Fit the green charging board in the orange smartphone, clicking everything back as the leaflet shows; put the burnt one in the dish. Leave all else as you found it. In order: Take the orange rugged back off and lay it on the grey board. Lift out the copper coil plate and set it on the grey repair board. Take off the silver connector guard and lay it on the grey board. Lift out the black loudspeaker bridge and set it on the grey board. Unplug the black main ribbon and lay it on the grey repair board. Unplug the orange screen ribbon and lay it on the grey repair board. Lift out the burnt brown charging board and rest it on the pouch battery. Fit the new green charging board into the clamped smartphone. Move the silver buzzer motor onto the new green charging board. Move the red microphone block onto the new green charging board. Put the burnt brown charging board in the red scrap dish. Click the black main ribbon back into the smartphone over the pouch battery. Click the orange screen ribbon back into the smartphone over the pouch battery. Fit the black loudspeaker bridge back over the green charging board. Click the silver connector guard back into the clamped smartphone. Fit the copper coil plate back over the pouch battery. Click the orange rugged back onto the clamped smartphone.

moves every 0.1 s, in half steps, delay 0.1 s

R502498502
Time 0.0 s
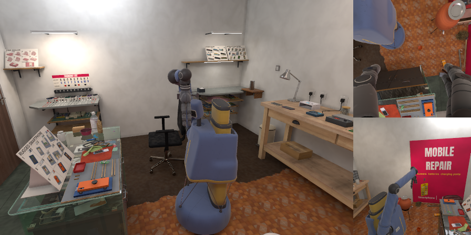C519 R513596545500600500505500400152t500408677i515590678m485590678e516556665

R502496502
R502492500e500494500
R502486500e500486500
R502478500e500478500
R502472502e500472500
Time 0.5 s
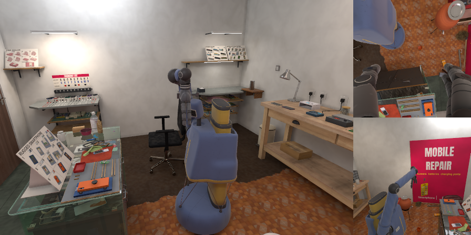C519 R513595545500600500505500400152t500408677i515590678m485590678e516555665

R502464502e500466500
R502458502e500460500
R502452500e498458498
R502448500e494458499
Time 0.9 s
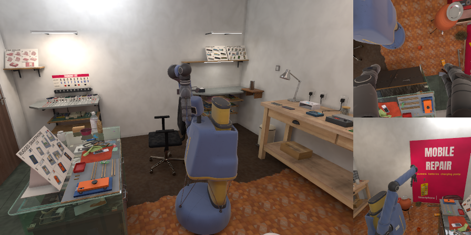C519 R513588545500600500505500400152t500408677i515590678m485590678e516548665

R502446502e492460497
R502448502e494458499
R504454501e500456500
R504458499e502456500
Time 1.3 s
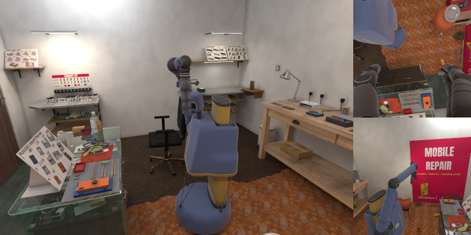C519 R513577545500600500505500400152t500408677i515590678m485590678e515539665

R504458499e502458500
R502456500e498458500
R502454502e498458500
R502458502e500458500
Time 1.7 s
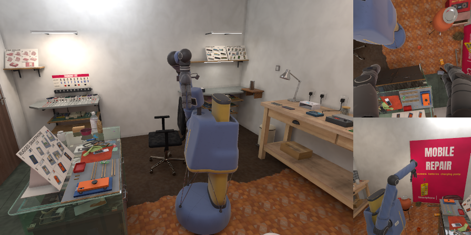C519 R513568545500600500505500400152t500408677i515590678m485590678e515530664

R504456501e498458500
R504456501e500458500
R502456500e500458500
R502460500e500458500
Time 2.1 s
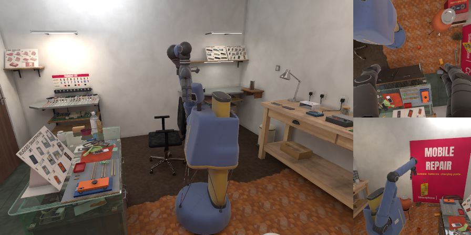C519 R513559545500600500505500400152t500408677i515590678m485590678e515521665

R502456502e498458498
R502454502e498458500
R502454502e500458500
R504458501e500458500
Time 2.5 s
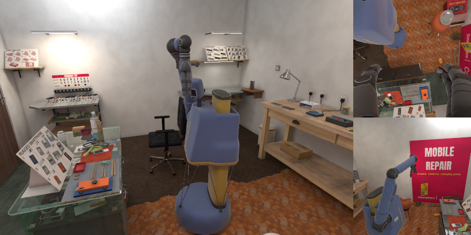C519 R513550545500600500505500400152t500408677i515590678m485590678e515512665

R504458499e500458500
R502458500e500458500
R502454502e498458498
R502456502e498458500
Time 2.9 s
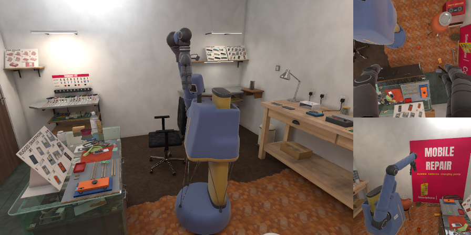C519 R513542545500600500505500400152t500408677i515590678m485590678e515504665

R502456502e500458500
R504458501e500458500
R504456499e500458500
R502458500e500458498
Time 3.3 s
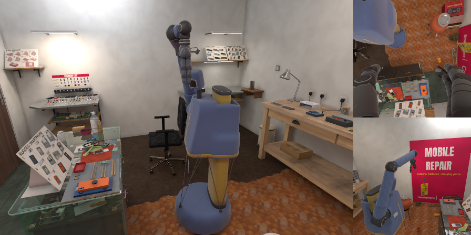C519 R513533545500600500505500400152t500408677i515590678m485590678e515495665

R502456502e498458500
R502454502e498458500
R504454501e498458500
R504456501e500458498
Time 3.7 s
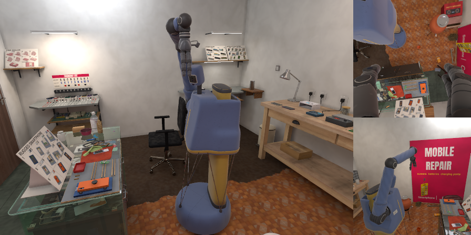C519 R513524545500600500505500400152t500408677i515590678m485590678e515486665

R504458499e500458500
R502458500e500458500
R502458502e500458500
R502454502e498458500
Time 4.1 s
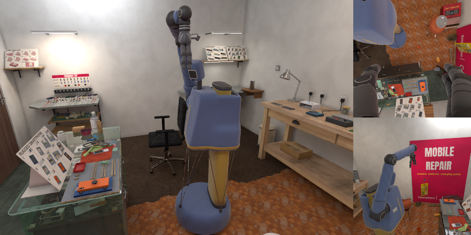C519 R513515545500600500505500400152t500408677i515590678m485590678e515477665

R502456502e500458500
R504456501e498458498
R504456501e498458498
R502458500e500458500
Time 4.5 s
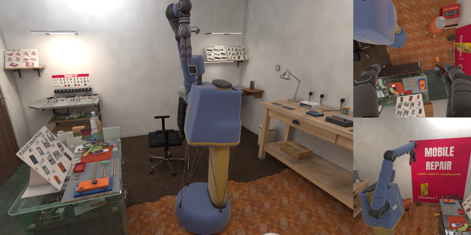C519 R513506545500600500505500400152t500408677i515590678m485590678e515468665

R502462500e504458499
R504470501e506458501
R504476501e504468501
R502482502e500482500
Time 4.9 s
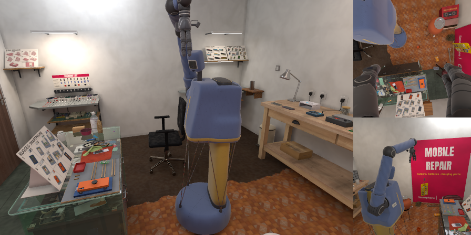C519 R513499545500600500505500400152t500408677i515590678m485590678e516459665

Re498494500
hold
hold
hold
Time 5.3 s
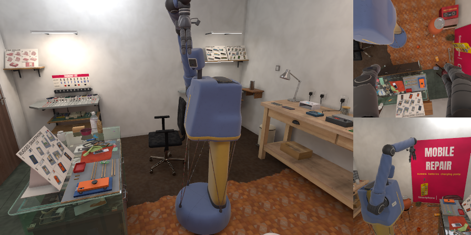C519 R513497545500600500505500400152t500408677i515590678m485590678e516456665

B500502501
B499507505
B497514510
B496523516
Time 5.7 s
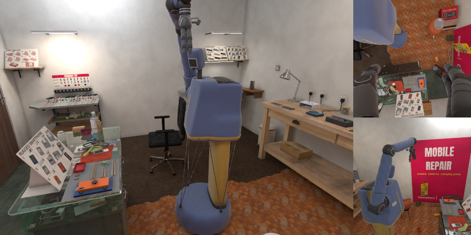C519 R514496544501600500506500400152t500408677i515590678m485590678e516456663

B494531521
B493538526
B491544530
B490550534
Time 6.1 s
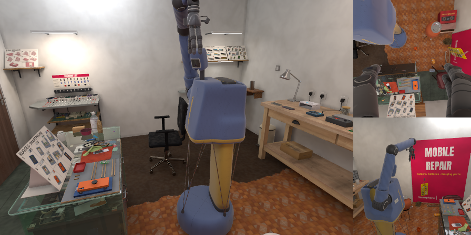C519 R526497526500600500513500401152t500408677i515590678m485590678e519457648

R504496501 B489556538
B488560542
B487563544
B486567546
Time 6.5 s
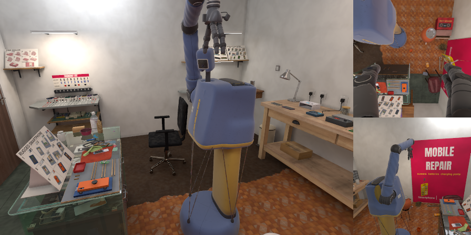C519 R547496500500600500524500403152t500408677i515590678m485590678e526456622

B486569547
B485570548
B485569548
B486568547
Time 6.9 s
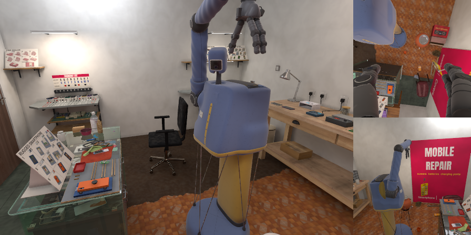C519 R577497471500600500537500407152t500408677i515590678m485590678e540456590

B487566546
B487563543
B488559540
B489555538
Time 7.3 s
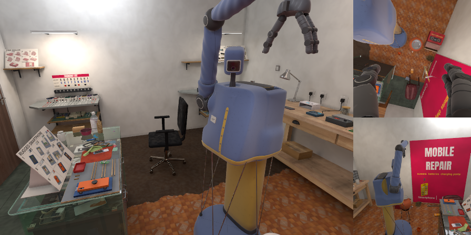C519 R609497448500600500549500413152t500408677i515590678m485590678e556456560

B490549534
B491543529
B493535524
B495529520
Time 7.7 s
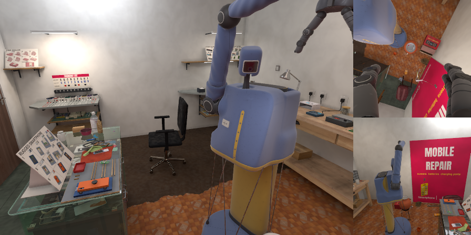C519 R634497434500600500557500418152t500408677i515590678m485590678e571456540

B496521515
B498513509
hold
hold
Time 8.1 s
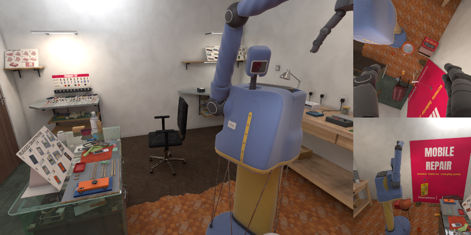C519 R644497429500600500560500420152t500408677i515590678m485590678e579456531

hold
hold
hold
R504498501
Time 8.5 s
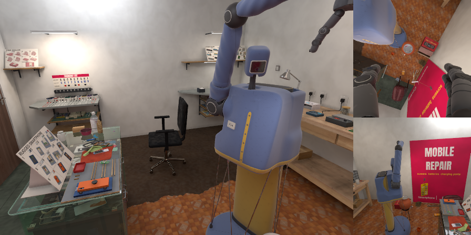C519 R643496429500600500560500420152t500408677i515590678m485590678e579456530

R500498502500502500500
R496496503500506498500
R492496501499510496500
R488496502501516496500
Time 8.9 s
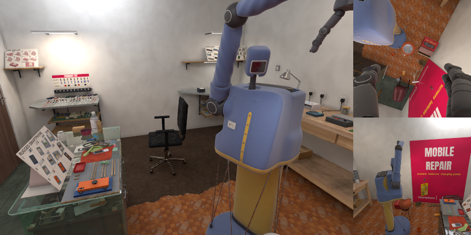C519 R643496429501600500558500418152t500408677i515590678m485590678e578456531

R484498500503522494500
R481498496503526492500
R475496493503532490500
R471494492503538490500
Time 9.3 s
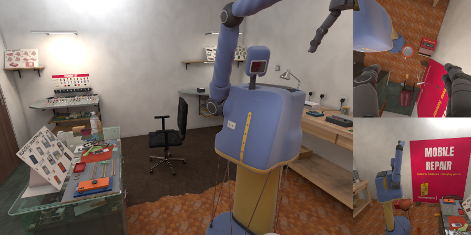C519 R639496428506600502543499410152t500408677i515590678m485590678e574456531

R464496491502544488500
R458498489504548487500
R450498487506554485500
R443500481506558483500
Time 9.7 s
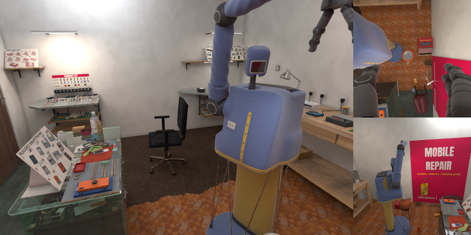C519 R631496425516599502511500401152t500408677i515590678m485590678e566455534

R435502479508564483500
R426504478510568483500
R418508475510572483500
R407514472512576482500
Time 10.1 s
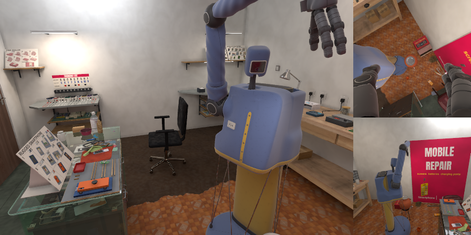C519 R616497420529596499465509407152t500408677i515590678m485590678e554455538

R397520471513580480500
R385528471515584480500
R373536473518588481500e425508540
R362544476518592481500e423512541
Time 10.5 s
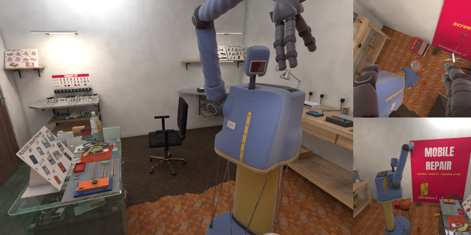C519 R593502413539591490421528445152t500408677i515590678m485590678e539456544

R352552483520594481500
R341564491522596483500
R332576498524598483500
R326590509526598484500e423526541
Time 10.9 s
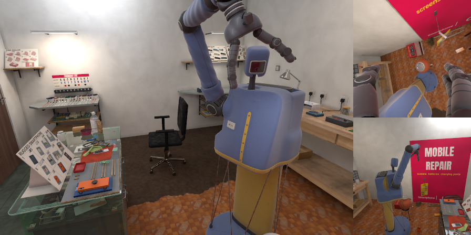C519 R561515409541588477411544512152t500408677i515590678m485590678e521460552

R318602524528602484500e419530541
R314614541530604486500e421532543
R316620557531602488500e427534542
R327616564531600488500
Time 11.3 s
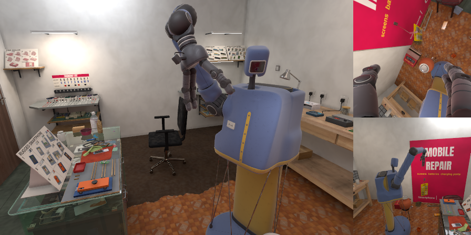C519 R521538414533589469452544576152t500408677i515590678m485590678e503466561

R343602559529596488500
R360584551524590487500
R376568539518584487500
R383558534516580486500
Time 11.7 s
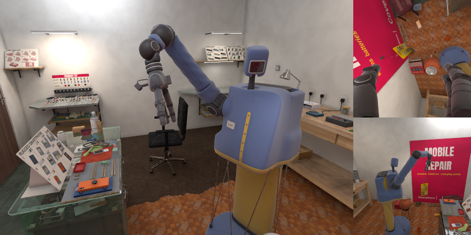C519 R488559425522592468518528594152t500408677i515590678m485590678e488475568

R389554531514578486500
R391554533514576484500
R396554536512576486500e457540510
R398558540512576486500e461540511
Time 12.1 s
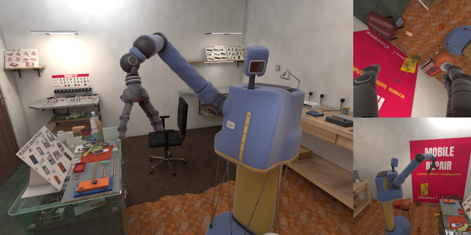C519 R463572432516593468569513571152t500408677i515590678m485590678e476485572

R403560545512574486500
R406562551512572486500
R410564554513570488500
R419564555513568488500
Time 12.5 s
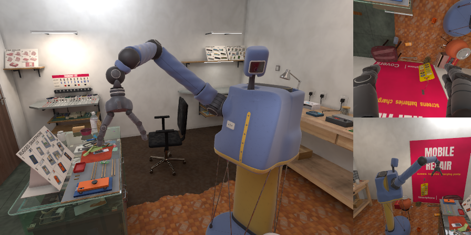C519 R442585442509595470597499526152t500408677i515590678m485590678e467494576

R423562559513566490500
R428564562515564490500e471538508
R432562564513562492500e473536508
R438560563513558492500
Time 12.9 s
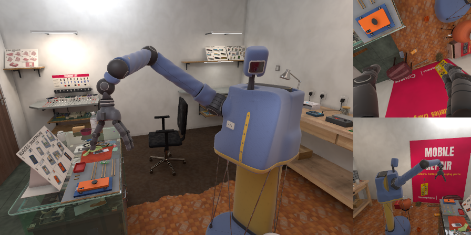C519 R424600455505597477597490477152t500408677i515590678m485590678e460503579

R444556564513556494500
R450556563513554494500
R456554562512550496500
R460550560512546496500
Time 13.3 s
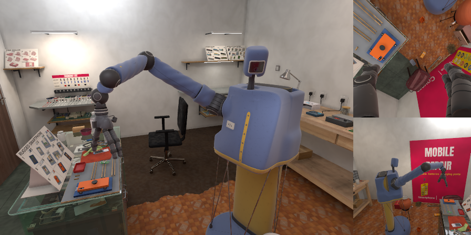C519 R412612468502599484579489440152t500408677i515590678m485590678e454511583

R466546559512544498500
R469542555510540499500
R473540552510536499500
R478534547508534499500
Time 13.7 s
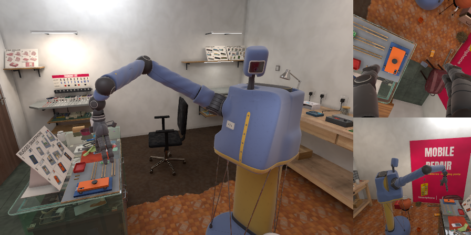C519 R403623480500600491556492418152t500408677i515590678m485590678e450517586

R481530541508530499500
R485526538508526499500
R488522532508522499500
R492518527506518501500
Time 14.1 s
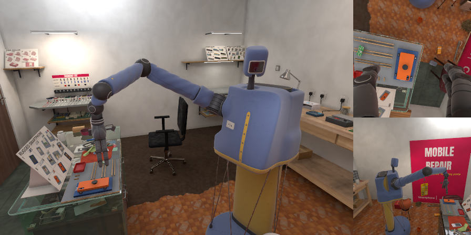C519 R399630489501600497537497407152t500408677i515590678m485590678e448522588

R493514523504514501500
R496510517504510501500
R499504510502506500500
R503500504502504500500
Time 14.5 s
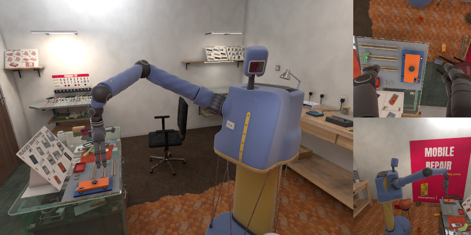C519 R397633494500600500528500404152t500408677i515590678m485590678e447524590

R502498502
hold
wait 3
R506496499
R508494499
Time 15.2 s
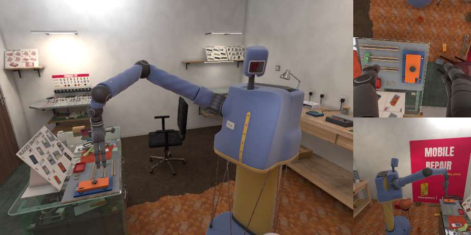C519 R397634494500600500527500404152t500408677i515590678m485590678e447524589

hold
R504494497
hold
hold
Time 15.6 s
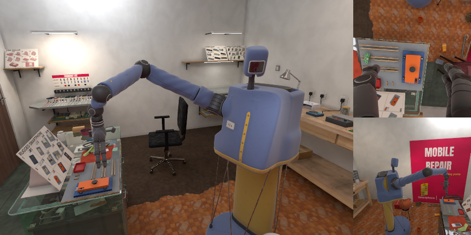C519 R397633494500600500527500404152t500408677i515590678m485590678e447524589

R496498499t500503500i500497500m500497500
R490500497t500512500i500488500m500489500
R481508494t500512500m500489500
R477516493t500510499i500490499m500490499
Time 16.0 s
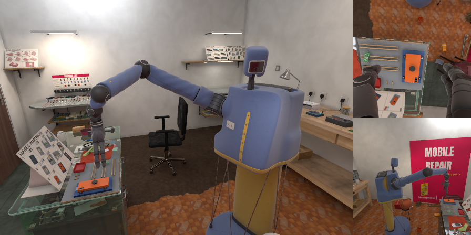C519 R396633494500600500527500404149t500413677i515585679m485585679e446525588

R479530493t500507499i500491499m500490499e489520481
R485540494t500506500i500496500m500496500e488524485
R492542497t500502500e487528490
R496540499t500503502i500493501m500493501e487530496
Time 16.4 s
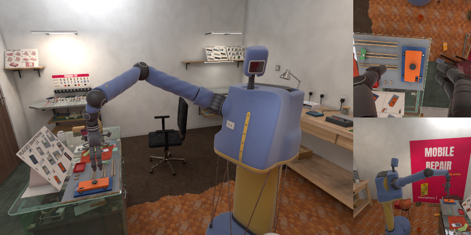C519 R391640492501600500527500404124t500425677i515572678m485572678e445528584

R500534500t500499500i500497500m500497500e490526497
R502530500t500504500i500496500m500497500e492522497
R504520497t500516501i500489501m500490501
R504516499t500502500i500499500m500499500
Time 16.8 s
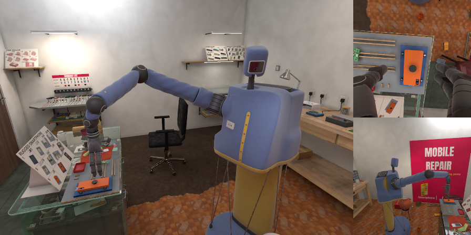C519 R390648492500600500527500404119t500427677i515569678m485569678e443532584

Rt500496499i500505499m500504499
hold
hold
hold
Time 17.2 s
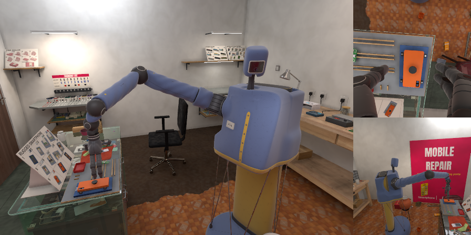C519 R390651492500600500527500404118t500429677i515569678m485569678e442533584

R487500494t500507500i500495500m500495500
R472506488t500515500i500487500m500487500
R461528483t500513500i500487500m500487500
R461548483498502502500t500507500i500488500m500488500
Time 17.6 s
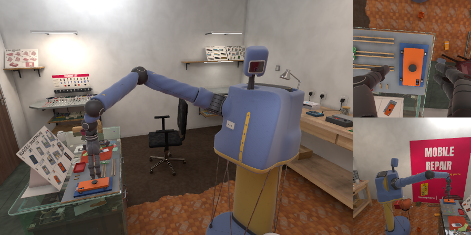C519 R387651491500600500527500404107t500436677i515565678m485565678e442534581

R476562489i500494500m500494500
R492560497t500502500i500496500m500496500e479560495
R502548500t500496500i500497500m500497500e482554500
R504532501t500507500i500489500m500489500
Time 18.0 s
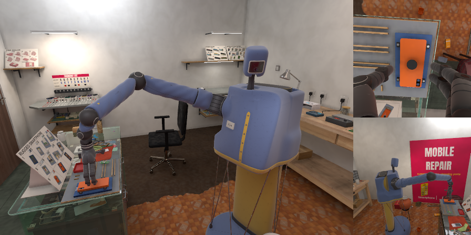C519 R381663488500600500526500403089t500442677i515554678m485554678e439543576

R506514499t500504499i500499500m500499500
Rt500502500i500501500m500501500
Rt500500499i500505500m500505500
R502496500t500500501
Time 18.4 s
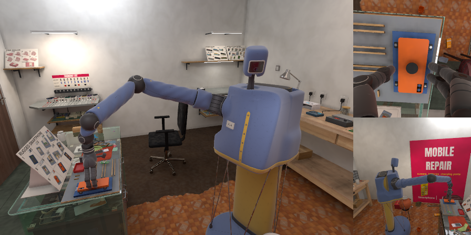C519 R381668488500600500526500403082t500446676i515550678m485550678e438547577

Rt500501500
hold
R502500500
R500506498
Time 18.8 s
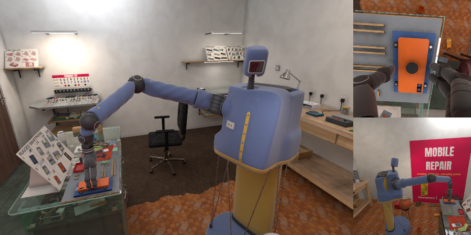C519 R381668488500600500526500404084t500446677i515552678m485552678e438547577

R500512498
R502518498
R504516499
R504512499
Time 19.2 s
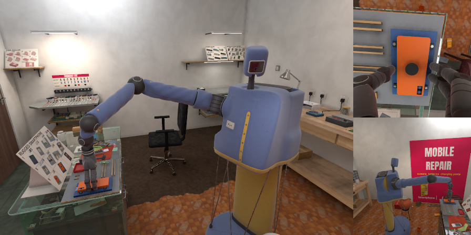C519 R381672488500600500526500403084t500446677i515553678m485552678e437549577

R502504500500500500500
hold
hold
Rt500504500i500496500m500496500
Rt500505500i500495500m500495500
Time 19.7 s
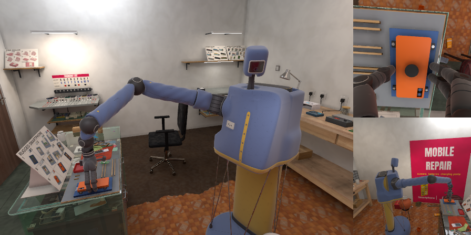C519 R381673488500600499526499404084t500446677i515553678m485552678e437550576

Rt500505500m500495500
Rt500500501i500495500m500495500
Rt500499500i500495500m500495500
Ri500495501m500495501
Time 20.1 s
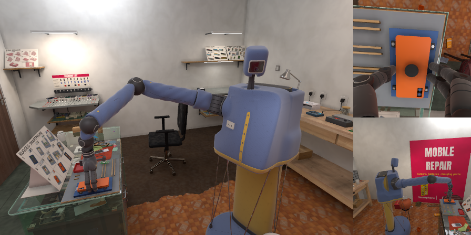C519 R381673488500600499526499404078t500449677i515550678m485549678e437550577

Ri500495500m500495500
Ri500495500m500495500
Ri500495500m500495500
Ri500495500m500499500
Ri500495500
Ri500499500
Rt500512499i500492499m500491499
Rt500523496i500483497m500482497
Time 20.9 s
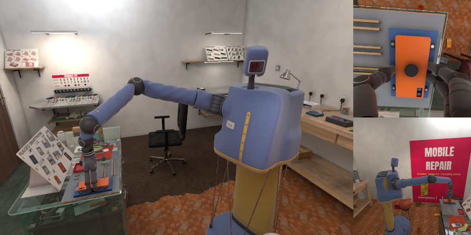C519 R381673488500600499526499404074t500449677i515545678m485545678e437550577

Rt500531493i500475495m500475495
hold
Rt500531493i500474495m500474495
hold
hold
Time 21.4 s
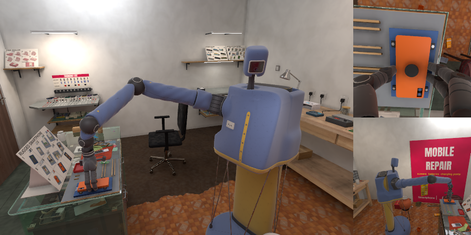C519 R381673488500600499526499404070t500452676i515544678m485544678e437550577

R504490501
R504484501
R504476499
R504476499
hold
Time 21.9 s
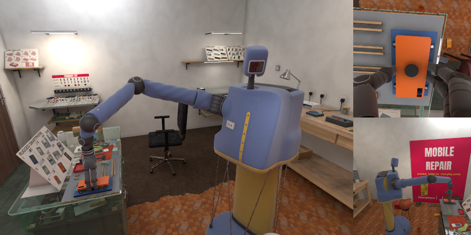C519 R381670488500600499526499403070t500452676i515544678m485544678e437549577

hold
R502498500
hold
R504492499
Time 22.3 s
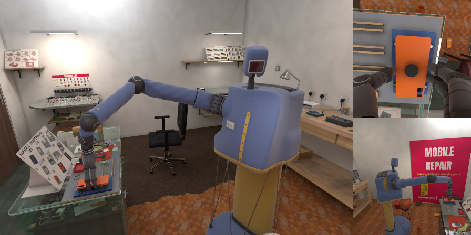C519 R381670488500600500526500404070t500452676i515544678m485544678e437548577

R504480499
R505466505
R506462529500506500500
R508468557500512500500e504486548
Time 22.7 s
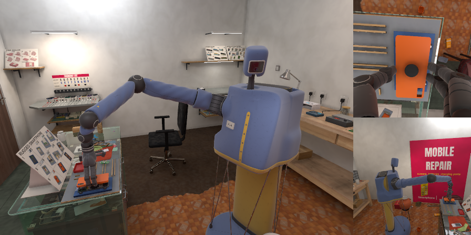C519 R381666489500600500526500403070t500452676i515544678m485544678e438547578

R511480581500522500500
R515490595500530500500
R514498601500532500500
R513504597502528498500
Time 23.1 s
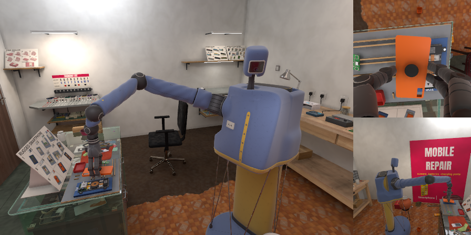C519 R383662507499600499509499400070t500452676i515544678m485544678e439545594

R510524571502520498500e503520554
R508542543502512500500
R505550520
R503542504
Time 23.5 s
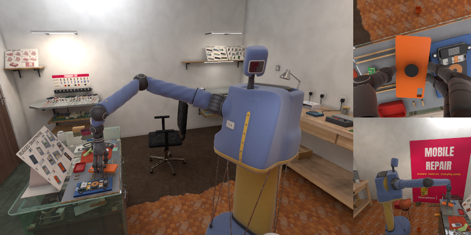C519 R384669520500600500496500400070t500452676i515544678m485544678e439548608

R504528499
R504514499500500500500
hold
hold
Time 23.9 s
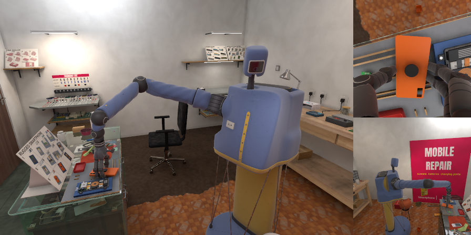C519 R384675521500600501495501400070t500452676i515544678m485544678e438552608

hold
Rt500516498i500487498m500487498
Rt500499500i500499500m500499500
Rt500499500i500501500m500501500
Rt500498500i500503500m500503500
Rt500498500i500504500m500504500
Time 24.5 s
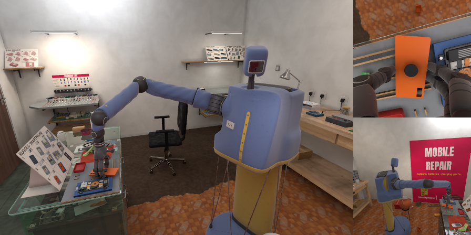C519 R384675521500600500496500400074t500449676i515545678m485545678e438552608

R504492499
R502480500
R501468496t500501500i500502500m500502500
R501460480500496500500e501482480
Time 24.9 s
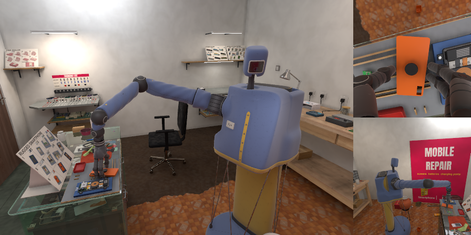C519 R384673521500600500496500400078t500447676i515548678m485548678e438552608

R501458460500492500500
R499470432500482500500
R498488413500474500500
R498498409500472500500
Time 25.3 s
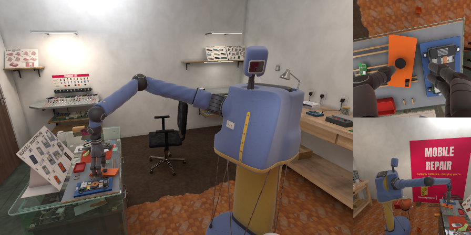C519 R383667510500600500505500400079t500448676i515549678m485549678e438548601

R497498416500474500500e494496412
R499496430500478502500
R500496443500484502500
R501498460500490500500
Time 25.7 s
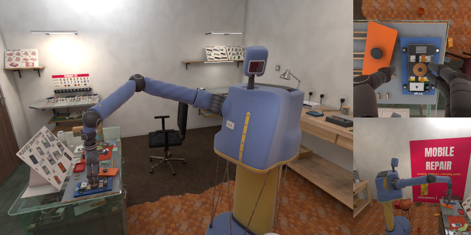C519 R383667494500600501523501403079t500448676i515549678m485549678e438546584

R500500472
R502500486498498502500
hold
hold
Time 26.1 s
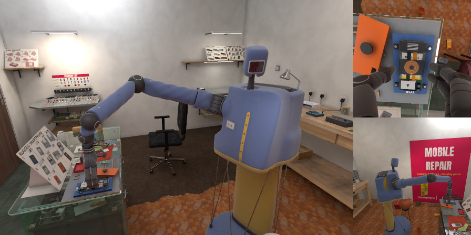C519 R382668488500600500526500404079t500448676i515549678m485549678e438547577

hold
R502496500t500504500i500496500m500496500
R502498500t500505500i500495500m500495500
R502504500t500505500i500495500m500495500
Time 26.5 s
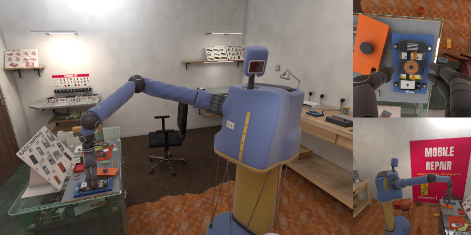C519 R382668488500600500526500404075t500450676i515548678m485548678e438547578

R502510502t500501500i500499500m500499500
R502512502t500507499i500495499m500495499
R504510499t500502500i500498500m500498500
Rt500507500i500495500m500494500
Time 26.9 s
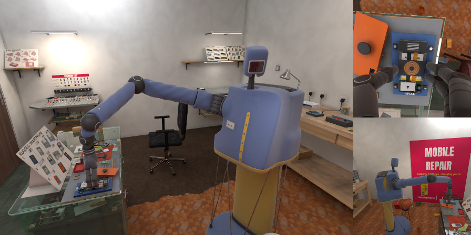C519 R382670489500600500526500403065t500456676i515543677m485543678e437548578

Rt500499501i500500501m500500501
Rm500501500
Ri500502500
Rt500505500i500496500m500495500
Ri500495500m500495500
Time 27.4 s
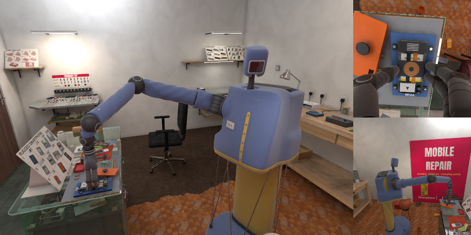C519 R382671488500600500526500403064t500456677i515542678m485542678e437548578

Rt500505500i500495500m500495500
Rt500506500i500495500m500495500
Ri500495500m500495500
Rt500506500i500495500m500495500
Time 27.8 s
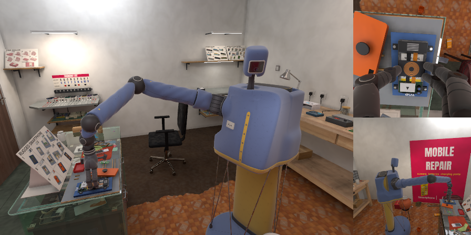C519 R382671488500600500526500403051t500463677i515537678m485536678e437548578

Rt500506500i500495500m500495500
Rt500506500i500495500m500495500
Rt500501500i500495500m500499500
Rt500502499i500499499
Rt500513496i500491498m500490498
R502500502t500524492i500483495m500482495
Rt500532487i500476492m500475492
hold
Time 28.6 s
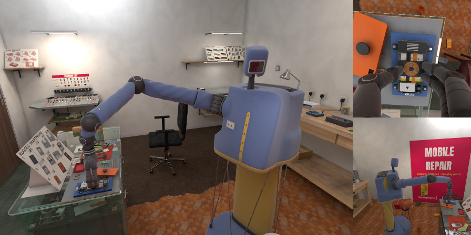C519 R382670488500600500526500404044t500467677i515533678m485533679e437548578

hold
R502492500
R502484500
R502476500
R504474501
hold
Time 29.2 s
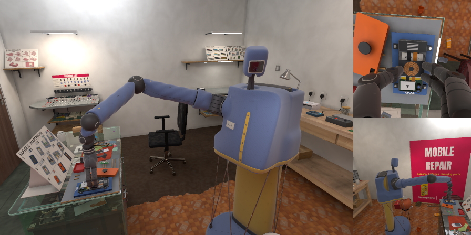C519 R382668488500600500526500403044t500467677i515533678m485533679e437547578

R502492500
hold
hold
R497490510
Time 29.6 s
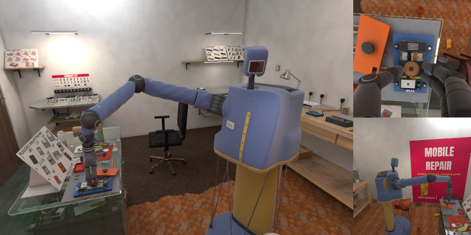C519 R382667489500600500526500403044t500467677i515533678m485533679e438547578

R489484526
R478486547e501498520
R468492565e500500528
R460496578e499506536
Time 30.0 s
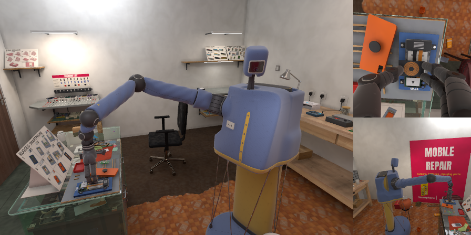C519 R379665494500600500526500403044t500467677i515533678m485533679e438546582

R455496587e497510537
R455496589502500500500e499512538
R455496589e499514536
R455498589e500512532
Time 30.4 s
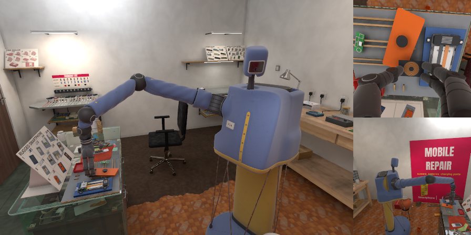C519 R369665511500600500526500404044t500467677i515533678m485533679e438546591

R453496589e500512530
R455494587e496526531
R457498584e494536531
R465514571
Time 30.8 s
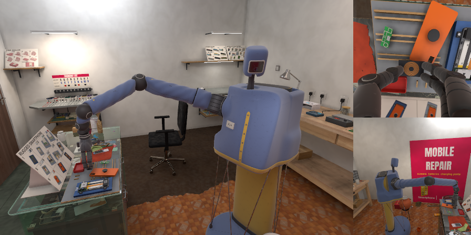C519 R359665529500600500526500404044t500467677i515533678m485533679e438548600

R474526550
R489532524
R499534508
R504524499
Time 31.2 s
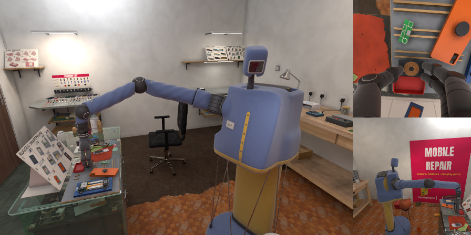C519 R352670541500600500526500404044t500467677i515533678m485533679e437553604

R504512499500502500500
hold
hold
Rt500531488i500476493m500476492
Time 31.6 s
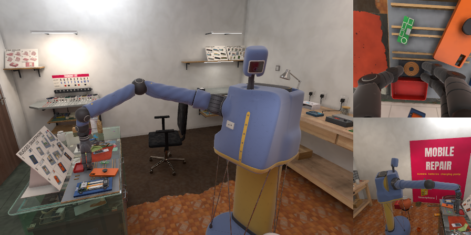C519 R353674541501600500526500403044t500467677i515533678m485533679e437556604

Rt500523492i500483495m500482495
Rt500506497i500495498m500495498
Rt500494500i500504500m500504500
Rt500492500i500506500m500506500
R502494500t500491500i500507500m500507500
R504484499t500496500i500503500
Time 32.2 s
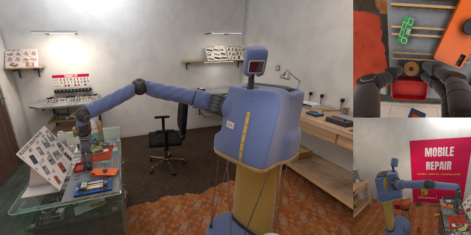C519 R353674541500600500525500403050t500463677i515536678m485535678e437556604

R504474499m500501500
R504478499t500501500
Rm500499500
hold
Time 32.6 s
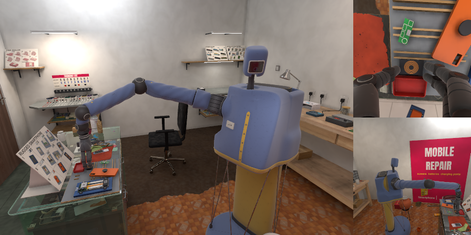C519 R353671541500600500525500403058t500459677i515539678m485539678e437554605

hold
R505484489500494500500t500508500i500492500m500491500
R509472475500486500500t500512500i500488500m500488500
R517472449500470500500t500512500i500488500m500488500e499482460
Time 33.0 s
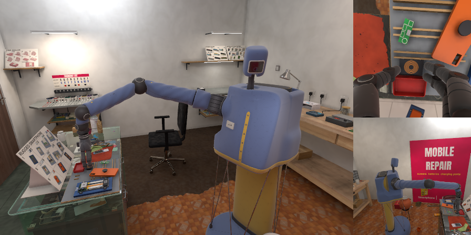C519 R353671540501600500527500404053t500461677i515537678m485537678e437554604

R523482428500450500500t500512500i500488500m500488500
R525492416500436500500t500504499i500497499m500497499e492502441
R525498416500428500500t500512496i500490497m500490497e490512441
R524498422500424500500t500502500i500499500m500498500
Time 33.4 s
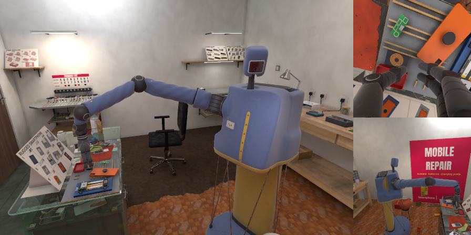C519 R356667527500600500557500418025t500476676i515524678m485523678e437550596

R522496424500424500500t500510497i500492498m500491498
R524494424500422500500t500498502i500501501m500501501e496506442
R524496424500424500500t500504499i500497499m500497499e496510442
R524496422500424500500t500495503i500502502m500503502e500504439
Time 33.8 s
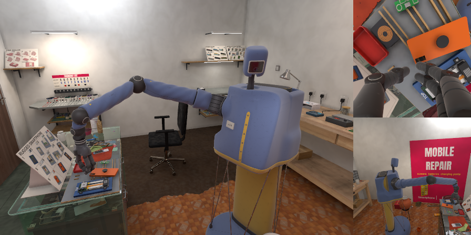C519 R361667511500600500592500461012t500483674i515518676m485517677e437549585

R524496420500428500500t500496501e497512436
R522496426500440500500e498516442
R520498435500454500500t500499500m500501500
R514496452500470502500
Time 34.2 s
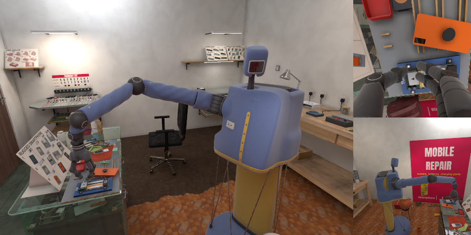C519 R366667494501600500599499511019t500479676i515520678m485520678e437549573

R512494468498482502500
R508496485498492500500
hold
hold
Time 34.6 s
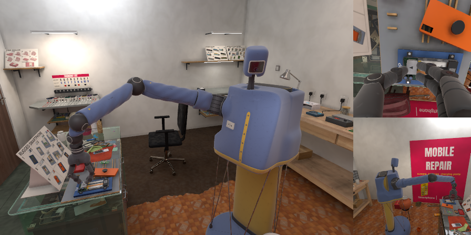C519 R368667487500600500596500526019t500479676i515520678m485520678e438549568

hold
R504502499
R504510499
R504512499
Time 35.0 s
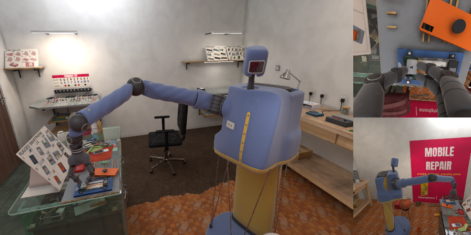C519 R368668487500600500596500526019t500479676i515520678m485520678e438549567

R504510499
hold
hold
hold
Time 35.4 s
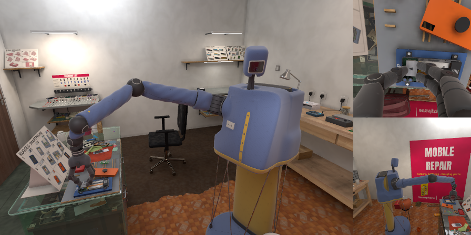C519 R368670487500600500596500526019t500479676i515520678m485520678e437551567

hold
Rt500503500i500496500m500496500
Rt500504500i500495500m500495500
Rt500504500i500495500m500495500
Rt500504500i500495500m500495500
Rt500504501i500495500m500495500
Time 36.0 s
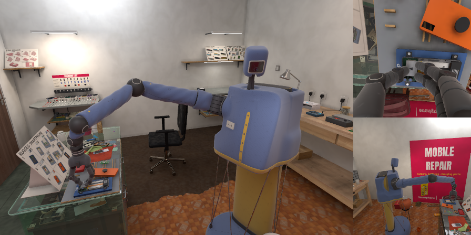C519 R368670487500600500596500526011t500482676i515516678m485516678e437551567

Rt500504501i500498500m500499500
Rt500501500i500498499m500498499
Rt500510495i500490496m500490496
R502498500t500520489i500482492m500482492
Rt500528485i500476489m500476489
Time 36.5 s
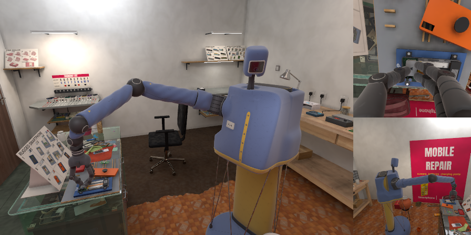C519 R368670487500600500596500526007t500485677i515515679m485515679e437551567

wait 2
R502490500
R502482500
R502476500
R504478499
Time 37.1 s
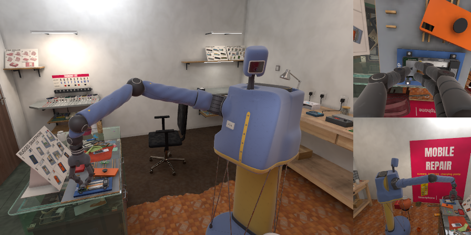C519 R368668487500600500596500526007t500485677i515515679m485515679e438550567

R504484499
hold
hold
R491496507500518500500
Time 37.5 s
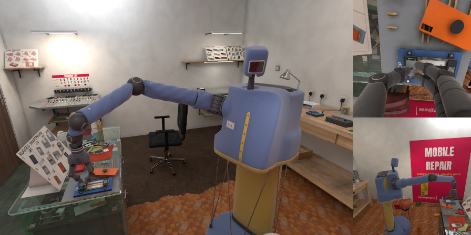C519 R368666487500600500596500526007t500485677i515515679m485515679e438549568

R476496513500536500500
R468496516500554500500
R468498516500564500500
R468496516500570502500e493534477
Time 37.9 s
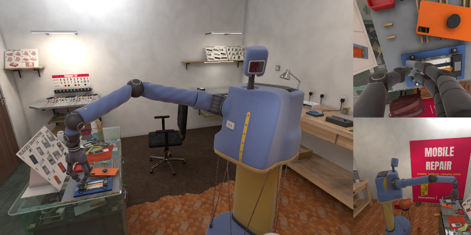C519 R362666489501600500600499497007t500485677i515515679m485515679e437552567

R470496516500572502500e495530474
R474496514500572502500
R472496514500572500500
R472498516500572500500
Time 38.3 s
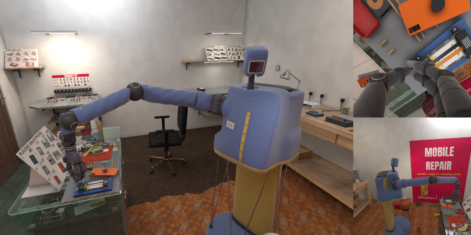C519 R355666492500600500585500447007t500485677i515515679m485515679e436557565

R472502516500570502500
R470506516500570502500e499532462
R470514516500570500500e502532453
R475522511500554502500e502534453
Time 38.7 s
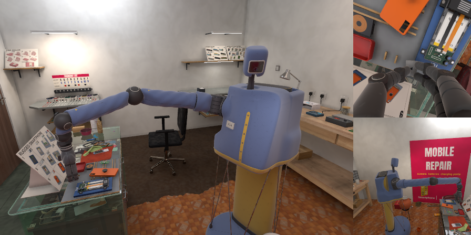C519 R348668496501600500547500412007t500485677i515515679m485515679e436563561

R483530510500536502500
R493526507500518502500
R498514502
R504506501
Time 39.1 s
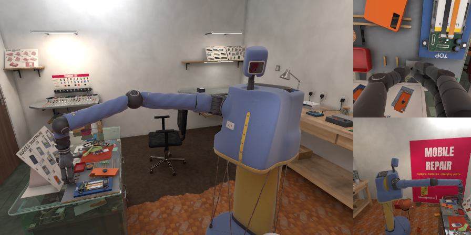C519 R344674497501600500525500403007t500485677i515515679m485515679e436568557

hold
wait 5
R504498501
hold
hold
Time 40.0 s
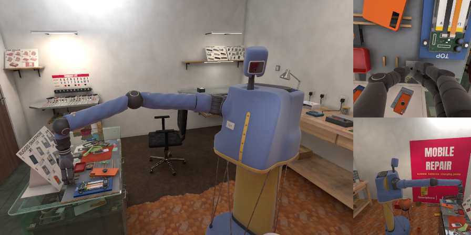C519 R344675497500600500526500403007t500485677i515515679m485515679e435568557

Rt500525486i500478490m500479490
R504496501t500514493i500488495m500488495
Rt500500498i500500498m500500498
Rt500495500i500504499m500504499
Rt500495500
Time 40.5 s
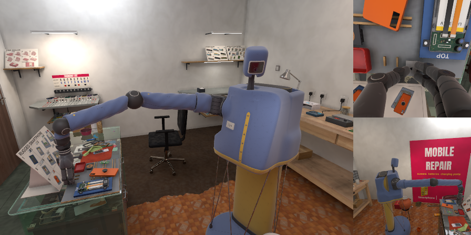C519 R344675498500600500526500403008t500484676i515515678m485515678e435568557

R506492499i500504501m500504501
R510480499
R518466500500494500500
R544460496500474500500
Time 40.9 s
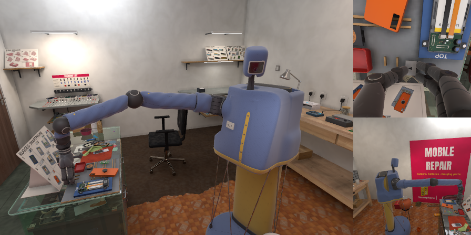C519 R345672497500600500526500403017t500480676i515519678m485519678e435567558

R568464493500452500500
R584478493500434500500
R586492493502426498500
R582498491502422498500e505470534
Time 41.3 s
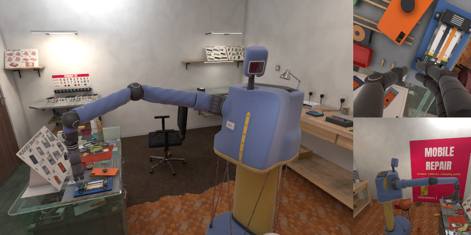C519 R359667496499600500559501420017t500480676i515519678m485519678e435558571

R577498490502422498500
R578496492500422498500
R578498492500422498500
R580498493500424498500
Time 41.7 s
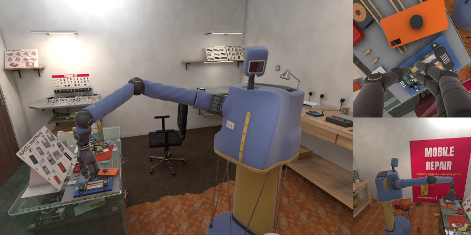C519 R375667495499600500594501465017t500479676i515519678m485519678e436551580

R584496491502426498500e508474513
R578496492502438498500
R569496491500450498500
R552498495500468498500
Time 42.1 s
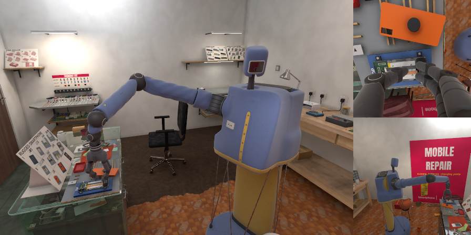C519 R391667493499600501599501514017t500479676i515519678m485519678e438545585

R536498497500480498500
R518498498
hold
hold
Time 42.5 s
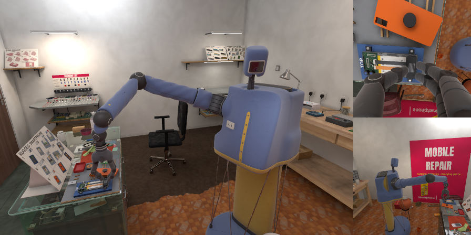C519 R397667493500600500596500526017t500479676i515519678m485519678e439543587

R504496499
hold
R502500500
R502508498
R502512498
R502512500
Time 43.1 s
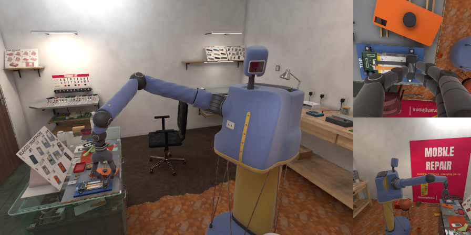C519 R397668493500600500597500526017t500479676i515519678m485519678e438544587

hold
R504500499
R504496499
hold
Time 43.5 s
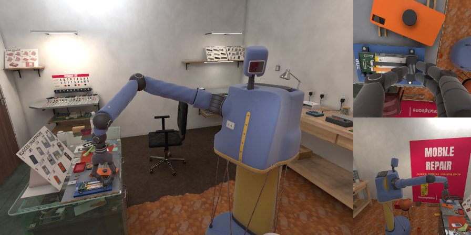C519 R397670493500600500597500526017t500479676i515519678m485519678e438545587

hold
Rt500501500
hold
R502496498
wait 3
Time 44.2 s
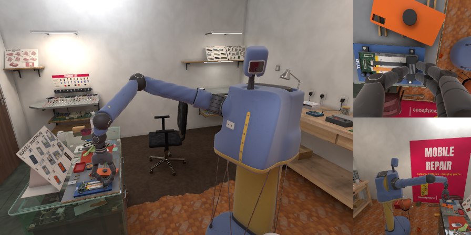C519 R397670493500600500597500526016t500480676i515519678m485519678e438545586

Rt500504500i500494500m500495500
hold
Rt500505500i500494499m500494499
Rt500505500i500499499m500500499
Rt500505500
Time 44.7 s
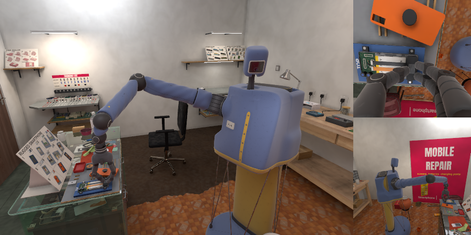C519 R397670493500600500597500526009t500484676i515515679m485515678e438545586

Rt500505500
Rt500505500
Rt500505498i500496499m500496499
Rt500514492i500488495m500488496
Rt500524486i500480491m500481492
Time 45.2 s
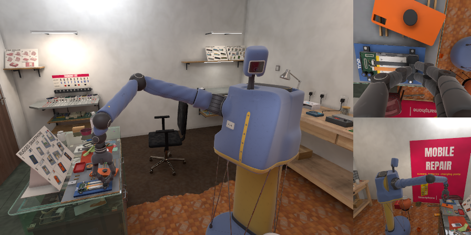C519 R396670493500600500597500526004t500488677i515515678m485515677e438545586

Rt500527484i500478490m500479491
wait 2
R502492500
R504484499
R504476499
R504476501
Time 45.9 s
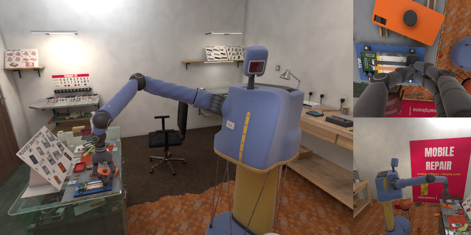C519 R397668493500600500597500526004t500488676i515515678m485515678e438545587

hold
R502494500
hold
hold
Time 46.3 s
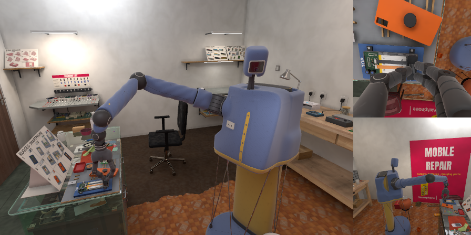C519 R397666493500600500597500526004t500489676i515515678m485515678e439543587

R487496506e499502494
R470494514e499500492
R449494523
R431494527
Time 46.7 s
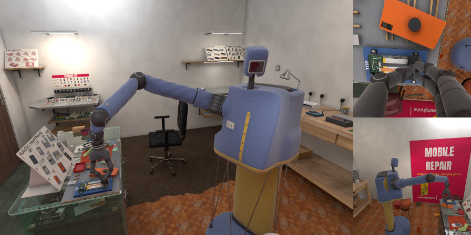C519 R392666494500600500597500526004t500489676i515515678m485515678e439543587

R416496535
R408496537
R404496539
R404496539e488540471
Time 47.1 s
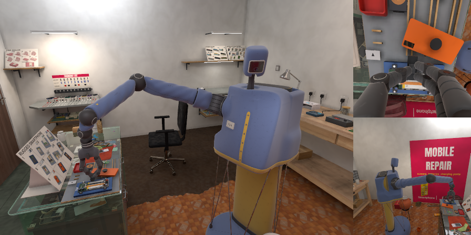C519 R373666501501600500597499526004t500489676i515515678m485515678e438545585

R406496539
R408498539
R416502534
R431510527
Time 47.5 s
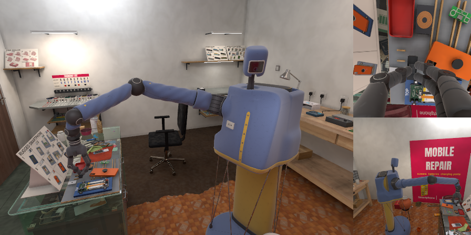C519 R352666509501600500597499526004t500489676i515515678m485515678e436551578

R460524517
R485534508
R500528502
R504514497
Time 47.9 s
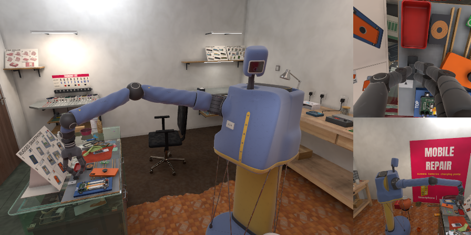C519 R344673513501600500597499526004t500489676i515515678m485515678e435557571

hold
R506500499
hold
hold
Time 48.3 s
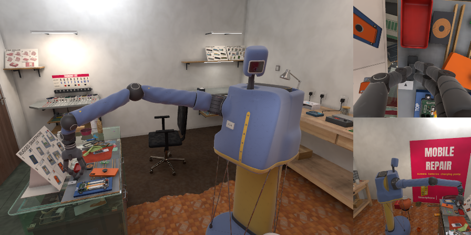C519 R344674512500600500597500526004t500489676i515515678m485515678e435559572

Rt500526485
R504494499t500519490i500483493m500484494
Rt500505496i500494497m500494497
Rt500494500i500501500m500501500
Rt500493500i500502500m500502500
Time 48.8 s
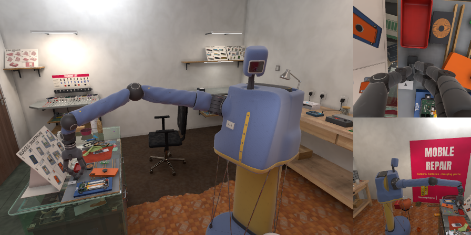C519 R344674512500600500597500526004t500488676i515514678m485514678e435558572

R502494502t500493501i500504501m500504501
R502484502t500497501i500502501m500502501
R504476499i500501500
R504480499
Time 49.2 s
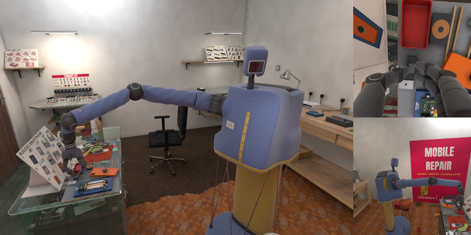C519 R344672512500600500597500526014t500481677i515517678m485517678e435558572

R504490499
hold
hold
R513490494500506500500t500505500i500496500m500495500
R528482486500516500500t500504499i500497499m500496499
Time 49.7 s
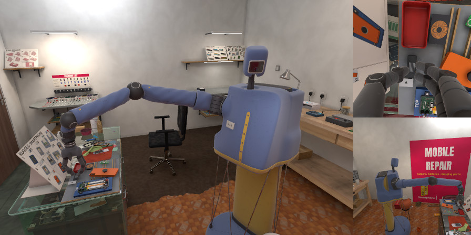C519 R344671512500600500597500526013t500481677i515517678m485517678e435557572

R543484476500536502500t500512495i500490497m500490496
R555490470502554502500t500503499i500498499m500497499
R558496468502564500500t500508497i500494498m500494498
R556498468500568500500t500498501i500501501m500502501e497514504
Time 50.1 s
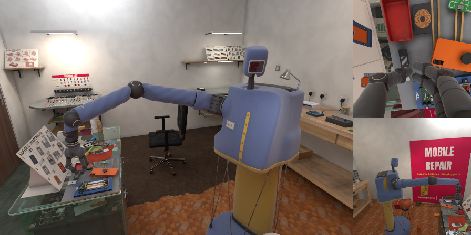C519 R352669508499600501600501502000t500490674i515510676m485509676e435556577

R553498473500570500500t500504499i500496499m500497499e497516506
R551496473500572500500t500494503i500503502m500504502e496518503
R549496471500572500500e499506496
R549498471500570500500e503494492
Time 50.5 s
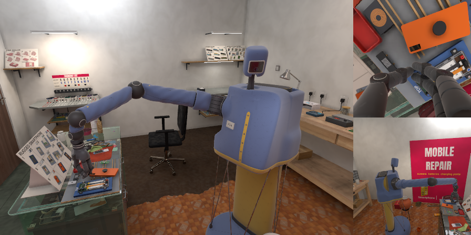C519 R363669502499600502588502453000t500491674i515509676m485509676e435557580

R552496469500570500500e501500492
R555496470500570502500e501496490
R553496471500562502500i500501500e501496490
R551496471498550500500e499504492
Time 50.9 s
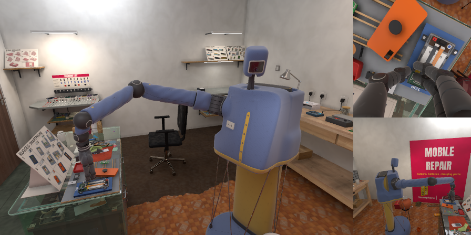C519 R373669496499600503553503415003t500486677i515512678m485512678e435555580

R541498478498536500500
R528496486500522500500
R515496492500510500500
hold
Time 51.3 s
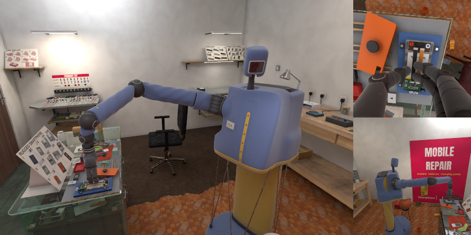C519 R381669492499600503528503404004t500486677i515513678m485512678e435555580

hold
hold
R504506501
R504514501
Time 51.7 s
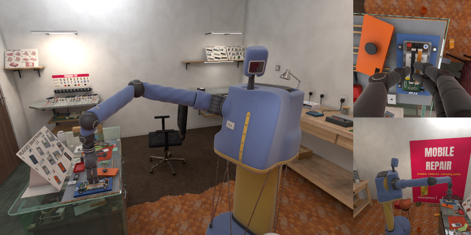C519 R382669491499600503527503404004t500486677i515513678m485512678e435555580

R502514502
R502508500
R502502500500502500500
hold
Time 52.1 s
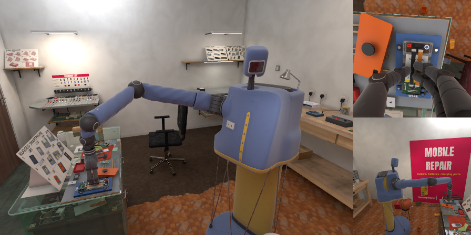C519 R382671491499600503527503404004t500486677i515512678m485512678e435556580

R502502500500500500500
Ri500501501
Rt500504500i500497501m500497501
R504504497t500505500m500496500
R503504496t500505500i500496500m500495500
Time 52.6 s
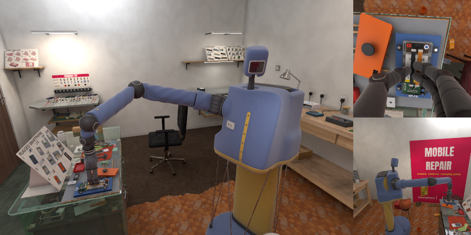C519 R382671491500600502526502404001t500488677i515511678m485511678e435557580

R504504497t500505498i500496499m500496499
Rt500516492i500488495m500488495
Rt500525486i500481491m500482491
Rt500524486i500481490m500481490
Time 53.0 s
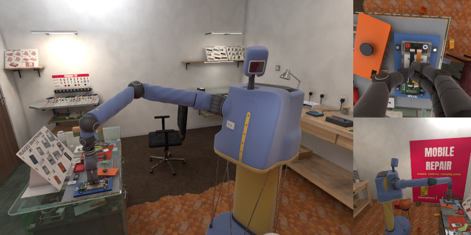C519 R382671490500600503526503404000t500494675i515506677m485505677e435557579

hold
hold
hold
R502492500
R502484500
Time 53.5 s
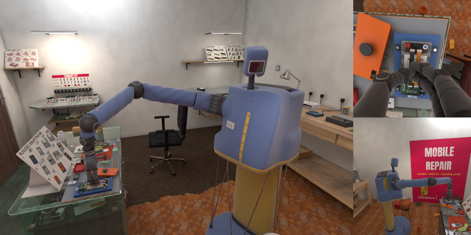C519 R382672491500600503526503404000t500496674i515504676m485504676e435557580

R502476500e503486492
R504476499e505478489
R504482499
hold
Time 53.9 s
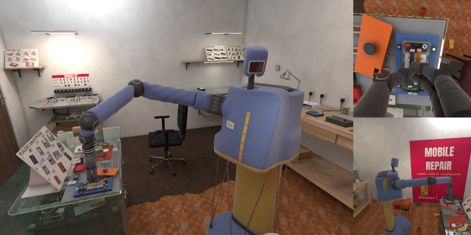C519 R382668491500600503526503404000t500496674i515504676m485504676e436553579

hold
hold
R491496511500514500500
R477496525498532500500
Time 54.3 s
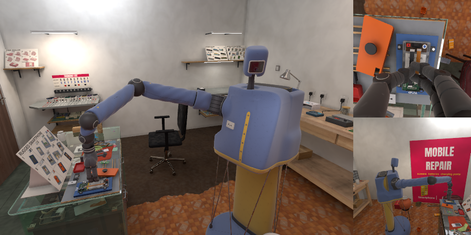C519 R382668491500600503526503404000t500496674i515504676m485504676e436553579

R465496537498554502500
R459498542498568502500e497512508
R457498540498576502500e500502502
R460496536498578502500e499510504
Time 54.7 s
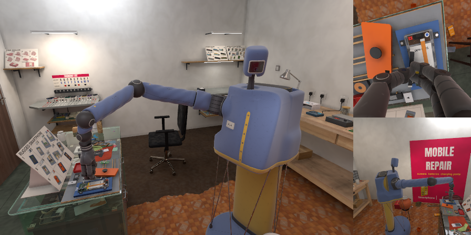C519 R375668497500600502491502400000t500496674i515504676m485504676e435555583

R464494535498580502500e495522507
R465496537498580502500e495522507
R463498537498578502500e498510500
R461498540498578502500e498510498
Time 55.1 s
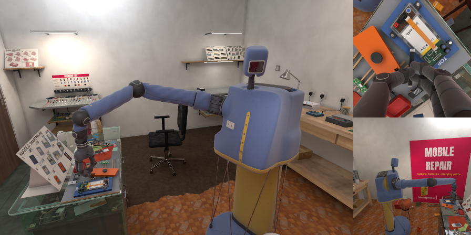C519 R366668505500600501438501421000t500496674i515504676m485504676e435557585

R457500542498576500500e496522499
R457508544498570500500
R470526532500546502500
R488540514500518502500
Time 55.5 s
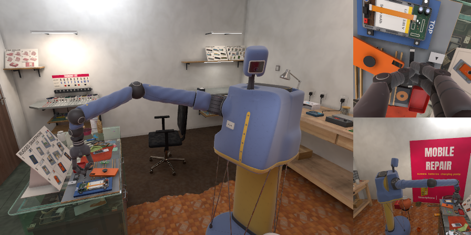C519 R356669513501600500406501466000t500496674i515504676m485504676e434560587

R500534500
R504518497
R506506499500500502500
hold
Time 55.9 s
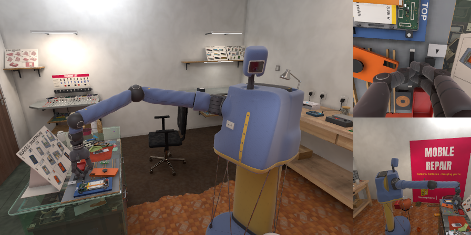C519 R354676515500600500404500473000t500496674i515504676m485504676e434564587

hold
hold
R502498500t500518490i500485493m500485493
Rt500507496i500495497m500495497
Rt500493501i500506501m500506501
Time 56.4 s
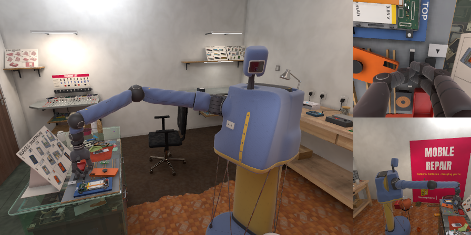C519 R354676515500600500403500474000t500496674i515504676m485504676e434564587

Rt500488503i500510502m500510502
hold
Rm500509502
R504496499t500495502m500503501
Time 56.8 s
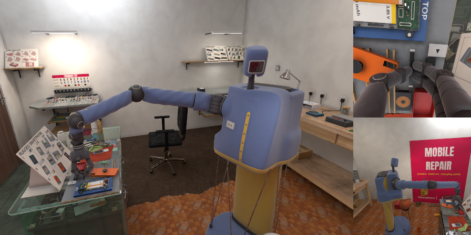C519 R354676515500600500403500474001t500488675i515512677m485511677e434564587

Rt500495502
R504496499t500495501
R504492499t500495501
R504478499
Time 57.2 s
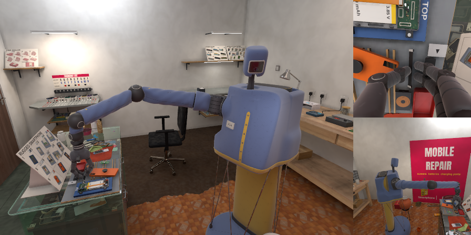C519 R354676515500600500404500474007t500485676i515514678m485515678e434564587

R506464497500496500500t500499501
R522460481500480500500t500502500
R538466465502460500500e505472479
R546478453502440500500t500502499
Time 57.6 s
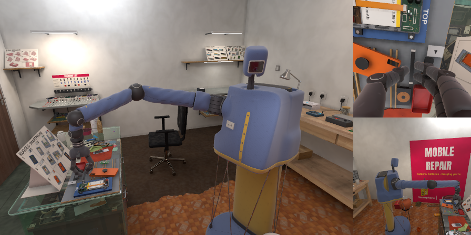C519 R356671514500600500405500468010t500482677i515514678m485514678e434561588

R548490453502430500500
R545498458502426498500
R541498460502426498500e502486469
R541496460502426498500e504480467
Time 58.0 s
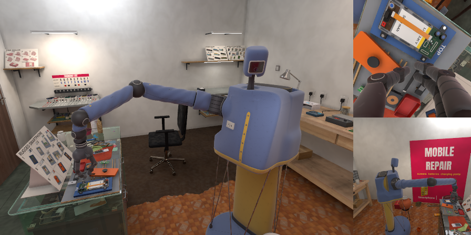C519 R365669505500600501431500428008t500484676i515514678m485514678e435556584

R541494460502426500500e504480467
R541496460502426500500e504484467
R543496458502426498500e505484465
R545496456502432498500
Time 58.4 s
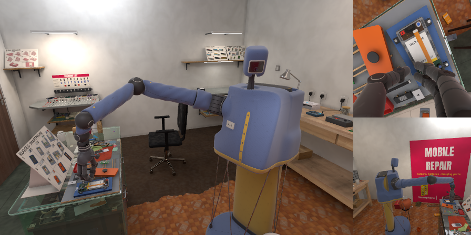C519 R373669496499600502478502402008t500484676i515514678m485514678e437550579

R543498458502442498500
R536496465500458500500
R525496478500474500500
R513496490500488500500
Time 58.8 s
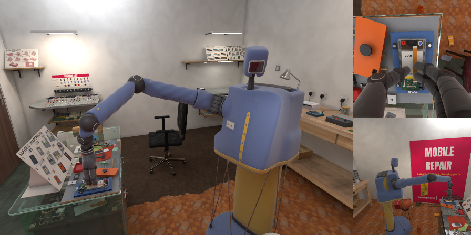C519 R382669488499600502521502402008t500484676i515514678m485514678e438546574

hold
hold
R504496499
hold
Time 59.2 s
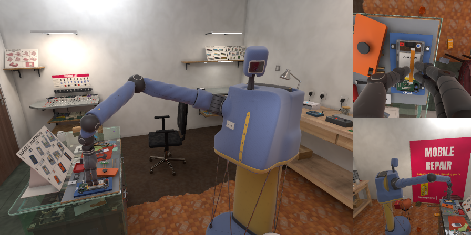C519 R383669486499600502526502404008t500484676i515514678m485514678e438546573

hold
R504504499
R504512499
R504514499
R504510499
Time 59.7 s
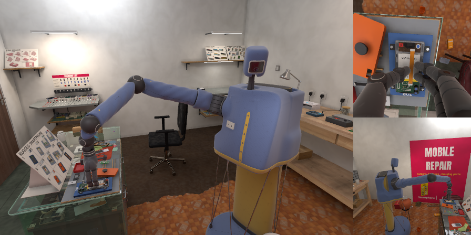C519 R383671486499600502526503404008t500484676i515514678m485514678e438547573

hold
hold
Rt500504500i500497500m500497500
R502504500m500496500
Rt500505500i500496500m500496500
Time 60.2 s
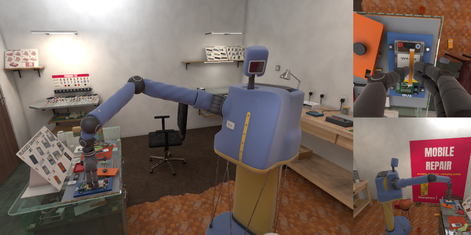C519 R383671486499600502526502404006t500485676i515513677m485514678e438548573

Rt500505500i500496500m500496500
R504504501m500496500
Rt500504498i500498499m500497499
Rt500515493i500490496m500489495
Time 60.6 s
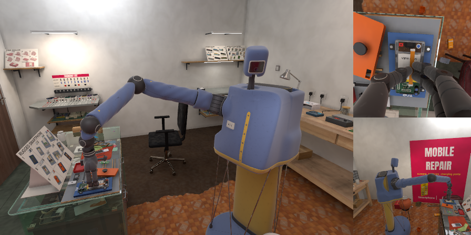C519 R383671487499600502526503404000t500490677i515509678m485509678e438548573

Rt500524487i500482492m500482491
R504502499t500524486i500481491m500481491
hold
Ri500484492
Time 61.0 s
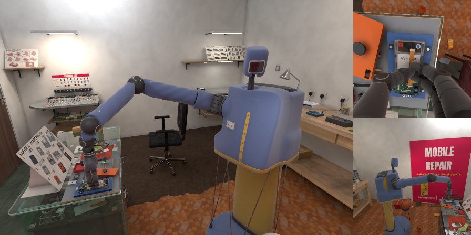C519 R383672486499600503526503404000t500496674i515504676m485504676e438548573

hold
R504500499
R504492499
R504484499e503492492
R504478499e503490492
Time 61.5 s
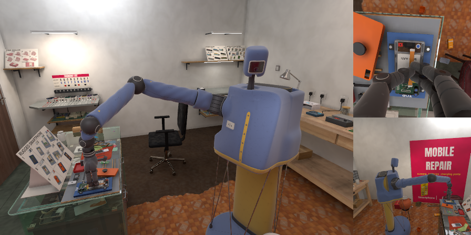C519 R383671486499600502526502404000t500496674i515504676m485504676e438548573

R504476499
R504482499
hold
hold
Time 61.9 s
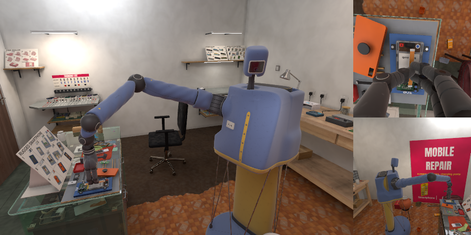C519 R384668486499600502526502404000t500496674i515504676m485504676e438545573

hold
R490490497500508500500
R475484493500520500500
R462486487500540500500
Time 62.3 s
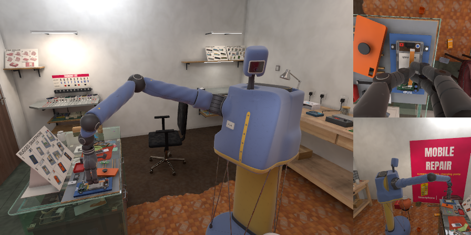C519 R382667486500600502524502403000t500496674i515504676m485504676e438545573

R451492484498558502500
R450496487498568502500
R454498488498572502500e494540456
R458498487498574502500e498534454
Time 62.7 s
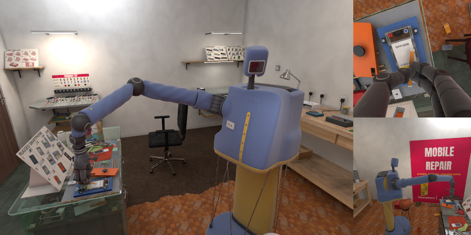C519 R372666483500600502487502401000t500496674i515504676m485504676e438550566

R460496487498572502500
R460496487498572502500
R458496487498572502500
R456498488500572502500
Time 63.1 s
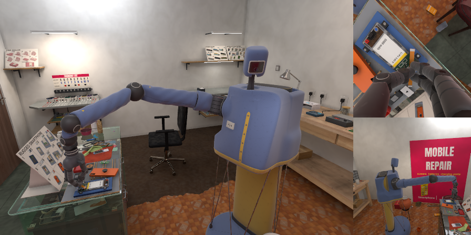C519 R363666480501600501438501422000t500496674i515504676m485504676e437557558

R454500486500570502500e513534418
R456512486500562502500t500520488e516542411
R460522487498550502500e517552413
R477538493500528502500e512552436
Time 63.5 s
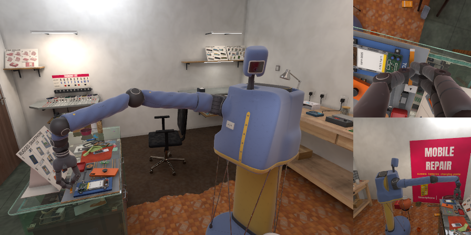C519 R353667477501600500408501462000t500496674i515504676m485504676e439563543

R492540499e504538469
R504530501
R504516501500500502500
R506504499
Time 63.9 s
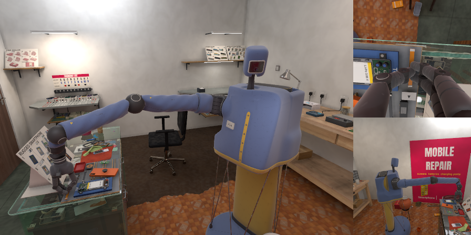C519 R349676477501600500404501474000t500496674i515504676m485504676e441570537

hold
hold
hold
Rt500518490i500486493m500486493
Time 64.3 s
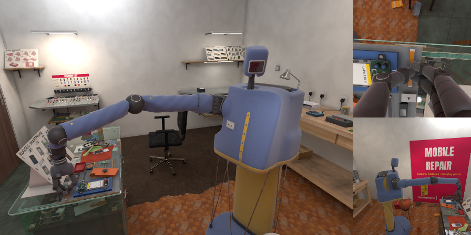C519 R349676476501600500404501474000t500496674i515504676m485504676e440570537

R506496501t500507496i500495497m500495497
Rt500493501i500506501m500506501
Rt500488503i500509502m500510502
hold
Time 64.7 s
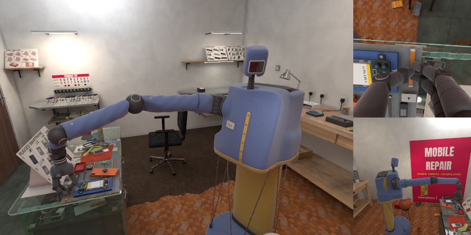C519 R349676476501600500404501474000t500493674i515507676m485507676e440570537

Ri500507502m500508502
R504496503i500503501m500503501
hold
Rm500499500
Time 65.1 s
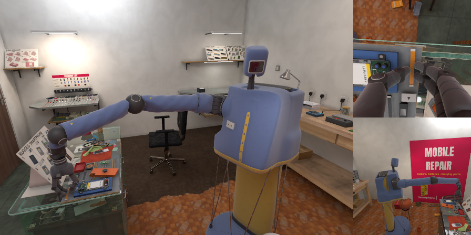C519 R349676476501600500404501474007t500485677i515514678m485515678e440570537

R506492501
R510480503
R519468506
R538462513
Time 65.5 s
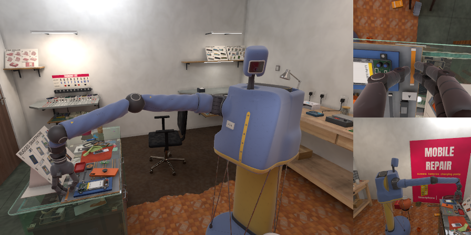C519 R350674477500600500404500474007t500484677i515514678m485514678e440569538

R563464520499500496500
R582472527501500494500
R595484532501500492500e491472580
R601492531501500490500
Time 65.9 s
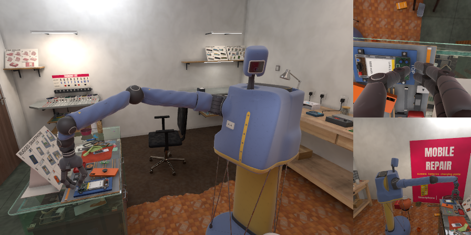C519 R363668481502600501404502474007t500484677i515514678m485514678e437560555

R599496531503500490500e499478565
R597498531503500490500e501476552
R591500528503500490500e502482548
R578502524
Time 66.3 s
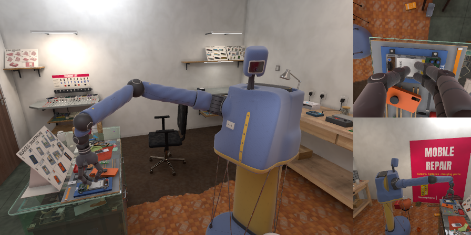C519 R383667488507600502404508474007t500484677i515514678m485514678e436552573

R563502520501500494500
R544502514
R531502508
R517502504
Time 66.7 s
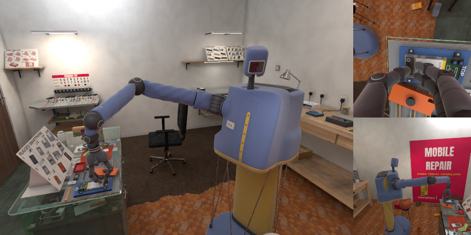C519 R394668492510599502404510474007t500484677i515514678m485514678e436552582

hold
hold
hold
R504504499
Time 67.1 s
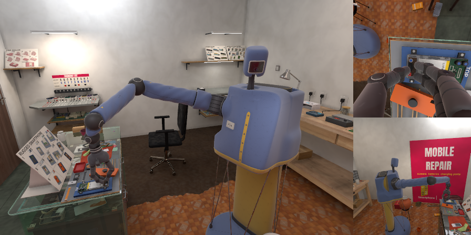C519 R395669492510599503404511474007t500484677i515514678m485514678e436552583

R504512499500500498500
R502514500
R502508500
R504502499
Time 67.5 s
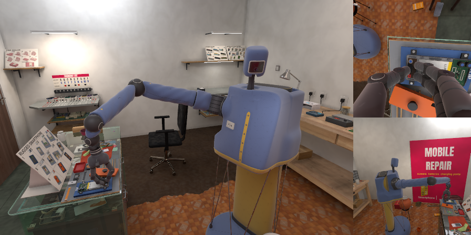C519 R395671492512599503404512474007t500484677i515514678m485513678e436554582

hold
Rm500501500
hold
Rt500505500i500496500m500497500
Rm500496501
Rt500506500i500496501
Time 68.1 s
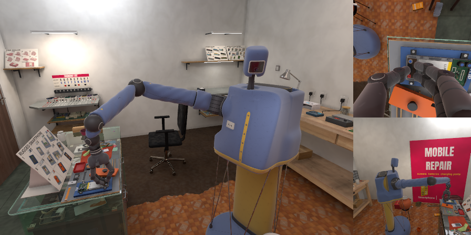C519 R395671492511599502404511474005t500485677i515513678m485513678e436554583

Rt500501499i500501500m500501500
Rt500505497i500497498m500498498
Rt500509496i500494497m500494497
Rt500512495i500491497m500492497
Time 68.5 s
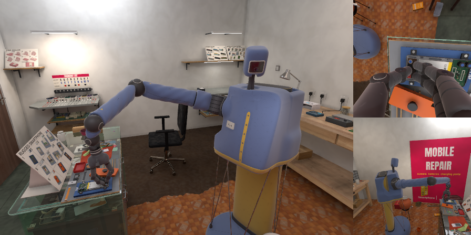C519 R395671492511599502404512474001t500488676i515511678m485511678e436554582

hold
hold
hold
R504496499
R504492499
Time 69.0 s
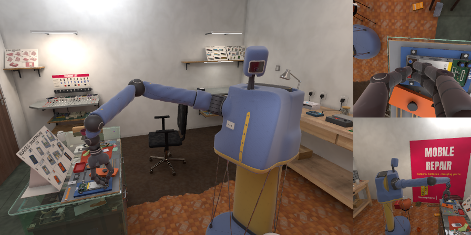C519 R395671492511599502404512474000t500488677i515511678m485511678e436554583

R504484499
R502478500
R502482500
R504490501
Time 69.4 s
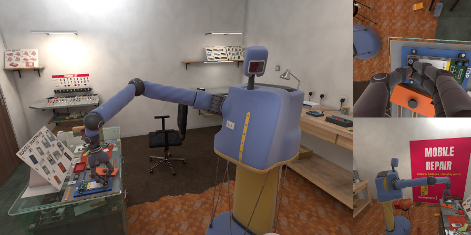C519 R395669492511599502404512474000t500489677i515512678m485512678e436553583

R504496501502500500500e500498488
hold
hold
R500484500
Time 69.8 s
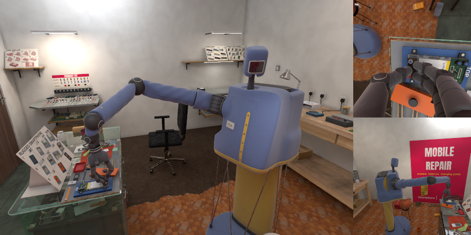C519 R395668493512599503404512474000t500489677i515512678m485512678e436552582

R496470499
R473466492
R450474485500500502500
R435490479498500502500e500506441
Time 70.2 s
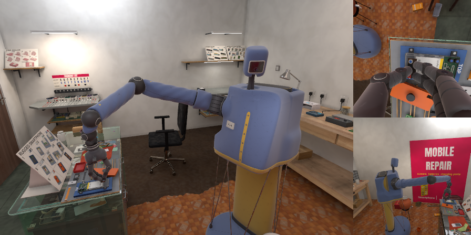C519 R391664492512599503404512474000t500489677i515512678m485512678e437550581

R435506480
R456520488
R479532495
R496528499
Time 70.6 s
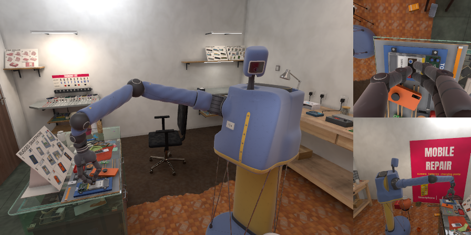C519 R379667488512599502404512474000t500489677i515512678m485512678e437552570

R502516500
R504506499
R504502499500500502500
hold
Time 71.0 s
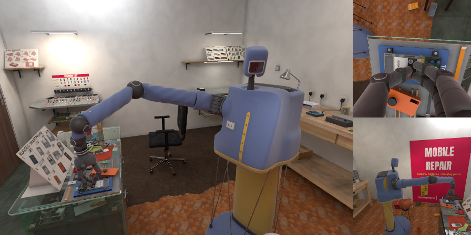C519 R379670488511599502404511474000t500489677i515512678m485512678e436555569

hold
R504498499t500510495i500492496
R504496499t500504497i500496498m500496498
Rt500498499i500501499m500501499
Rt500496500i500503500m500503500
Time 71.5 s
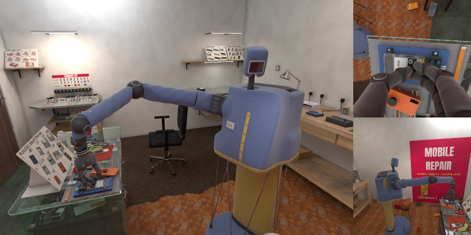C519 R379670488510599502404511474000t500489676i515511678m485511678e436555570

Rt500496501
R502494502
R503482508500496500500
R502470516498488500500
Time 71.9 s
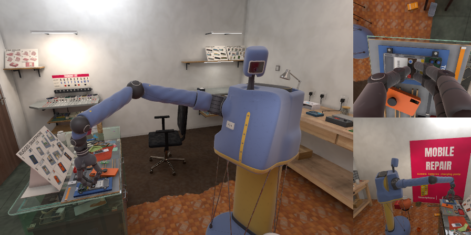C519 R379670488510599502404511474007t500485677i515514678m485514678e436555570

R502472532496464501500e503480524
R500482548492440501500e503476534
R499490551492426501500e505478540
R500496546492424501500e505484534
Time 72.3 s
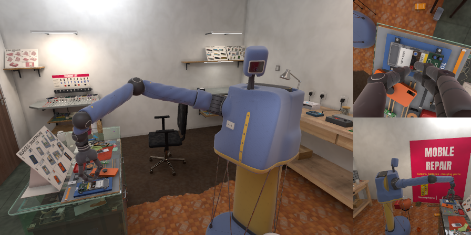C519 R379666494510600501414509451007t500484677i515514678m485514678e437549576

R501498540492424501500e504486530
R499496538492424501500
R501496538492426501500e499508534
R501496536492426503500
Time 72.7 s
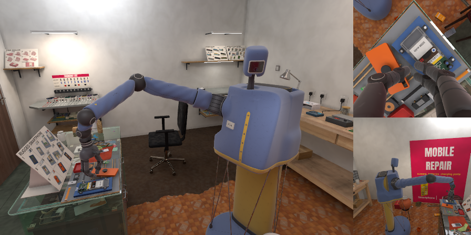C519 R378666503508600500453504412007t500484677i515514678m485514678e438545585

R501498536494426503500e498512533
R502494532494424503500e498514531
R502496530494424503500e501506526
R500498532494424503500e502506528
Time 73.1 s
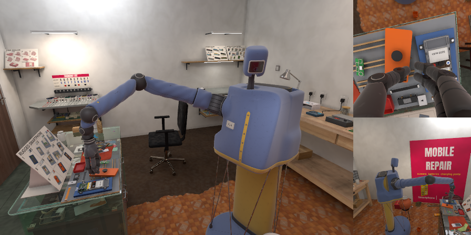C519 R378666511507600498506498400007t500484677i515514678m485514678e438546594

R502496530494424503500e500512530
R502496530495426505500e502508532
R502496530495426505500e500518532
R502496532495424505500
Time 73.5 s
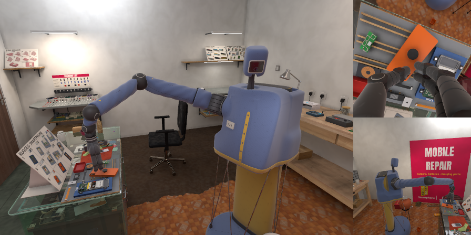C519 R377666517506600496557494418007t500484677i515514678m485514678e439546602

R500498532497424504500
R500496528497426504500e504510528
R502496530497424504500e502516530
R502498532495424505500e504512532
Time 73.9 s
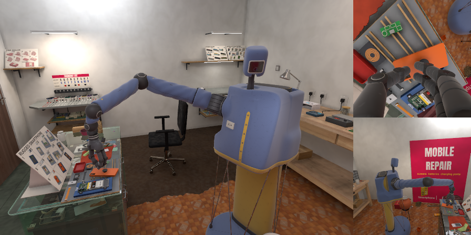C519 R376666524504600495592494461007t500484677i515514678m485514678e440547609

R502496532495424507500e505514534
R502496532497426506500e504516532
R500496532497426506500e503512526
R500496530497424506500e504518530
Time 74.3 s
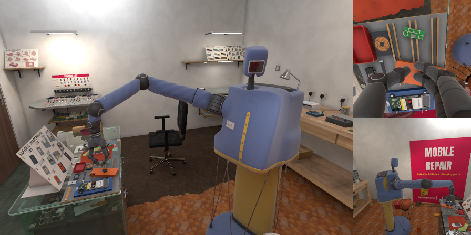C519 R376666531503600493599498516007t500484677i515514678m485514678e441549617

R501496534497424508500e507514533
R501496536497424508500e508506531
R501494538497426508500e508512533
R501496540499424508500e507522535
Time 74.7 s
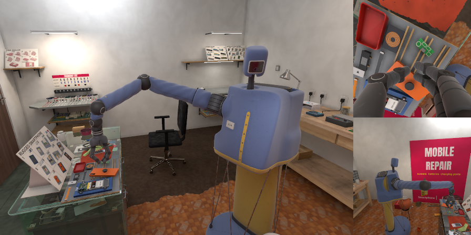C519 R375666538502600492576504565007t500484677i515514678m485514678e443550625

R502498542499424508500
R502498544499426508500
R502506548499434508500e511522539
R500512546499446506500e509534539
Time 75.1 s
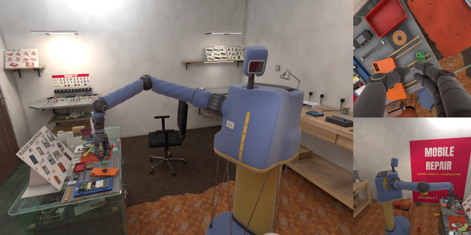C519 R375666547500600490530509595007t500484677i515514678m485514678e446553634

R500522530501468504500
R501522510500488502500
R504512499500498500500
hold
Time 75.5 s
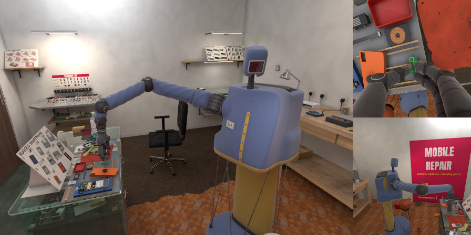C519 R374670553500599490504510599008t500484677i515514678m485514678e447557639

hold
hold
R500506500
R500514500
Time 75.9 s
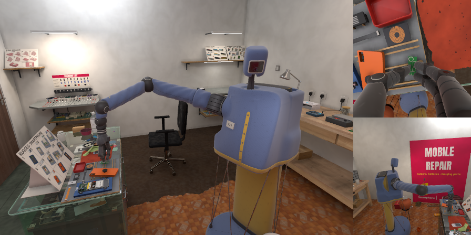C519 R374671553500599489504511599008t500484677i515514678m485514678e447558640

R500514500
R502508500
hold
R504500499
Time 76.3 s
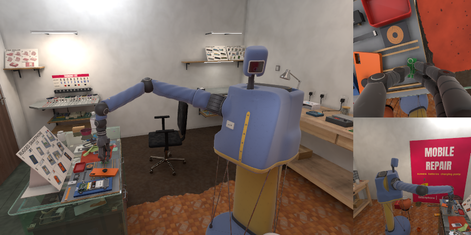C519 R374674553500599489504511599007t500484677i515514678m485514678e446559639

hold
hold
Rt500501500i500498500m500499500
Rt500505500i500495500m500495500
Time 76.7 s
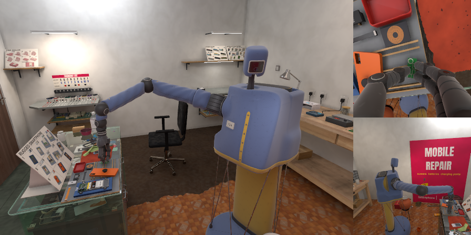C519 R374674553500599489504511599007t500485676i515514678m485514678e446559639

hold
Rt500505500i500500499m500500499
Rt500501500i500497499m500498499
Rt500504498i500494498m500494498
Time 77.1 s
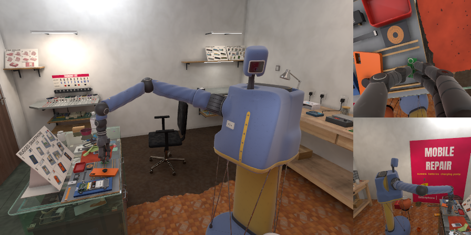C519 R374673553500599489504511599003t500488677i515513679m485513678e446559639

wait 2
Rt500505498i500494498
Ri500493497m500495498
Rt500507497
hold
Rt500508497i500492497m500493498
Rt500509496i500492497m500492497
R502496500
R502490500t500510495i500491496m500491496
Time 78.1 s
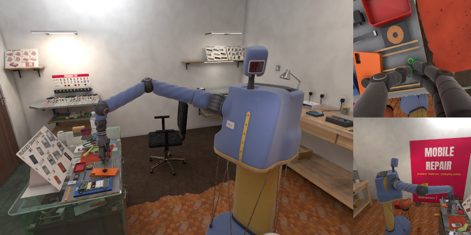C519 R374674553500599489504511599000t500488676i515511678m485511678e446559639

R505478493500504500500
R508466485500510500500
R512464472502530498500
R517468461501554494500e488492469
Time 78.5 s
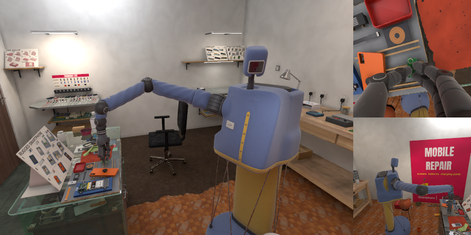C519 R374670552500599489507511599000t500488676i515511678m485511678e447558639

R518480455501568492500e485496464
R516486455503574492500e483504462
R515490460503574492500e483508464
R513494464503572492500e486506468
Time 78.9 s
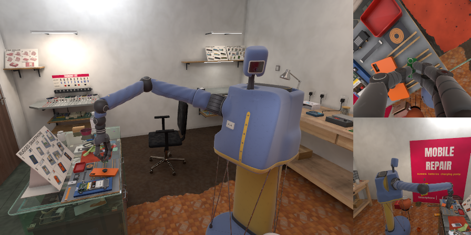C519 R377666543501600491551507586000t500488676i515511678m485511678e445557633

R514494466503572492500e486510468
R514496468503574492500e486512468
R514496468503574494500e488510471
R514494468503574494500e488508471
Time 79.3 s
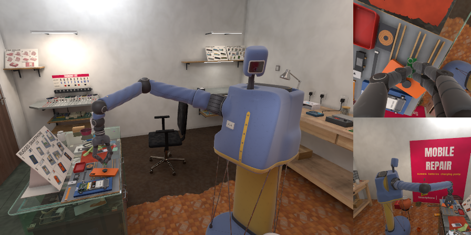C519 R380666536503600493588501548000t500488676i515511678m485511678e442558627

R512496470503572494500e489494465
R512496470503572494500e491486465
R512496468505574495500e492496467
R512496470505574495500e490508469
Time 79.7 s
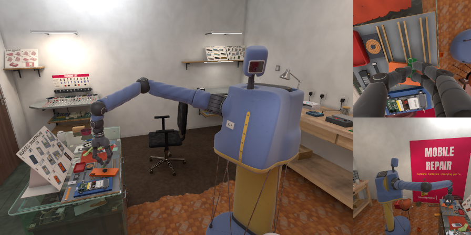C519 R382665530504600494600496497000t500488676i515511678m485511678e441556621

R512498472505574495500e492496467
R510496472505574495500e493488465
R512496472505574495500e492498467
R514496470505572495500e492504467
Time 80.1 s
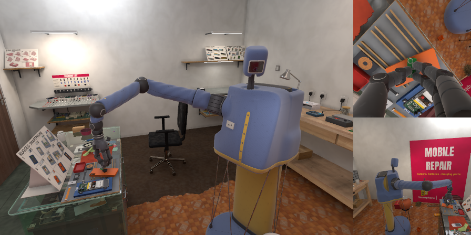C519 R384665524505600496583494445000t500488676i515511678m485511678e439554615

R512496472505572495500e493492465
R510496470506574497500e493494465
R510496470506574497500e492504467
R512498472508574497500e495496466
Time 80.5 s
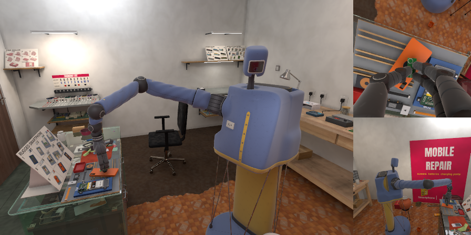C519 R386665518507600498543495410000t500488676i515511678m485511678e438553608

R512496470508574497500e495494460
R514494468508574497500e493504465
R514496468508574497500e493506465
R512498468508574499500e497492460
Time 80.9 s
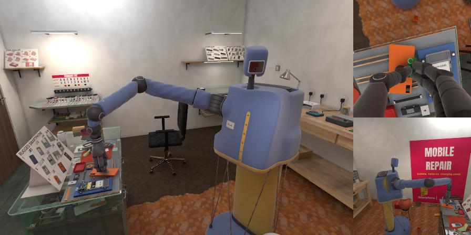C519 R388665512509600499490500400000t500488676i515511678m485511678e437552602

R512498468508572499500e497494460
R516496466508572499500e493510463
R515498464508574499500e494504456
R515500460508574501500e498494456
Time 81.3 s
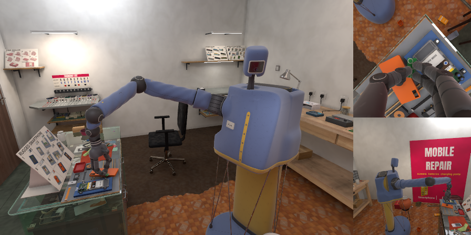C519 R391665505510599501441507419000t500488676i515511678m485511678e437551594

R516502455508572501500e496504452
R518504455508570501500
R515510462506552499500
R511514474504530499500
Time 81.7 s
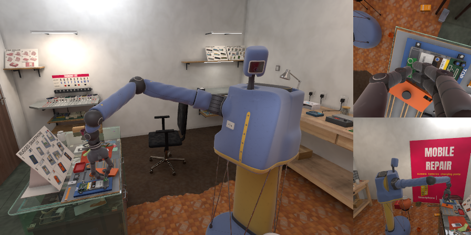C519 R394667496511599502409511461000t500488676i515511678m485511678e436551586

R508508487502512500500
hold
R504496499
hold
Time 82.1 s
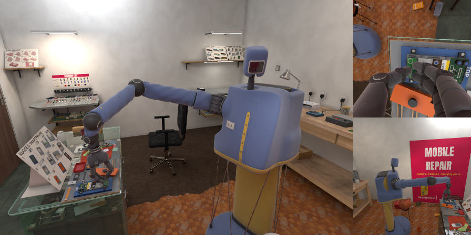C519 R395669493512599503404512474000t500488676i515511678m485511678e436554582

hold
R502500500503500506500
R504504499506500511500
R504506499506500511500
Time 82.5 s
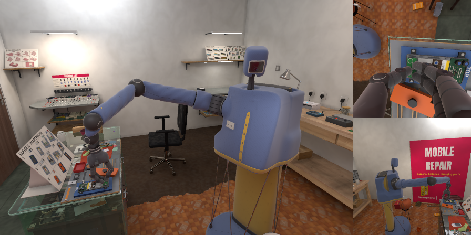C519 R395669493511599504404511474000t500488676i515511678m485511678e436554582

R504506499
hold
R504500497
R506498497
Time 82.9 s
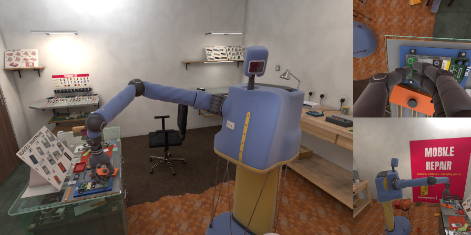C519 R395671493506600506404507475000t500488676i515511678m485511678e436554582

R508498497
R506498499498500500500
R504498501496500501500
R502496502496500499500
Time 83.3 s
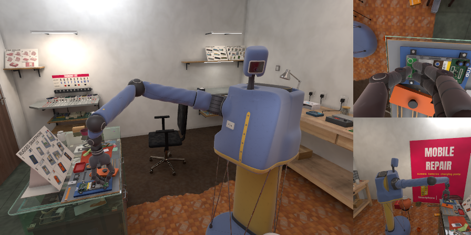C519 R396671492506600505404507475000t500488676i515511678m485511678e436554582

hold
hold
hold
Rt500510496i500492497m500492497
Rt500505498i500496498m500496498
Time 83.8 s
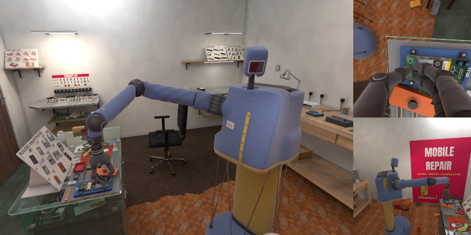C519 R395671492506600504404507474000t500488676i515511678m485511678e436554584

Rt500499500i500501500m500501500
Rt500497500i500503500m500503500
Rt500496500m500504500
R504494499m500503500
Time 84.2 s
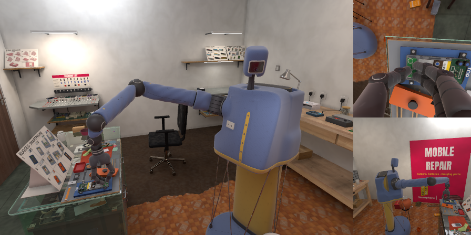C519 R396671492506600503404507474004t500486676i515512678m485512678e436554584

R504486499m500501500
R502476500
R502470500
R504470499t500501500e503486496
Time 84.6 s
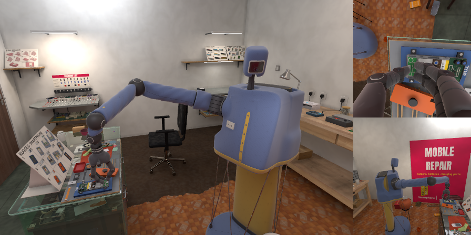C519 R395668492506600503404507474008t500484676i515514678m485514678e436553584

R504480499
hold
hold
hold
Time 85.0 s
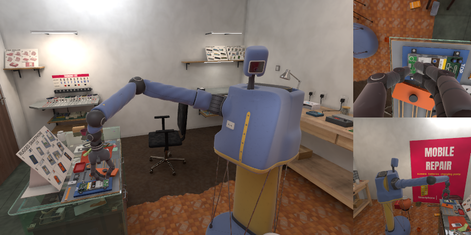C519 R396665492506600503404507474007t500485676i515514678m485514678e436551584

Rt500496502i500504502m500504502
Rt500478507i500522506m500522506
Rt500456507i500549506m500549506
Rt500438500i500554502m500554502
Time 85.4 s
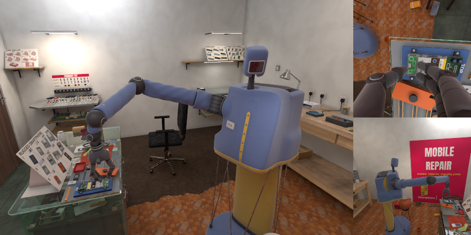C519 R396665492506600504404507474034t500471681i515527683m485528683e436551584

Rt500448494i500552494m500552494
Rt500470494i500533493m500533493
Rt500485496
Rt500492498
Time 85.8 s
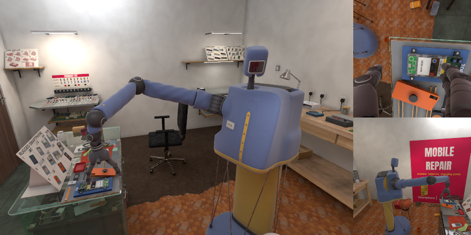C519 R396665492506600503404507474152t500412678i515587680m485587680e436551584

Rt500496498
Rt500509499i500493499m500492499
R500496498t500513500i500489500m500488500
R497496494t500511499i500489499m500490499
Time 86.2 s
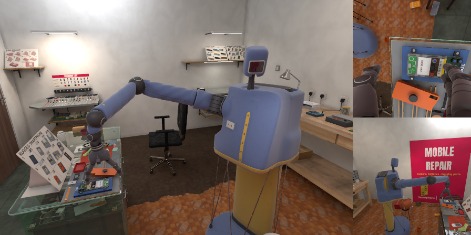C519 R396665492506600503404507474149t500413677i515585679m485584679e436551584

R495496491500500502500t500509499i500489499m500490499
R492498489t500507500i500489500m500489500
R490496489498500502500t500506500i500488500m500488500
R486496488498500502500t500506500i500488500m500488500
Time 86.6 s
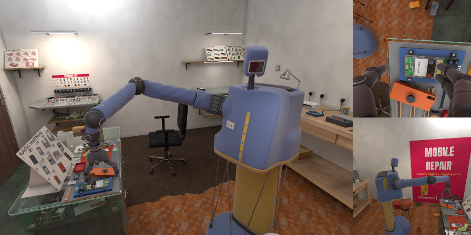C519 R394665490506600504404507474123t500425677i515570678m485570678e436551582

R484496486499500504500t500507500i500488500m500489500
R486498484499500504500t500508500i500488500m500488500
R486498484499498504500t500509500i500488500m500488500
R486496484499498504500t500509500i500488497m500488499
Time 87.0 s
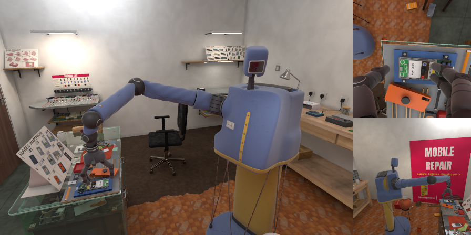C519 R390665487504600502403504474099t500434677i515555678m485556678e436551579

R486496486499500504500t500509500i500488492m500488493
R486496486t500509500i500487485m500488487
R486496488496500503500t500510500i500488486m500488484
R490496487t500510497i500489491m500489489
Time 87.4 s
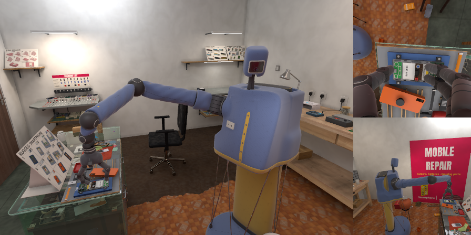C519 R386665484502600501404502474070t500445677i515537666m485538668e436552576

R490496489498500502500t500512490i500490496m500490495
R492496489t500512485i500491499m500491499e501500480
R495496491500500502500t500512486i500487500m500488500
R497496494t500510492i500495500m500489500
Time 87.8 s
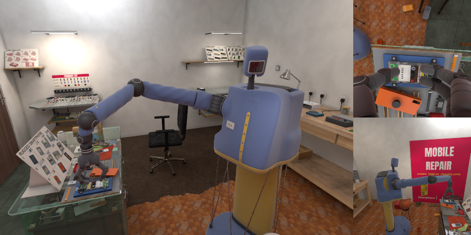C519 R384665482501600500404501474041t500462664i515525660m485526660e436552574

R500496498t500507497i500495500m500494500
R500500500t500506499i500497499m500496499
R500508500t500505500i500497500
R502516500t500507500i500498500m500499500
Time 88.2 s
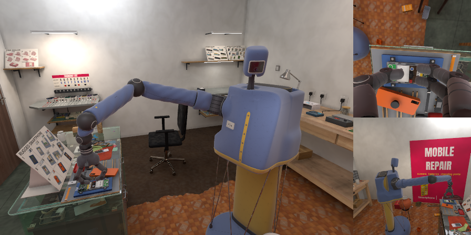C519 R383666481501600500404501474024t500471659i515518660m485517660e437552573

R504518497t500507500
R504518497t500506500
R504516499t500505500
R502512502t500502499i500498499m500498499
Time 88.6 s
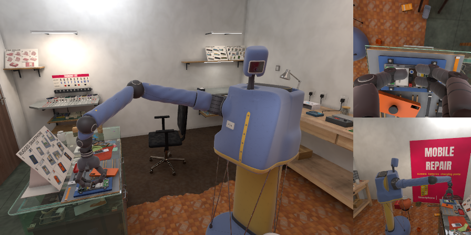C519 R383670481501600500404501474015t500479659i515517660m485517660e436554572

Rt500502500i500499500m500499500
Ri500501500
Rt500501500i500501500m500501500
R504496499
R504500499
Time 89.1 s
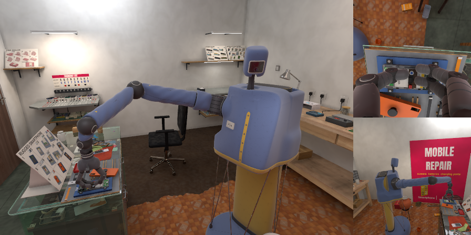C519 R383672481501600500404501474012t500482659i515517660m485516660e436556572

R504508499498500502500
R504514499
R504516499
R504510499
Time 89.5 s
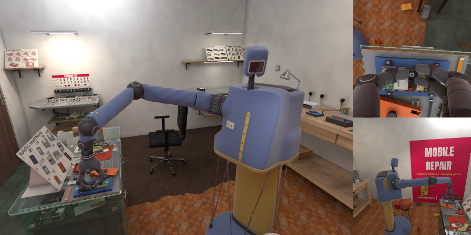C519 R383674481500600499404500474013t500482659i515517660m485517660e435557573

R502504500
hold
hold
R502494502m500500501
R502492502
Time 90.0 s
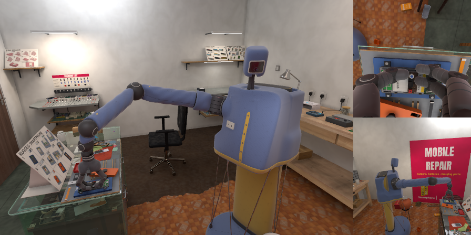C519 R383675481500600499404500474012t500482659i515517660m485516659e435558573

hold
hold
hold
Rt500505500i500495500m500495500
hold
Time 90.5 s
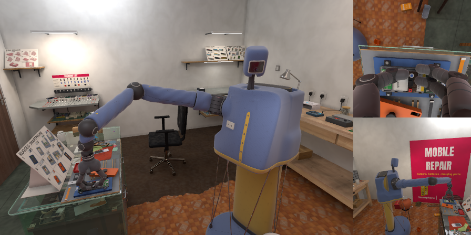C519 R383675481500600499404500474012t500482659i515517660m485516660e435558573

Rt500505500i500495500m500495500
Rt500504500i500495500m500495500
Rt500499500i500495500m500499499
Rt500500499i500501500m500498499
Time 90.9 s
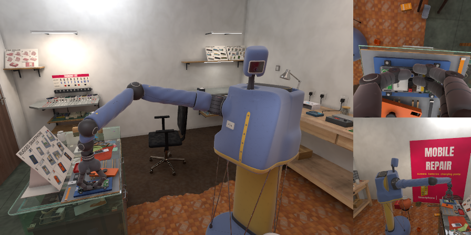C519 R383675481500600499404500474002t500487659i515510660m485512661e435558573

Rt500502498i500500499m500497498
Rt500503498
Rt500504498i500499499m500497498
hold
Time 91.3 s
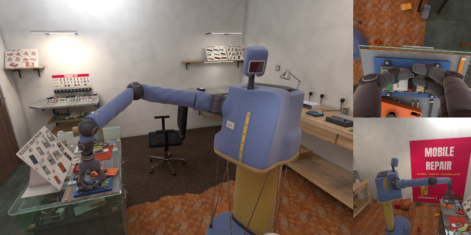C519 R383675481500600499404500474002t500486659i515510659m485512661e435558573

Rm500496498
hold
hold
R504492499
R504486501
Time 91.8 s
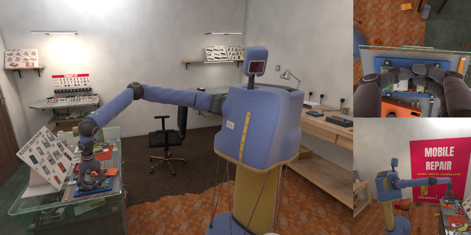C519 R383675481500600499404500474002t500487658i515509659m485513661e435558573

R508476503
R519468504e502486502
R543470508e502484518
R567480515e503486534
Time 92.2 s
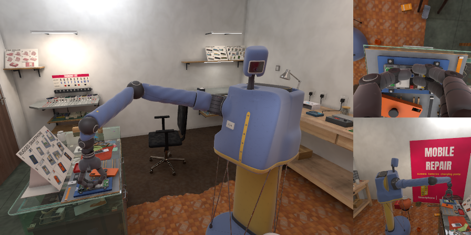C519 R384671482500600499404499474002t500487658i515509659m485513661e436555575

R571498519
R560510514
R540522509
R519524504
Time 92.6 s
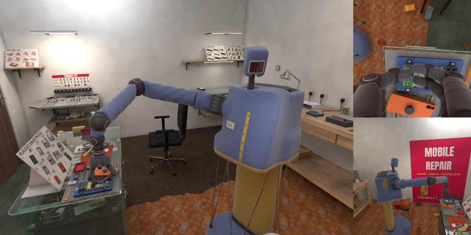C519 R397670485499600499404499474002t500487658i515509659m485513661e436553583

R508512499
hold
R504496499
hold
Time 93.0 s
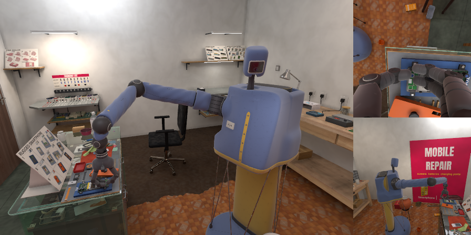C519 R399674486500600500404499474002t500487658i515509659m485513661e435555584

R502498500
R502502500
R502504500502502500500
R502504500
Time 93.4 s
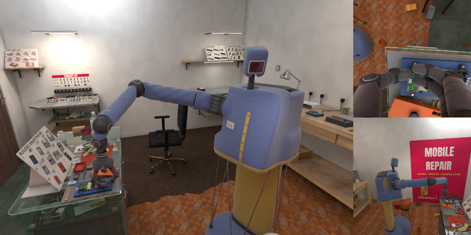C519 R399674486500600499404500474002t500487658i515509659m485513661e435555584

R502502498500500500500
R502500500
hold
hold
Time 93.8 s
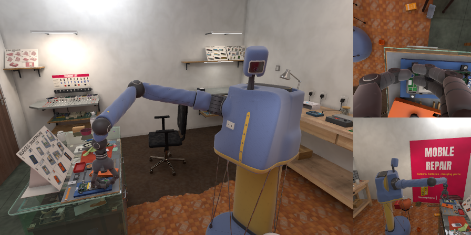C519 R399675486500600500403500474002t500487658i515509659m485513661e435556583

hold
Rt500501500m500497499
Rt500501500m500499500
Rt500498500i500502500m500502500
Rt500497500i500503500m500503500
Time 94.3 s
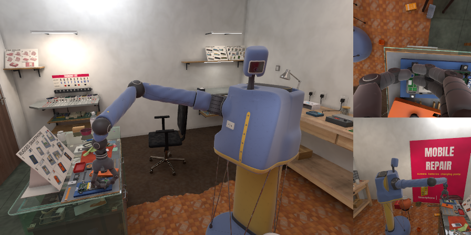C519 R399675486500600500403500474002t500487659i515509659m485512661e435556583

Rt500495500i500506500m500505500
Ri500505501
Ri500504501m500502499
Rm500500499
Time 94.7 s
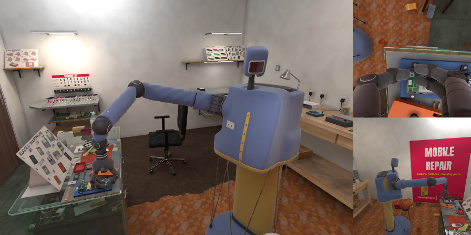C519 R399675486500600500403500474011t500482659i515514659m485517661e435556583

R498490502
R489480508500502500500
R470476518500510500500
R449482529500518500500e501498504
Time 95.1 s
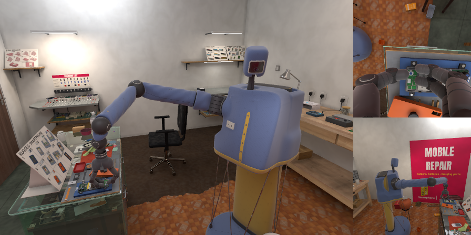C519 R398674487500600500403500475012t500482659i515516660m485517660e435556584

R438490535500522500500
R438492535500522502500
R449496529500518502500
R462496521500512502500
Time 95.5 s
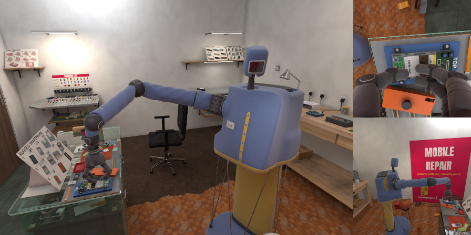C519 R385672493500600500401500489012t500482659i515516660m485517660e435556585

R480496513
hold
hold
hold
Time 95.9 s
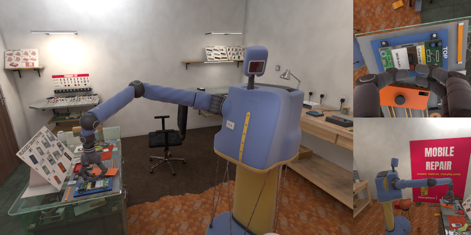C519 R380672496500600500400500494012t500482659i515516660m485517660e435557586

R502506500500502500500
R502512498
R502514498
R504508497
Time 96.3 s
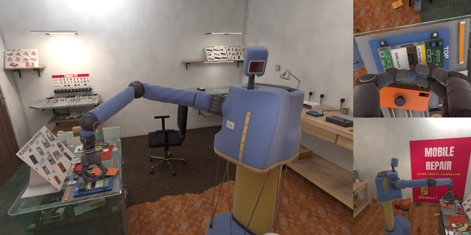C519 R380673496500600500400500495012t500482659i515516660m485517660e435558586

R504502499
hold
hold
hold
R502496500
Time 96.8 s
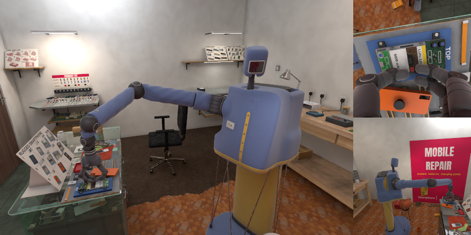C519 R379675496500600500400500495012t500482659i515516660m485517660e435559585

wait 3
Rt500506500i500496501m500495500
hold
Ri500495500m500495500
Rt500504500i500494500m500495500
Rt500503500i500494500m500495500
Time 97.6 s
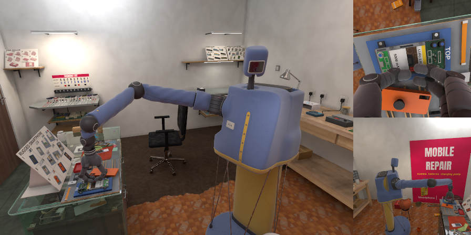C519 R379675496500600500400500495003t500487659i515512660m485512660e435559585

Rt500499499i500499499m500500499
Rt500501498i500498498m500500499
Rt500502497i500498497
Rt500503498i500497498m500498499
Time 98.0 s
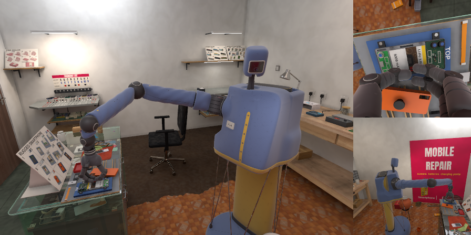C519 R379675496500600500400500495000t500487659i515510661m485510660e435559585

hold
hold
R502492502
R504488501
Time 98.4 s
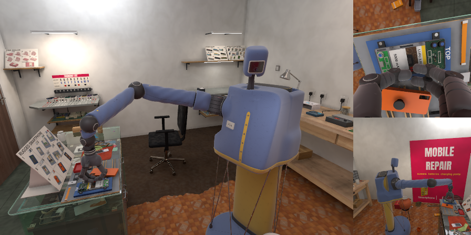C519 R379675496500600500400500495000t500488658i515511660m485508659e435559585

R510476501
R519468504e503486504
R544470510e505482522
R567482515
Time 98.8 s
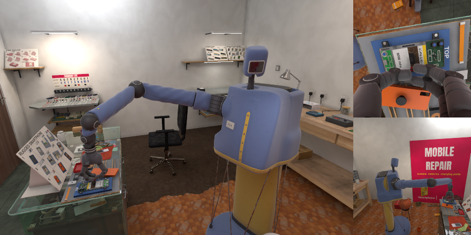C519 R381671496500600500400500495000t500488658i515511660m485508659e435556587

R571498517
R561510516
R540522509
R519522504
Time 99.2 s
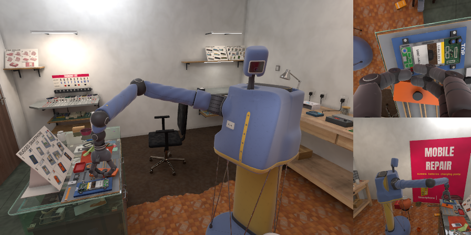C519 R394670500499600500400499495000t500488658i515511660m485508659e436555596

R508514499
hold
hold
hold
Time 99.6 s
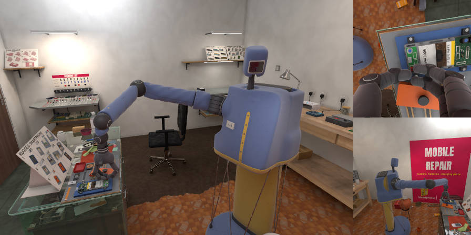C519 R396674500500600500400500495000t500488658i515511660m485508659e436557597

R504500501
R504506499500502500500
R502506500
R502502500
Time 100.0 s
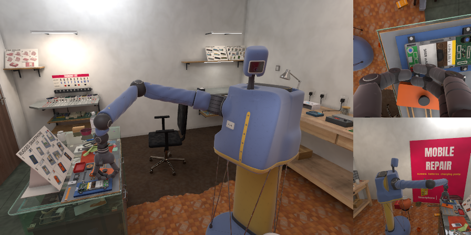C519 R396675500500600500400500495000t500488658i515511660m485508659e435558597

R504500499
R504498499
hold
hold
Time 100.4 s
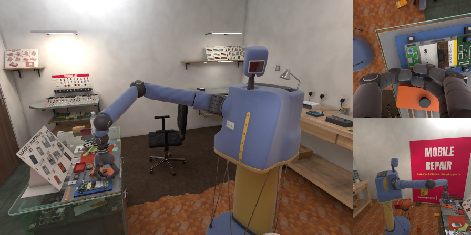C519 R396676500500600500400500496000t500488658i515511660m485508659e435558597

Rt500501500i500498499
Rt500499500i500499500
Rt500498500i500502500m500502500
Rt500497500i500503500m500503500
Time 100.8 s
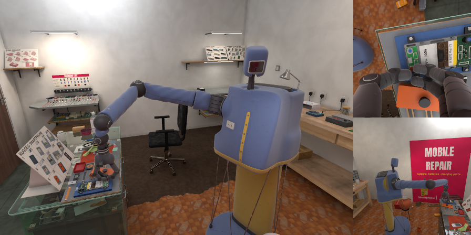C519 R396676500500600500400500496000t500487658i515511660m485508659e435558597

Rt500496500i500506500m500507501
Rm500507501
Rt500498500
hold
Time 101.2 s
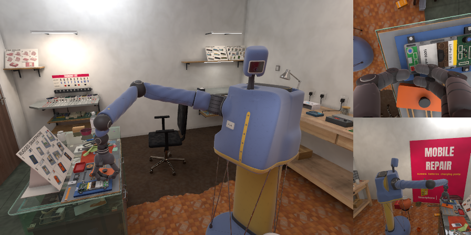C519 R396676500500600500400500496010t500483658i515516660m485515660e435558597

R502492500
R502482500e501490494
R504470499
R504458499
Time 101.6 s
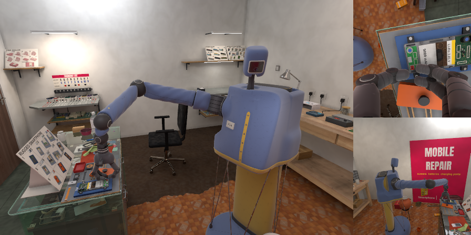C519 R396674500500600500400500496011t500483658i515517660m485516660e436557597

R504456499
R502462500
R502474500
hold
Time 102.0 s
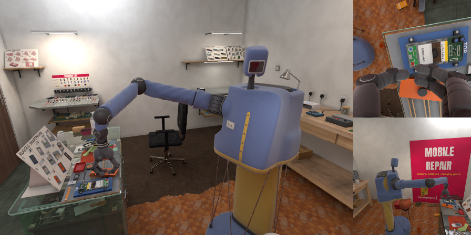C519 R396666500500600500400500496011t500483658i515517660m485516660e436554598

hold
hold
Rt500497503i500503502m500503503
Rt500484513i500518513m500519514
Rt500456522i500545521m500545521
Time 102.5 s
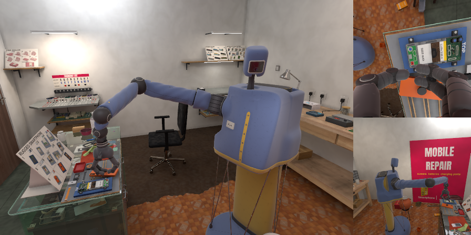C519 R396666500500600500400500496013t500482659i515517661m485517660e437553598

Rt500438516i500559515m500560515
Rt500448504i500552503m500552503
hold
Rt500487496i500514497m500513497
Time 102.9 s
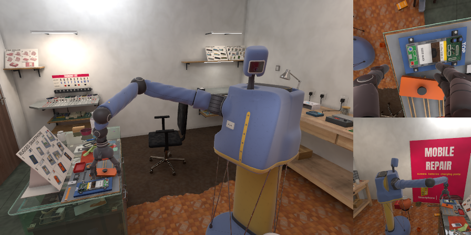C519 R396666500500600500400500496134t500421681i515577681m485577681e437553598

hold
hold
R499496496t500509500i500493500m500493500
R495496493502498500500t500512500i500487500m500488500
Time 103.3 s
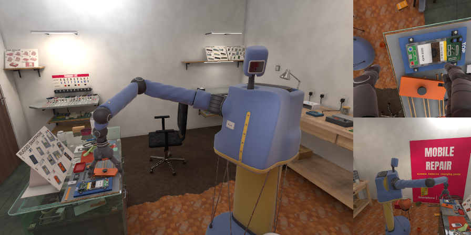C519 R396665500500600500400500496152t500409677i515591678m485590678e437553598

R488496489502496498500t500511499m500489499
R482496486500494498500t500508499i500490499m500490499
R478498483499492496500t500506500i500489500m500489500
R475496481501490496500t500506500i500489500m500488500e496502452
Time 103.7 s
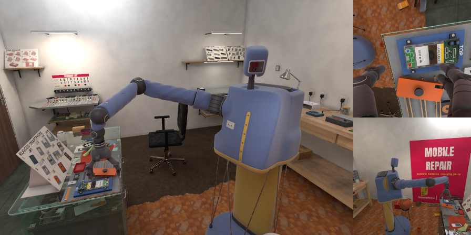C519 R393665498501600500400501493131t500423677i515577678m485576678e436553594

R475496479501488496500t500506500i500488500m500488500e497498446
R473496479501486496500t500507500i500489500m500488500
R473496479501486494500t500507500i500488500m500488500
R473498479501488494500t500508500i500488500m500488500
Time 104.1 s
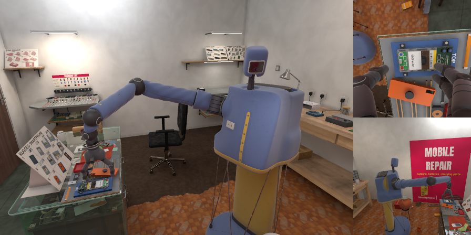C519 R387665494505600501401506484108t500431677i515562678m485561678e436552584

R475498481499490496500t500508500i500488500m500488500
R480496483500492498500t500509500i500488500m500488500
R484494486500494498500t500509500i500488500m500488500
R488494487500494500500t500509500i500488500m500488500
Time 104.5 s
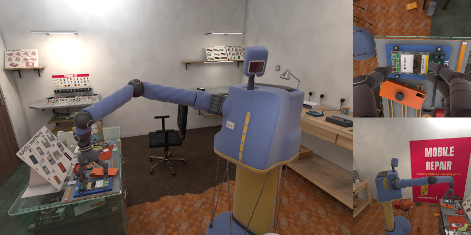C519 R382666490509600502403510477084t500441677i515547678m485546678e436553575

R491496493t500509500i500488500m500488500
R496498497500498500500t500512500i500488500m500488500
R500506498t500512500i500488500m500488500
R502512498t500512500i500488500m500488500
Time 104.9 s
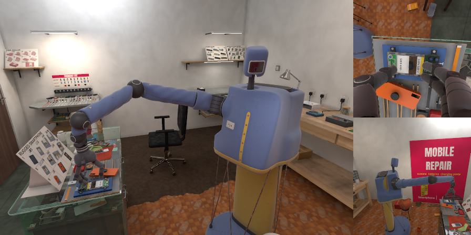C519 R379665488510599502404510474057t500453677i515533678m485532678e436554571

R504508499t500512500i500487500m500488500
R504500499t500513500i500489500m500493500
Rt500513500i500494500m500494500
Rt500513500i500496500m500496500
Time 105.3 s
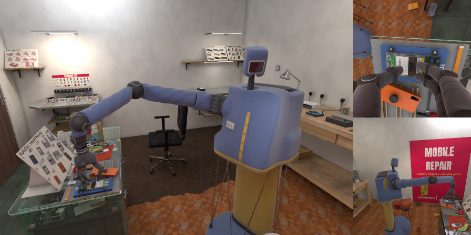C519 R379668488510599502404511474027t500469677i515518678m485518678e436555571

Rt500506499i500498499m500498499
Rt500508497i500492497m500492497
Rt500505500i500499500m500499500
Rt500507498i500496499m500496499
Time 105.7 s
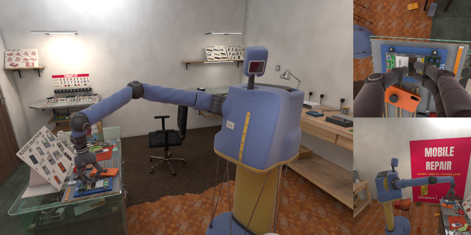C519 R379668488510599502404511474010t500481676i515513677m485513677e436555571

Rt500498501i500503501m500503501
Rt500500501
hold
hold
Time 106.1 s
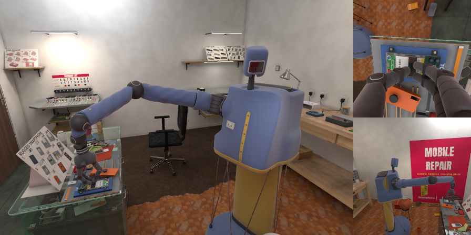C519 R379668488510599502404511474007t500484676i515512677m485513677e436555571

R502502500
R504510499
R504514499e498510484
R502510500
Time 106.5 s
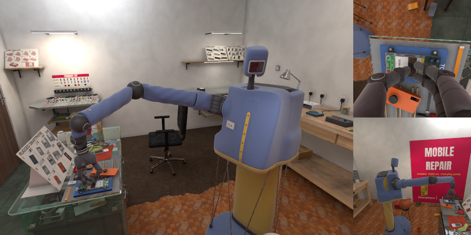C519 R379669488510599502404511474007t500485677i515513678m485514678e436556570

R502502500
R504500499500500502500
hold
hold
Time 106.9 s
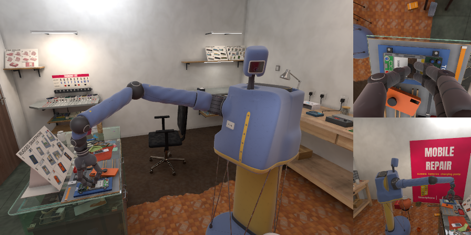C519 R379671488510599503404510474007t500485676i515514678m485514678e436556570

Rt500501500i500499500m500499500
Rt500504500i500496500m500496500
hold
Rt500505500i500501500m500501500
Rt500505500
Rt500503499i500496499m500497499
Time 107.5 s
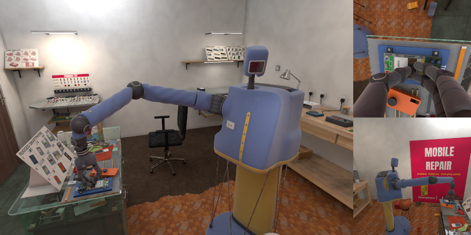C519 R379670488510599503404510474003t500487677i515513679m485512678e436556570

Rt500503498i500493498m500494499
Rt500504498i500492498
R504500501t500505497m500494498
Rt500506497i500492497m500494497
Rt500507497m500493497
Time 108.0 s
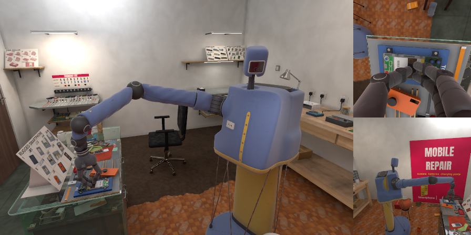C519 R379670488510600503404510474000t500489676i515512678m485512678e436556570

Rt500508496i500493497
hold
Rt500510496i500491497m500492497
R504496501
R504490501
R497484508
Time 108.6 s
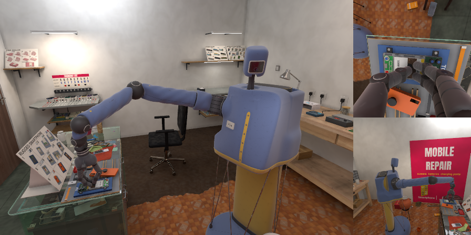C519 R379670488510600503404510474000t500488676i515511678m485511678e436556570

R486480518
R473484538
R459490556
R445494572e497508506
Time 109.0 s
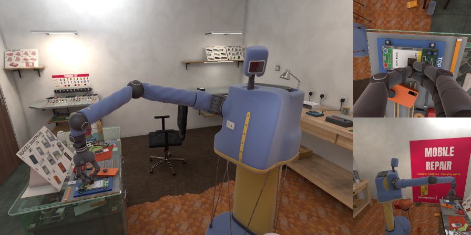C519 R375668494510600503404510474000t500488676i515511678m485511678e436555572

R440496579e496510503
R438496581e496512501
R438496583
R438494583
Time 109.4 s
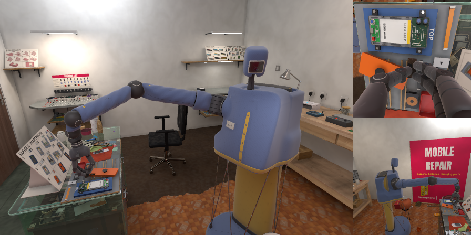C519 R361667510510599502404510474000t500488676i515511678m485511678e435555576

R438496581
R440496579502502500500
R441496574e497532460
R452496563e498528458
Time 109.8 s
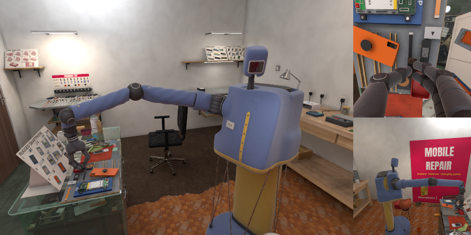C519 R347667527511599502404511474000t500489676i515511678m485511678e435559576

R461496554
R473496540
R483494526
R494496515
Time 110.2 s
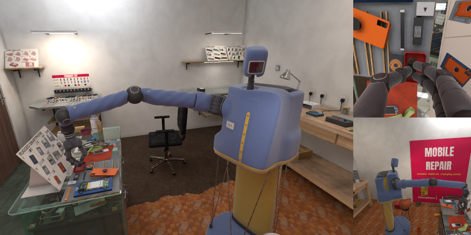C519 R338667537511599502404511475000t500489676i515511678m485511678e434563570

hold
hold
hold
R506498501500500502500
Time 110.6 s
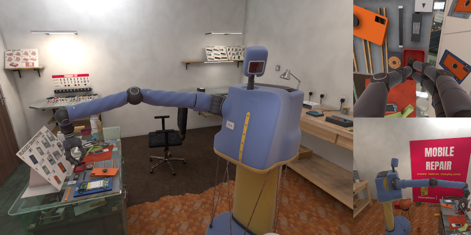C519 R337667538510599503404511475000t500489676i515511678m485511678e434564568

hold
R508502503
R508514501
R508526499
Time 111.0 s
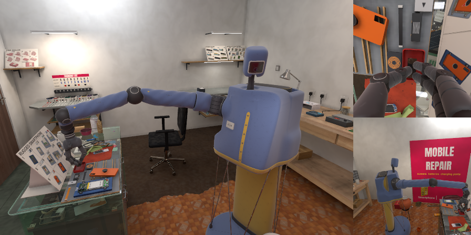C519 R337668538510600503404510474000t500489676i515511678m485511678e434564570

R506528497
R506520497
R506508499
hold
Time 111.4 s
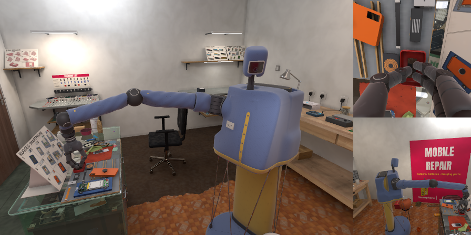C519 R337674538510599503404510474000t500489676i515511678m485511678e434567570

hold
hold
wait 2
R508498501
R510498501
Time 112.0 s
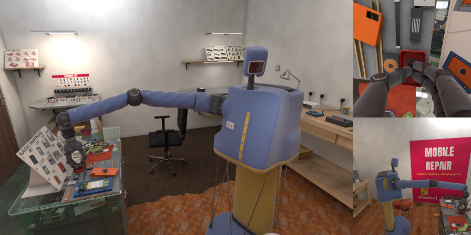C519 R337674538510600503404510474000t500489676i515511678m485511678e434567570

hold
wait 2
R506496501t500510495i500491496m500492496
Rt500506497i500495497m500495497
R506494501t500500499i500500499m500500499
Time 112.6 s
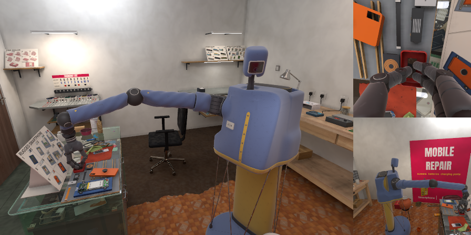C519 R337674538510599503404510474000t500488676i515511678m485511678e434567571

Rt500496500i500503500m500503500
R506496501
R506496501
R511486494
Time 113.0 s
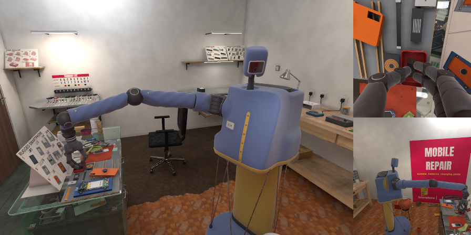C519 R338674538510600503404510474005t500485676i515513678m485513678e434566572

R520476483
R533474463499500504500
R547480445497500508500
R558488434497500510500e502478546
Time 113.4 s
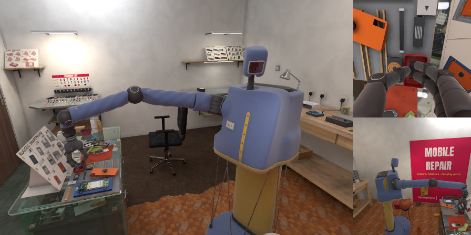C519 R340671534508600502404509474007t500484676i515514678m485514678e434563576

R559496430497500510500e502484532
R552504435497500508500e500496516
R541510446497500506500
R528514466
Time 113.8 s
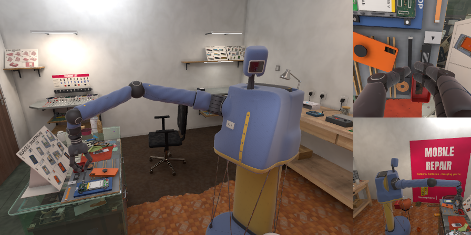C519 R352670520501600501403501474007t500484676i515514678m485514678e435557586

R516514482
R509508493
hold
hold
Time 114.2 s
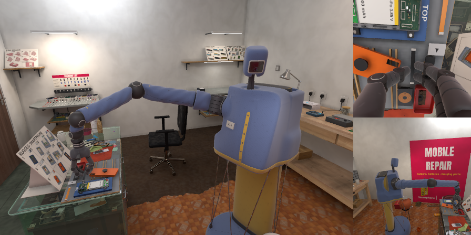C519 R355673515500600501403500474007t500484676i515514678m485514678e435558586

hold
hold
R502496500
R500496498
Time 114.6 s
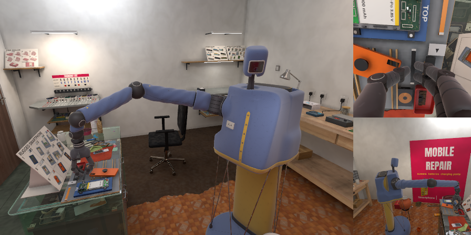C519 R355673515500600500403500474007t500484676i515514678m485514678e435558587

hold
R502496500
hold
hold
R502496500500498500500i500499500
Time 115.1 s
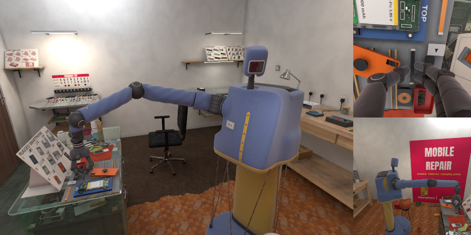C519 R355673515500600500403500474007t500484676i515514678m485514678e435559586

R502496500500496500500t500503499i500497499m500498499
R502504500t500502500i500499500m500498500
R502510500t500503499i500497499m500497499
R502512500t500507497i500494498m500495498
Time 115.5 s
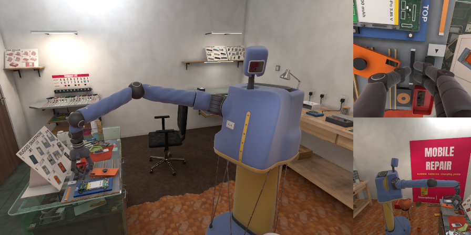C519 R355674515500600500404500473004t500486676i515512678m485513678e435559586

R502508500t500499501i500500501m500500501
Ri500502501
Rt500496502
Ri500502500m500501500
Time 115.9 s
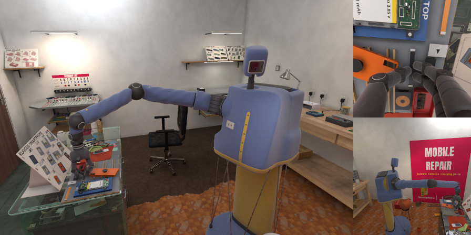C519 R354676515500600500404500473002t500487676i515511678m485512678e434560585

R504498499
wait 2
Rt500504500i500495500m500495500
hold
R502500500t500505500i500495500m500495500
Rt500504498i500497498m500497498
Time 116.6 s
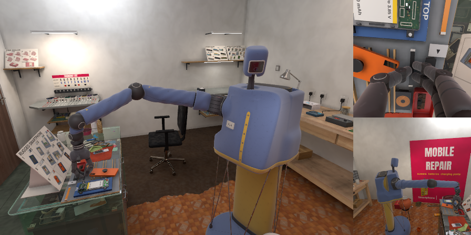C519 R354676515500600500404500473000t500489677i515509678m485509678e434560585

hold
Rt500505498i500496499m500496499
Rt500505498i500496499m500496499
Rt500505499i500495499m500496499
R504500501t500505498m500496498
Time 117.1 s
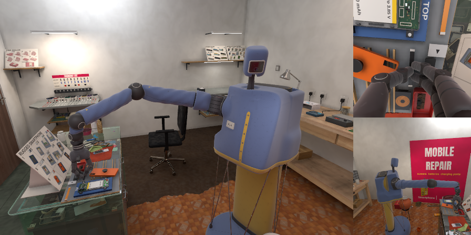C519 R354676515500600500404500473000t500493675i515507677m485507677e434560585

Rt500505498i500495498m500495498
Rt500505498i500494498
Rt500506497m500495498
Ri500493497m500494498
Rt500507497
Rt500508497i500492497m500493498
Rt500508496m500493497
Rt500509496i500492497m500492497
Rt500510495i500491496m500492496
Rm500491496
Rt500511494i500490496
Rt500512494m500491496
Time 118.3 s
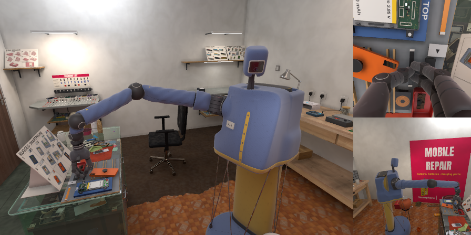C519 R354676515500600500404500473000t500494675i515505677m485505677e434560586

R504498501i500490495m500490495
R504492501t500513493i500489495
R506482497500496500500t500514493m500489495
R511466492500490500500i500489495
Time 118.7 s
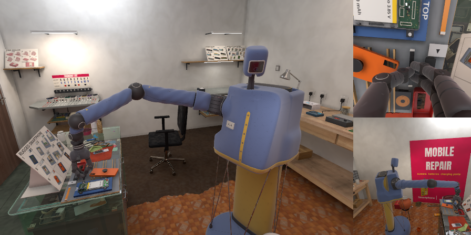C519 R354676515500600500404500473000t500495675i515505677m485505677e434560586

R526462480500474500500t500515492i500488494m500488494
R542468464500448500500m500487494
R549480457500428500500t500516491i500487493e506474481
R547490457502422500500i500486493m500486493e507474479
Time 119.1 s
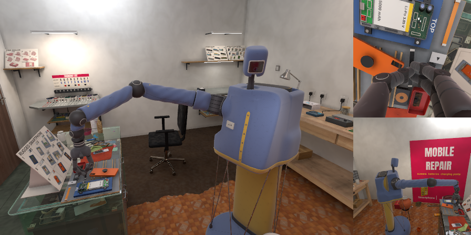C519 R359670511500600500412500453000t500495674i515505676m485505676e435556587

R545494460502420500500t500517490e505478475
R543496462500420500500e503482475
R543496462500420500500t500518490i500485493m500485493e500498484
R544496464500420498500t500519489i500484492m500484492e498506484
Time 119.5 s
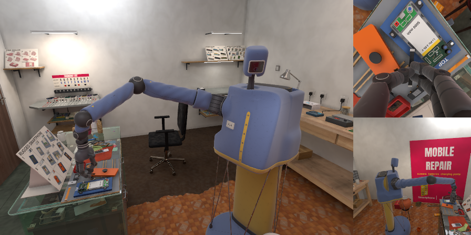C519 R368669503499600500452500412000t500495674i515504676m485504676e437549583

R545496462500422498500
R547498459500428500500t500520488
R545496460500440500500i500483491m500483491e497508480
R534496469500460500500t500521487e494520485
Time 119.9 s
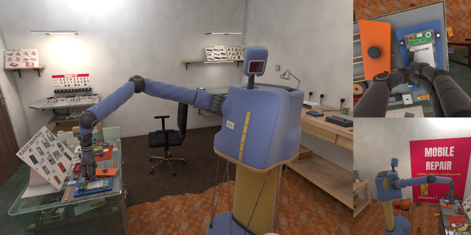C519 R377669495500600500506500400000t500496674i515504676m485504676e437547581

R522498483500478498500
hold
R506496497500498500500
R504496499
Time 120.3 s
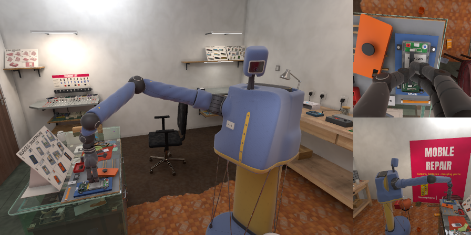C519 R382669491500600499526499404000t500496674i515504676m485504676e437548580

hold
R502500500
R502506498
R504510497
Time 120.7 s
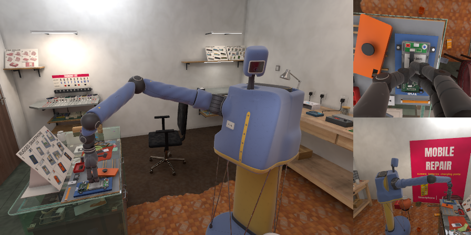C519 R382669491500600500526500404000t500496674i515504676m485504676e437548580

R504510499
R502506500
R502500500
hold
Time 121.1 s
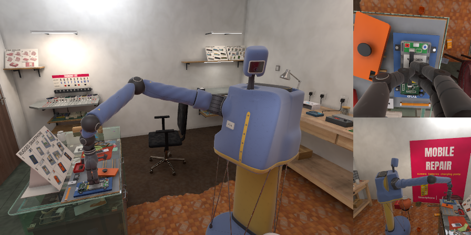C519 R382672490500600500526500404000t500496674i515504676m485504676e437550580

hold
Rt500518489i500485492m500485492
R502498500t500507496i500495497m500495497
Rt500494501i500506501m500506501
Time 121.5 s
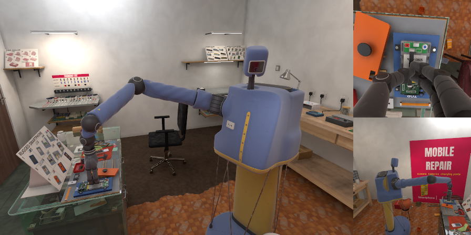C519 R382672490500600500526499404000t500496674i515504676m485504676e437550579

Rt500489503i500510502m500510502
R504496499
Rt500492503i500508502m500507502
Rt500494502i500505501m500505501
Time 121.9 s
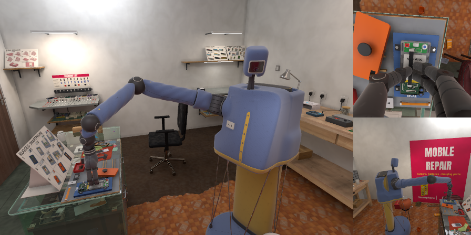C519 R382671490500600500526499404001t500488675i515512677m485512677e437550579

R502498502t500494502i500504501m500504501
hold
R502496502t500495502
R501490506i500502501
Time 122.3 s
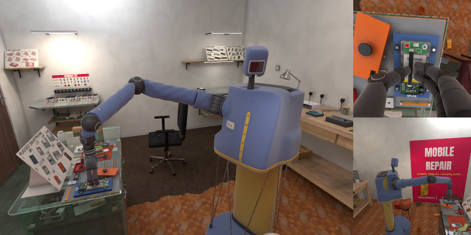C519 R382671490500600500526499404008t500485676i515515678m485515678e437550580

R499486510i500500501m500499500
R498488516t500500499i500499500
R499494520t500502499i500498499
R500500514t500503499m500499500
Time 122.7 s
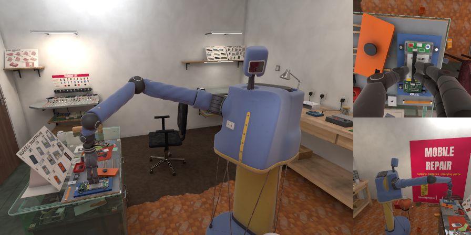C519 R381670493500600500526499403011t500482677i515515679m485515678e437549582

R501504506
R504510499
R504512499
R504516501
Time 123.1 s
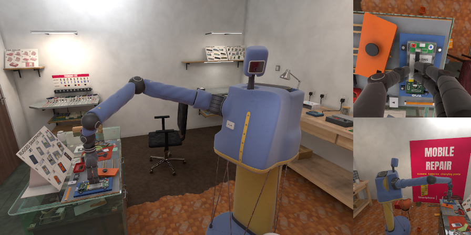C519 R381671494500600499526499404006t500484677i515513677m485513677e437550583

R502520502i500501501
Ri500502502m500502501
R503518504m500503502
Ri500504503m500504503
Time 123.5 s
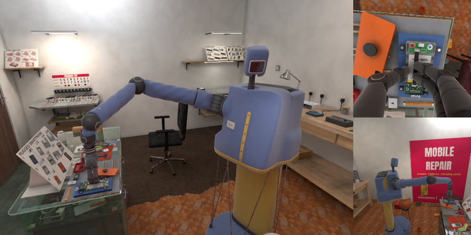C519 R381671493500600499526499404005t500484677i515512676m485511676e436551583

R501518506m500505503
Ri500505504
R501516506i500506504m500506504
R503506506i500506504m500506504
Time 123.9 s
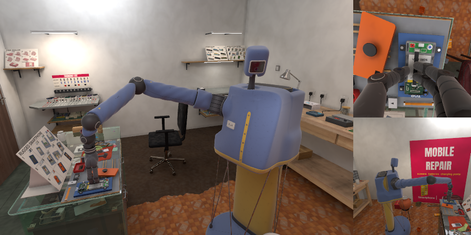C519 R381671493501600498526498404005t500484677i515512677m485512677e436551583

R503496504i500506504m500507504
R503486504i500506503e503490492
R504480501502500502500
R506482499i500502500m500502500
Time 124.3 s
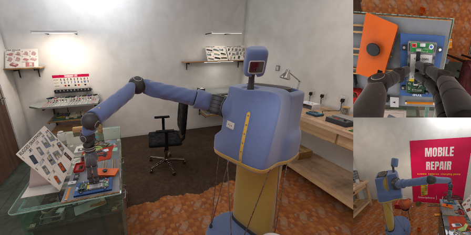C519 R381670494501600499526499403010t500484677i515517680m485517680e437549583

R506488499i500497498m500497498
Rm500496498
R502496500
R500496498500504500500
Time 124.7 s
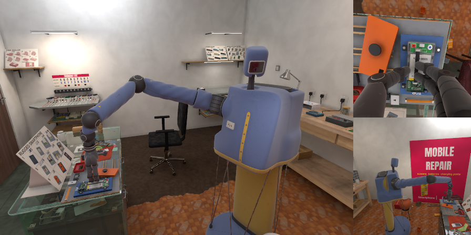C519 R381668494500600500526500403008t500484677i515515679m485515679e437548583

R487494490500514500500
R471492482500530500500i500499500
R458494473500552500500
R452496472500570502500
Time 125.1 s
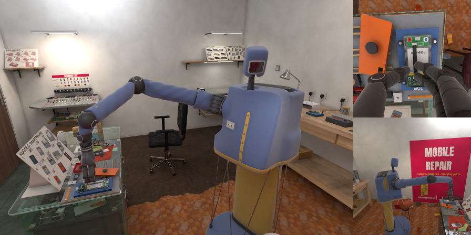C519 R377668492500600500511500401008t500484677i515515678m485514679e437549580

R452496472500578502500e494536440
R456496474500580502500e496536438
R458496475500580502500e498538438
R460498475498580502500e497542436
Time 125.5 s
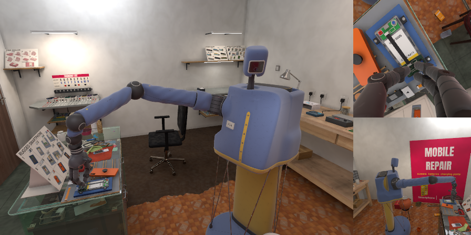C519 R366668486501600500455501411008t500484677i515514678m485514679e436555568

R458500473498580502500e502538425
R456502474500578502500e510530410
R454508470500574502500e514540397
R454512470501564504500
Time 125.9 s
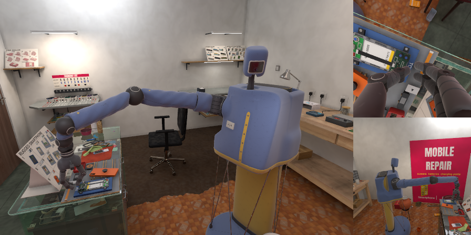C519 R356669480501600500413501450007t500484677i515514678m485514679e437561554

R467518480500542502500
R485520490500518502500
R496510499
hold
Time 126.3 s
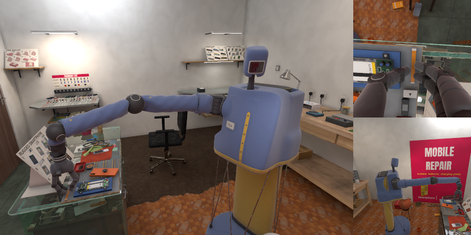C519 R350673476501600500403501474007t500484677i515514678m485514679e440570538

hold
hold
R504500499500498502500i500499500m500498500
R502502500500496500500t500503499i500497499m500496499
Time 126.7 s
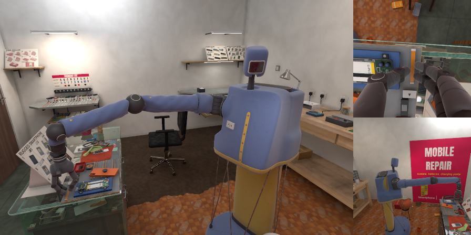C519 R349673476500600500404500474007t500484677i515514678m485514679e440570538

R500506502500496500500t500501500i500499500m500499500
R502512500t500501500i500499500
R504514501
R506510501
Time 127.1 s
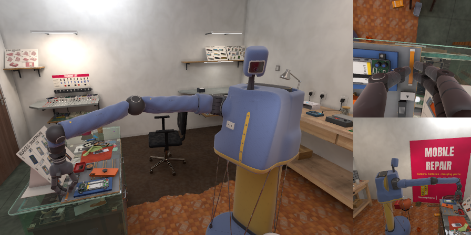C519 R349675476500600500404500471004t500486676i515513678m485512678e440572536

hold
hold
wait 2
R506500503
hold
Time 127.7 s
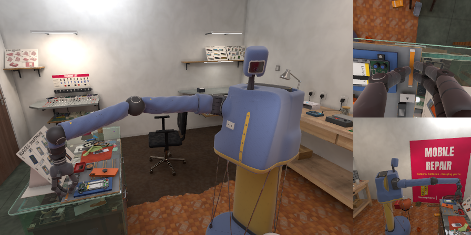C519 R349676476500600500404500472004t500486676i515512678m485513678e440573537

hold
R506500503t500503501i500496500m500495500
Rt500504501i500495500m500494500
R506502503t500505500i500495500
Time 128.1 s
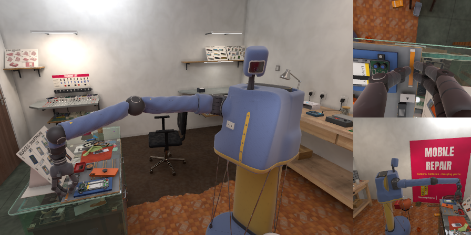C519 R349676476500600500404500472003t500487677i515512678m485512679e440573537

Rt500505497i500496498m500496498
Rt500508497i500495498m500495498
R504500501t500507497i500495498m500495498
R506500501t500506498i500495498m500495498
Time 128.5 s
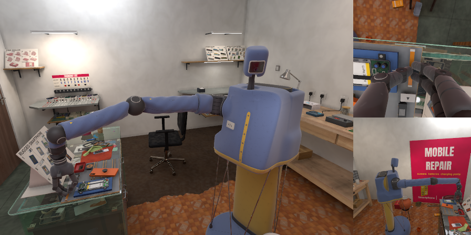C519 R349676476500600500404500472000t500492675i515507677m485507678e440573537

Rt500505498i500495498m500495498
Rt500506498i500494498m500494498
hold
Rt500507497m500493497
Ri500493497
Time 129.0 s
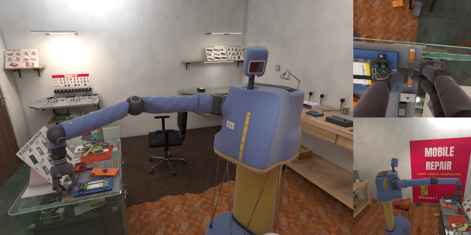C519 R349676476500600500404500472000t500494675i515506677m485505677e440573537

Rt500508496
Rt500509496i500492497m500492497
Rt500510495i500491496m500491496
Rt500511495
Ri500491496m500491496
Rt500512494i500490496m500490496
Rm500490495
Rt500513493i500489495m500489495
R506496501t500514493
R506488501m500488494
R513474504500496500500t500515492i500488494
R523462507500488500500t500516492i500487494m500487494
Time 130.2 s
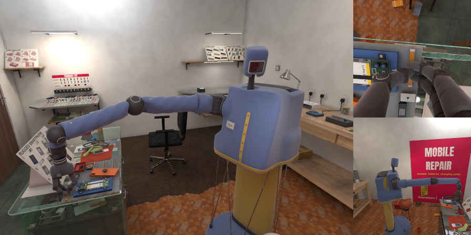C519 R349676476500600500404500472000t500495675i515505677m485504677e440572538

R542462513500464500500t500516491
R557470517500440500500t500517491i500486493m500486493
R563480520500426500500t500517490m500485493e491458566
R561488516502420498500t500518490i500485493e498462549
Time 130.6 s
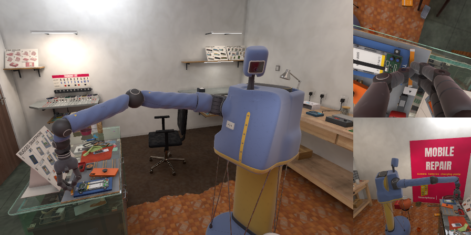C519 R356669478499600500414499449000t500495675i515504677m485504677e437563551

R556492515502418498500t500519489i500485492m500484492e501466538
R554496513502418498500i500484492e503470534
R554498515500420498500t500520488m500483491e503472534
R556496515500420498500i500483491
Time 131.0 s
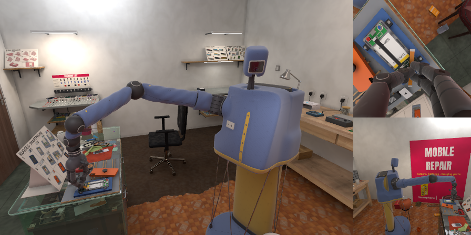C519 R368668482499600500457500410000t500495675i515504677m485504677e437553563

R557496519500422498500t500521488m500482491
R561500516502428498500t500522487i500482490
R550504513502448498500m500481490e496510531
R538504509500470500500i500481490e493518523
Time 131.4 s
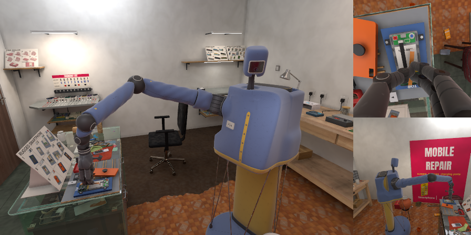C519 R379668485499600500512500401000t500496674i515504677m485504677e438546573

R519502506500488500500e495514511
R510498501500496498500
hold
hold
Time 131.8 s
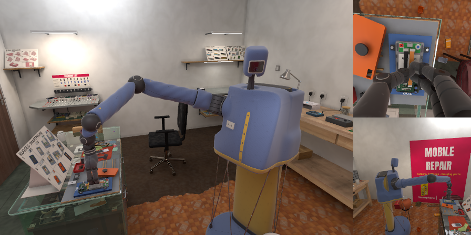C519 R384669487500600500526500404000t500496674i515504677m485504677e437548577

hold
hold
R502496500
R500496498
hold
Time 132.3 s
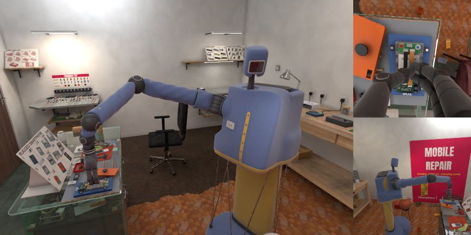C519 R384669487500600499526499404000t500496674i515504677m485504677e437548577

R502496500
hold
hold
R502502500
R502510498
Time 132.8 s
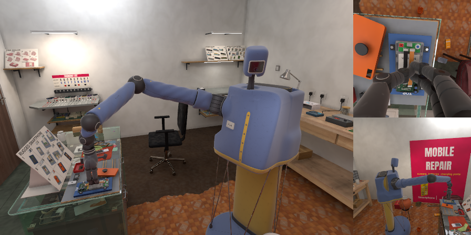C519 R384669487500600500526499403000t500496674i515504677m485503677e437548577

R502512498
R504510499
R504502499500500502500
hold
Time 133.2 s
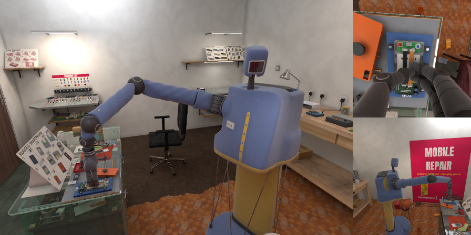C519 R383672486500600500526499403000t500496674i515503676m485503677e437549576

hold
Ri500482491
R504498497t500515492i500489494m500489494
Rt500500499i500501499m500501499
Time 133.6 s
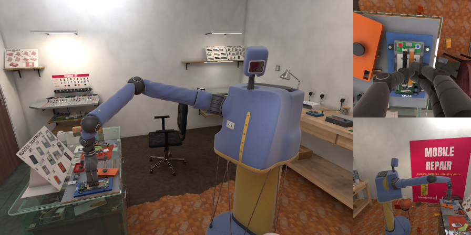C519 R383672486500600500526500403000t500496674i515503676m485503677e437549576

Rt500490502i500510501m500510501
Rt500489502m500510501
Ri500508502
Rt500493502i500505502m500504501
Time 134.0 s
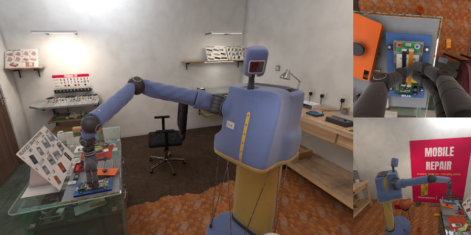C519 R384671486500600500526500403000t500489675i515511677m485512677e437549576

R502498502t500494502i500504502m500502501
Ri500504502
R502496502t500495502i500505502
R501490506
R500486512t500494502
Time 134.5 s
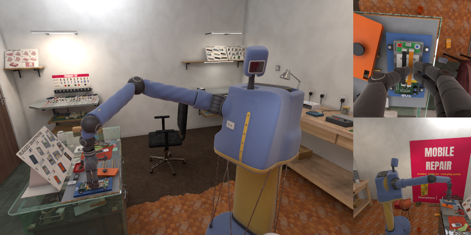C519 R384671486500600500526500404005t500486676i515513678m485514678e437549576

R497488521t500497501i500501500
R497492523t500502500i500498499
R498500514t500503499
R501504506
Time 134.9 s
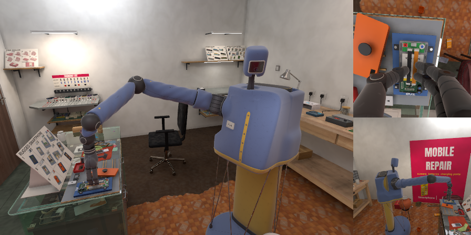C519 R382670490500600500526500403011t500482678i515516679m485514678e437548579

R504510499
R504512499
R502516500
R502520502
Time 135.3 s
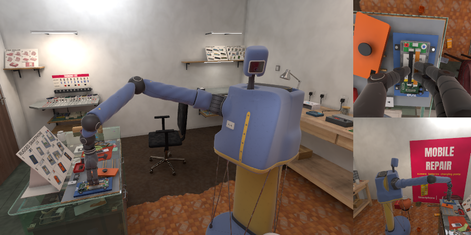C519 R382671490500600499526500403007t500484677i515513677m485513677e437549580

R502520502
hold
R503520504
Ri500502502m500503502
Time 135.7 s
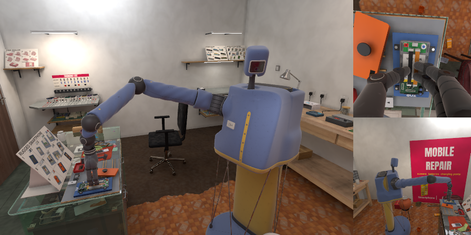C519 R382671490500600499526499403007t500484676i515513677m485513677e437550579

Rt500501500
R503518504
R503508504
R503496504t500501501i500503503
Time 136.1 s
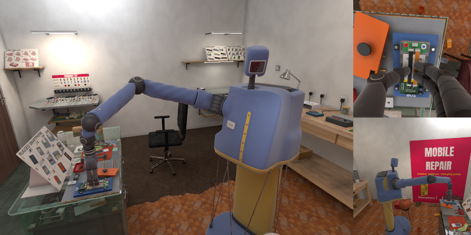C519 R382671490500600499526499403007t500484676i515513677m485513677e437550579

R503486504m500504502e501494496
R504478501e503488494
R506480499m500500499
Rt500500499i500499498m500498499
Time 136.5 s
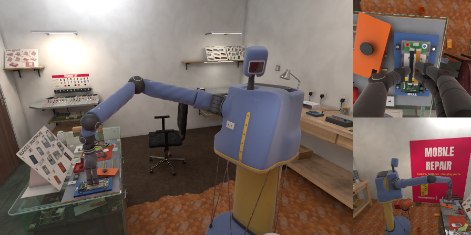C519 R382670490500600500526500403009t500485677i515516680m485516679e437548580

Ri500498498
hold
R500498500500498500500t500496500i500503500m500503500
R489496508500490500500t500495500i500504500m500504500
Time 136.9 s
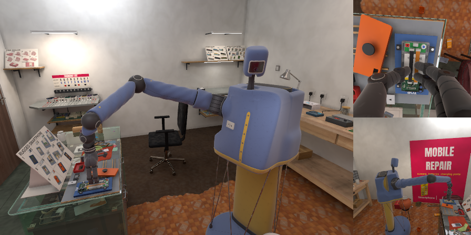C519 R382668490500600500526500403007t500485676i515514678m485514678e437547580

R476496515500478500500
R461496525500460500500
R452496533502444500500e495518493
R450496533502434500500
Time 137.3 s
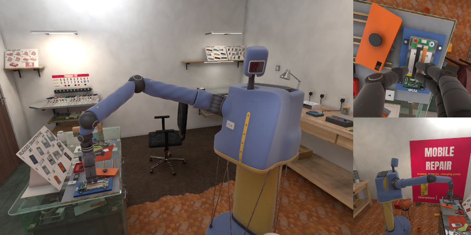C519 R377668493500600500542500409016t500480676i515518678m485518678e438547579

R452498531500430500500e495518491
R454496530500428502500e495518491
R458496530500428502500e496514486
R458496530502428502500e496520484
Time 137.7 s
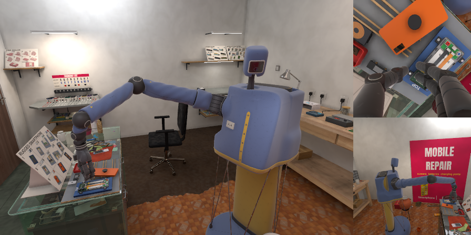C519 R366668500501600499580499440016t500480676i515518678m485518678e437549579

R455496528502428502500e495522480
R452498531500428500500e493530479
R450496531500430500500e496522472
R452500533500438502500e494526469
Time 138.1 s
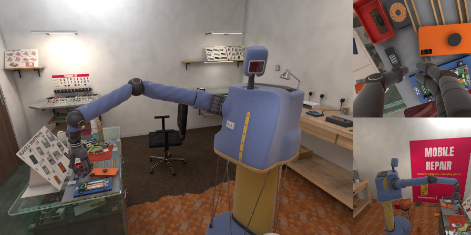C519 R356668506501600499599499489016t500480676i515518678m485518678e436552577

R459502526502452502500e494536469
R470510520502470502500
R483512512500484502500
R497508506
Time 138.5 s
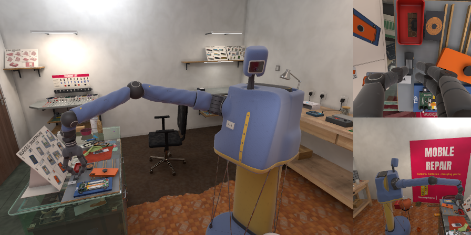C519 R346670512501600500597499524016t500480676i515518678m485518678e435556573

hold
hold
hold
R500506498
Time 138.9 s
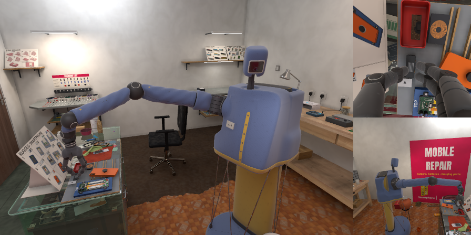C519 R345671512500600500596500527016t500480676i515518678m485518678e435557573

R498514498
R498514500
R502508500
hold
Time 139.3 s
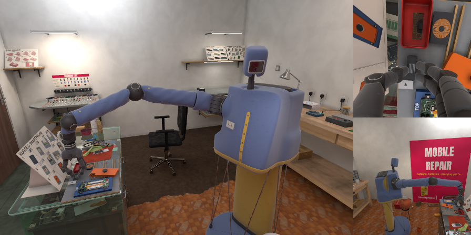C519 R344674512500600500596500527016t500480676i515518678m485518678e435559572

hold
hold
hold
Rt500504500i500495500m500495500
hold
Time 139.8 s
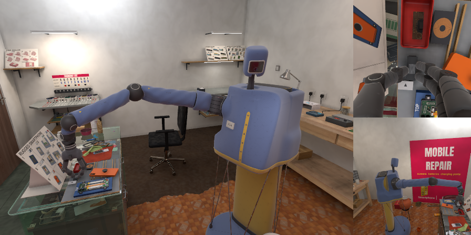C519 R344674512500600500596500527016t500480676i515518678m485518678e435559572

Rt500505500i500499500m500499500
Rt500505500
Rt500505500
Rt500505500i500501500
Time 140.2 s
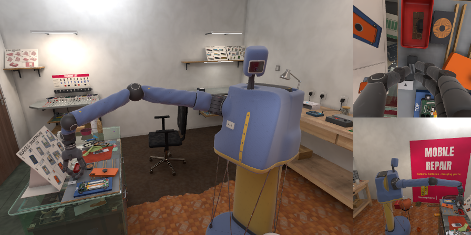C519 R344674512500600500596500527009t500485677i515517678m485517678e435559572

Rt500505500
Rt500501500i500499500m500499500
Rt500510496i500490497m500490497
Rt500520489i500482493m500482493
Rt500527484i500478490m500478490
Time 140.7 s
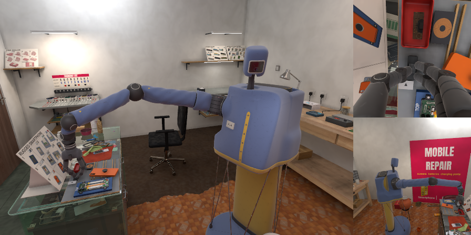C519 R344674512500600500596500527004t500489677i515515678m485515678e435559572

hold
hold
hold
R504494499
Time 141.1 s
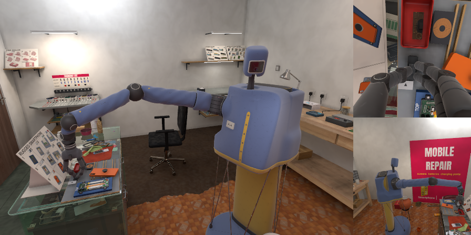C519 R344674512500600500596500527003t500489676i515515678m485514678e435559572

R506488499
R512474496
R523462493
R550460483
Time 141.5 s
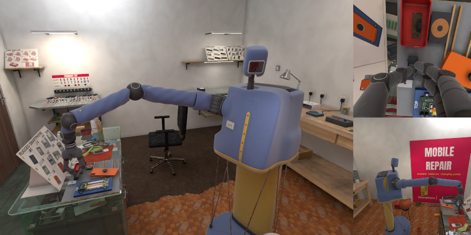C519 R345671512500600500596500527002t500490676i515515678m485514678e435558573

R575470474
R594480465
R602490462
R605496458e503490522
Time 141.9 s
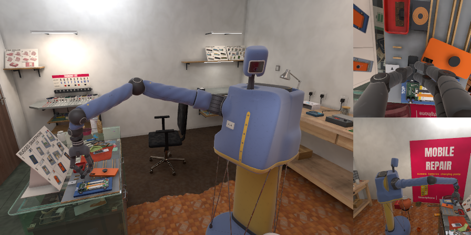C519 R361666506499600500596501527003t500490676i515515678m485514678e436551582

R605498458e504490518
R604498460
R598496463
R584498466
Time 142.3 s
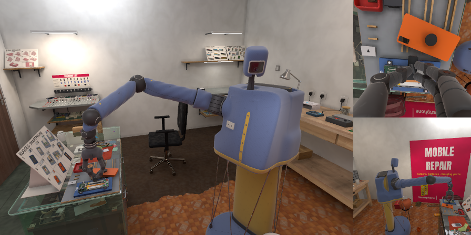C519 R383666498499600500596501527003t500489676i515515678m485514678e437548588

R569502473
R552502481
R535502487
R517500494
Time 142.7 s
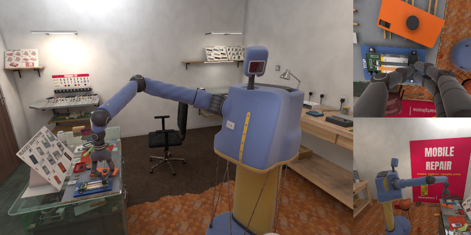C519 R396667493500600500596500527003t500489676i515515678m485515678e437548589

R508498497
hold
hold
R500502498500498500500
R498508498500496500500
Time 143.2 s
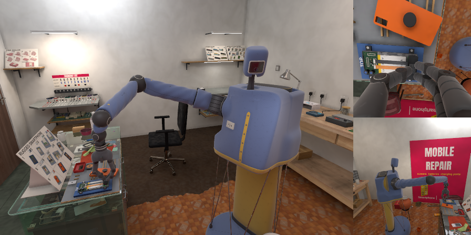C519 R397667493500600500596500527003t500489676i515515678m485515678e437548589

R500512498
R502510500
R504508499e497506494
R504508499e499502494
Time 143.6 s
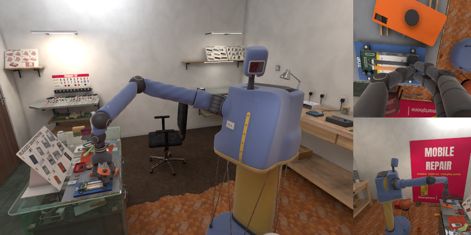C519 R396670493501600500596500528004t500489676i515515678m485515678e437550588

R502512500e497508494
R502514500
hold
hold
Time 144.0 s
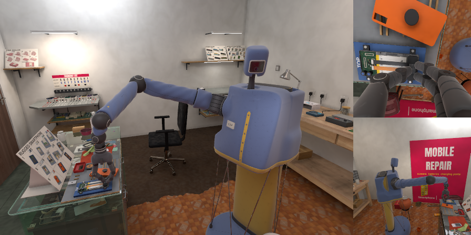C519 R396670493500600500596500528004t500489676i515515678m485515678e437549587

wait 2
R502504500
R502498500
R504496499
hold
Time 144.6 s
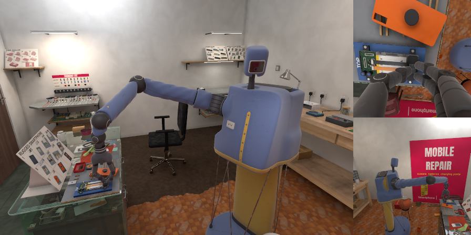C519 R396670493501600500596499528004t500489676i515515678m485515678e437549587

hold
Rt500524487i500480491m500480491
R502494500t500511493i500490495m500490495
Rt500496499i500501499m500501499
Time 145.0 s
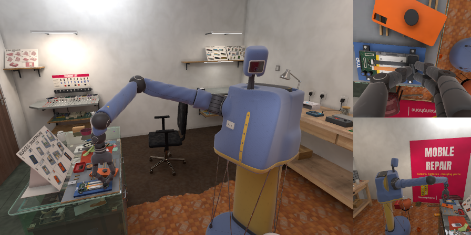C519 R396670493501600500596499528004t500489676i515515678m485515678e437549587

Rt500490500i500505500m500505500
Rt500489501i500506500m500506500
R502494500t500493501
R500482500i500501500m500502500
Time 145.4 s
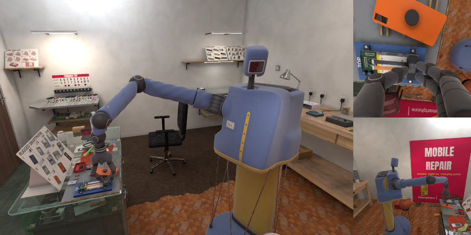C519 R396670492500600500596500528018t500479676i515520678m485519678e437549588

R492468501500504502500
R466466505500522502500
R441478508500542500500
R426490508500558500500
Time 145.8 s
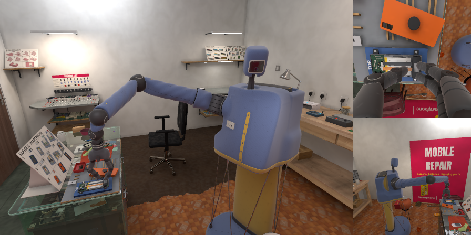C519 R391664493500600500598500518020t500478676i515520678m485520678e437547588

R424494508500570500500
R428496508500574502500e493526467
R435496509500574502500e493526465
R438494506500574502500e495526462
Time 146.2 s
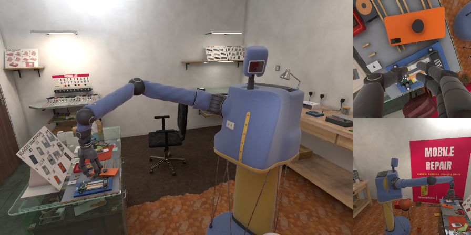C519 R375664495501600500595499468020t500478676i515520678m485520678e436552582

R438496506500574502500e496522452
R434496507500576502500e498516444
R432496507500574502500e498524438
R426498508501572504500e497538430
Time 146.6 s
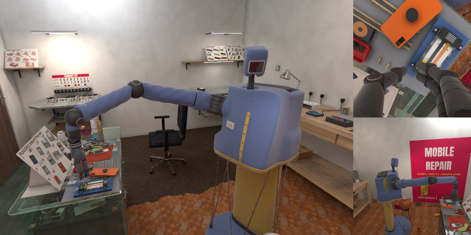C519 R360664496501600500564499423020t500478676i515520678m485520678e436555574

R424504508501566504500e499548419
R441516508500546502500
R462530505500524502500
R484530502
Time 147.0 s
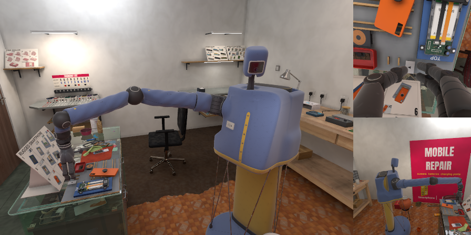C519 R346667497501600500528499404020t500478676i515520678m485520678e436562560

R498524502
R504510501
R504502499500500502500
hold
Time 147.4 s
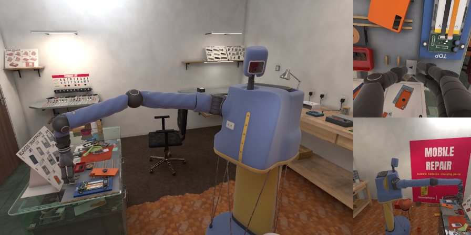C519 R344672498500600500527500404020t500478676i515520678m485520678e436566558

hold
R504504501
R503512504500502500500
R503514504
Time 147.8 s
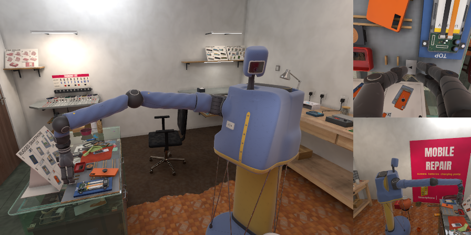C519 R344673498500600500526500404020t500478676i515520678m485520678e435567558

R504510501
hold
hold
hold
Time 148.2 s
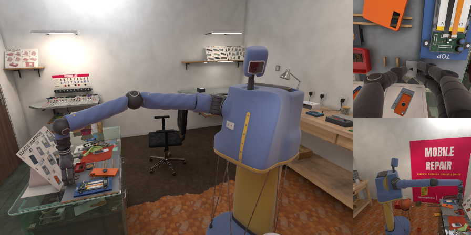C519 R344675498500600500526500403020t500478676i515520678m485520678e435568558

hold
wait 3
Rt500504500i500496500m500496500
hold
Rt500504500i500496500m500496500
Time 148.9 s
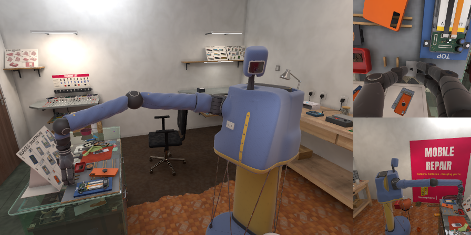C519 R344675498500600500526500403016t500480676i515518678m485519678e435568558

Rt500504500i500496500m500496500
Rt500504500i500495500m500496500
Rt500504500i500495500m500496500
Rt500500501i500499500m500501500
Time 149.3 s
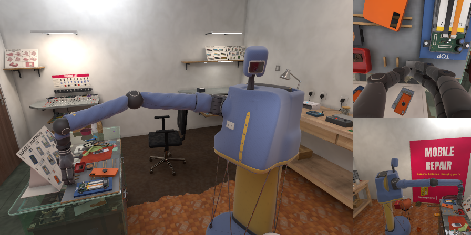C519 R344675498500600500526500403008t500484677i515514678m485514678e435568558

Rt500510496i500492497m500493497
Rt500520490i500484493m500485493
Rt500528484i500478489m500478490
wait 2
R504494501
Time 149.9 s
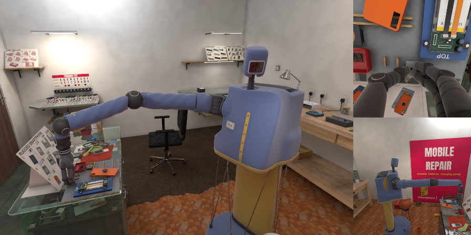C519 R344675498500600500526500403007t500485677i515515679m485515678e435568558

R506486499
R510474497500494500500
R517464494500484500500
R531464490500460500500
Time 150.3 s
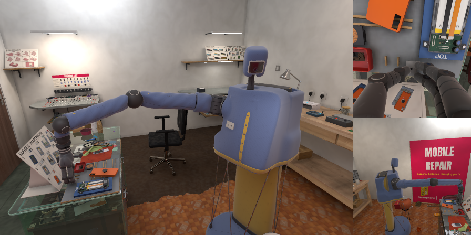C519 R345672497500600500528500404007t500485677i515515679m485515678e435567558

R540472485500436500500
R542482482500424500500
R540490483502422500500e506472501
R536496485502424500500e506474497
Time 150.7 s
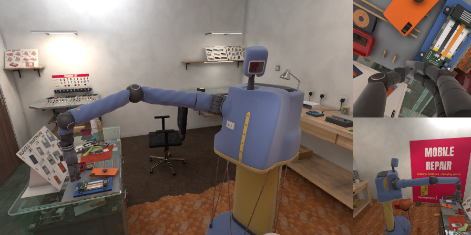C519 R352667494500600500568500427007t500485677i515515679m485515678e436559564

R536496485500424498500
R536496485500424498500
R538496485500422500500
R542496482500424500500
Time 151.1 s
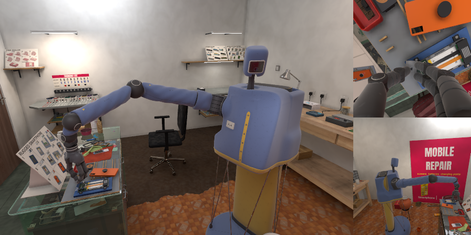C519 R359667491500600500597500474007t500485677i515515679m485515678e437553565

R542494482500428500500e500498502
R538496483500442500500
R531498488500462500500
R519496491500480498500
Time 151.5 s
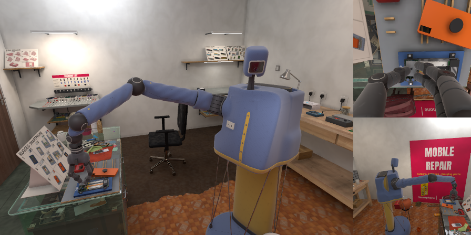C519 R367667488499600500598501521007t500485677i515515679m485515678e438549568

hold
hold
hold
hold
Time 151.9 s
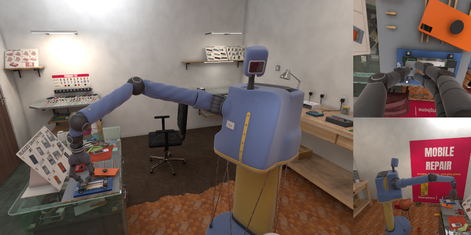C519 R368667487500600500596500527007t500485677i515515679m485515678e438548568

hold
R502496500
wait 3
R502502498500502502500
R502508498500504502500
R504510497
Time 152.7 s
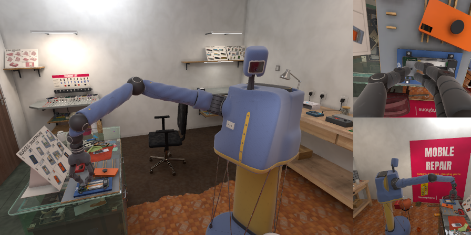C519 R368667487500600500597500526007t500485677i515515679m485515678e438548568

R504508499
R504508499
R502508500
R502510500
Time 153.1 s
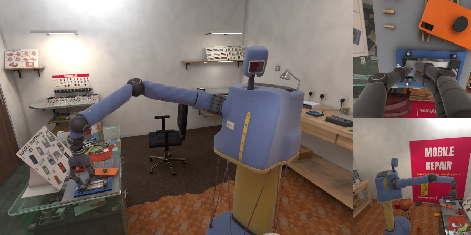C519 R368670487500600500597500525007t500485677i515515679m485515678e438550568

R502512500
R502512500
hold
hold
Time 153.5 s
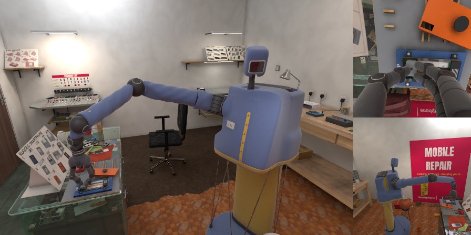C519 R368670487500600500597500525008t500485676i515515678m485515678e437551567

hold
R504502499
R504496499
R504494499
hold
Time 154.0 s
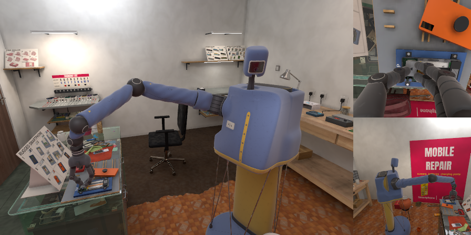C519 R368670487500600500597500525008t500485676i515515678m485515678e437551567

hold
Rt500523488i500482491m500482492
R504492499t500503496i500499497m500500497
Rt500481500i500517500m500518500
Rt500474500i500526500m500522500
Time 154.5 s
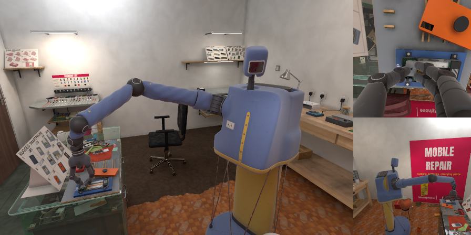C519 R368670487500600500597500525008t500485676i515515678m485515678e437550568

Rt500474501i500525501m500524501
R502496502t500487500i500514500
R499486508500502500500i500505500
R496476519500506500500m500502500
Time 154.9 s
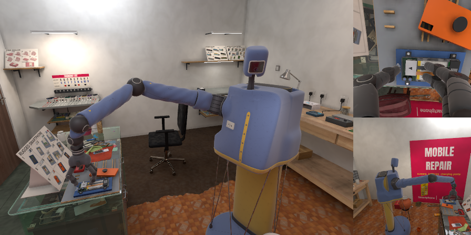C519 R368670487500600500597500525060t500458676i515540678m485540678e438550568

R493476541500522500500
R488484564500540500500
R482494579500558500500
R480498579500568500500e494520549
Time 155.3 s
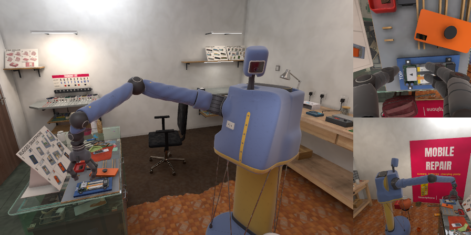C519 R366666495500600500600500509062t500457676i515541678m485542678e437549575

R482498575500570500500
R485494571500572500500
R487496570500572500500
R485498571500572500500
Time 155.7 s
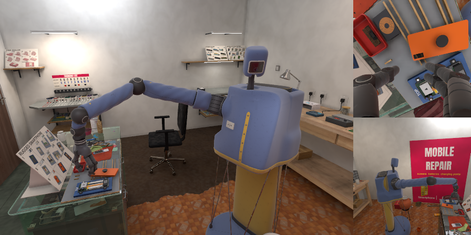C519 R361666511500600500592500460062t500457676i515541678m485542678e436552588

R483498571500572500500
R484498573500572500500e499520534
R484498577500566500500
R482496577500560500500
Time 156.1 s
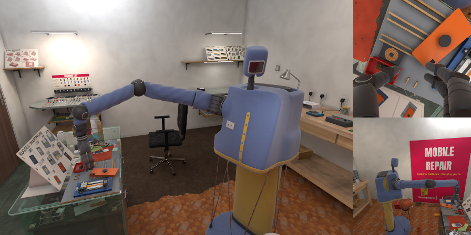C519 R357666526500600500558500419062t500457676i515541678m485542678e436557599

R485508567502546500500
R490518548502528500500
R497522525
R501518508
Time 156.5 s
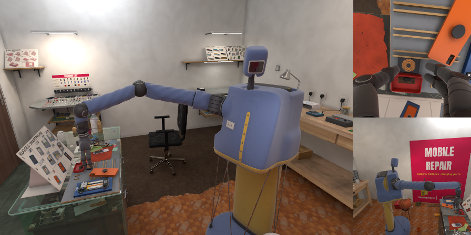C519 R353669540500600500528500404062t500457676i515541678m485542678e436560607

R504508499500500502500
R504500499
hold
R504496499500500500500
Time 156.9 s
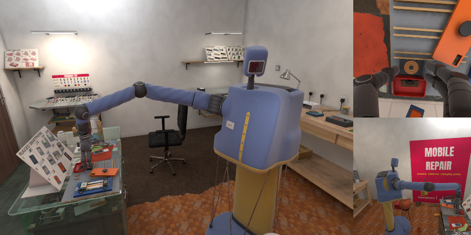C519 R353671541500600500526500404062t500457676i515541678m485542678e436562608

R502498500500498500500
R502506500500492500500
R500512500500486500500
R502512500500488500500
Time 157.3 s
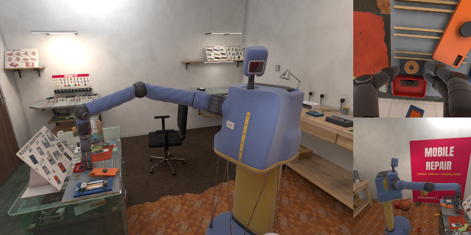C519 R353672541500600500529500404062t500457676i515541678m485542678e436562608

R502508502
R504502501
hold
hold
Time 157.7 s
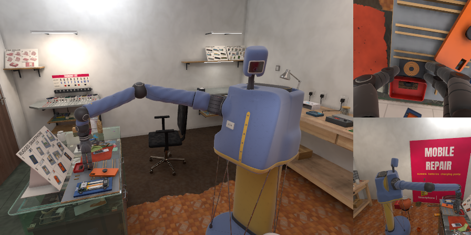C519 R352674541500600500534500406062t500457676i515542678m485542678e436563607

Rt500505500i500495500m500495500
hold
Rm500495500
Rt500505500i500495500m500495500
Ri500495500m500495500
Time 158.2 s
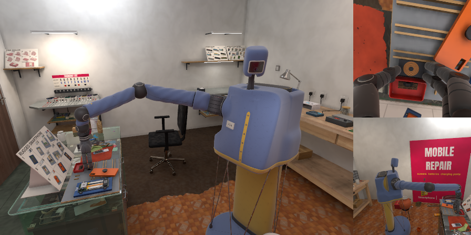C519 R353674541500600500534500406055t500461676i515540678m485537678e436563607

Rt500504500i500499500m500495500
Rt500504500m500495500
Rt500504500m500495500
Rt500499500m500499500
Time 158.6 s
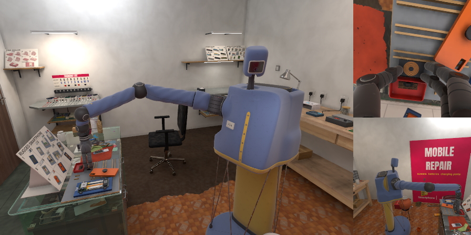C519 R352674541500600500534500406048t500466677i515540678m485532678e436563607

Rt500510497i500492498m500492498
Rt500521493i500483496m500483495
Rt500529489i500478495m500477493
Rm500476493
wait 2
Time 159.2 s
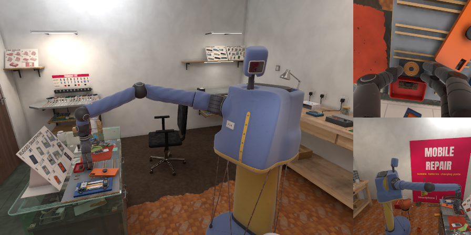C519 R352674541500600500534500406045t500467676i515535677m485533678e436563608

R502494500
R504486499
R507476493
R514466482e500486486
R525464460e499482476
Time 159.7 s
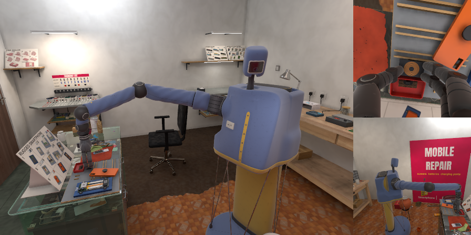C519 R353672540500600500534500406045t500467676i515535678m485533678e436562608

R536470439500502500500
R544480421500504500500
R549490413e494494452
R551494410500504500500e497478444
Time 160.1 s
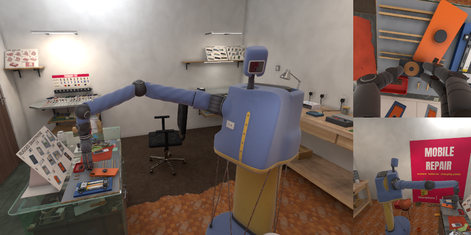C519 R360667527500600500532500405045t500467676i515535678m485533678e436558604

R552494408500504500500e496482442
R553494410500504498500e495498444
R553496410498504498500e495502446
R549498417500504500500
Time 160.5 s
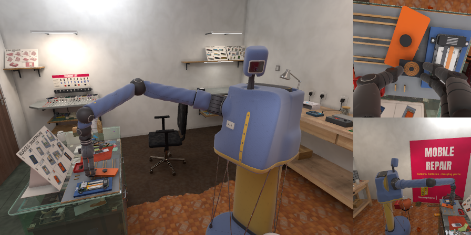C519 R371666508500600501529500404045t500467676i515535678m485533678e436554593

R546498421500504500500
R539498432
R531498445498502500500
R523498463
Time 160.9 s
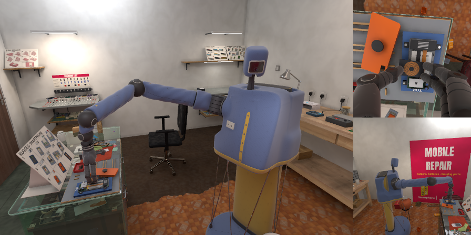C519 R380667493500600501527501404045t500467676i515535678m485533678e436554583

R517498476
R510498487
hold
hold
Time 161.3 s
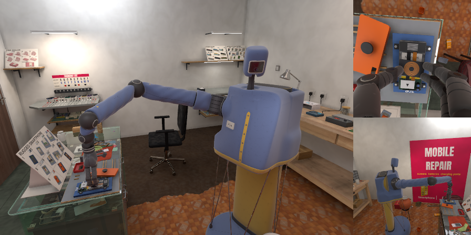C519 R382667488500600500527500404045t500467676i515535678m485533678e435555580

hold
R502504502500492500500
R503510504500486500500
R502512502500488500500
R502508500
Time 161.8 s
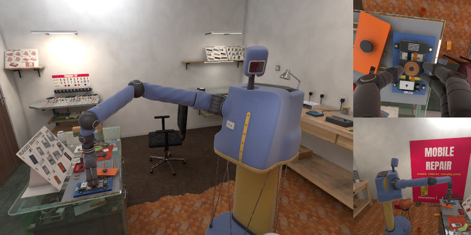C519 R382669488500600500532500405045t500467676i515535678m485533678e435555580

R504508499
R504508499
R504512499e499506490
R504514499e499508490
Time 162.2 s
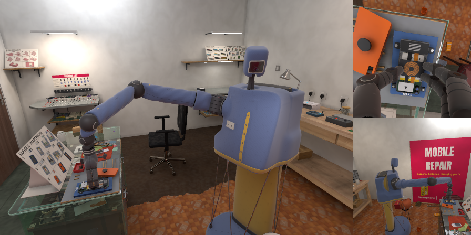C519 R382670488500600500534500406045t500467676i515535678m485533678e435556580

hold
R504512501
hold
hold
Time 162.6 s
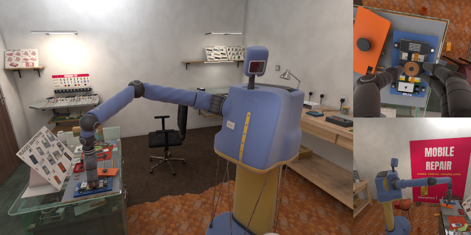C519 R382671488500600499534499406045t500467676i515535678m485533678e435556580

R504504501
R504496501
hold
R504494499
hold
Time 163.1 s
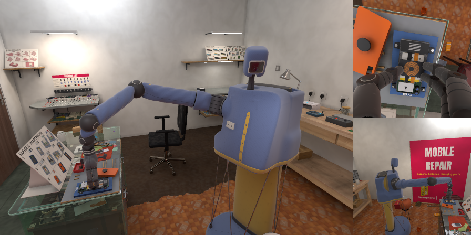C519 R382671488500600499534499406045t500467676i515535678m485533678e435556580

hold
Rt500524492i500484496m500480494
Rt500507498i500497499m500495498
Rt500487501i500512501m500513500
Rt500479501i500517501m500519500
R504494499t500478500i500517500m500520500
R502494502t500489500i500508500m500510500
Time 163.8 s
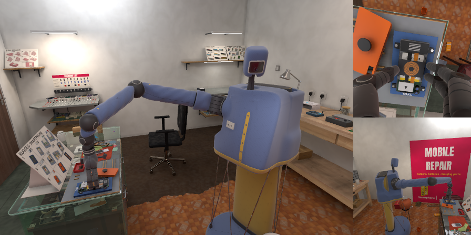C519 R382670488500600500534500406072t500452677i515548679m485546678e435555580

R503484504
R504472512500502500500
R507472533500510500500
R506480560500518500500
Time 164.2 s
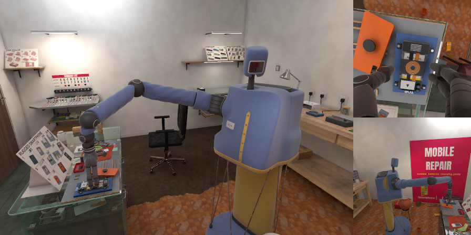C519 R383667490500600500532500405085t500446677i515553679m485552678e436554581

R505490582500528500500e504502572
R507494594500536500500e510486575
R510498591500538500500e512488575
R509498584500534500500e512500573
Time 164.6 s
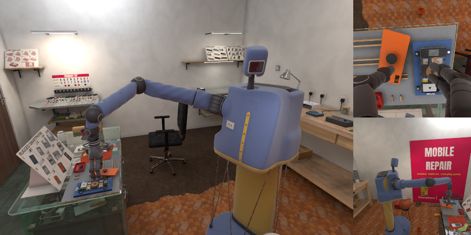C519 R383665508500600500511500401085t500446677i515553679m485552678e437552596

R507506568500524498500
R505516550502514498500
R504522528502506500500
R503520510
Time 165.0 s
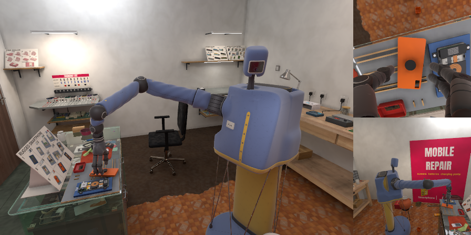C519 R384668521500600500495500400085t500446677i515552679m485552678e438553610

R504510499
hold
hold
R500502500
R498508498
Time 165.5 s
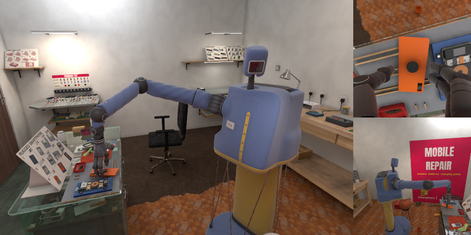C519 R384670521500600500495500400085t500446677i515552679m485552678e438555611

R500514498
R502516498
R504514499
R504510499
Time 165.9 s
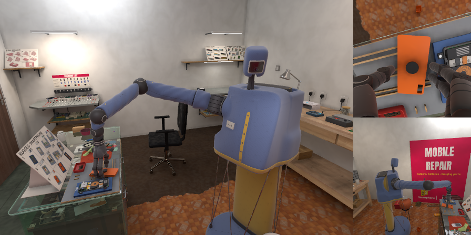C519 R383674521500600500495500400085t500446677i515552679m485552678e438556610

hold
R502498500
hold
hold
Rt500505500i500496500m500495500
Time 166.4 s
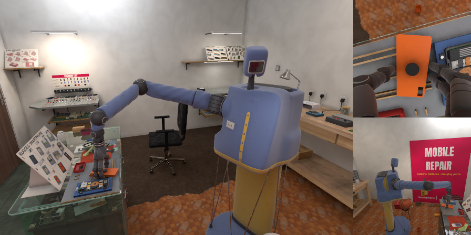C519 R383675521500600500495500400084t500446677i515552679m485552678e438557610

Ri500495500
Rt500505500m500495500
Rt500505500i500495500m500495500
Rt500505500i500495500m500495500
Rt500500499i500500499m500500499
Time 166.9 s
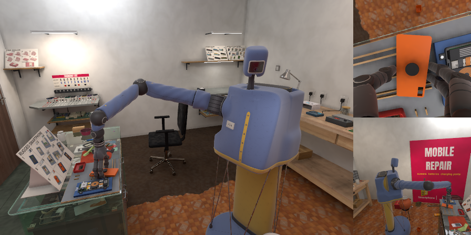C519 R383675521500600500495500400074t500451677i515547679m485547678e438557610

Rt500511499i500492499m500492499
Rt500523495i500484497m500484497
Rt500532493i500477496m500476496
Rt500530493i500477496
Rt500530492i500474495m500474495
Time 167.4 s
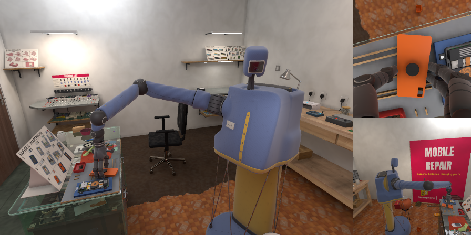C519 R383675521500600500495500400067t500455676i515545678m485545678e438557610

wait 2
R504492499
R504486499
R502476500
R501466496
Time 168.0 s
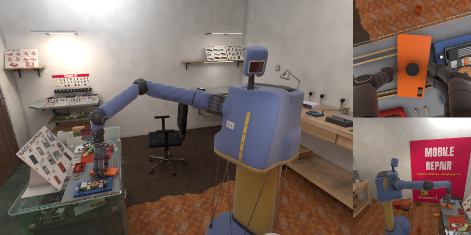C519 R383674521500600500495500400066t500456676i515544678m485544678e438557610

R501464476500494500500e499484474
R498470452500488500500e493484448
R494480426500482500500e490486425
R492490410500476500500
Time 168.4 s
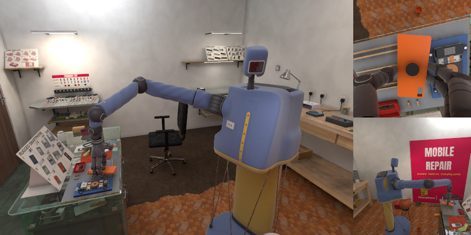C519 R383668514500600500501500400066t500456676i515544678m485544678e438553606

R494496410502472500500
R493498418500474502500
R497496432500480502500
R497494446500486500500
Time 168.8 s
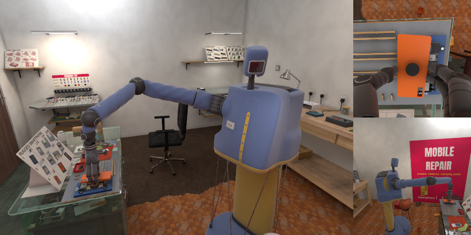C519 R381668496500600500520500402066t500456676i515544678m485544678e436552587

R499494460498490500500
R500498472498494502500
R502498486
hold
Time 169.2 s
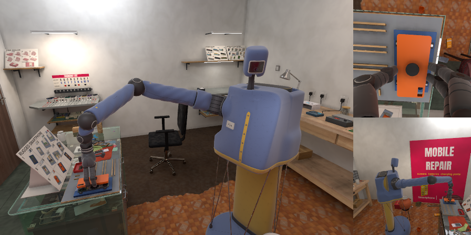C519 R380668488500600500526500403067t500455676i515544678m485544678e436552578

hold
R502502500
R502510500500498500500
R502514500
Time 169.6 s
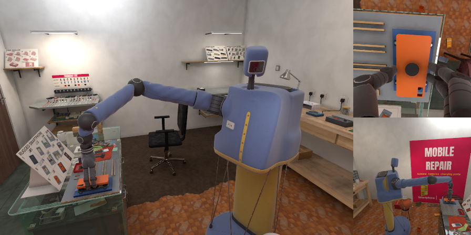C519 R380669488500600500526500403068t500454676i515544678m485545678e436552578

R504514499
R504510499
R502508500
R502508500e498508488
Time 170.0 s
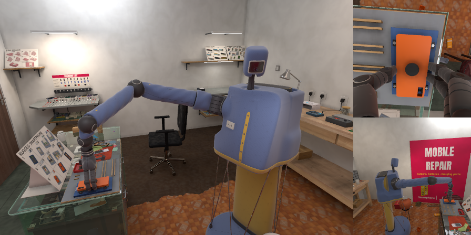C519 R380672488500600500527500404069t500453676i515545678m485545678e436554577

R504512499
R504512499
R502516502
R502516502
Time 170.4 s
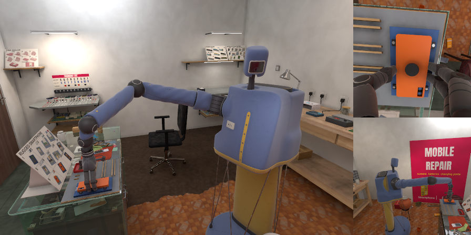C519 R380673488500600499527499404069t500453676i515544678m485545678e436554577

hold
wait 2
R504506501
R504496501
R504494501
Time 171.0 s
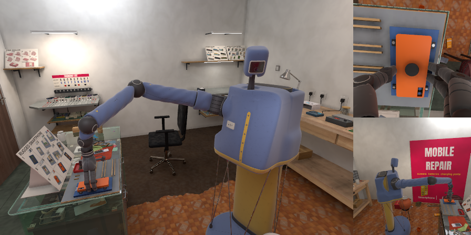C519 R380673488500600499527499404069t500453676i515544678m485545678e436555577

hold
hold
R504506499
R502516500
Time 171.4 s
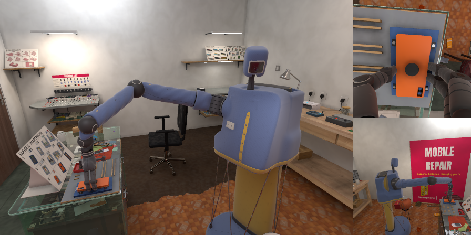C519 R380673488500600500527500404069t500453676i515545678m485545678e436554577

R502520500
R502522500
R502524502
R502522502
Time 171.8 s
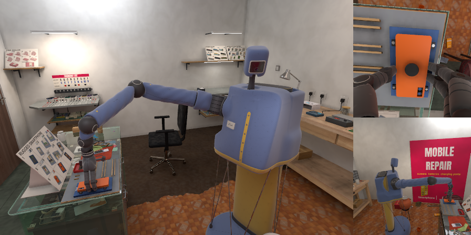C519 R380673488500600499527499404069t500452676i515544677m485544678e435555577

R502522502
hold
hold
R502520502
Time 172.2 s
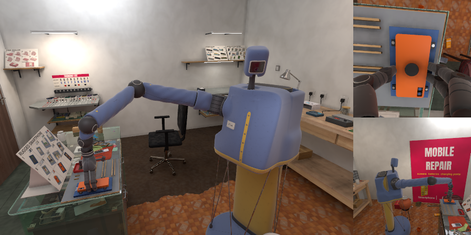C519 R380673488500600498527498404069t500452676i515544677m485544678e435556577

R502508502
R502494502
R502492502
hold
hold
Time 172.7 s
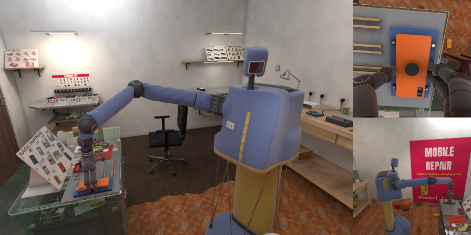C519 R380673488501600499527499404069t500452676i515544678m485544678e436555578

R504492499t500517497i500487498m500487498
Rt500499500i500499500m500499500
Rt500498500i500501500m500501500
Rt500498500i500502500m500502500
Rt500497500i500503500m500503500
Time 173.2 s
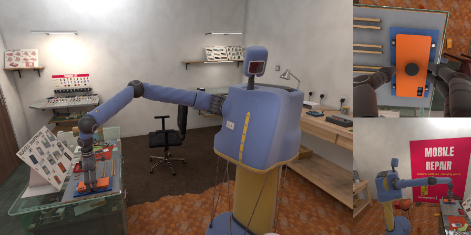C519 R380673488500600500527500404074t500450676i515546678m485546678e436555578

R502492500t500493500i500508500m500508500
R502480500t500485500i500516500m500516500e501494490
R502464500t500480501i500521500m500521500e503486492
R504438499t500486501e507472495
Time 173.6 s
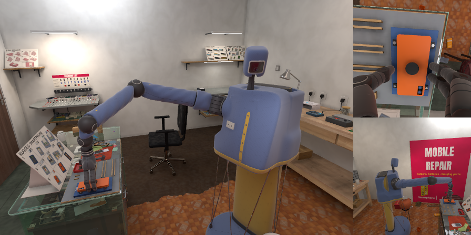C519 R380671488500600500527500404090t500442676i515555678m485555678e436553577

R510420503t500493500e510464501
R527408506
R542410511
R550422511e519444520
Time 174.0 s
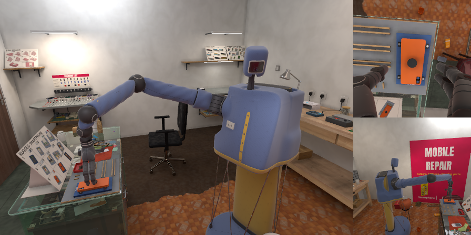C519 R382656489500600500527500404119t500429677i515570678m485570678e438545580

R552438511e520444515
R543456508e514466512
R531470506e505488509
R517484504e500498502
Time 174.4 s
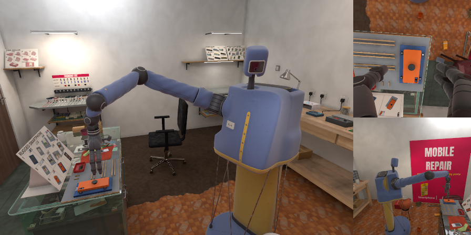C519 R392643491499600500527500404120t500428677i515570678m485570678e442534586

Re499502496
hold
hold
hold
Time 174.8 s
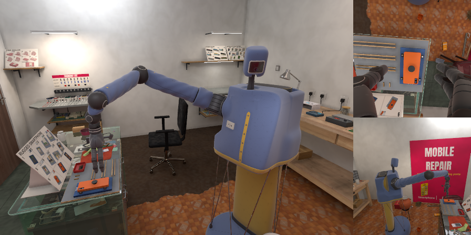C519 R393642492500600500527500404120t500428677i515570678m485570678e443533587

hold
hold
hold
hold
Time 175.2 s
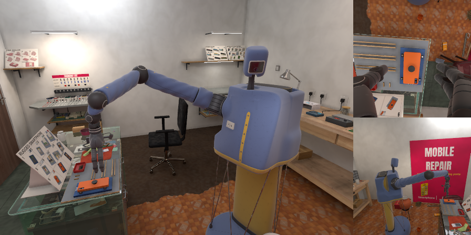C519 R393641492500600500527500404120t500428677i515570678m485570678e443533587

hold
hold
hold
hold
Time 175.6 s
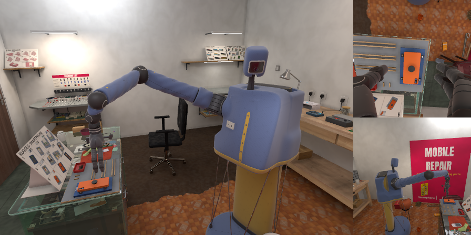C519 R393642492500600500527500404120t500428677i515570678m485570678e443533587

done
